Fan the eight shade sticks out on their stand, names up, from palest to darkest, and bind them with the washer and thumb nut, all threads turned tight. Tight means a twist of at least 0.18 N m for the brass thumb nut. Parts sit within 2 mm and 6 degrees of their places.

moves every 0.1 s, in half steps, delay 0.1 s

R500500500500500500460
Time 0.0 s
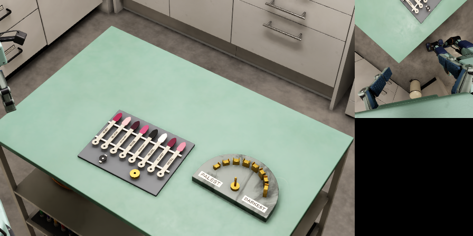C548 R383769518500600501545501411138e391662438

R509502500500498500460
R525506497500496500460
R548514495500492500460
R573520495500490500460
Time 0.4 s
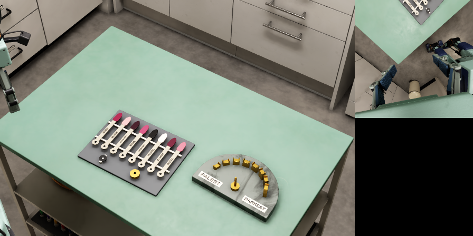C548 R390771518500600501549501413092e392662438

R591524496500486500460
R599526496500484500460
R601530495500484500460
R600530493500486500463
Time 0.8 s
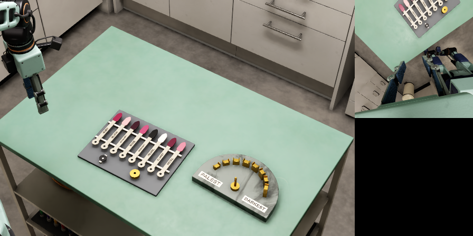C548 R409776517499600501557501418041e398663440

R600532493500484500500
R601534495500484500500
R597536495499484498500
R599538494501484497500
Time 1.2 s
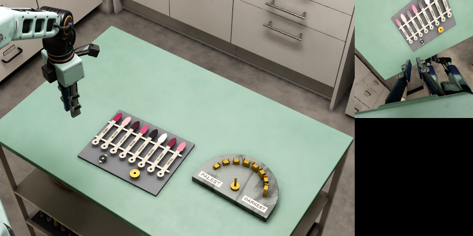C548 R431783516499600500567501426019e407667446

R597540495502484499500
R599546494500484500500
R593550497501484497500
R591554496501484497500
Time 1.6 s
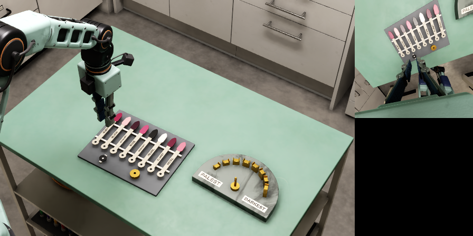C548 R453793515499600500575501434019e418673451

R582554495502486499500
R573556495502486499500
R560558496499488498500
R549558497499488498500
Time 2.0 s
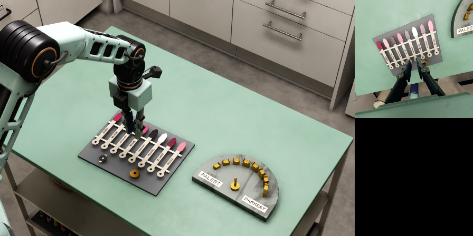C548 R469805513499600500582501442019e430682456

R535558499502490499500
R523554498502494499500
R511542499
R504528500
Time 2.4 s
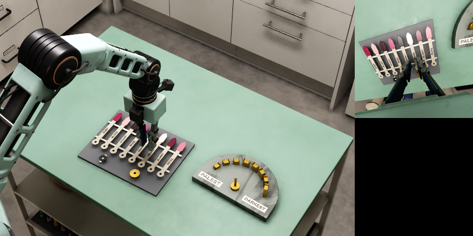C548 R474817513499600500585501447019e437689459

R502514499
hold
hold
R501500502
R501510502
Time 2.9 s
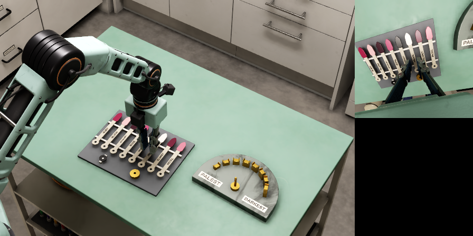C548 R475819513499600501585501447019e438690460

R503520501499500498500
R503522501
R501520502
R501516502
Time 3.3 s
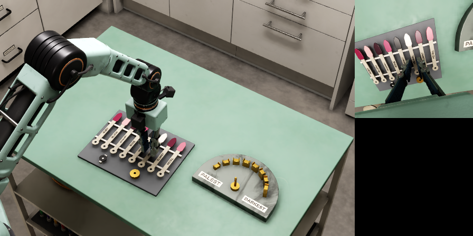C548 R475823513500600500585500447019e438692462

R500512500
R500506500
hold
hold
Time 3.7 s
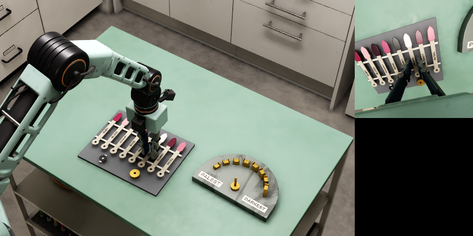C548 R475825514500600500585500447019e439693462

R500500500502500499488
hold
R500500500500500500500
hold
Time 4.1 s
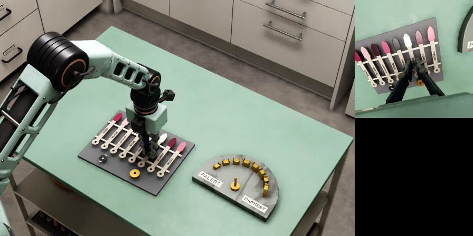C548 R475825514500600501585500447011e439693462

R500500500
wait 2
R500484500500496500500
R502468499500492500500
R507454497500482500500
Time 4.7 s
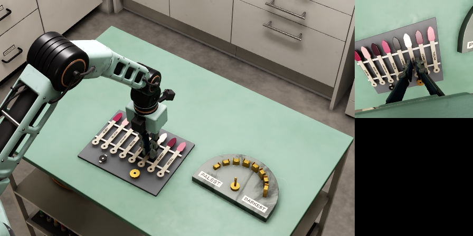C548 R475823514501600501586500448011e438691461

R514446496500472500500
R524446491500468500500
R535454486499466503500
R544468482499466503500
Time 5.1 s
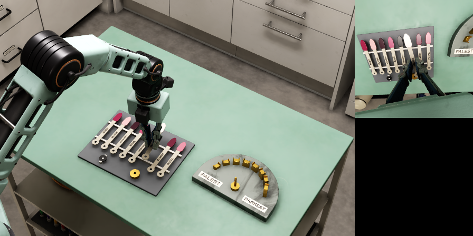C548 R479812512501600501594500467011e439687455

R555480477500466500500
R564488472500460500500
R576494469500454500500
R585500465500450500500
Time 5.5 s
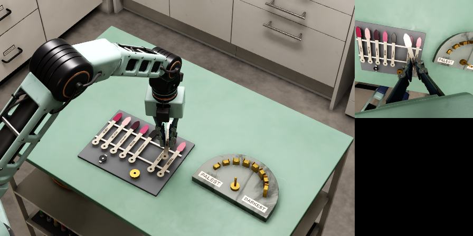C548 R492807506500600500600500496011e446690449

R591502462502448499500
R592502462502446499500
R589504463500448500500
R572508471500456500500
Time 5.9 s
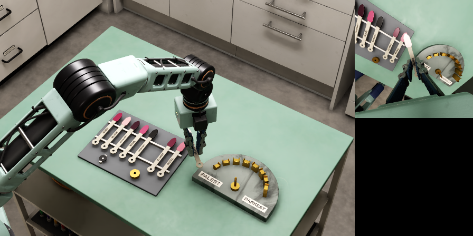C548 R511807498499600501594500534011e457699443

R555510477502466499500
R533510485501478497500
R516510492499488498500
hold
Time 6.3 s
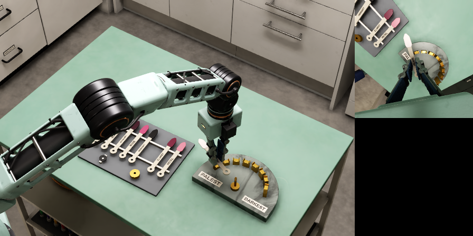C548 R522809493499600501584500554011e462705440

R503502501500498500500
hold
hold
R507502497
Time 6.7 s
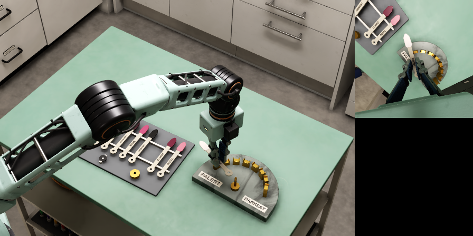C548 R522810493499600501583500556011e462705440

R515502493
R520504491
R520506491
R513506494
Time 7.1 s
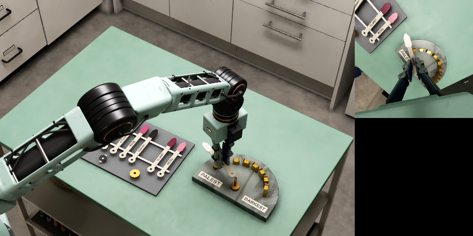C548 R526811492499600501583500556011e464708440

R505506497
R502506499
R500506500
R500506500
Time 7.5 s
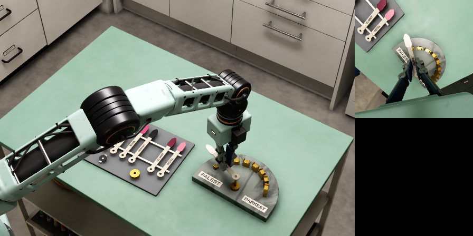C548 R527812491499600501583500556011e464709440

R500508500
R500512500
R500514500
R500514500
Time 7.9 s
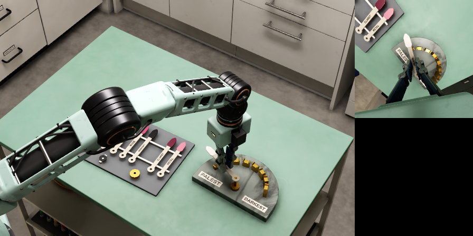C548 R527814491499600500583500556011e465710440

R500510500
R500506500
hold
hold
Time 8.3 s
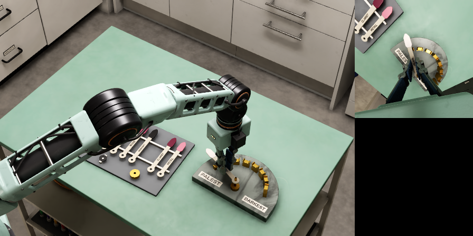C548 R527816491499600501583500556011e465711441

hold
R500508500
R500518500
R500524500
R500522500
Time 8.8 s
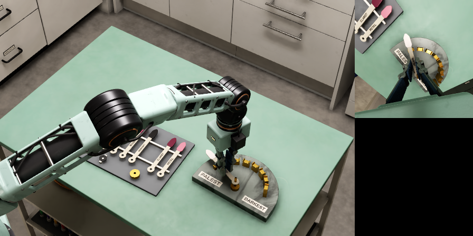C548 R527819491499600500583500556011e465712441

R500512500
R500506500
hold
hold
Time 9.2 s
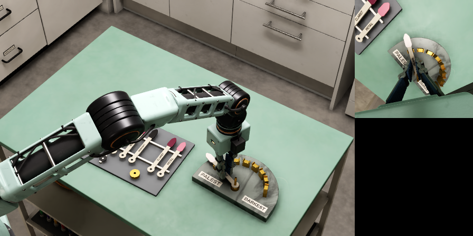C548 R527821491500600501583500556011e466713441

hold
R500500500500500500510
R500500500500500500508
hold
hold
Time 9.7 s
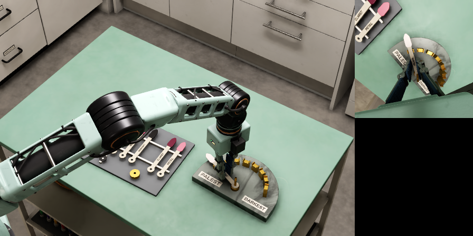C548 R527821491500600501583500556019e466713441

R500492500
R500476500
R493458503500506500500
R482446508500514500500
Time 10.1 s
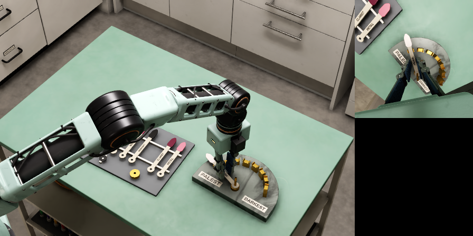C548 R527818491499600501583500555019e465710441

R461450520500522500500
R434464533500530500500
R414478542500536500500
R403490547500536500500
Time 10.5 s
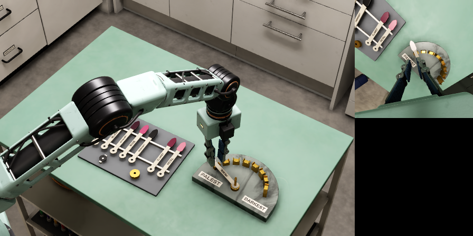C548 R516809497500600501592499538019e457699443

R403498547498536501500
R401500548498538501500
R400500551500538500500
R401498548500536500500
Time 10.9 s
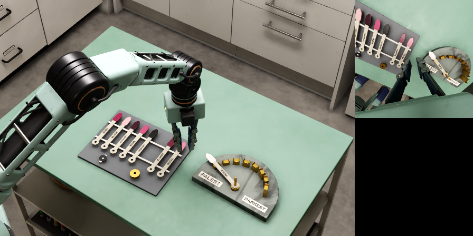C548 R495808508501600501599499511019e446690450

R403498547499536503500
R401500548499538503500
R402502550500538500500
R402500550500538500500
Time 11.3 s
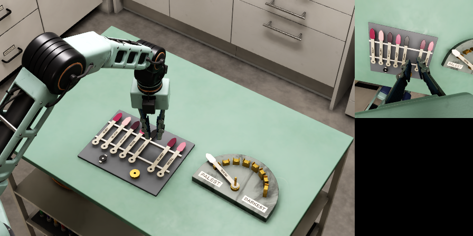C548 R473808518500600501599500483019e434686458

R406506545500536500500
R414518542500534500500
R432532534500530500500
R454544524500524500500
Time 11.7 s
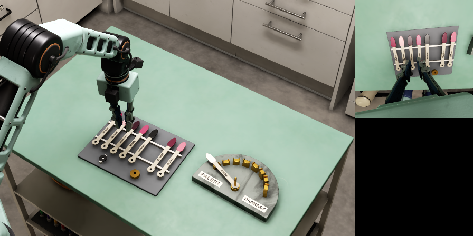C548 R453810528501600501591500458019e425686466

R475544512500518500500
R491530504501512502500
R497516499501506502500
R500506500
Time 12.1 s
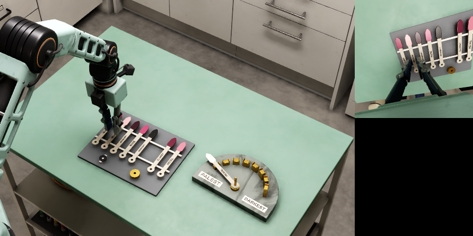C548 R448819530500600500585500447019e424689470

R500502500
hold
hold
R498510501
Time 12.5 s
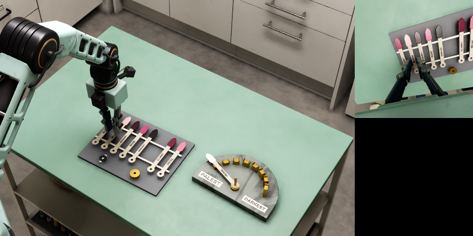C548 R448819530500600501585500447019e424689470

R498520501
R498522501
R500518500
R500514500
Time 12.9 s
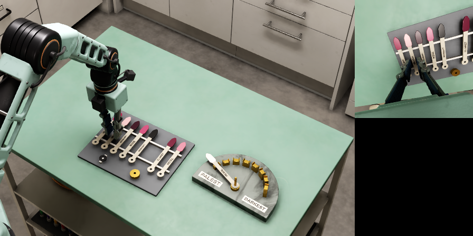C548 R448823531500600501585500447019e425692472

R500512500
R500508500
hold
hold
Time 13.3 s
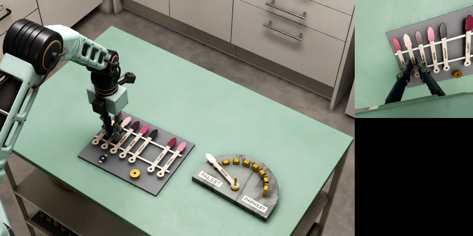C548 R448825531500600501585500447019e425693473

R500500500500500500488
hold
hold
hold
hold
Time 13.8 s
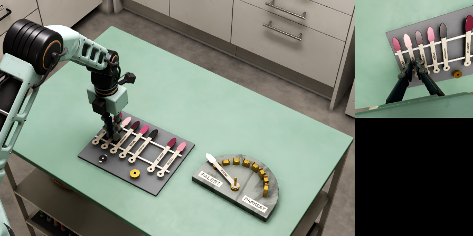C548 R448825531500600501585500447011e425693473

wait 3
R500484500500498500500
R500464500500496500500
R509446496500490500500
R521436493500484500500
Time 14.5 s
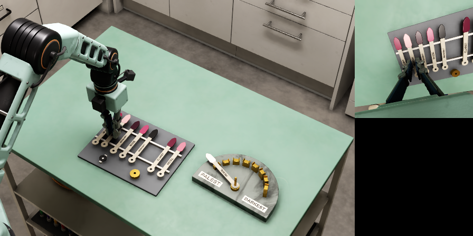C548 R448820531500600501586500449012e425689470

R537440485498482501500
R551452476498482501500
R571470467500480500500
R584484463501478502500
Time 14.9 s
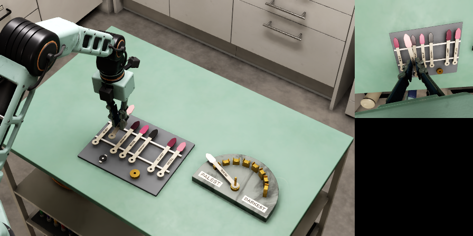C548 R457808526501600501592500461012e428685462

R593494459501476502500
R597500457500476500500
R595502458499476498500
R597500457501474497500
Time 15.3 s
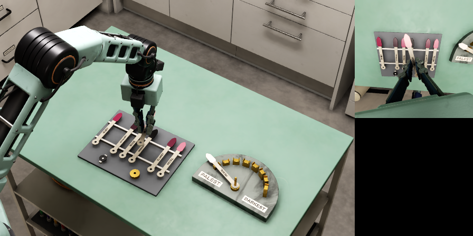C548 R478807517500600501598500479011e439688456

R599502456502474499500
R599500456502476499500
R597502457499476498500
R597500457499474498500
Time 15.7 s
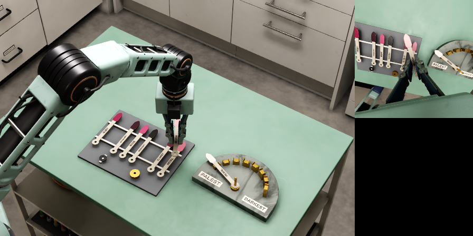C548 R500807508500600501600500498011e450694449

R597502457500474500500
R595504458502476499500
R579510466501480497500
R561514474501484497500
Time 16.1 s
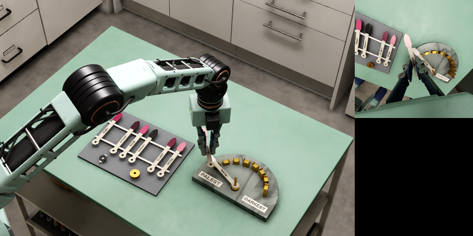C548 R520807498500600501599500516011e459704445

R535516486499490498500
R516514492499494498500
R505508497
hold
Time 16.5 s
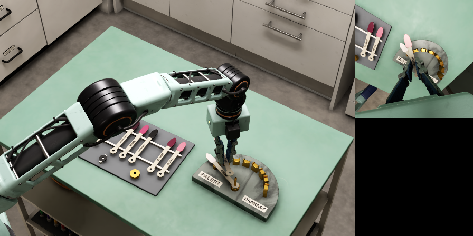C548 R527810495501600501597499523011e462708444

hold
hold
R505500497
R511502495
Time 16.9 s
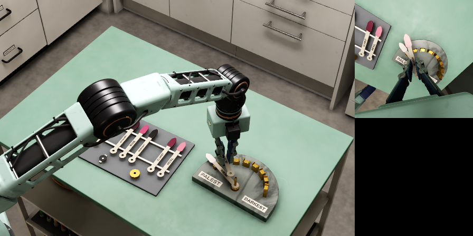C548 R528810495501600501597499523011e462708444

R515504493
R515504493
R509502496
R503504497
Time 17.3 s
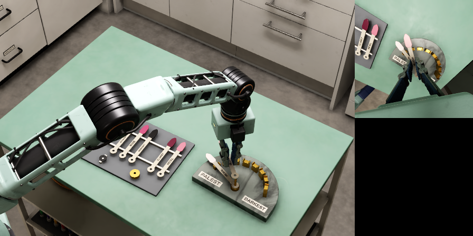C548 R530811493501600501597499523011e463711444

R502506499
R502506499
R500506500
R500508500
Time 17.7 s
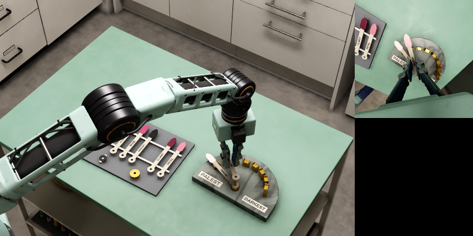C548 R530812493501600501597499523011e464711444

R500512500
R500514500
R500514500
R500510500
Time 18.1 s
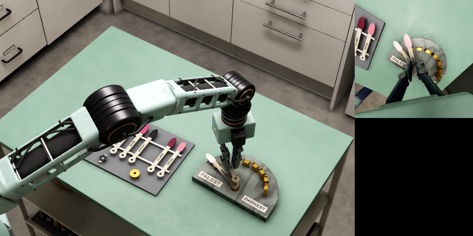C548 R530815493501600501597499523011e464713444

R500506500
hold
hold
hold
R500506500
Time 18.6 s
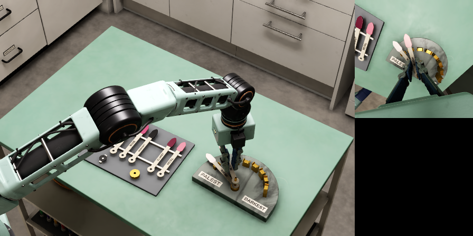C548 R530816493501600501597499523011e464713444

R500512500
R500516500
R500516500
R500512500
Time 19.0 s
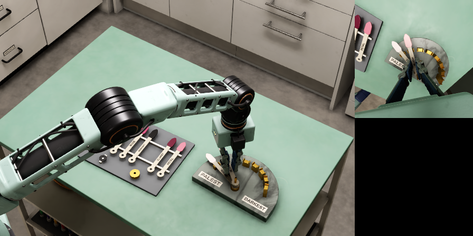C548 R530819493501600501597499523011e465715445

R500508500
hold
hold
hold
R500500500500500500510
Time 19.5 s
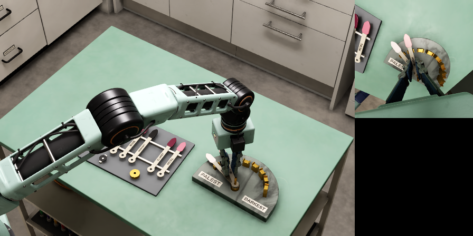C548 R530820493501600501597499523011e465715445

R500500500500500500508
hold
hold
R500492500
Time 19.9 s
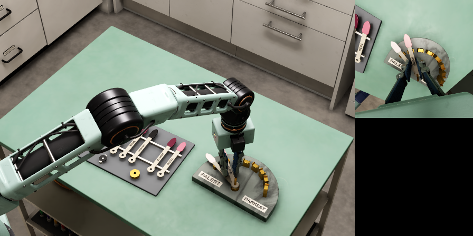C548 R531820493501600501597499523019e465715445

R500478500
R496466502500506500500
R486460504500514500500
R475462507500520500500
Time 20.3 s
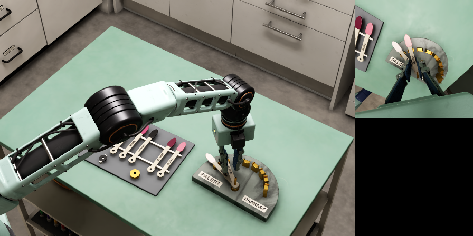C548 R530815493501600501598499520019e463711444

R461468511500524500500
R443476515501528502500
R428484520501532502500
R416492523498538501500
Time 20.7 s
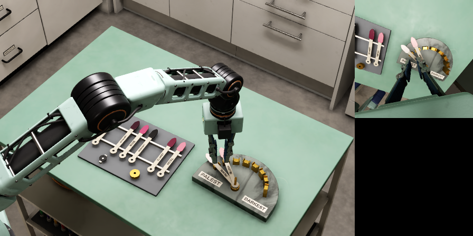C548 R520808496501600502600499501019e456700445

R408498525498540501500
R412502523498538501500
R422506521499536503500
R434514519499532503500
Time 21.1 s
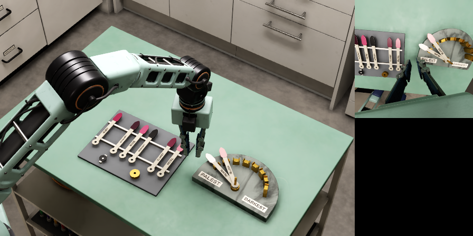C548 R501808502501600501596499472019e446691450

R448524515500526500500
R457532511500524500500
R470536507499522503500
R484536503499518503500
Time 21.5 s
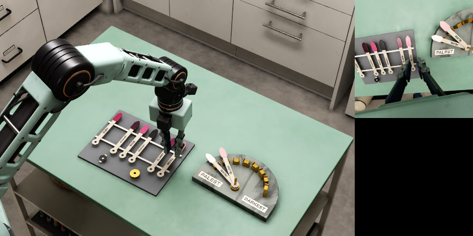C548 R490814505501600501588500453019e443690454

R495528503500512500500
R498514501500506500500
hold
hold
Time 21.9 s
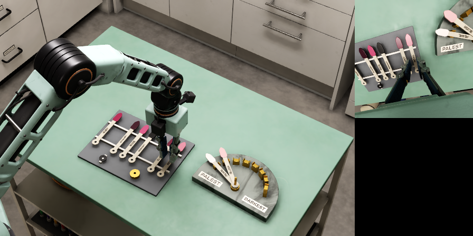C548 R488819505500600500585500447019e443692456

hold
R502510499
R504520498
R504524498
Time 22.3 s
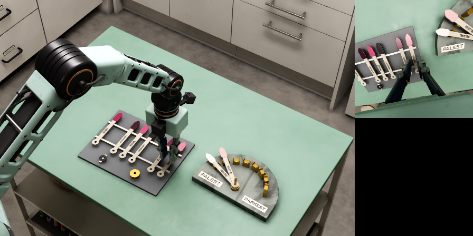C548 R489821505500600500585500447019e444693456

R502520499
R500516500
R498512501
hold
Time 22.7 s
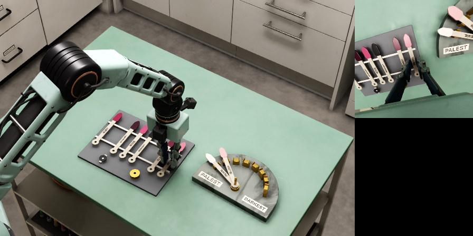C548 R489825505500600500585500447019e445695457

hold
R500500500502500499487
hold
R500500500500500500500
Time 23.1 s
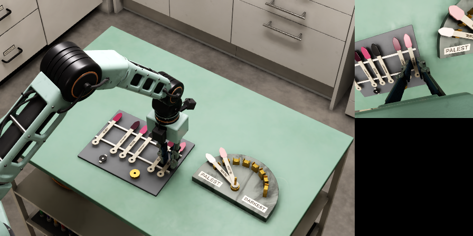C548 R489825505500600501585500447014e445695457

hold
hold
hold
R500484500500498500500
R502464499500496500500
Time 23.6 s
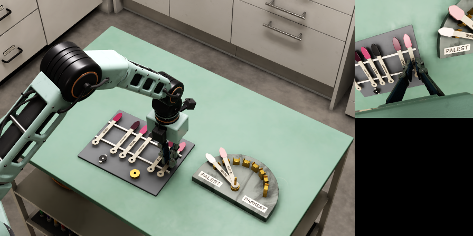C548 R489825505500600501585500447011e445694457

R508448498500492500500
R516444497500486500500
R528448494500486500500
R536458492500486500500
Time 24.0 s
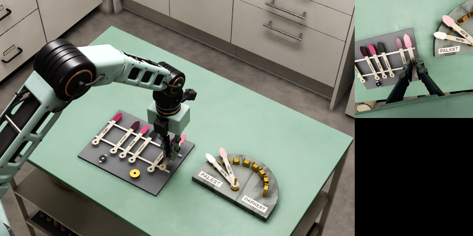C548 R491814504501600501589500454011e443690452

R548468489500484500500
R560478488500484500500
R574490483500482500500
R586498480500478500500
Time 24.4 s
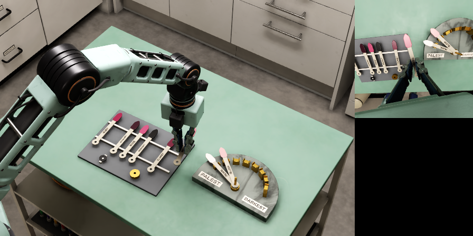C548 R503807502500600501593500464011e449693449

R596502480500476500500
R600504478502476499500
R586510482501480497500
R566514485501484497500
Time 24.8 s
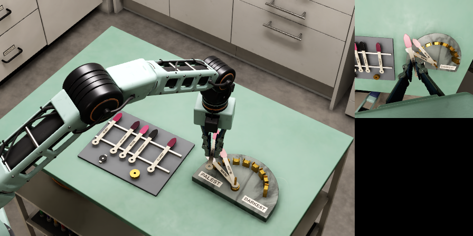C548 R523807497500600501598501481011e460706447

R541516492499488498500
R520514495
R506508499501498497500
hold
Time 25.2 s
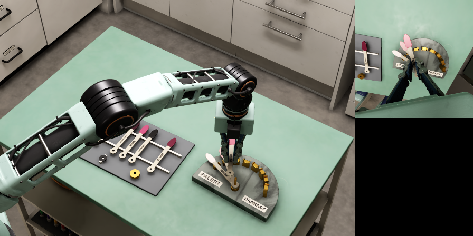C548 R531810495500600501599500488011e463712447

hold
hold
R507500497
R512500492
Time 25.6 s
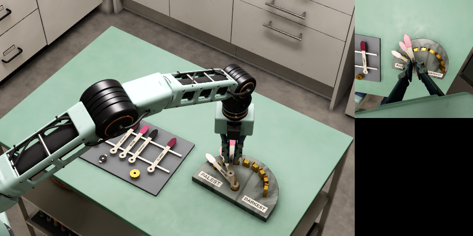C548 R531811495501600502599499488011e463712447

R514502491
R512504492
R509504496
R505504497
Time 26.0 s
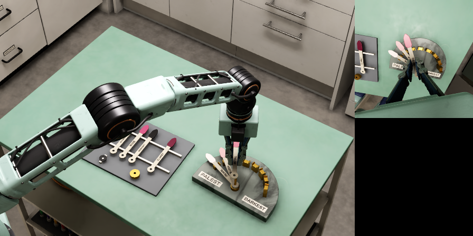C548 R534811494501600502599499488011e464714447

R502504499
R502506499
R500508500
R500508500
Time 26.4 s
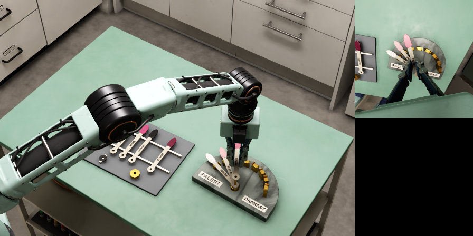C548 R535812493501600501599499488011e464715447

R500512500
R500514500
R500514500
R500510500
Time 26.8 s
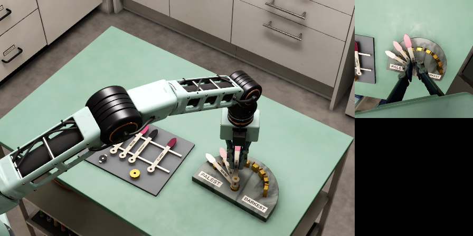C548 R535815493501600501599499488011e465716447

hold
R500502500
hold
hold
R500510500
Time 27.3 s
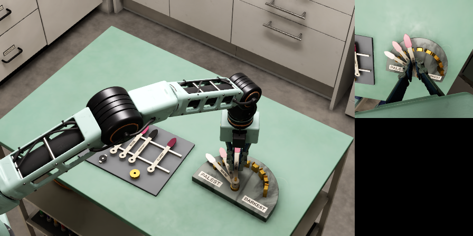C548 R534816493501600501599499488011e465716447

R500520500
R500518500
R500508500
hold
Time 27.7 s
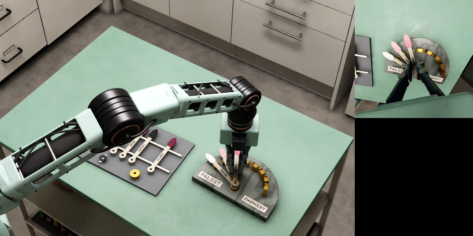C548 R535819493501600501599499488011e465718447

hold
R500500500500500500510
R500500500500500500508
hold
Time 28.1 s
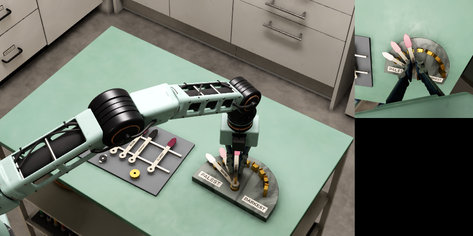C548 R535819493501600501599499488018e465718447

hold
R498490501
R498474501
R489460505500504500500
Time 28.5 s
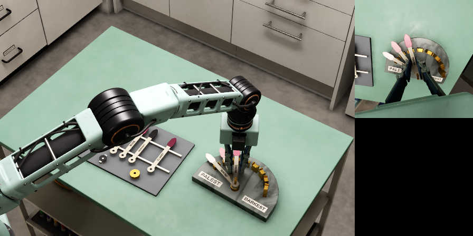C548 R534816494501600502599499488019e465716447

R472456511498508501500
R447460520498510501500
R423472529500514500500
R407484537501516502500
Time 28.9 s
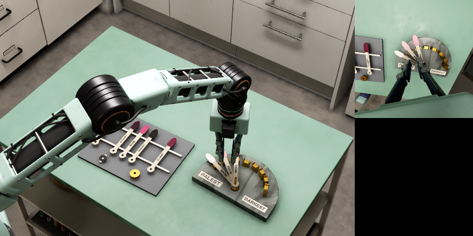C548 R524809498501600501598499480019e458704448

R399494540501516502500
R395498540498516501500
R395498540498516501500
R396498542499516503500
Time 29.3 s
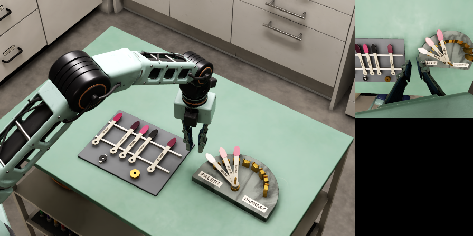C548 R501808507502600501595499469019e447693452

R397500539499516503500
R395502540501516502500
R398502541500516500500
R405508537498516501500
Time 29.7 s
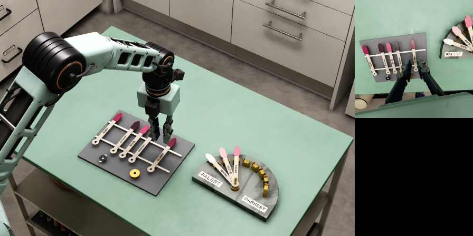C548 R479808515501600501590499457019e436687457

R414518533499514503500
R433530527501512502500
R453542517501510502500
R474542510501508502500
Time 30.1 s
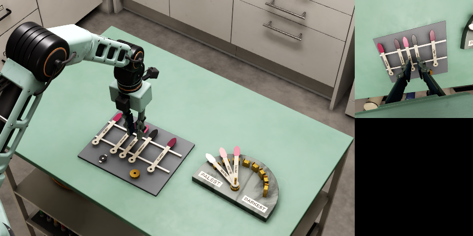C548 R463814521501600501586500449019e430687463

R491532504500504500500
R498518501500502500500
hold
R500500500
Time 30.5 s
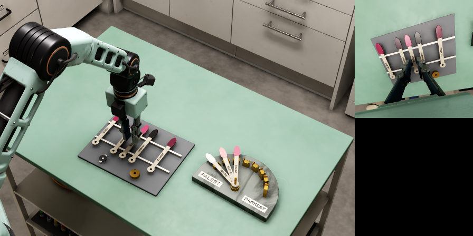C548 R462819522500600501585500447019e431689465

hold
hold
R498510501
R498520501
R498524501
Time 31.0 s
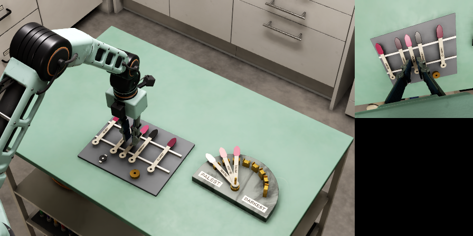C548 R462821522500600501585500447019e431690466

R500520500
R500514500
R500510500
R500508500
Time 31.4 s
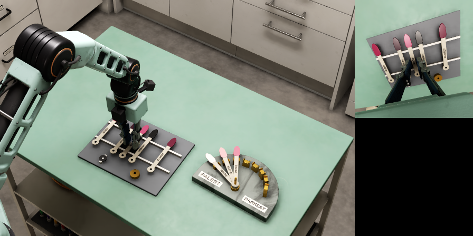C548 R462824522500600501585500447019e432692468

hold
hold
R500498500500500500488
hold
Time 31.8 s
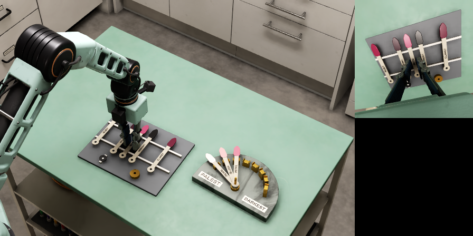C548 R462825522500600501585500447018e432692468

R500500500
hold
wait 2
R500486500
R500468500
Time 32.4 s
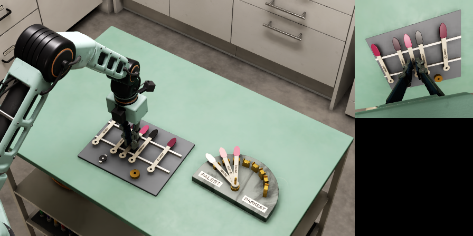C548 R462825522500600501585500447011e432692467

R507448497500498500500
R517438494
R531442490
R543452484500498500500
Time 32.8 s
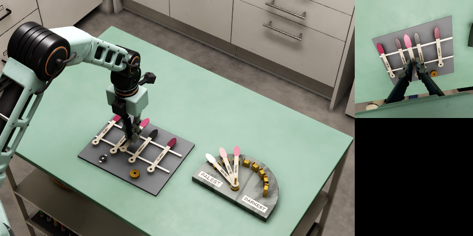C548 R464813521500600501585500448011e430686462

R558468478
R571480474500498500500
R585492469498496501500
R592498466500496500500
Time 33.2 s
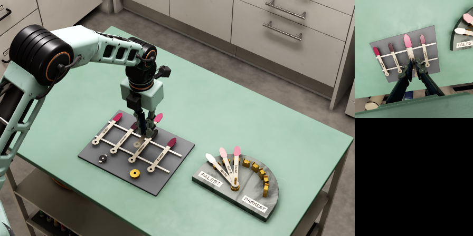C548 R478807516500600501586500449011e436687457

R594500465
R596500464501496497500
R594500465
R596502464499496498500
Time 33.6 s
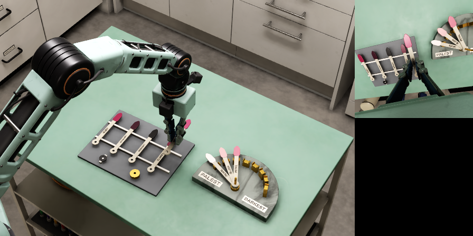C548 R499807508500600501588500452011e446693453

R596502464
R597502466500498500500
R595502467502496499500
R590506467
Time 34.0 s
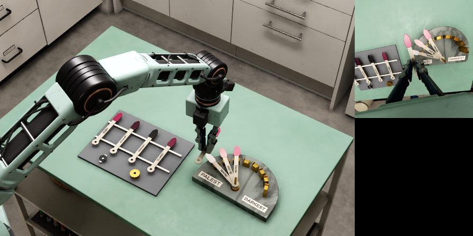C548 R519807501500600501589501454011e457704451

R575510472501498497500
R555514481
R533514489499498498500
R515514495
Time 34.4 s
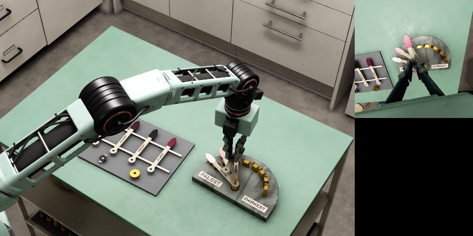C548 R534809495500600501589500455011e463715449

hold
R500502500
hold
R500500500
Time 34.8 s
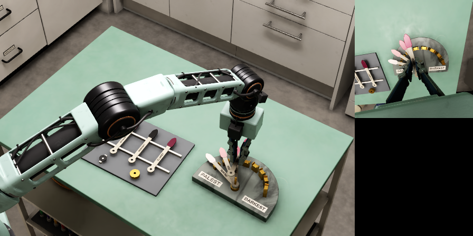C548 R535810495501600501590500456011e463715450

R502500499
R505500497
R510502493
R513502490
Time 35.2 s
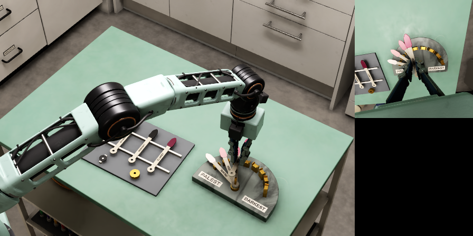C548 R536810494501600501590500456011e464716449

R513504490
R508504494
R504506498
R502504499
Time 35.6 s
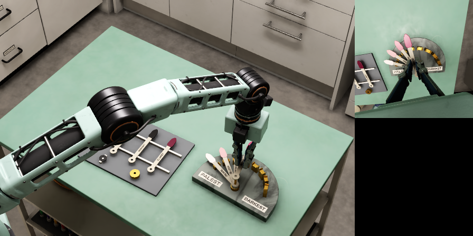C548 R538811492501600501590500456011e465718449

R500506500
R500506500
R500508500
R500512500
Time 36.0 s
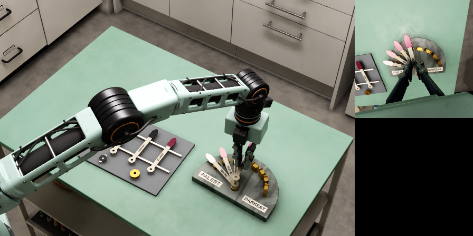C548 R538813492501600501590500456011e465719449

R500516500
R500514500
R500510500
hold
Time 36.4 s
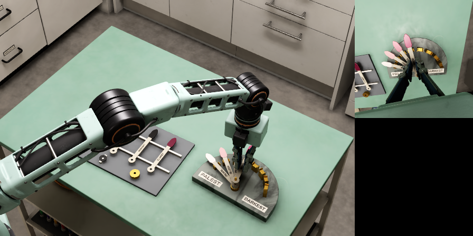C548 R538815492501600501590500456011e465720449

R500502500
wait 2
R500508500
R500516500
R500514500
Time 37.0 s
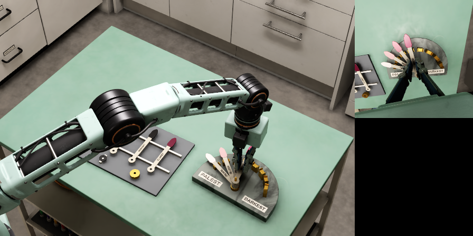C548 R538817492501600501590500456011e466721449

R500508500
hold
hold
hold
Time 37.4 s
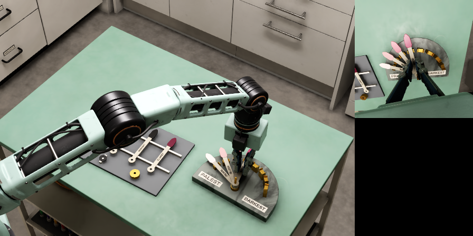C548 R538819492501600501590500456011e466722449

R500500500500500500510
R500500500500500500507
hold
hold
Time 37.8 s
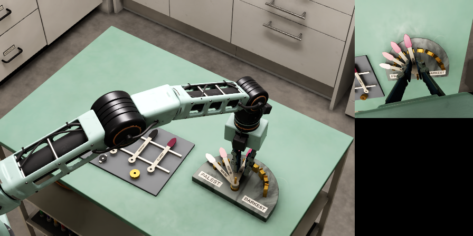C548 R538818492501600501590500456018e466722449

R498498501
R498484501
R495466503
R476456509500502500500
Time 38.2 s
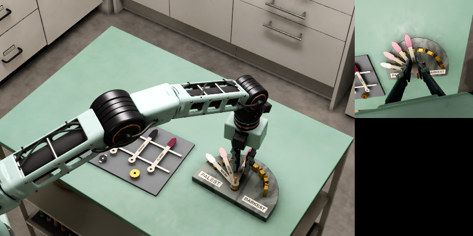C548 R538815493501600501590500456018e465719449

R452456520
R427468532500502500500
R408482540500502500500
R399492544500502500500e454438510
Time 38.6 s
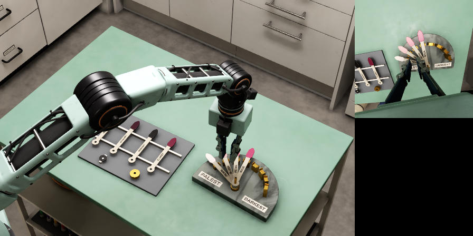C548 R523808499501600501589500454018e457704450

R398496543498504501500
R397498543
R399500544499502503500
R399500544501502502500
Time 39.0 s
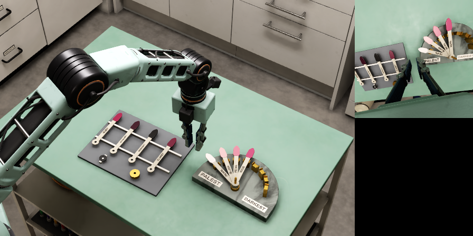C548 R501808509501600501588499452018e446694454

R400500542501504502500
R398498543
R401500544498502501500
R399500544498502501500
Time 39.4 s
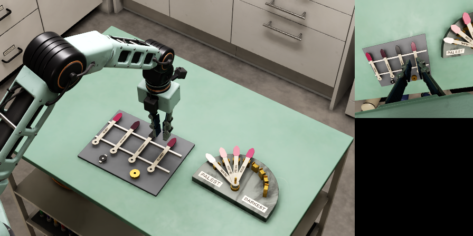C548 R478808518501600501587499450018e436688459

R401500544501504502500
R399500544
R401502544500502500500
R405512542498502501500
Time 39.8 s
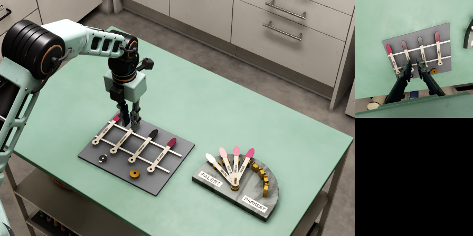C548 R457808528501600501586500448018e426685464

R414524538
R436538528501502502500
R459546517
R482538508
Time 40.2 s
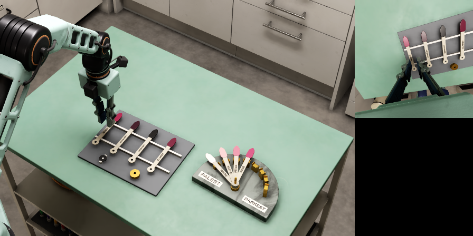C548 R442815534500600501585500447018e421688471

R495526503
R500512500
R502504499500502500500
R500500500
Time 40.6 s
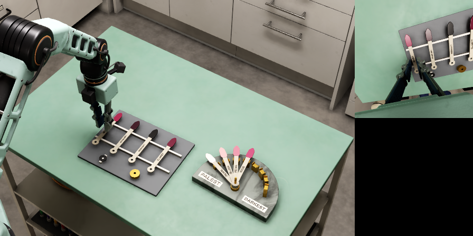C548 R441819535500600501585500447018e421690473

R500500500500500500500
hold
R500510500
R498520501
R498522501
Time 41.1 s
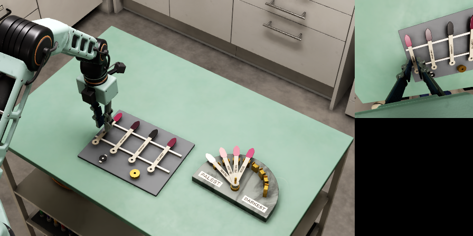C548 R441820535500600501585500447019e422691474

R500518500
R500516500
R500512500
R500506500
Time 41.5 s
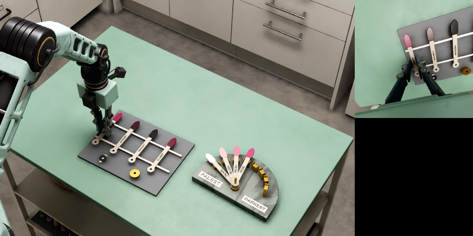C548 R441824535500600501585500447018e422693475

hold
R500500500500500500488
hold
hold
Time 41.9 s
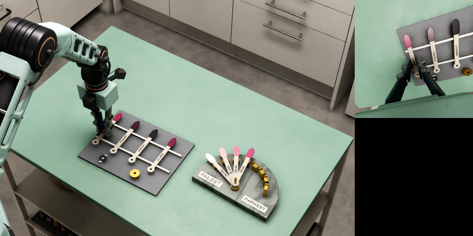C548 R441825535500600501585500447014e422693475

hold
hold
hold
R500484500
R502466499500502500500
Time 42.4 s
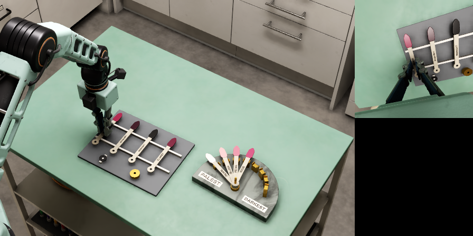C548 R441825535500600501585500447011e422693475

R509446496
R520436491500504500500
R536440483498506501500
R553452477498506501500
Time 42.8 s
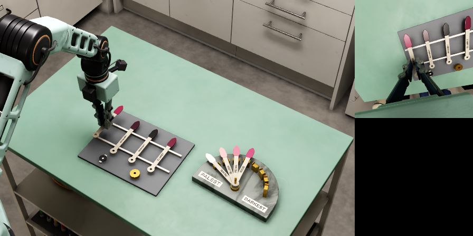C548 R444813533501600501583500445011e421686468

R572470471500504500500
R585484465500506500500
R592494462500506500500
R596500460500506500500
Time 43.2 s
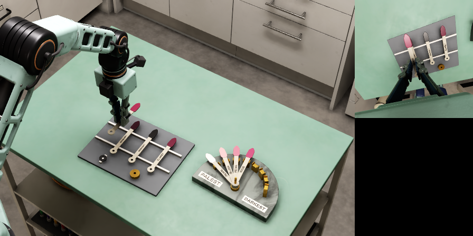C548 R461807527500600501581500441011e428686463

R593502459500506500500
R595500458499506498500
R596500460501508497500
R594502461502508499500
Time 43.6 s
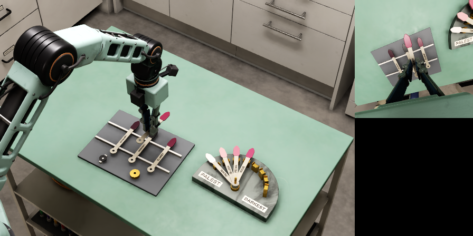C548 R481807518500600500578500438011e437689459

R596500460500506500500
R596500460499506498500
R594500461501506497500
R596500460501506497500
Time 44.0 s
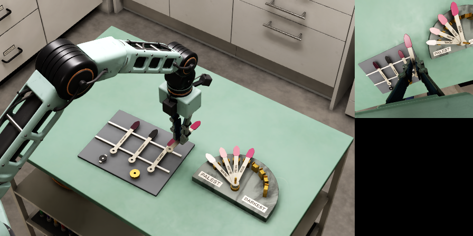C548 R502807509501600501575500434011e447695455

R598502459500506500500
R596502460500506500500
R594504461501506497500
R589504463501506497500
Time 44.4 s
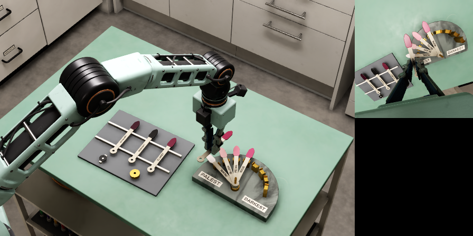C548 R523807500500600501572500430011e457706452

R578510468499506498500
R558514478
R534516487501502497500
R517512494
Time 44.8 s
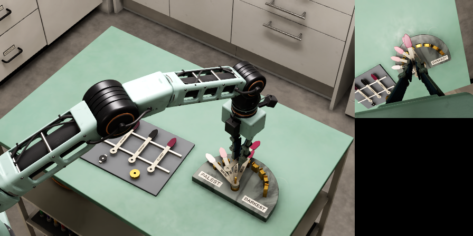C548 R538809493501600501569500428011e464718451

R505508497
hold
hold
hold
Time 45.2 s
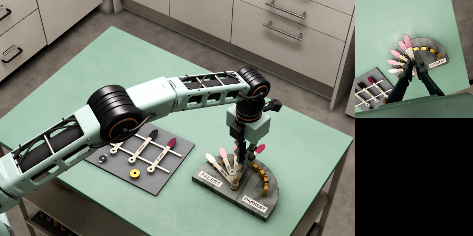C548 R539811493502600501569500428011e464719450

R505500496
R507500490
R509502487
R508504488
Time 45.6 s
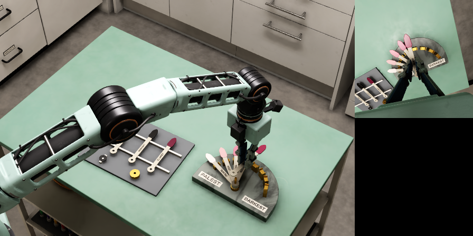C548 R540810492502600501569500428011e465719450

R505504491
R503504497
R502506499
R500506500
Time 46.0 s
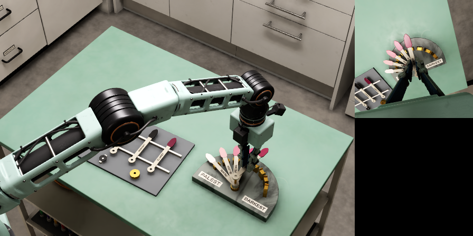C548 R541811490502600501569500428011e465720449

R500506500
R500508500
R500512500
R500514500
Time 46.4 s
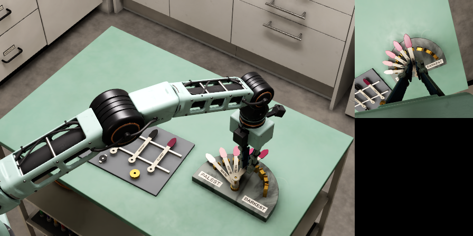C548 R542813490502600501569500428011e466721449

R500514500
R500510500
R500506500
hold
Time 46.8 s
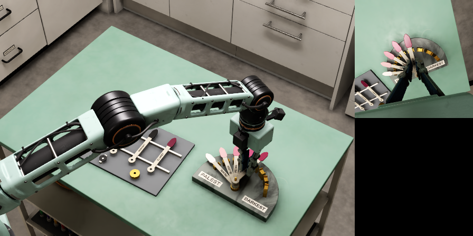C548 R542816490502600501569500428011e466722449

hold
hold
R500504500
R500510500
R500510500
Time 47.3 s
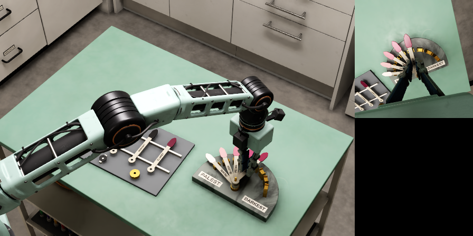C548 R542817490502600501569500428011e466722449

R500506500
hold
hold
hold
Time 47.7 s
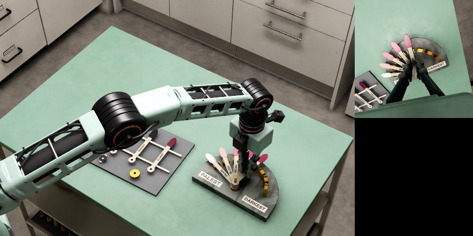C548 R542818490502600501569500428011e466723449

R500500500499500503510
R500500500499500503508
R500502500500500500500
R498500501
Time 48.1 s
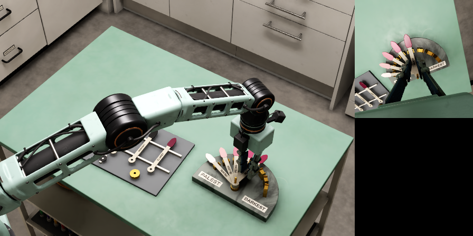C548 R542818490501600501569500428019e466724450

R498490501
R498476501
R488464503500498500500
R469460510500494500500
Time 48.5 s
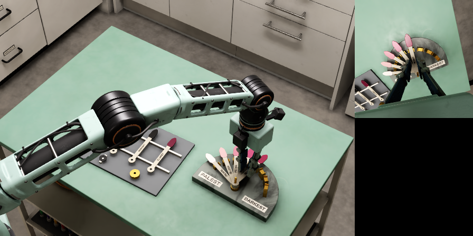C548 R540813490501600501569500428019e465720449

R445466519500492500500
R423476525500492500500
R407488528498492501500
R398494532499490503500
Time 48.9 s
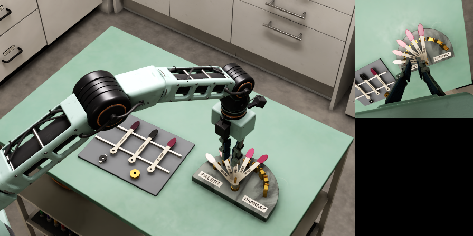C548 R522808496501600501574499433019e456704450

R394498533499488503500
R394500533499488503500
R396500533499490503500
R400502531500490500500
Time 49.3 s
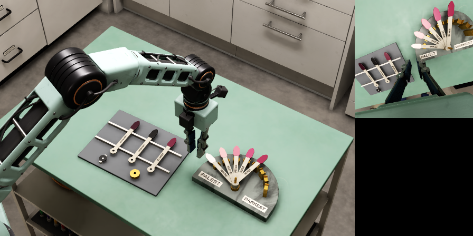C548 R502808503501600501579500439019e446692452

R408510529500490500500
R421520525499492503500
R442530518499494503500
R458542513499494503500
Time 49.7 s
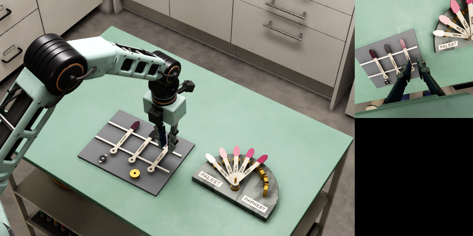C548 R485812508501600500583500444019e439688456

R475540507501494502500
R491530504
R500516500
R499508498
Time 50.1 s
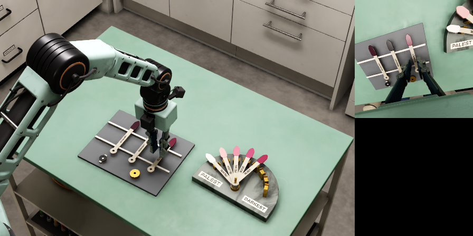C548 R482819509500600501584500446019e440691458

hold
hold
hold
R503510501
R503520501
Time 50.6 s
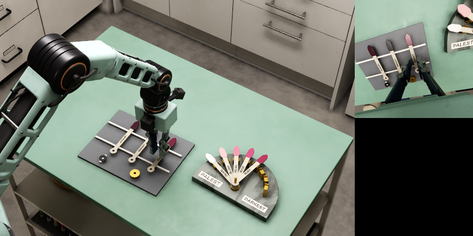C548 R482820509500600501584501446019e441691458

R503522501500498500500
R502518499
R502516499
R500512500
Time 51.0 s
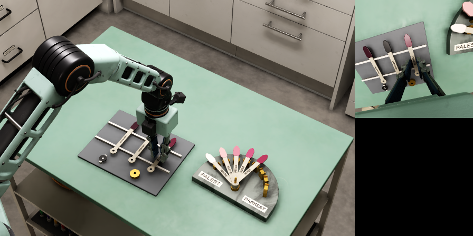C548 R482824509500600501585501447019e442694459

R500506500
hold
R500500500
R500500500500500500488
hold
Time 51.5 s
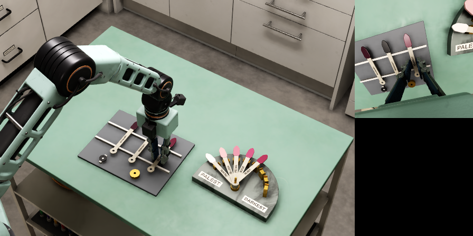C548 R482825509500600501585501447019e442694460

hold
hold
hold
hold
R500486500500502500500
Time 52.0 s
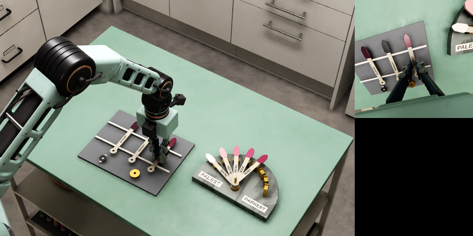C548 R482825509500600501585501447011e442694460

R501468502499504498500
R506450499499508498500
R514442496498512501500
R527444492501514502500
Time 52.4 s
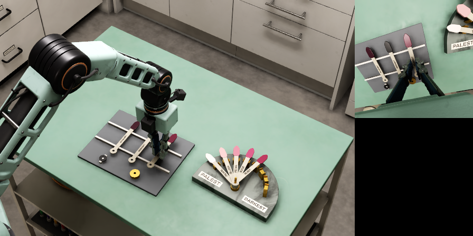C548 R483817509501600501582500443011e439689457

R538454487500516500500
R552466483500516500500
R562478482500516500500
R576490478500518500500
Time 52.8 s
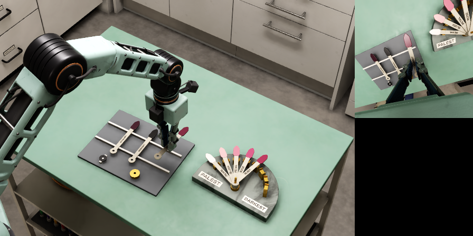C548 R492808506500600501575500434011e441689454

R585496474500520500500
R592500471500522500500
R597500471501524497500
R597502471501524497500
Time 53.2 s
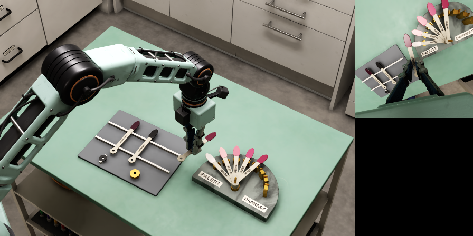C548 R511806500500600500564500423011e450697453

R597502471499524498500
R597504471499522498500
R591506473501522497500
R575510476501518497500
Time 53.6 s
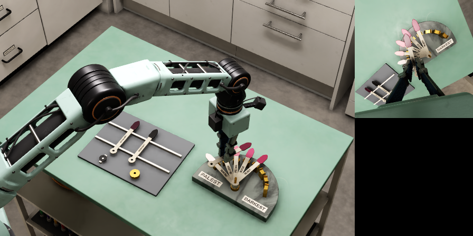C548 R532807494500600500549500413011e461712452

R554514484501514497500
R533514491501510497500
R518512496
R506508499500502500500
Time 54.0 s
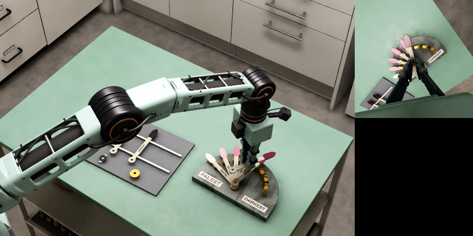C548 R542810490501600501540500408011e465722451

hold
hold
hold
R499500494
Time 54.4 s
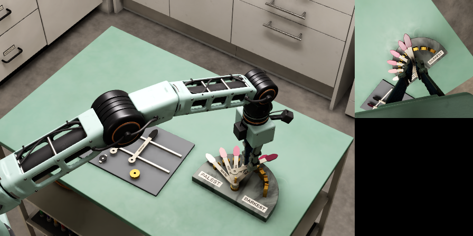C548 R543810490501600501540500408011e465723451

R501500488
R503502483
R502504486
R502504490
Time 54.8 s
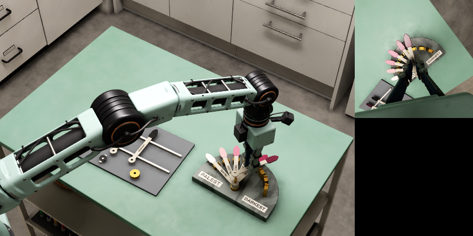C548 R543811487501600501540500408011e466721450

R502504495
R501504497
R500506500
R500506500
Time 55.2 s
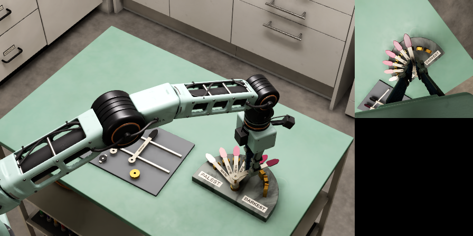C548 R543812486501600501540500408011e466722449

R500508500
R500512500
R500516500
R500514500
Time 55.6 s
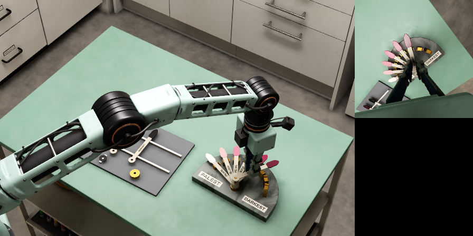C548 R544814486501600501540500408011e466723450

R500510500
hold
R500504500
hold
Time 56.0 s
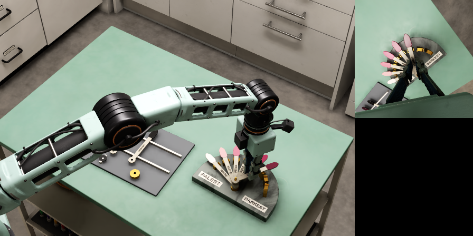C548 R544815486501600501540500408011e466724450

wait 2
R503502501
R504502500
R503504501
hold
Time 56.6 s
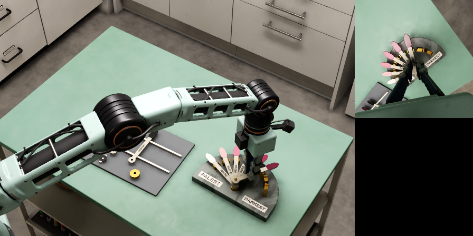C548 R544816486500600501540500408011e467724450

hold
hold
R500502500
R498506501
R498506501
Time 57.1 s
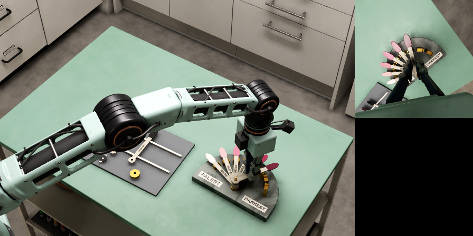C548 R544816486501600501540500408011e466724450

R500504500
hold
hold
hold
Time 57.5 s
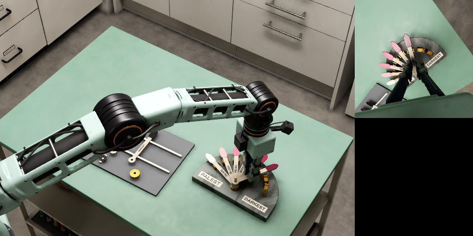C548 R544817487501600501540500408011e466724450

R500500500500500500510
R500500500500500500508
hold
hold
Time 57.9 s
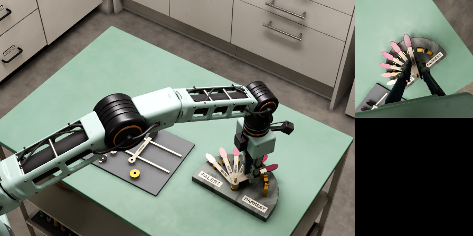C548 R544817486501600501540500408019e466724450

R498492501
R498478501500498500500
R487466506500494500500
R466462513500492500500
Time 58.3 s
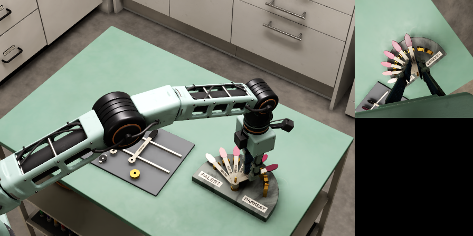C548 R542813487501600501542500409019e465721450

R444468526500488500500
R423478533500486500500
R408488540498484501500
R405494542498484501500
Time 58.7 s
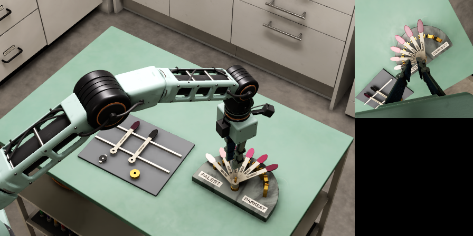C548 R527808494501600501551500414019e456705452

R403498543501482502500
R405500542501482502500
R405500542498484501500
R407500541498484501500
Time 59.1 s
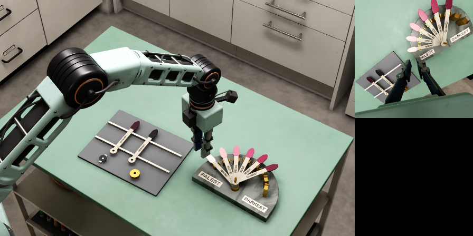C548 R506808503501600501561500421019e446694455

R407500541499484503500
R405498542501482502500
R404500545501482502500
R405500542498484501500
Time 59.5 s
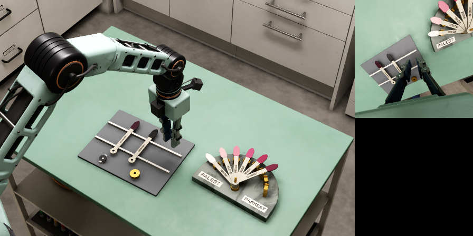C548 R485808513501600501571500430019e437688458

R407500541498484501500
R405502542501482502500
R410510539501484502500
R420522537498486501500
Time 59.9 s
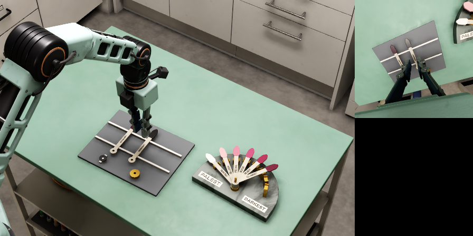C548 R465809522501600501579500439019e429685462

R438534529498486501500
R462542518501488502500
R479540507501492502500
R491528504
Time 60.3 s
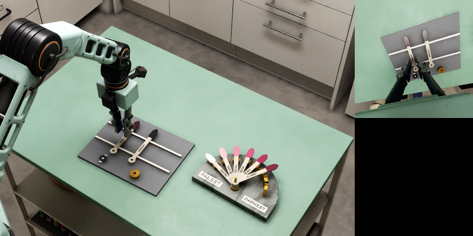C548 R455817526500600500584500446019e427688467

R496516502500498500500
hold
hold
hold
R500510500
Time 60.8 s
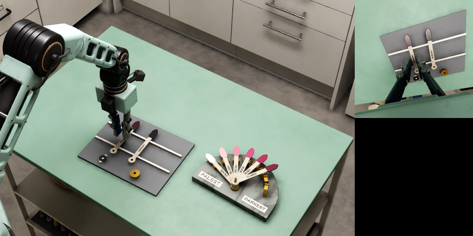C548 R455819526500600500585500447019e427689468

R500520500
R500522500
R498520501
R500516500
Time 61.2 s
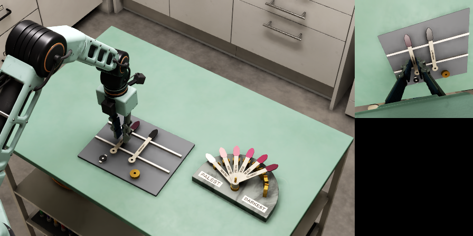C548 R455823526500600500585500447019e428692470

R500512500
hold
R499502498
R499500498502500499487
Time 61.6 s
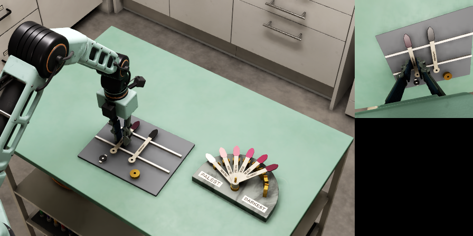C548 R455825526500600500585500447019e428692470

R500500500
hold
hold
hold
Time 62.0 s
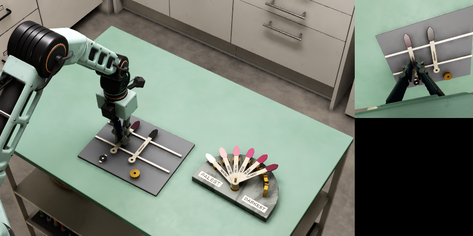C548 R455825526500600501585500447011e428692470

hold
R500484500
R502466499500504500500
R509444496500512500500
R520434491498518501500
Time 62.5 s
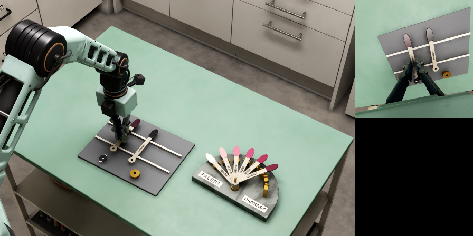C548 R455820526501600501583500445011e427688467

R539438484498520501500e506476466
R557452476501520502500e518484467
R575472467501522502500e524496476
R586486462500524500500e531506481
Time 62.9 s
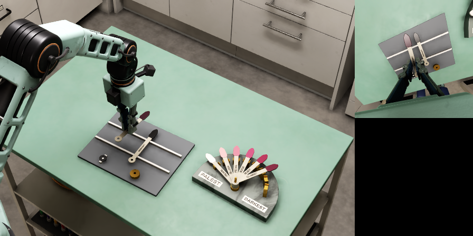C548 R465808522500600501574501433011e429685461

R593496459499526498500
R599500456499526498500
R597502457500526500500
R599500456502526499500
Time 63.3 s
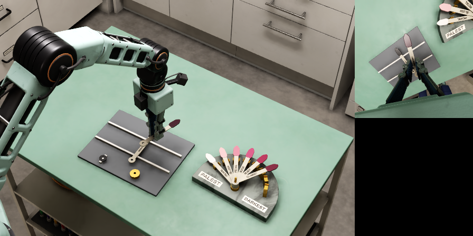C548 R485807513500600501560500420011e438689458

R599500456501528497500
R599500456499528498500
R595502458499526498500
R598502459502526499500
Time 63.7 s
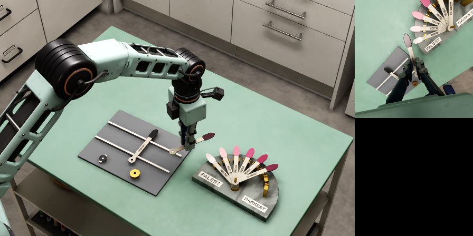C548 R507807503500600501542500409011e447696455

R599500456502526499500
R599500456499526498500
R595502458499526498500
R592506462501526497500
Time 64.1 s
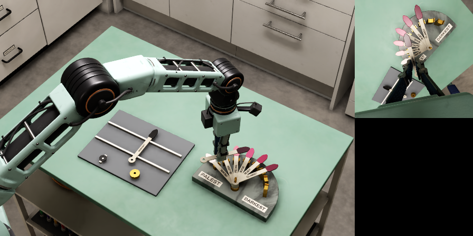C548 R528806494500600501523501403011e458708452

R579510466501522497500
R561514474499516498500
R537516485499510498500
R517516494501506497500
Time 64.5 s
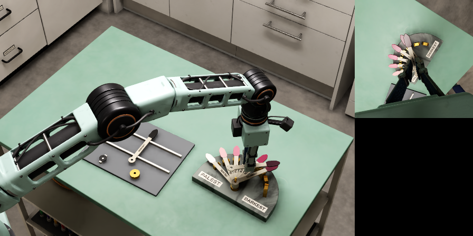C548 R544809487501600501508501400011e465722450

R506508499
R500502500500502500500
R500500500
hold
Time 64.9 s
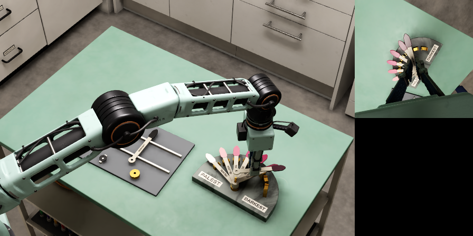C548 R545810486501600501506501400011e466723450

R499500498
R499500494
R499500487
R497502484
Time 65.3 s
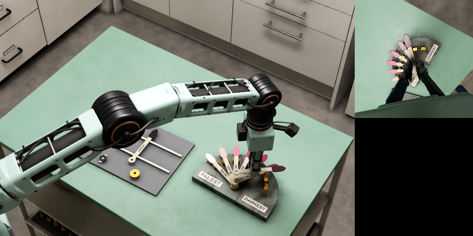C548 R545810485501600501506501400011e466721450

R495502485
R498502490
R500504496
R499506498
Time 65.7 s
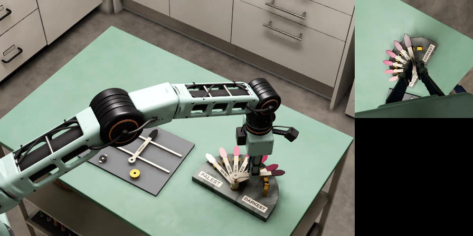C548 R544811483501600501506501400011e465719449

R500506500
R500506500
R500508500
R500512500
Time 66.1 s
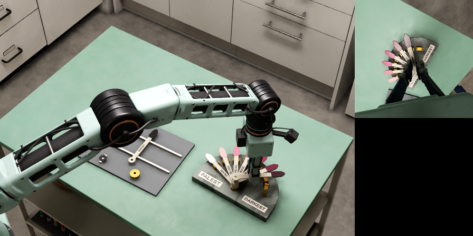C548 R544812483501600501506501400011e465720449

R500516500
R500514500
R500510500
hold
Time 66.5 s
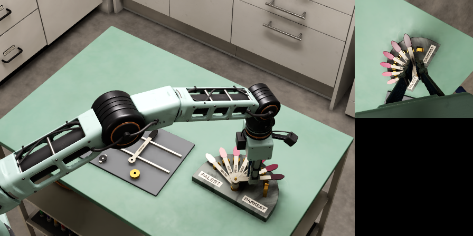C548 R544815483501600501506501400011e466721449

R500504500
hold
hold
R503504501
R503502501
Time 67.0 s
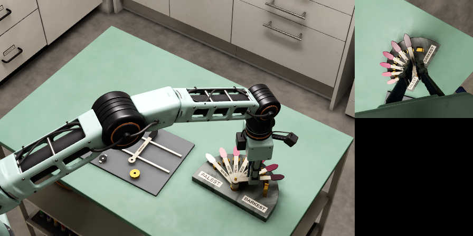C548 R544815483501600501506501400011e466722449

R503502501
R503502501
hold
hold
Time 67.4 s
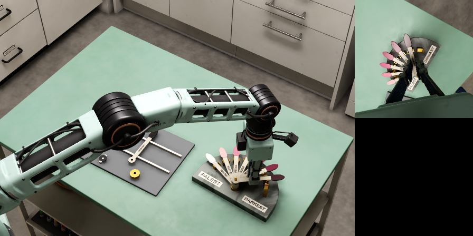C548 R545816483501600501506501400011e466722449

R500502500
hold
R500502500
hold
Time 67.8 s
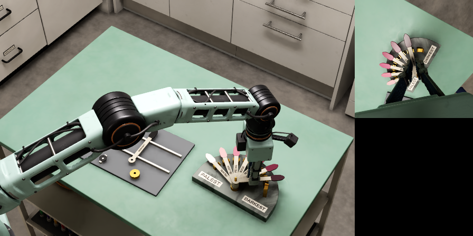C548 R545816483501600501506501400011e466722449

hold
hold
R500500500500500500510
R500500500500500500508
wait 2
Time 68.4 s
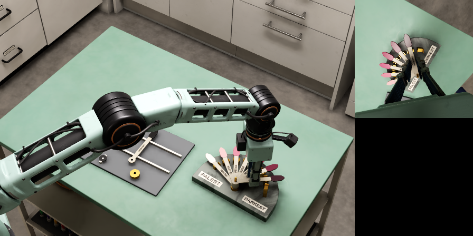C548 R545816483501600501506501400020e466722449

R498492501500498500500
R498480501500496500500
R487468506500492500500
R466464513500486500500
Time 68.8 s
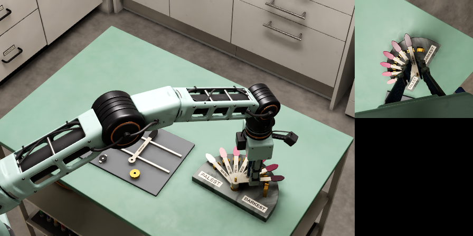C548 R544813483501600501508501400019e465719449

R444470526500480500500
R422480536500474500500
R411490541498470501500
R407496541498470501500
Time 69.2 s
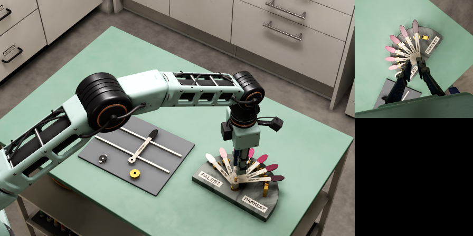C548 R531808489502600501525501403019e456703451

R407500543499470503500
R406500544501470502500
R407498543501470502500
R407498541499470503500
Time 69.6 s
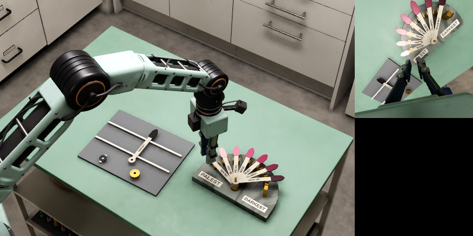C548 R510808499501600501546501411019e446693453

R407500543498470501500
R407500543498470501500
R407500543501470502500
R409504542501470502500
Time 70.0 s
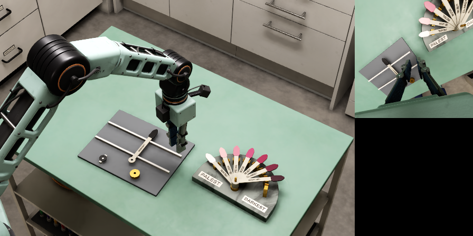C548 R490808508501600501565500424019e438687456

R414512538499472503500
R427520534498476501500
R446532525500478500500
R464542517501482502500
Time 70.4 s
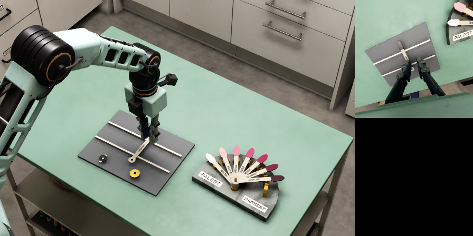C548 R472811516501600500579500439019e433686460

R479540507501486502500
R493528503500490500500
R496516502
hold
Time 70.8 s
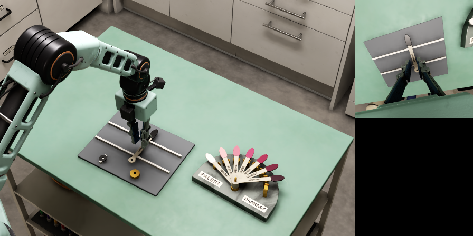C548 R468818518500600501585500447019e434689463

hold
hold
R502510499
R502520499
R502524499
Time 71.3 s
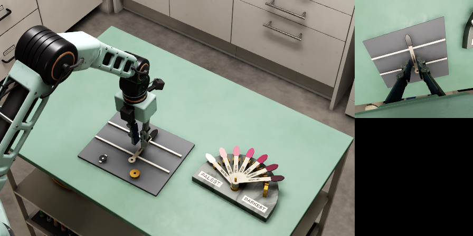C548 R468820518500600501585500447019e435690463

R500520500
R500516500
R500512500
hold
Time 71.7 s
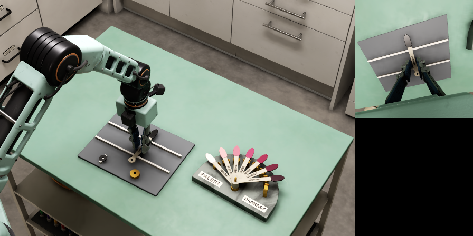C548 R469824518500600501585500447019e436692465

hold
R500500500500500500488
hold
hold
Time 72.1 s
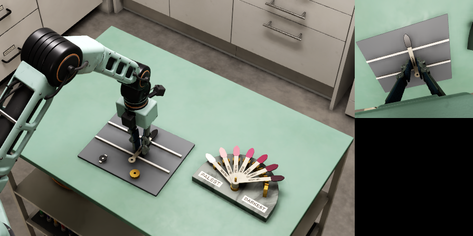C548 R469825518500600501585500447013e436693465

hold
hold
hold
R500484500500502500500
R502466499500506500500
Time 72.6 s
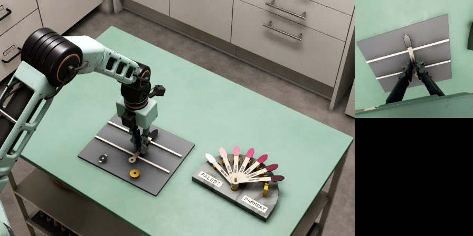C548 R469824518500600501584500446011e435692464

R506444495500516500500
R518434492500526500500
R533438485500530500500
R550450479499530498500
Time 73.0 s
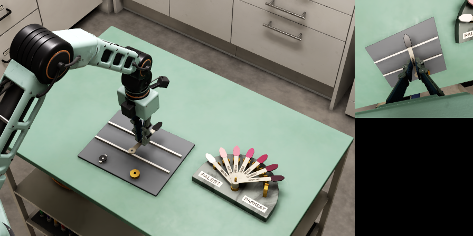C548 R472811516501600501574500433011e432686460

R567468469499532498500
R579482466499536498500
R591494458499540498500
R594500456499540498500
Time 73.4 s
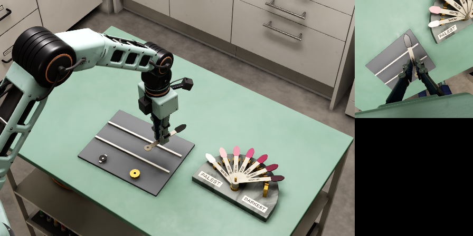C548 R489806508502600500554499416011e436687457

R596502455501540497500
R600500454501542497500
R598500455503542497500
R598500455502542495500
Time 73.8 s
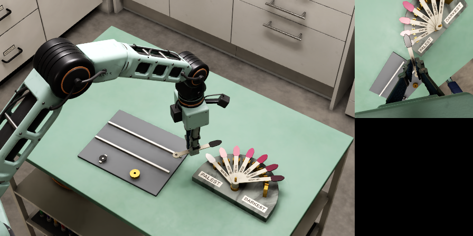C548 R510806498503600500525499403011e445693455

R598500455500540496500
R597502457501540497500
R599504456501542497500
R595506458503540497500
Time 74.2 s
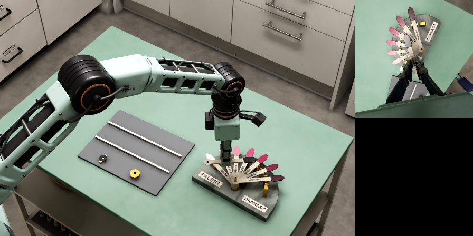C548 R532806488504600499493500400011e455704453

R578508464502532495500
R560514472500526496500
R534516484501518497500
R516514492501510497500
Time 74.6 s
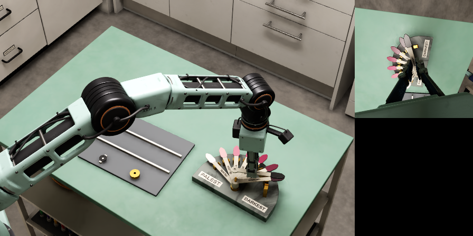C548 R545809482505600500473501404011e462715451

R505506497
hold
hold
hold
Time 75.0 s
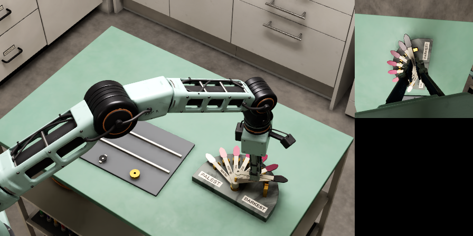C548 R546810482506600500472501404011e463716451

R497500495
R495502489
R493502485
R492504488
R494504492
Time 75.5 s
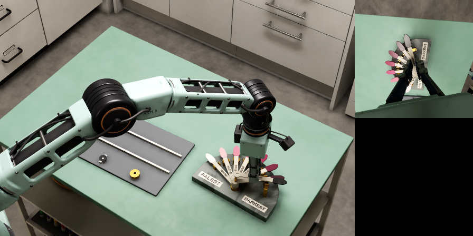C548 R545810480507600500472502404011e462713450

R498504496
R499504498
R499506498
R500508500
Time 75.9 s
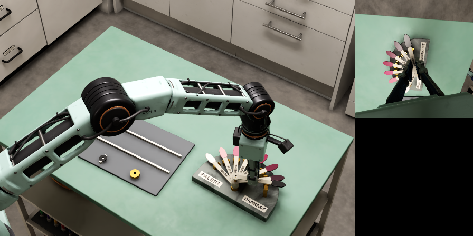C548 R544811479506600500472501404011e462713450

R500508500
R500512500
R500514500
R500514500
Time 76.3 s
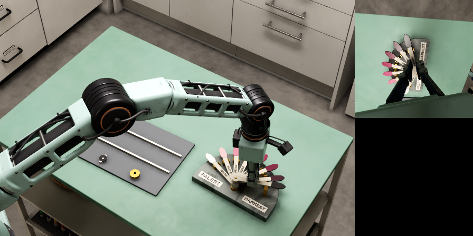C548 R544813479506600500472501404011e462714450

R500510500
R500506500
hold
hold
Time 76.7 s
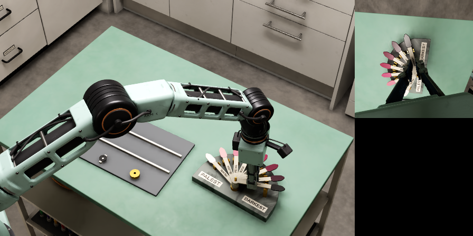C548 R544815479506600500472501404011e462715450

hold
hold
R500500500500500500510
R500500500500500500507
hold
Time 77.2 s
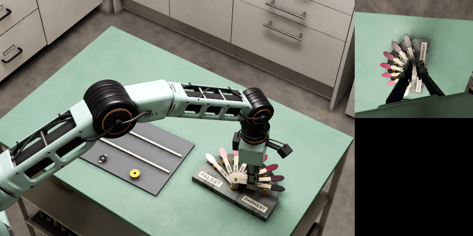C548 R544815479506600500472501404018e462715450

hold
R498492501500500500508
R496478502500498500500
R480468505498490501500
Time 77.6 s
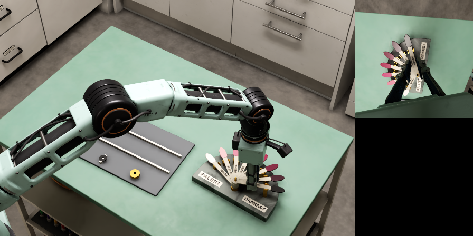C548 R544813479507600500472501404026e462713450

R455470512498482501500
R427476523498474501500
R408486529499468503500
R396494533499466503500
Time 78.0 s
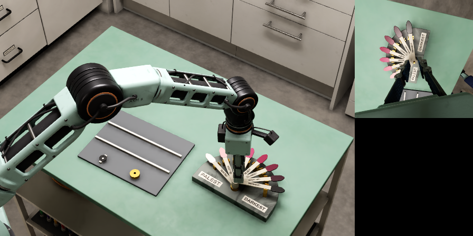C548 R529808483506600500491501400027e453700451

R393498532499464503500
R391498535499464503500
R393498532499464503500
R393500532497464503500
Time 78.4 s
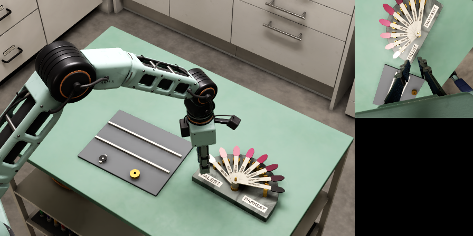C548 R506808491506600501518500402027e441688452

R392500533497464503500
R392500534499464503500
R393500532499464503500
R393500532497464503500
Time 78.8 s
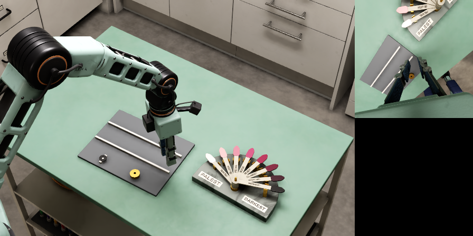C548 R483808498505600501544499410027e431680452

R394500533497464503500
R394500533500466504500
R393500532500466504500
R400508531499466503500
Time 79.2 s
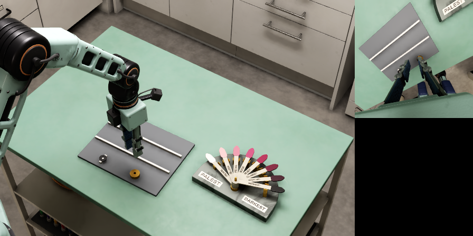C548 R460808505503600501566499425027e422676453

R406522530499466503500
R424536522499470503500
R449546515500474504500
R473546508500480504500
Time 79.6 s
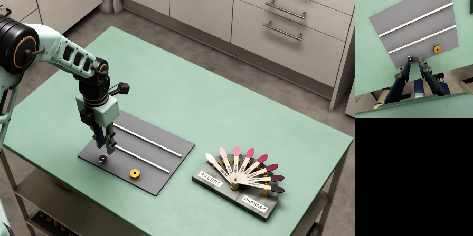C548 R443815510501600501582499442027e420678458

R491534504501490502500
R496518502500494500500
R499506498
hold
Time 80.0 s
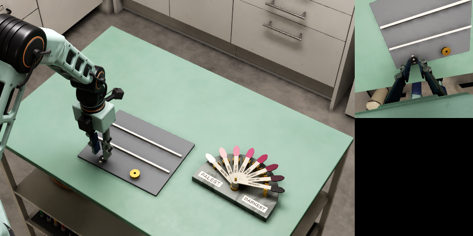C548 R441820511500600500585500447027e421680461

hold
R500500500
R500506500
R500514500
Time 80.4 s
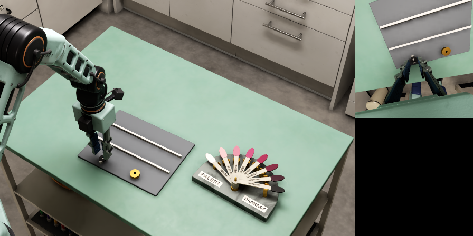C548 R441820510500600500585500447027e421680461

R500520500
R500520500501500502500
R500518500
R500514500
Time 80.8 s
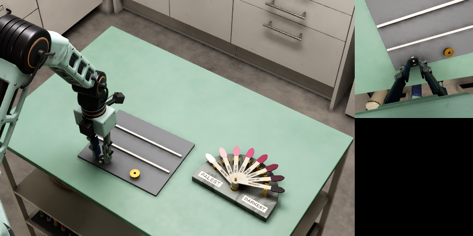C548 R442825510499600500585501447027e423683463

R500508500
hold
hold
R500500500500500500489
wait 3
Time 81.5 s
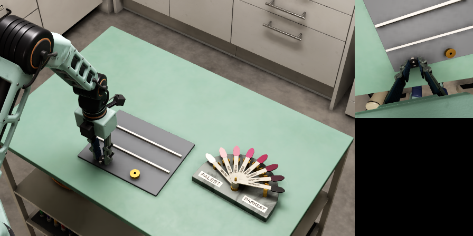C548 R442826511500600501585501447026e423683464

hold
hold
hold
R500500500500500500491
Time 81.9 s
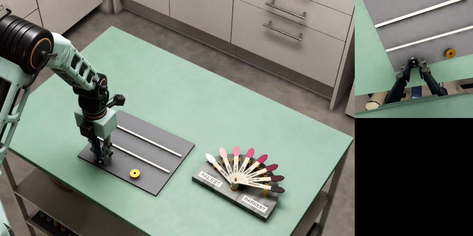C548 R442826511500600501585501447021e423683464

hold
hold
R500484500500502500500
R502464499500506500500
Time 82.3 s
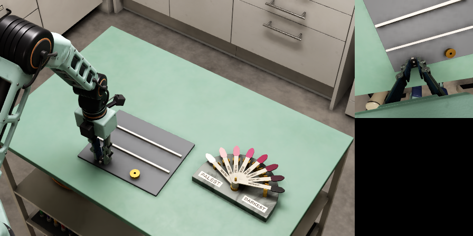C548 R442825510499600501585501447021e423683463

R510442498500514500500
R521430493500522500500
R541434488500524500500
R559450484500524500500
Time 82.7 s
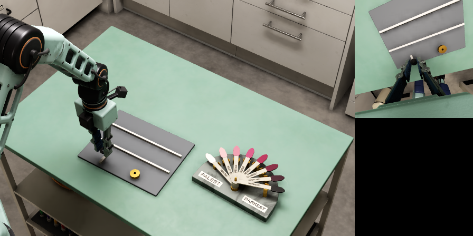C548 R445812509500600501578501437021e420676455

R578470477498528501500
R593486472498530501500
R601496471500530500500
R603500470501530497500
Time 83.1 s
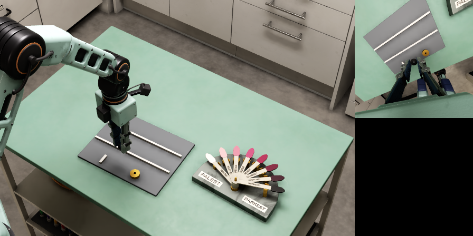C548 R463806504499600501563501422021e426677452

R602500468499530498500
R605500469499532498500
R605502469502532499500
R605502469501532497500
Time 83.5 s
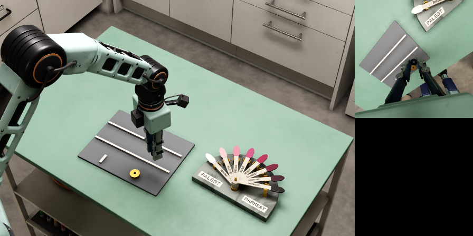C548 R485806497500600500543501410021e435682451

R605500469499532498500
R605500469499530498500
R603500470501530497500
R602500468501532497500
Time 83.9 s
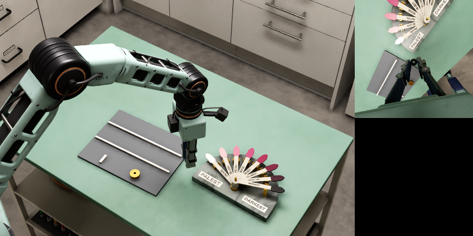C548 R508806490500600500521500402021e446691451

R604502467501532497500
R601506471501530497500
R586510476502524499500
R562514482499518498500
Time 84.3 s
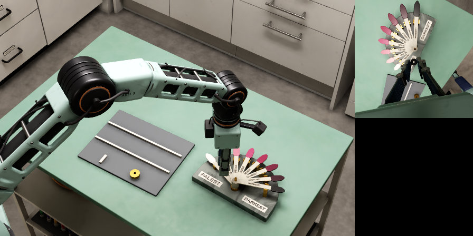C548 R530807484500600501498501400021e457704450

R537516489499514498500
R518514496501508497500
R506508499
hold
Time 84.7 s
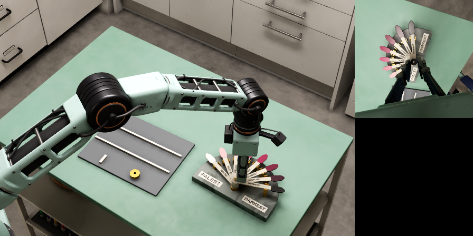C548 R537810482501600501489501401021e460709450

hold
R500500500
hold
R493502499
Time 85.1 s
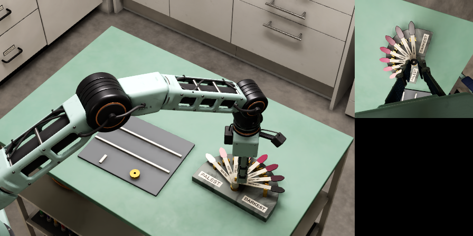C548 R537810482501600501489501401021e460709450

R485504500
R482504504
R484504503
R489504501
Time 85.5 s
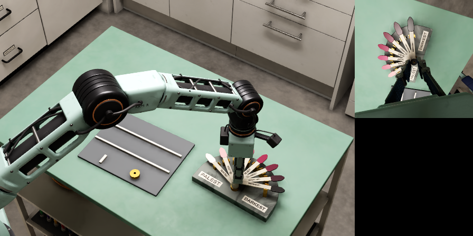C548 R534811482502600501489501401021e458706450

R496506500
R498506501
R498506501
R500506500
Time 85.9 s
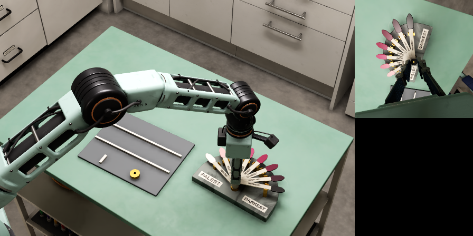C548 R533812482501600501489501401021e458706450

R500506500
hold
hold
hold
R500508500
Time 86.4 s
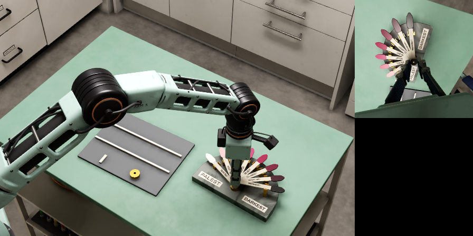C548 R533813482501600501489501401021e458707450

R500514500
R500514500
hold
hold
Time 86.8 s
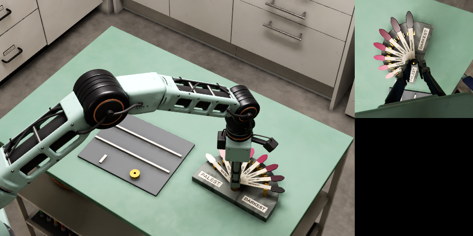C548 R533815482501600501489501401021e459708451

R500500500
hold
hold
R500500500500500500515
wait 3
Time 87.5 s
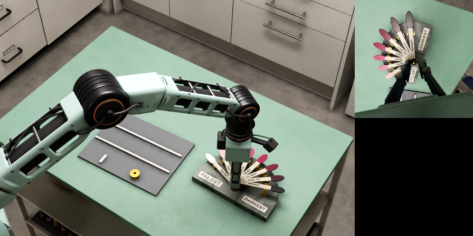C548 R533815482501600501489501401033e459708451

hold
hold
R502492499
R502478499
R494470501500496500500
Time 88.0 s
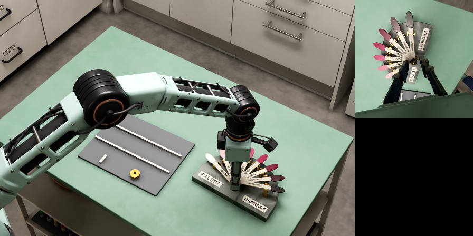C548 R533814482501600501489501401036e458707450

R478472504500486500500
R454478510498470501500
R428484516498456501500
R409490518500448500500
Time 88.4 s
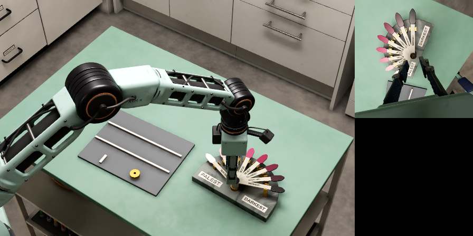C548 R526809483501600501505501400036e453698450

R399496520501442502500
R397498521499440503500
R399500520498442501500
R399500520498442501500
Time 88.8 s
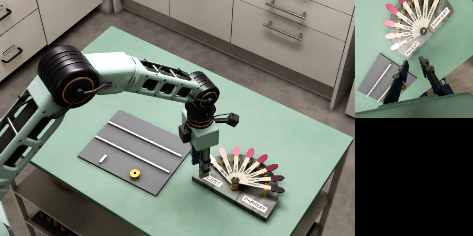C548 R504808488501600501547500412036e442686448

R396500522499440503500
R397500521499440503500
R399502520501442502500
R409510518501446502500
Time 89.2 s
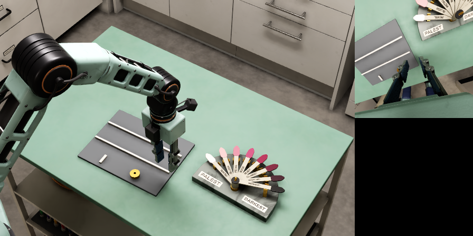C548 R482808493501600501581500441036e434679446

R423522514499454503500
R441532512499460503500
R460540510499466503500
R478540504500474500500
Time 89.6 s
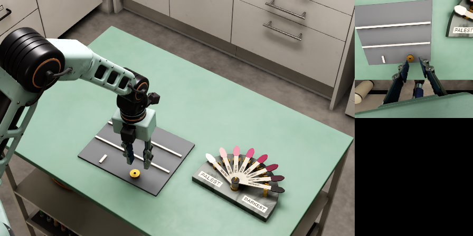C548 R467813496500600501596500472036e432679448

R489530501500482500500
R498516501500490500500
hold
hold
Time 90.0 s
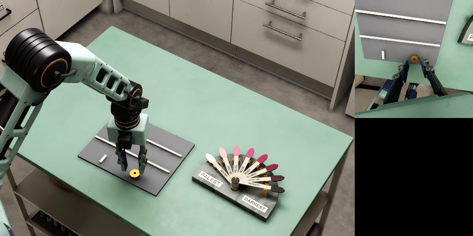C548 R465819496500600500599500483036e434681450

hold
R500512500
R502524499
R502526499
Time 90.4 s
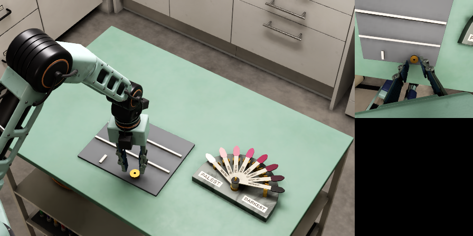C548 R465821496500600501599500483036e435682451

R502522499
R501518502
R500514500
hold
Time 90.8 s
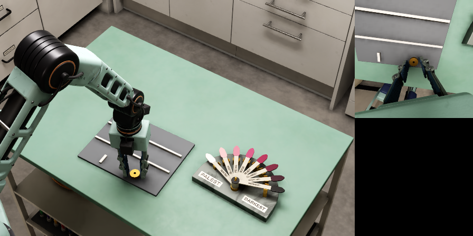C548 R465825496500600501599500483036e437684453

R500502500
R500500500500500500482
hold
hold
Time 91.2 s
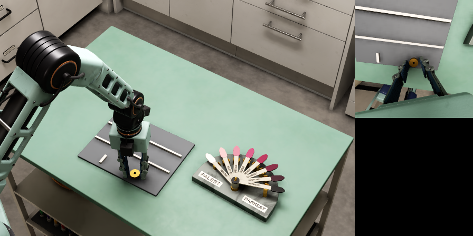C548 R465826496500600500599500483031e437685453

hold
hold
hold
R500484500500494500490
R501466502500488500500
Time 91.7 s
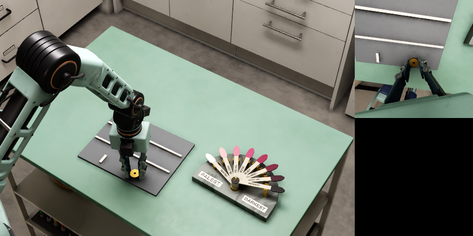C548 R465826496500600500599500483025e437684452

R506446499500472500500
R514434498500454500500
R526436495501448502500
R536446492501450502500
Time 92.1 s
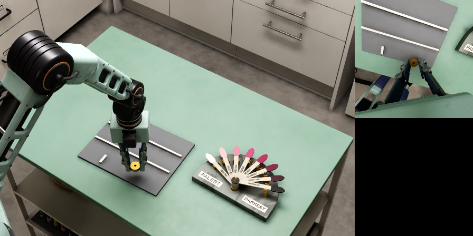C548 R467813496501600501600499509025e435678444

R550458488500450500500
R559470486500448500500
R574484483500442500500
R587496479500434500500
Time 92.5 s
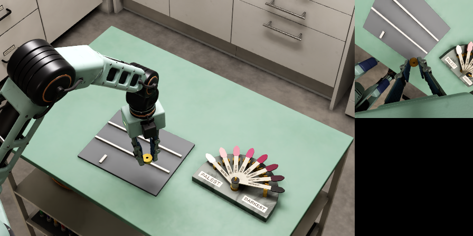C548 R479805493500600501589500546025e441680437

R596500478500428500500
R600500478502424499500
R602500477501424497500
R604502476501424497500
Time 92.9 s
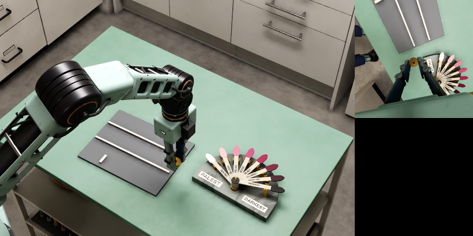C548 R500805488500600501552500586025e453689430

R603504479501424497500
R598506479501424497500
R582508482501436497500
R564512486501450497500
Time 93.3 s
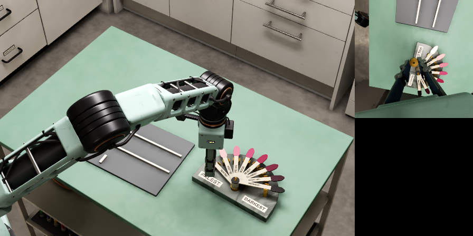C548 R521805482500600501498499600025e464702426

R536516492499468498500
R516514497499482498500
R504508500
hold
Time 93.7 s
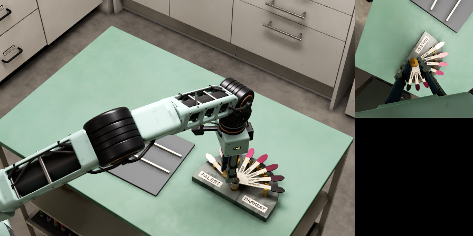C548 R528808481501600500477500597025e467707426

R500500500
hold
R503500501500498500500
R508502503
R515502504
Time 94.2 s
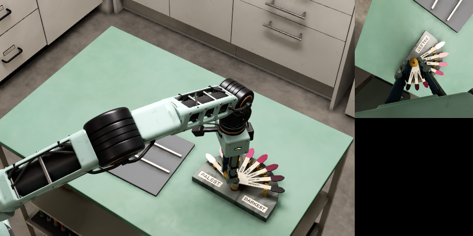C548 R529809481501600501476500597025e467708426

R521504503
R521504503
R514506502
R507504501
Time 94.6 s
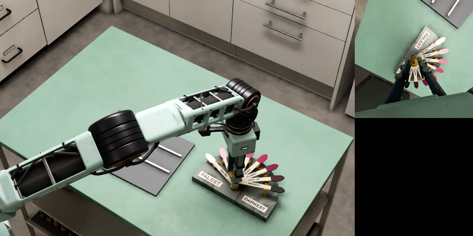C548 R533809482501600501476500597025e469712428

R502504499
R500506500
R500506500
R500506500
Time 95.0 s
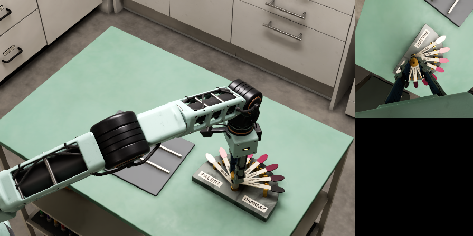C548 R534811482501600500476500597025e469713428

hold
hold
hold
R500504500
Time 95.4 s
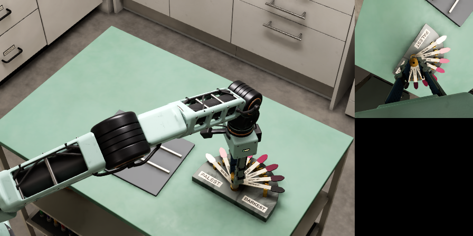C548 R534811482501600500476500597025e469713428

R500508500500508500500
R500508500500548500500
R500502500500590500500
R500502500500608500500
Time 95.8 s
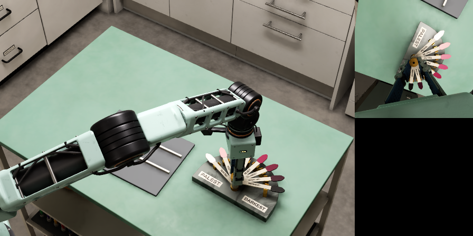C548 R534812482501600500511500599025e468712430

R500502500502612499500
R500502500502610499500
R501502502500614500500e492494517
R501502502500612500500
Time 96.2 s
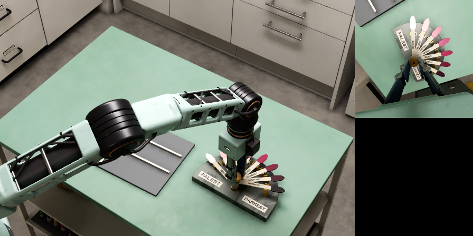C548 R533812482501600501582499558025e466710434

R501502502500612500500
R501502502500612500500
R501502502500612500500
R503502501500612500500
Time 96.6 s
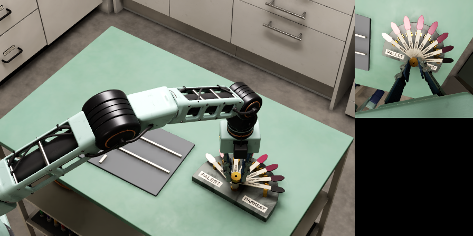C548 R533812482501600500597499478025e464708439

R503502501500614500500
R502502499500614500500
R502502499500612500500
R502502499500610500500
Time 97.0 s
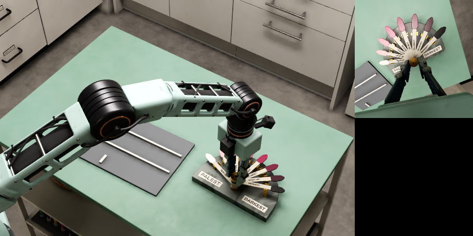C548 R533812482500600501547500412025e462707444

R502502499499612498500
R502502499499614498500
R502502499500614500500
R502502499500612500500
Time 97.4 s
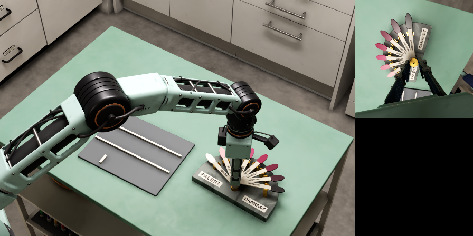C548 R533812482500600501465501406025e459707449

R501502497499612498500
R501502497499614498500
R501502497499614498500
R501500497499612498500
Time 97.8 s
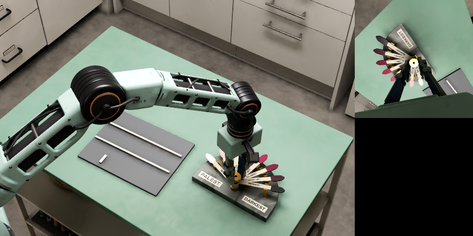C548 R533813482501600501407501464025e457708455

R501500497500612500500
R501500497500612500500
R499500498499604498500
R499500498499564498500
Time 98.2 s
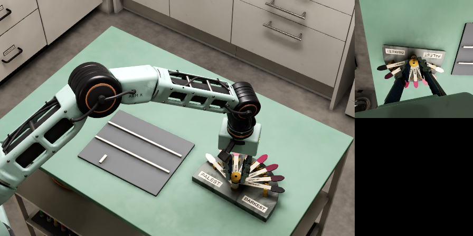C548 R533813482501600501410500544025e454709459

R499500498498522501500
R499500498498504501500
hold
R499500498500500500510
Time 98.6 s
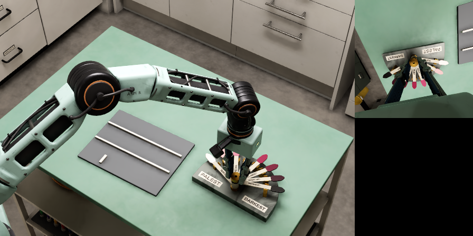C548 R533813482501600501415500553025e454710460

hold
hold
hold
R501500502500492500500
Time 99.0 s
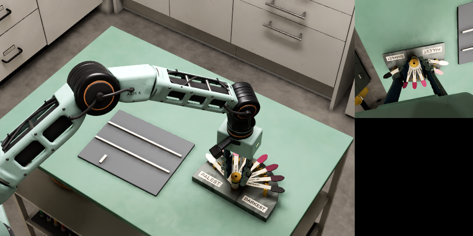C548 R533813482501600501415500553035e454709460

R500500500500452500500
R500500500500410500500
R500498500500392500500
R500500500500388500500
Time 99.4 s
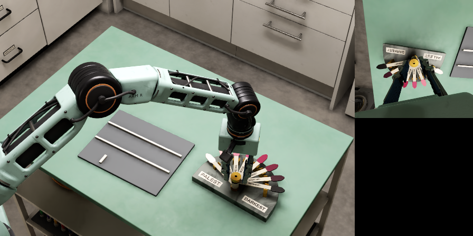C548 R533812482501600501400501501035e455708457

R500500500500386500500
R500500500500388500500
R500500500500388500500
R500500500500386500500
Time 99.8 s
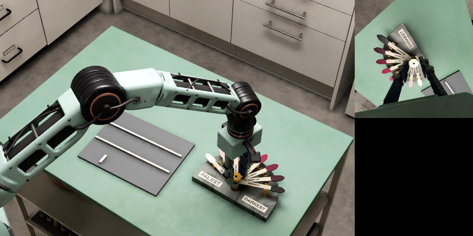C548 R533813482501600501434501425035e458707452

R500500500500390500500
R500500500500390500500
R500502500500388500500
R500500500500388500500
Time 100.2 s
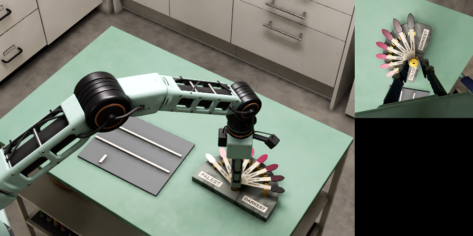C548 R533812482501600501512501401035e460707447

R500500500500386500500
R500500500500386500500
R500502500498388501500
R500500500500390500500
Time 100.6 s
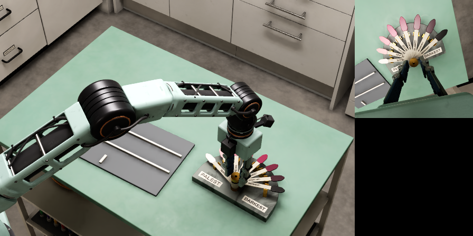C548 R533813482501600500583500444035e463708442

R500500500500388500500
R500500500500388500500
R500500500500390500500e513508472
R500500500500386500500
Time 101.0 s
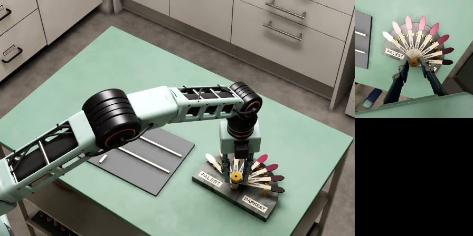C548 R533812482501600501597499523035e465709436

R500500500500386500500
R500502500500388500500
R500500500500388500500
R498500501500386500500
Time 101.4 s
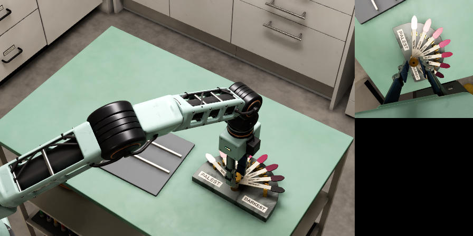C548 R533812482501600500546499589035e468711431

R500500500500388500500
R500500500500394500500
R500500500500434500500
hold
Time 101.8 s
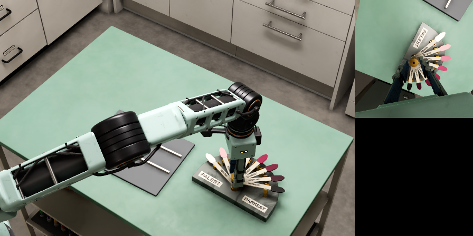C548 R533812482501600501478500598035e469713428

hold
hold
R500500500500500500482
hold
hold
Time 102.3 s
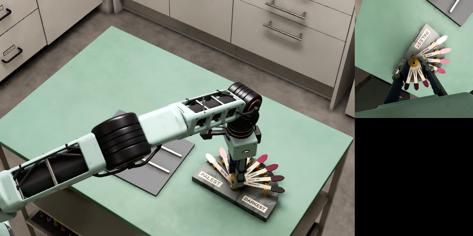C548 R533812482501600501477500597033e469713428

hold
hold
hold
R500500500500526500500
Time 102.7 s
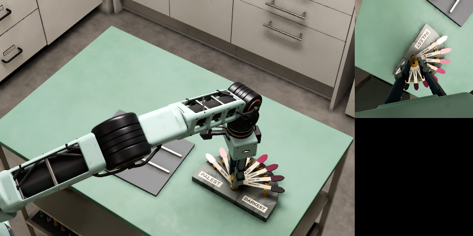C548 R533812482501600500477500597025e469713428

R500500500500570500500
R500500500500602500500
R500500500500612500500
R500500500500614500500
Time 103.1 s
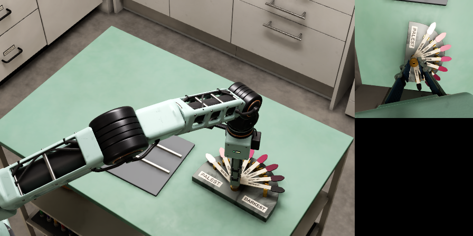C548 R533812482501600501541499591025e468711432

R500500500500612500500
R500500500500610500500
R500500500500614500500e492494517
R500500500500612500500
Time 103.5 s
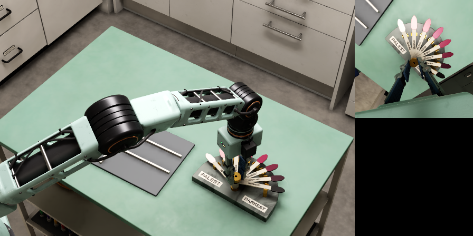C548 R533812482501600501596499529025e466709436

R500500500500612500500
R500500500500612500500
R500500500500612500500
R500500500500612500500
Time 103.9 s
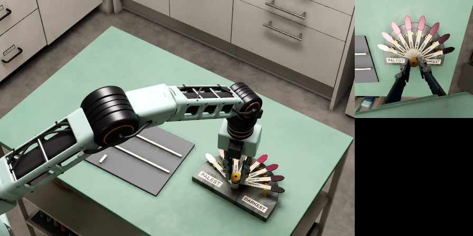C548 R533813482501600501585500448025e463708441

R500500500500612500500
R500500500500612500500
R500500500500610500500
R500500500500614500500
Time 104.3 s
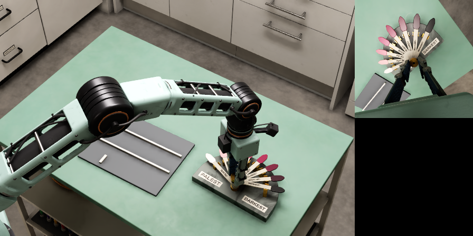C548 R533813482501600501518501402025e461707446

R500500500500614500500
R500500500500614500500
R500500500500612500500
R500500500500610500500
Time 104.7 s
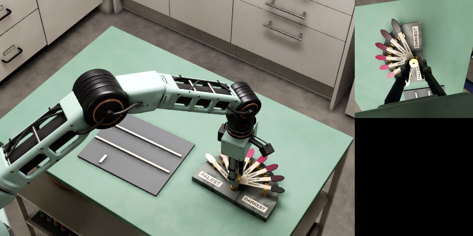C548 R533813482501600501438501422025e458707451

R500500500500612500500
R500500500500612500500
R500500500500614500500
R500500500500612500500
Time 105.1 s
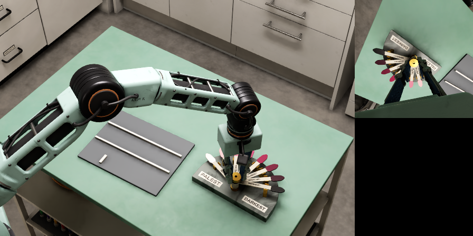C548 R533813482501600501400501494025e456708456

R500500500500612500500
R500498500500588500500
R500498500499542498500
hold
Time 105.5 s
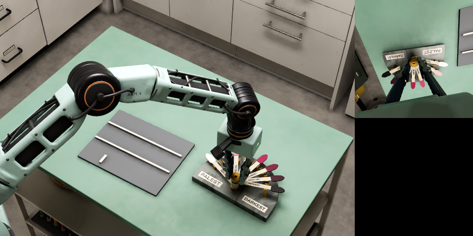C548 R533813482501600501415500552025e454709460

hold
R500498500500500500500
hold
R500498500500500500510
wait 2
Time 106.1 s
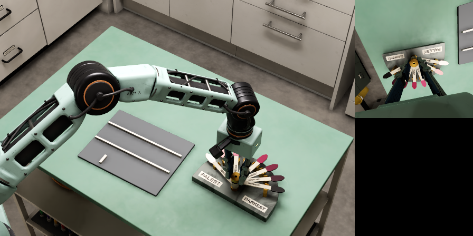C548 R533813482501600501415501553032e454709460

hold
R500502500498474501500
R500502500498430501500
R500502500500398500500
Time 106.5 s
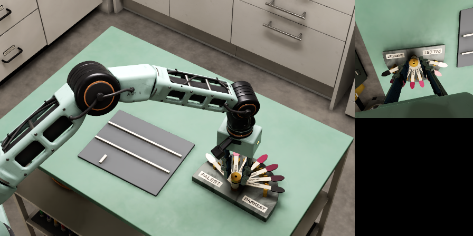C548 R533813482501600500405501531035e455709459

R500500500500388500500
R499500498500390500500
R500500500500388500500
R500500500500388500500
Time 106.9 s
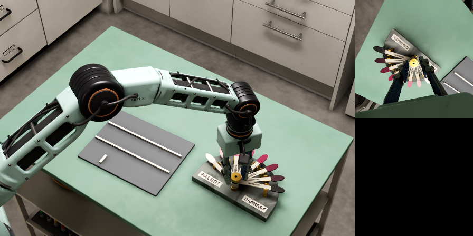C548 R533813482501600501414501449035e457707454

R500500500500388500500
R500500500498388501500
R500500500498388501500
R500502500500388500500
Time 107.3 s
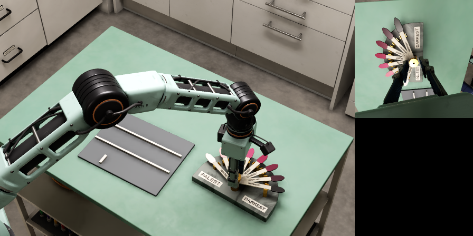C548 R533813482501600500481501402035e459707449

R499502498501388502500
R500500500498388501500
R500500500500388500500
R500500500500388500500
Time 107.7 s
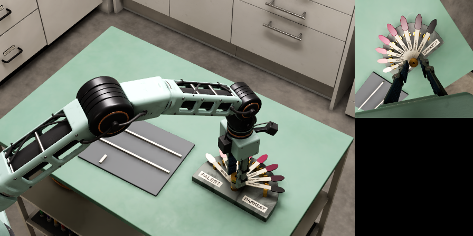C548 R533813482501600501560500420035e462707443

R500500500500388500500
R501500502500388500500
R500500500500386500500
R499500498500388500500
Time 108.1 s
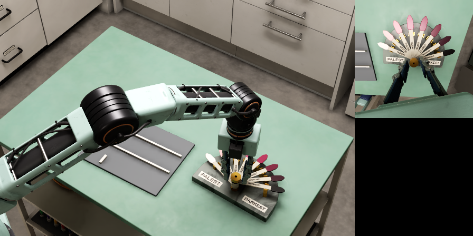C548 R533813482501600501600499493035e464708438

R500500500498388501500
R500500500498386501500e514514474
R500502500500388500500
R500500500500388500500
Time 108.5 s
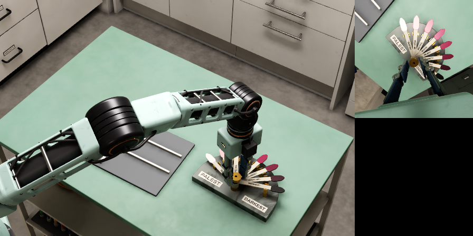C548 R533813482501600500572499569035e467710433

R498500501500386500500
R500500500500388500500
R502500499500388500500
R500500500500412500500
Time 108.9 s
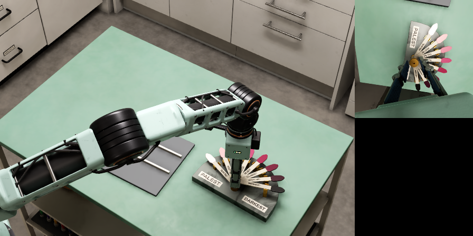C548 R534813481501600500494500600035e469713429

R500502500500460500500
R500500500
hold
hold
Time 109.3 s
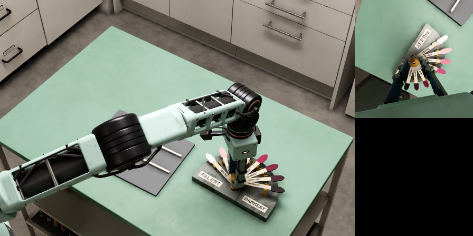C548 R533813481501600500477500597035e469713428

R500500500500500500482
hold
hold
hold
hold
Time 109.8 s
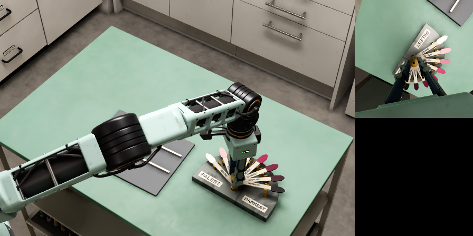C548 R533813482501600501477500597025e469713428

hold
R500500500500526500500
R500500500500570500500
R500500500500600500500
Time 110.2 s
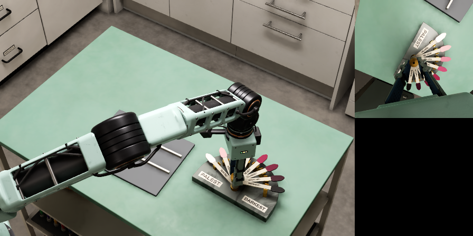C548 R533813482501600501501499600025e469713429

R500500500500612500500
R500500500500614500500
R500500500500612500500
R500500500500610500500
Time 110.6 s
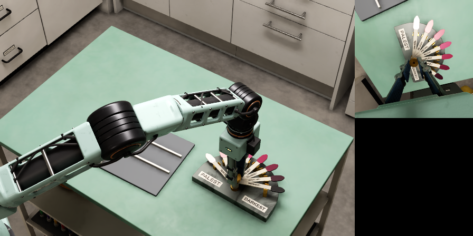C548 R533813482501600501575499566025e467710434

R500500500500612500500
R500500500500612500500
R500500500500610500500
R500500500500610500500
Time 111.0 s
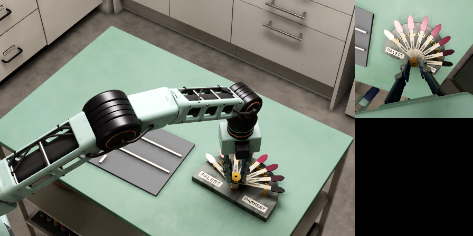C548 R533813482501600501599499488025e464708439

R500500500500612500500
R500500500500612500500e491496518
R500500500500614500500
R500500500500612500500
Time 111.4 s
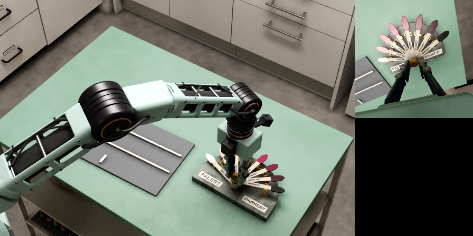C548 R533813482501600501557500418025e462707443

R500500500500614500500
R500500500500612500500
R500500500500612500500
R500500500500614500500
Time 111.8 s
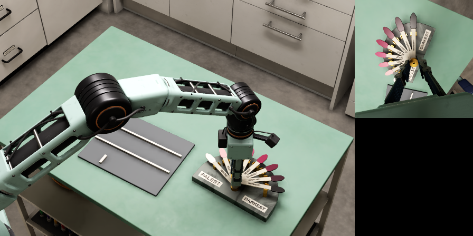C548 R533813482501600501475501403025e459707448

R500500500500612500500
R500500500500612500500
R500500500500612500500
R500500500500610500500
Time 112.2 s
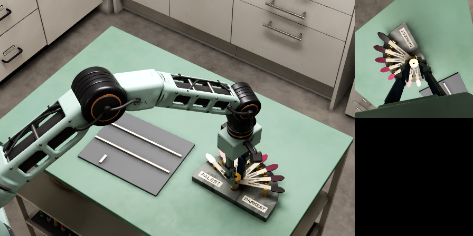C548 R533813482501600501411501454025e457708454

R500500500500612500500
R500500500500612500500
R500500500500612500500
R500500500500588500500
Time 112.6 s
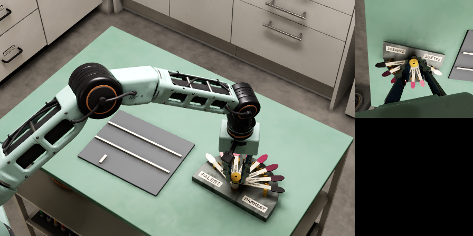C548 R533813482501600501407500536025e455709459

R500500500498540501500
hold
hold
R500500500500500500510
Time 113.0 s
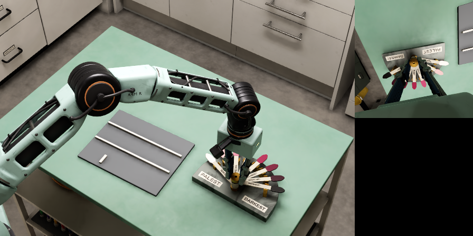C548 R533813482501600501415500552025e454710460

hold
hold
hold
R500500500500492500500
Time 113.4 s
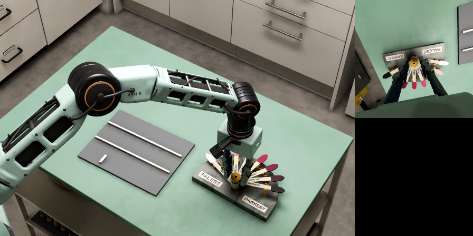C548 R533813482501600501415500552035e454710460

R500500500500452500500
R500500500500410500500
R502500499500390500500
R500500500500386500500
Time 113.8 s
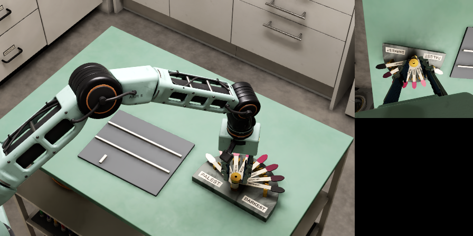C548 R533813482501600501400501499035e456709457

R500500500500386500500
R499500498500386500500
R500500500500386500500
R500500500500386500500
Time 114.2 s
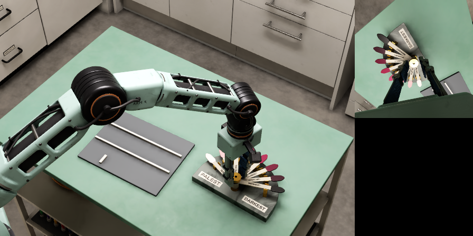C548 R533813482501600501435501424035e458708452

R500500500500388500500
R500500500500388500500
R500500500500388500500
R500500500498386501500
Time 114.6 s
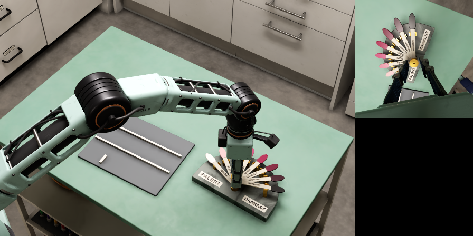C548 R533813482501600501515501401035e460707446

R500500500498386501500
R500500500500388500500
R500500500500386500500
R499500498500386500500
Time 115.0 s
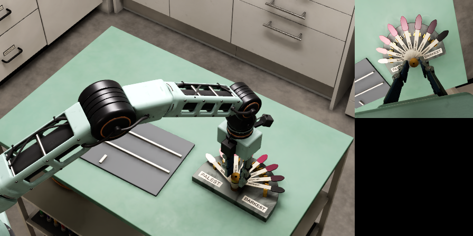C548 R533813482501600501584499446035e463708441

R500502500500386500500
R500500500500386500500
R500500500500386500500
R500500500498388501500
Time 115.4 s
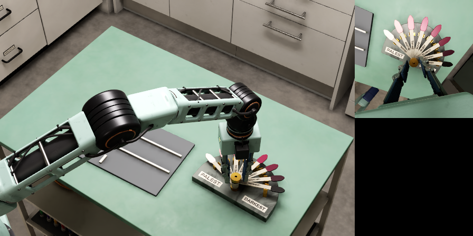C548 R533813482501600501596498529035e465709436

R500500500498388501500e514514474
R500500500500396500500
R500500500500434500500
R498502501500476500500
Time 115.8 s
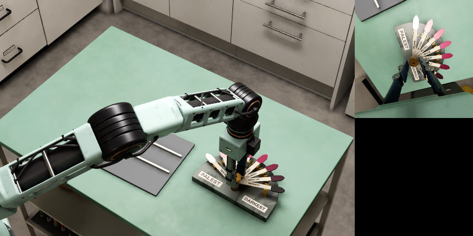C548 R533813481501600500554499584035e468711432

hold
hold
R500498500500502500482
R500500500
hold
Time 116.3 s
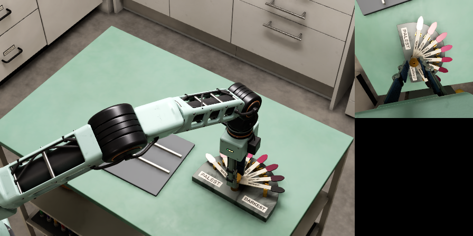C548 R533813482501600500553499585032e468711432

hold
R500500500500508500500
R500500500500546500500
R500500500500590500500
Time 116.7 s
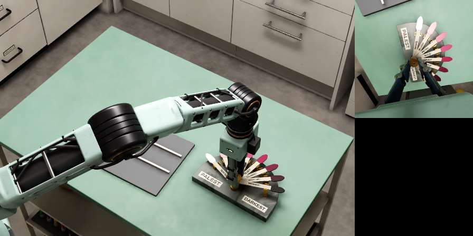C548 R533813482501600500558499581025e467711432

R500500500502612499490
R500500500500614500500
R500500500500614500500
R500500500500614500500
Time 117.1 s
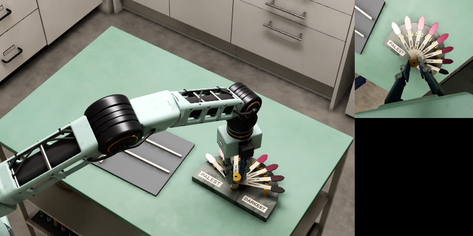C548 R533813482501600501599499513025e465709437

R500500500500612500500
R500500500500612500500
R500500500500614500500
R500500500500616500500
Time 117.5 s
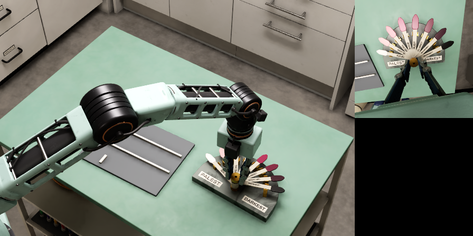C548 R533813482501600501575500434025e462707443

R500500500500614500500
R500500500500612500500
R500500500500614500500
R500500500500614500500
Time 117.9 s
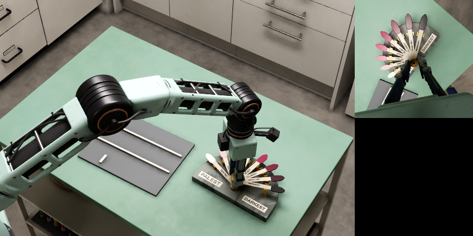C548 R533813482501600501499501400025e460707448

R500500500500614500500
R500500500500614500500
R500500500499612498500
R500500500499614498500
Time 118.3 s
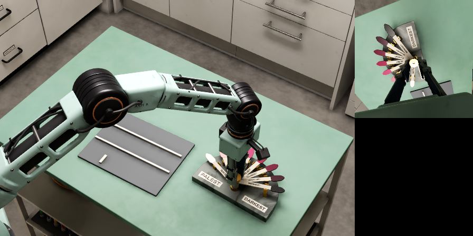C548 R533813482501600501424501435025e457708453

R500500500500612500500
R500500500500612500500
R500500500499614498500
R501500502499606498500
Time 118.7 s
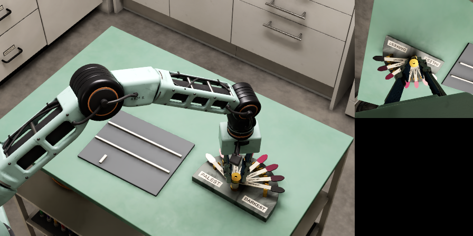C548 R533813482501600501401500515025e455709459

R501500502499566498500
hold
hold
R500500500500500500500
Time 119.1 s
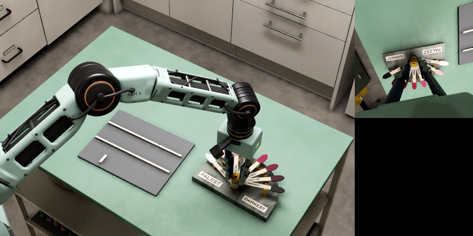C548 R533813482501600501415500552025e454710460

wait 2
R501500502500500500510
hold
R500500500
hold
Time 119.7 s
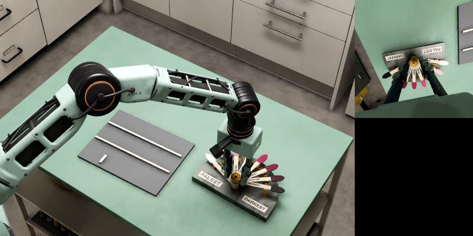C548 R533813483501600501415500553035e454710460

R499500498500492500500
R499500498500452500500
R501500497500410500500
R502500499500390500500
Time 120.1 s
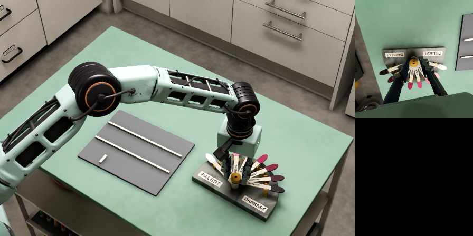C548 R533813482501600500402501520035e455709458

R500500500500388500500
R498500501500386500500
R500500500500386500500
R500500500500386500500
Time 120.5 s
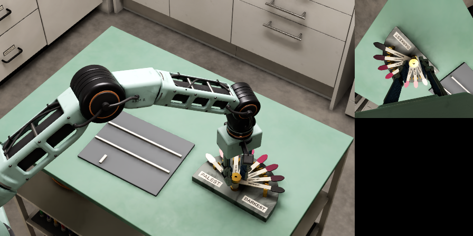C548 R533813482501600501421501439035e457708453

R500500500500386500500
R500500500500384500500
R500500500498386501500
R500500500498386501500
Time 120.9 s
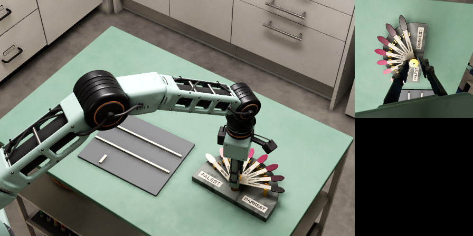C548 R533813482501600500494501400035e460707448

R500500500500388500500
R500500500500386500500
R500500500500386500500e516504468
R500502500498384501500
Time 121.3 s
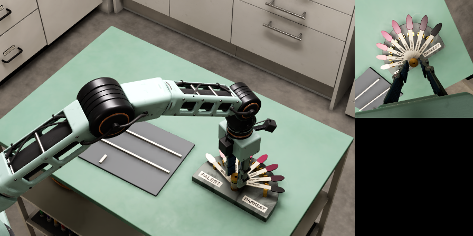C548 R533813482502600501572499430035e462707442

R499500498498388501500
R498500501500386500500
R500500500500386500500
R500500500500386500500
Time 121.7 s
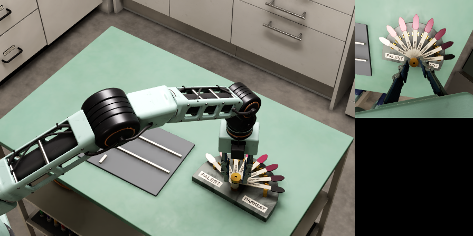C548 R533813482502600500600498508035e465709437

R500500500500386500500
R500500500498388501500
R500500500498396501500
R501500502500432500500
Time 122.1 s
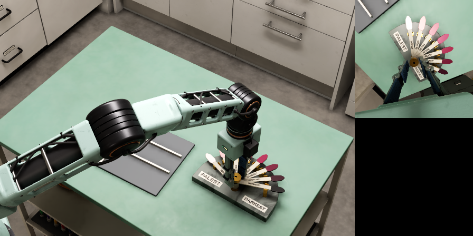C548 R533813482501600500561499579035e467711432

hold
hold
hold
R500500500500500500482
hold
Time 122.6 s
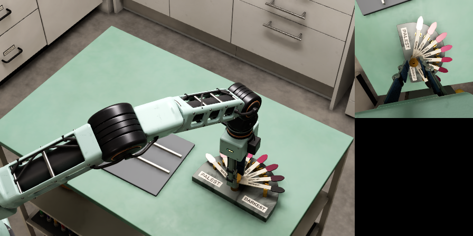C548 R533813482501600501553499585035e468711432

hold
hold
hold
hold
R500500500500526500500
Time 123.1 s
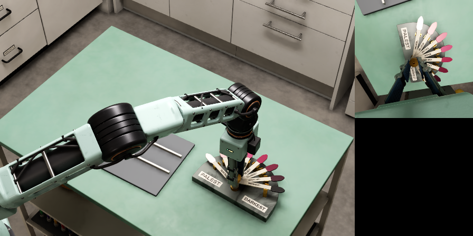C548 R533813482501600501552499585025e468711432

R500500500500570500500
R500500500500600500500
R500500500500610500500
R500500500500610500500
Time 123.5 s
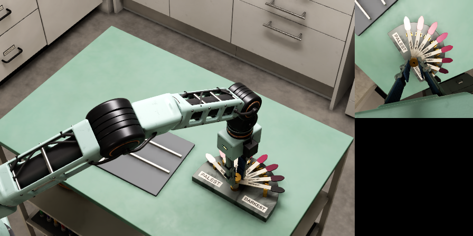C548 R533813482501600500589499545025e466709436

R500500500500610500500
R500500500500610500500
R500500500500612500500
R500500500500610500500
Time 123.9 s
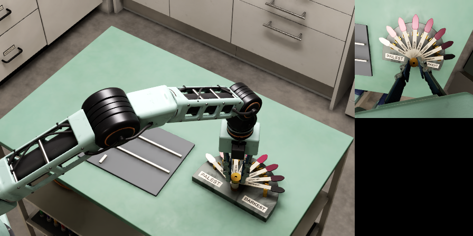C548 R533813482501600501593499464025e463708441

R500500500500610500500
R500500500500612500500
R500500500500610500500
R500500500500610500500
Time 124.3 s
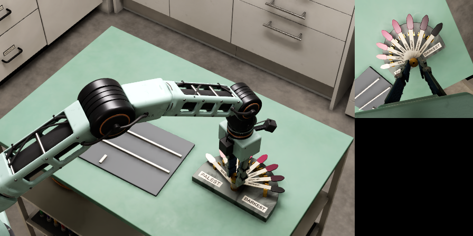C548 R533813482501600501536500407025e461707446

R500500500500610500500
R500500500500610500500
R500500500500610500500
R500500500499610498500e491500518
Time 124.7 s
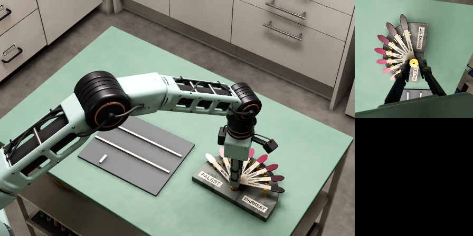C548 R533813482501600501456501410025e459708451

R500500500499610498500
R500500500500598500500
R500500500500578500500
R500500500500566500500
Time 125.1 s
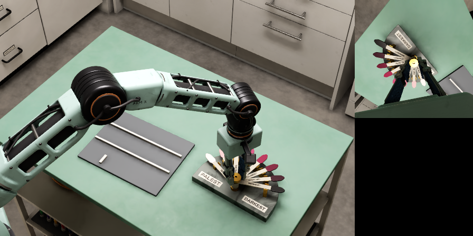C548 R533813482501600501406501466025e457708455

R500500500500560500500
R500500500500560500500
R500500500500562500500
R500500500500562500500
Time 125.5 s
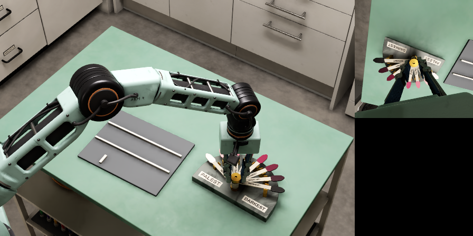C548 R533813482501600501401501517025e456709457

R500500500500562500500
R500500500499546498500
R500500500499524498500
hold
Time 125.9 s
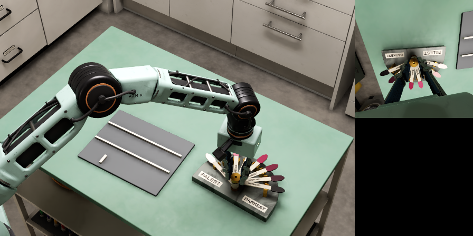C548 R533813482501600501411501546027e454709459

hold
R500500500500516500500
R500500500500530500500
R500500500500536500500
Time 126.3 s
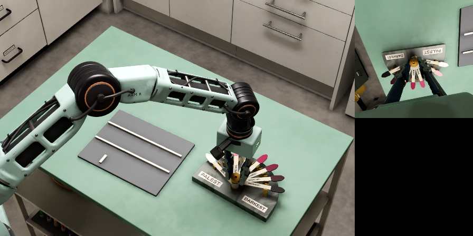C548 R533813482501600501416501554027e454710460

R500500500500534500500
R500500500500522500500
R500500500
hold
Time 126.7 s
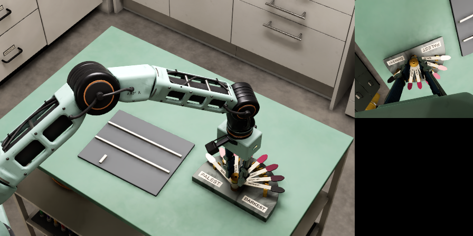C548 R533813482501600501428501569027e454710461

hold
R500500500500500500510
R500500500500500500508
hold
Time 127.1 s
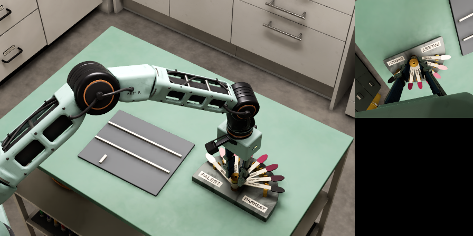C548 R533813482501600501428501569035e454710461

hold
R500500500500476500500
R500500500500434500500
R502500499500406500500
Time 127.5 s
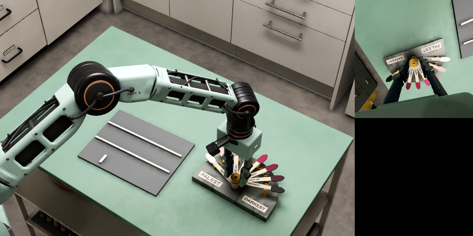C548 R533813482501600501414501550035e454710460

R500500500500398500500
R500500500500418500500
R500500500500462500500
hold
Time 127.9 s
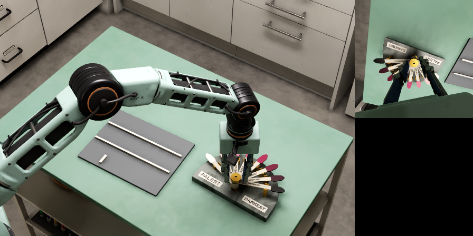C548 R533813482501600501400501498035e456708456

hold
hold
R499500498500500500483
hold
hold
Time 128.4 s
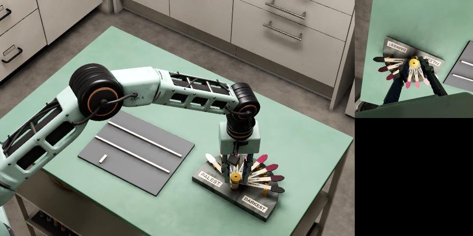C548 R533813482501600501400501497027e456708456

hold
hold
hold
R501500502500518500500
R501500502500548500500
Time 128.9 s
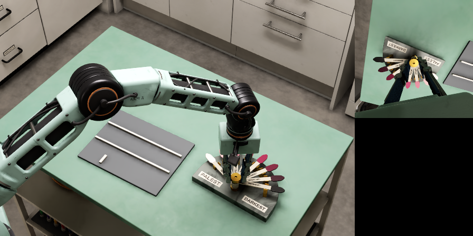C548 R533813482501600501400501499027e456708456

R500500500500570500500
R502500499500578500500
R500500500500560500500
R500500500500530500500
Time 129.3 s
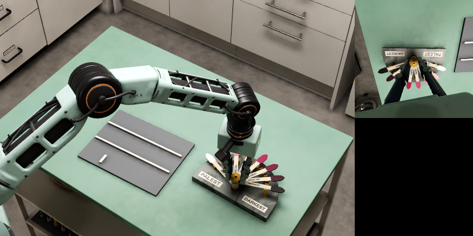C548 R533813482501600501411500546027e455710459

hold
hold
R500500500500506500500
R500498500500510500500
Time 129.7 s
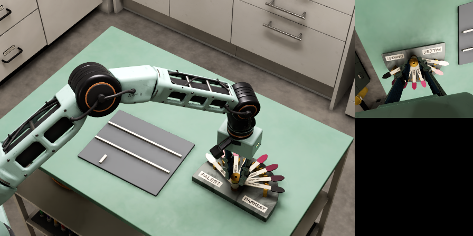C548 R533813482501600501415500553027e454710460

R500498500500508500500
hold
hold
hold
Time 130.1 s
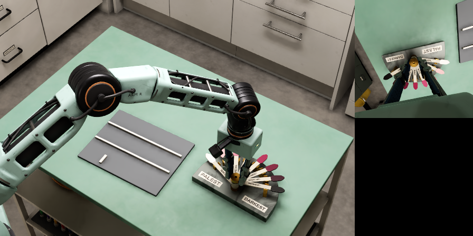C548 R533813482501600501417500556027e454710460

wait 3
R500498500500502500510
R500498500500502500508
hold
R500500500
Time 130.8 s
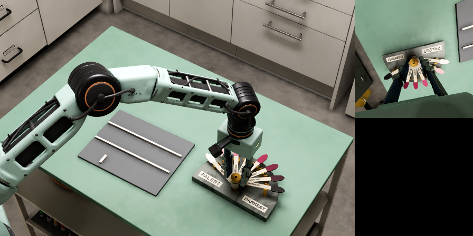C548 R533813482501600501418500557035e454710460

R500500500500476500500
R500500500500434500500
R500500500500406500500
R500500500500398500500
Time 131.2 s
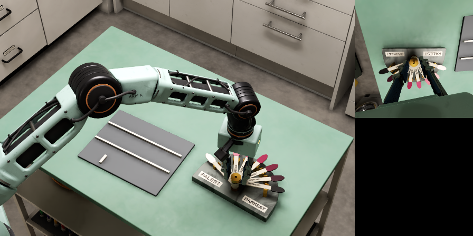C548 R533813482501600501402501519035e455709458

R499500498500418500500
R499500498500460500500
R500500500
hold
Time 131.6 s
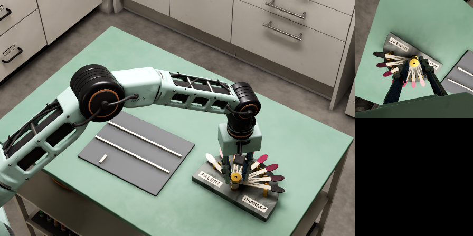C548 R533813482501600501402501482035e456708455

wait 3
R500502500
hold
R500502500
hold
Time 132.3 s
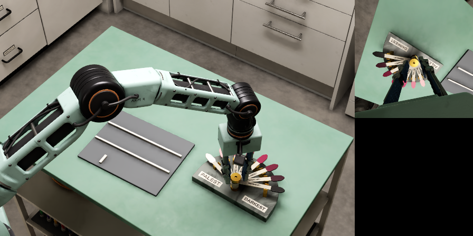C548 R533813482501600501402501482035e456708455

hold
R500500500500500500483
hold
hold
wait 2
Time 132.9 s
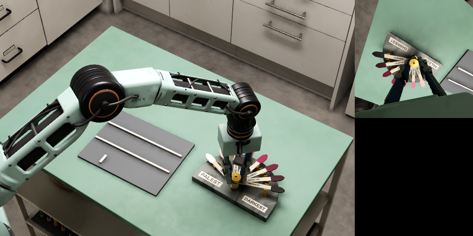C548 R533813482501600501402501482027e456709455

hold
R500500500500510500500
R500500500500528500500
R500500500500540500500
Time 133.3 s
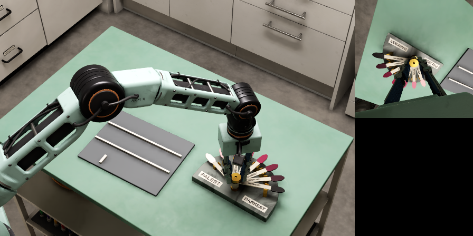C548 R533813482501600501400501491027e456709456

R501500502500544500500
R500500500500546500500
R500500500500546500500
R500500500499534498500
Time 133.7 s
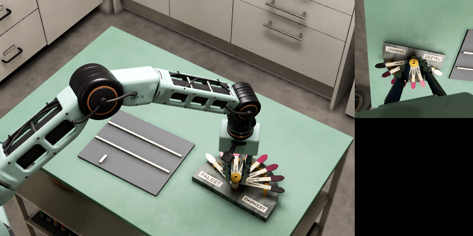C548 R533813482501600501403500525026e455709458

R500500500499516498500
hold
R500500500500500500490
hold
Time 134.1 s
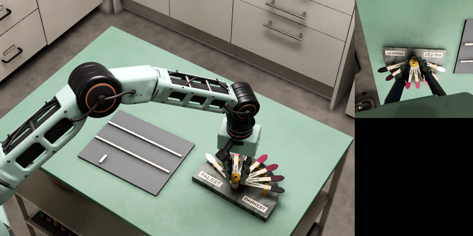C548 R533813482501600500405501532025e455709459

hold
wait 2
R500500500500522500500
R500498500500546500500
R500498500502556499500
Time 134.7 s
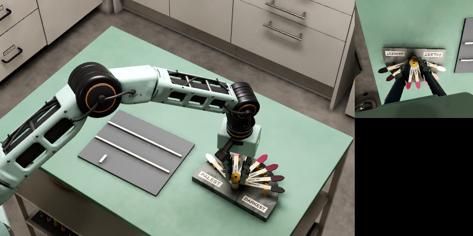C548 R533813482501600500409501542026e454710460

R500500500502556499490
R500500500500558500500
R500500500500554500500
R501500502500534500500
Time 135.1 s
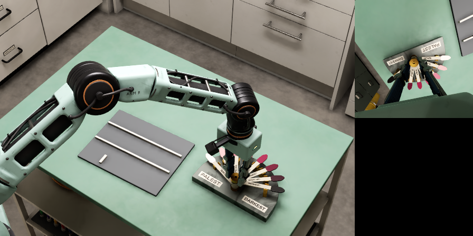C548 R533813482501600501434500575028e453711462

hold
hold
hold
hold
R500500500500500500510
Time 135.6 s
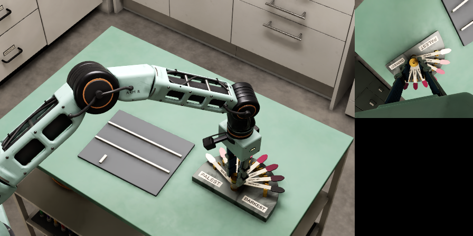C548 R533813482501600501442500581027e453711462

R500500500500500500508
hold
hold
R499500498500476500500
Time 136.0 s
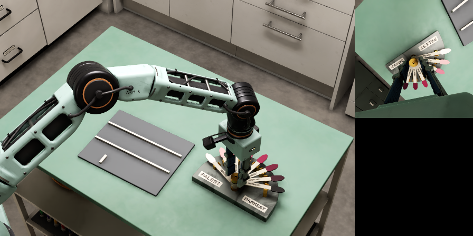C548 R533813482501600501442500581035e453711462

R499500498500434500500
R500500500500404500500
R500500500500396500500
R500500500500420500500
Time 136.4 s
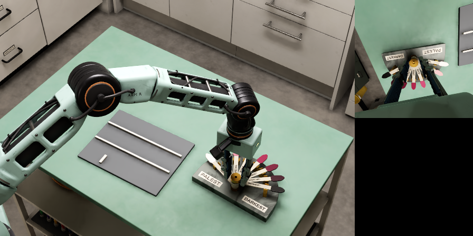C548 R533813482501600501405501533035e455709459

R500500500500462500500
hold
hold
hold
R500500500500500500483
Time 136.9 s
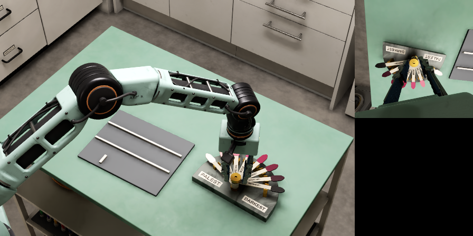C548 R533813482501600501401501516035e455709458

hold
hold
hold
hold
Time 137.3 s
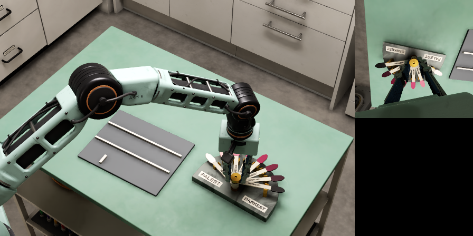C548 R533813482501600501401501516027e455709458

hold
R500500500500524500500
R500500500500564500500
R500500500500570500500
R500500500500536500500
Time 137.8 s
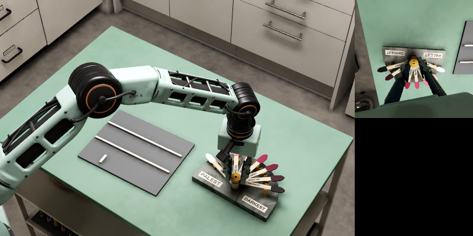C548 R533813482501600501410500544026e454710460

R500500500500510500500
hold
hold
R500500500500514500500
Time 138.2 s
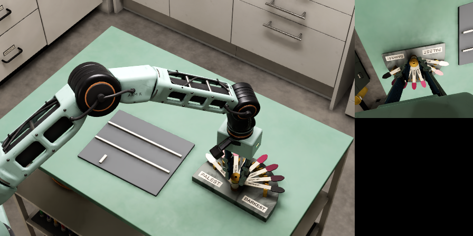C548 R533813482501600501414500552026e454710460

R500500500500528500500
R500500500500534500500
R500500500500532500500
R500500500500520500500
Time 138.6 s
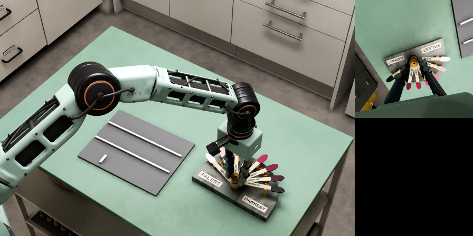C548 R533813482501600501428500569027e454711461

hold
hold
R500500500500500500510
R500500500500500500508
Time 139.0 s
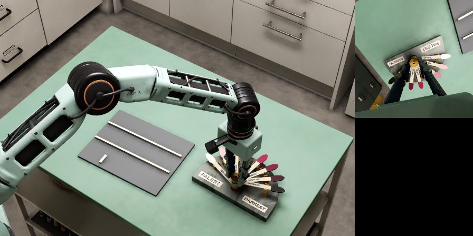C548 R533813482501600501430500571030e454711461

hold
hold
R500500500499492498500
R500500500499456498500
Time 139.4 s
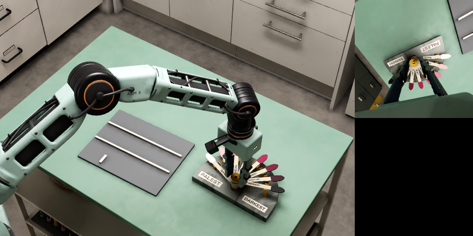C548 R533814482501600501428500570035e454710461

R500500500500418500500
R500498500500400500500
R500498500500404500500
R500500500500440500500
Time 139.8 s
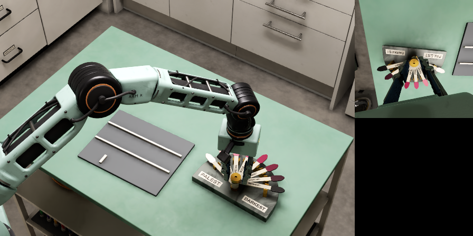C548 R533813482501600501400501504035e455708457

hold
R500500500500498500500
hold
R500500500500500500483
hold
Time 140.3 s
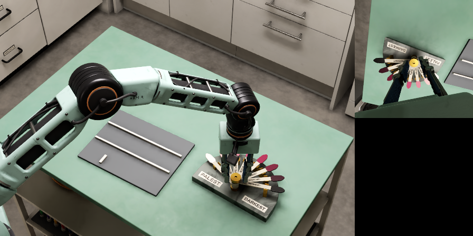C548 R533813482501600501400501500035e455708457

hold
hold
R500500500500504500500
R500500500500520500500
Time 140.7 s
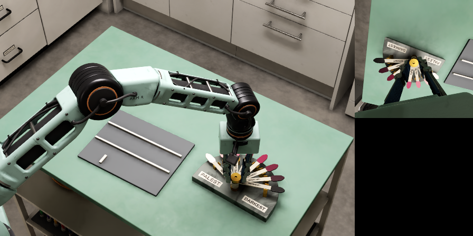C548 R533813482501600501400501501027e456708457

R500500500500538500500
R501500502500544500500
R501500502500546500500
R500500500500546500500
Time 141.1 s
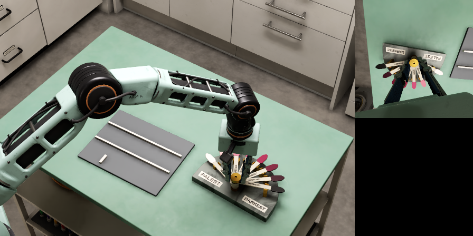C548 R533813482501600501404501527026e455709459

R499500498500542500490
R500500500500528500500
hold
hold
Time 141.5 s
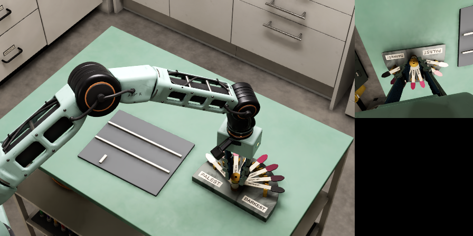C548 R533813482501600501413500550026e454710460

hold
hold
R500500500500516500500
R500500500500532500500
R500500500500538500500
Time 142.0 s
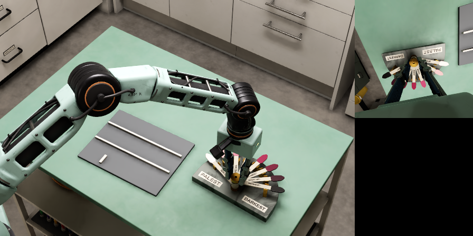C548 R533813482501600501418500557027e454710460

R500500500500536500500
R500500500500524500500
hold
hold
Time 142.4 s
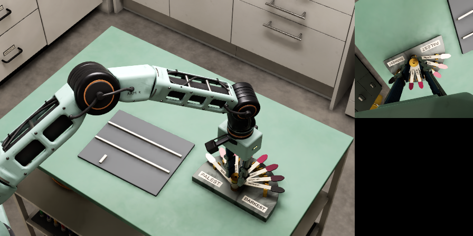C548 R533813482501600501431500572027e454711461

R500500500500500500510
R500500500500500500509
hold
hold
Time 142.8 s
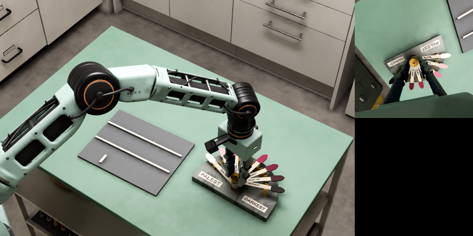C548 R533813482501600501431500572036e454711461

R500496500500500500524
R500482500
R500464500
R500436500
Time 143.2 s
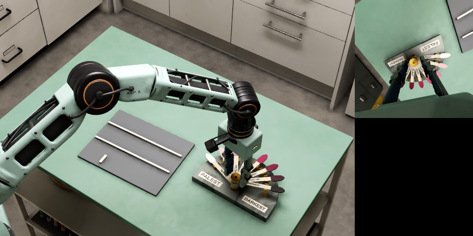C548 R533811482501600501431500572054e453709461

R500414500
R500412500
R500430500
R501452502
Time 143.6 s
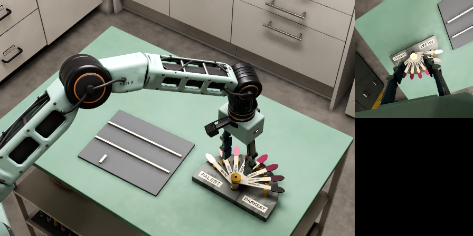C548 R533794482501600501431500572060e450702459

R500472500
R500488500
R502498499
hold
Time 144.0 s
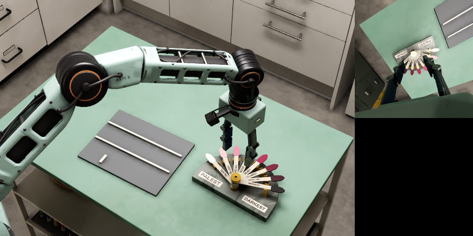C548 R533788482501600501431500572060e450701458

hold
hold
hold
hold
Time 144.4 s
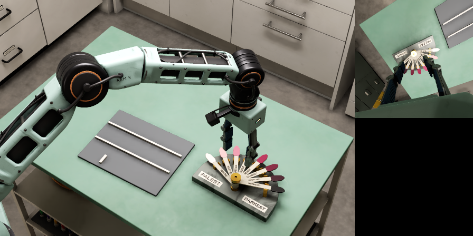C548 R533788482501600501431500572060e450701458

hold
hold
hold
hold
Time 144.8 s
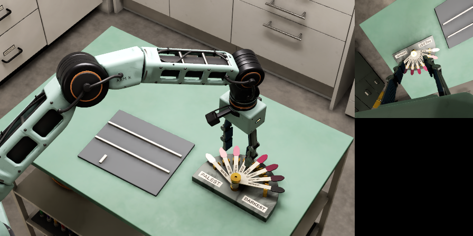C548 R533788482501600501431500572060e450701458

done
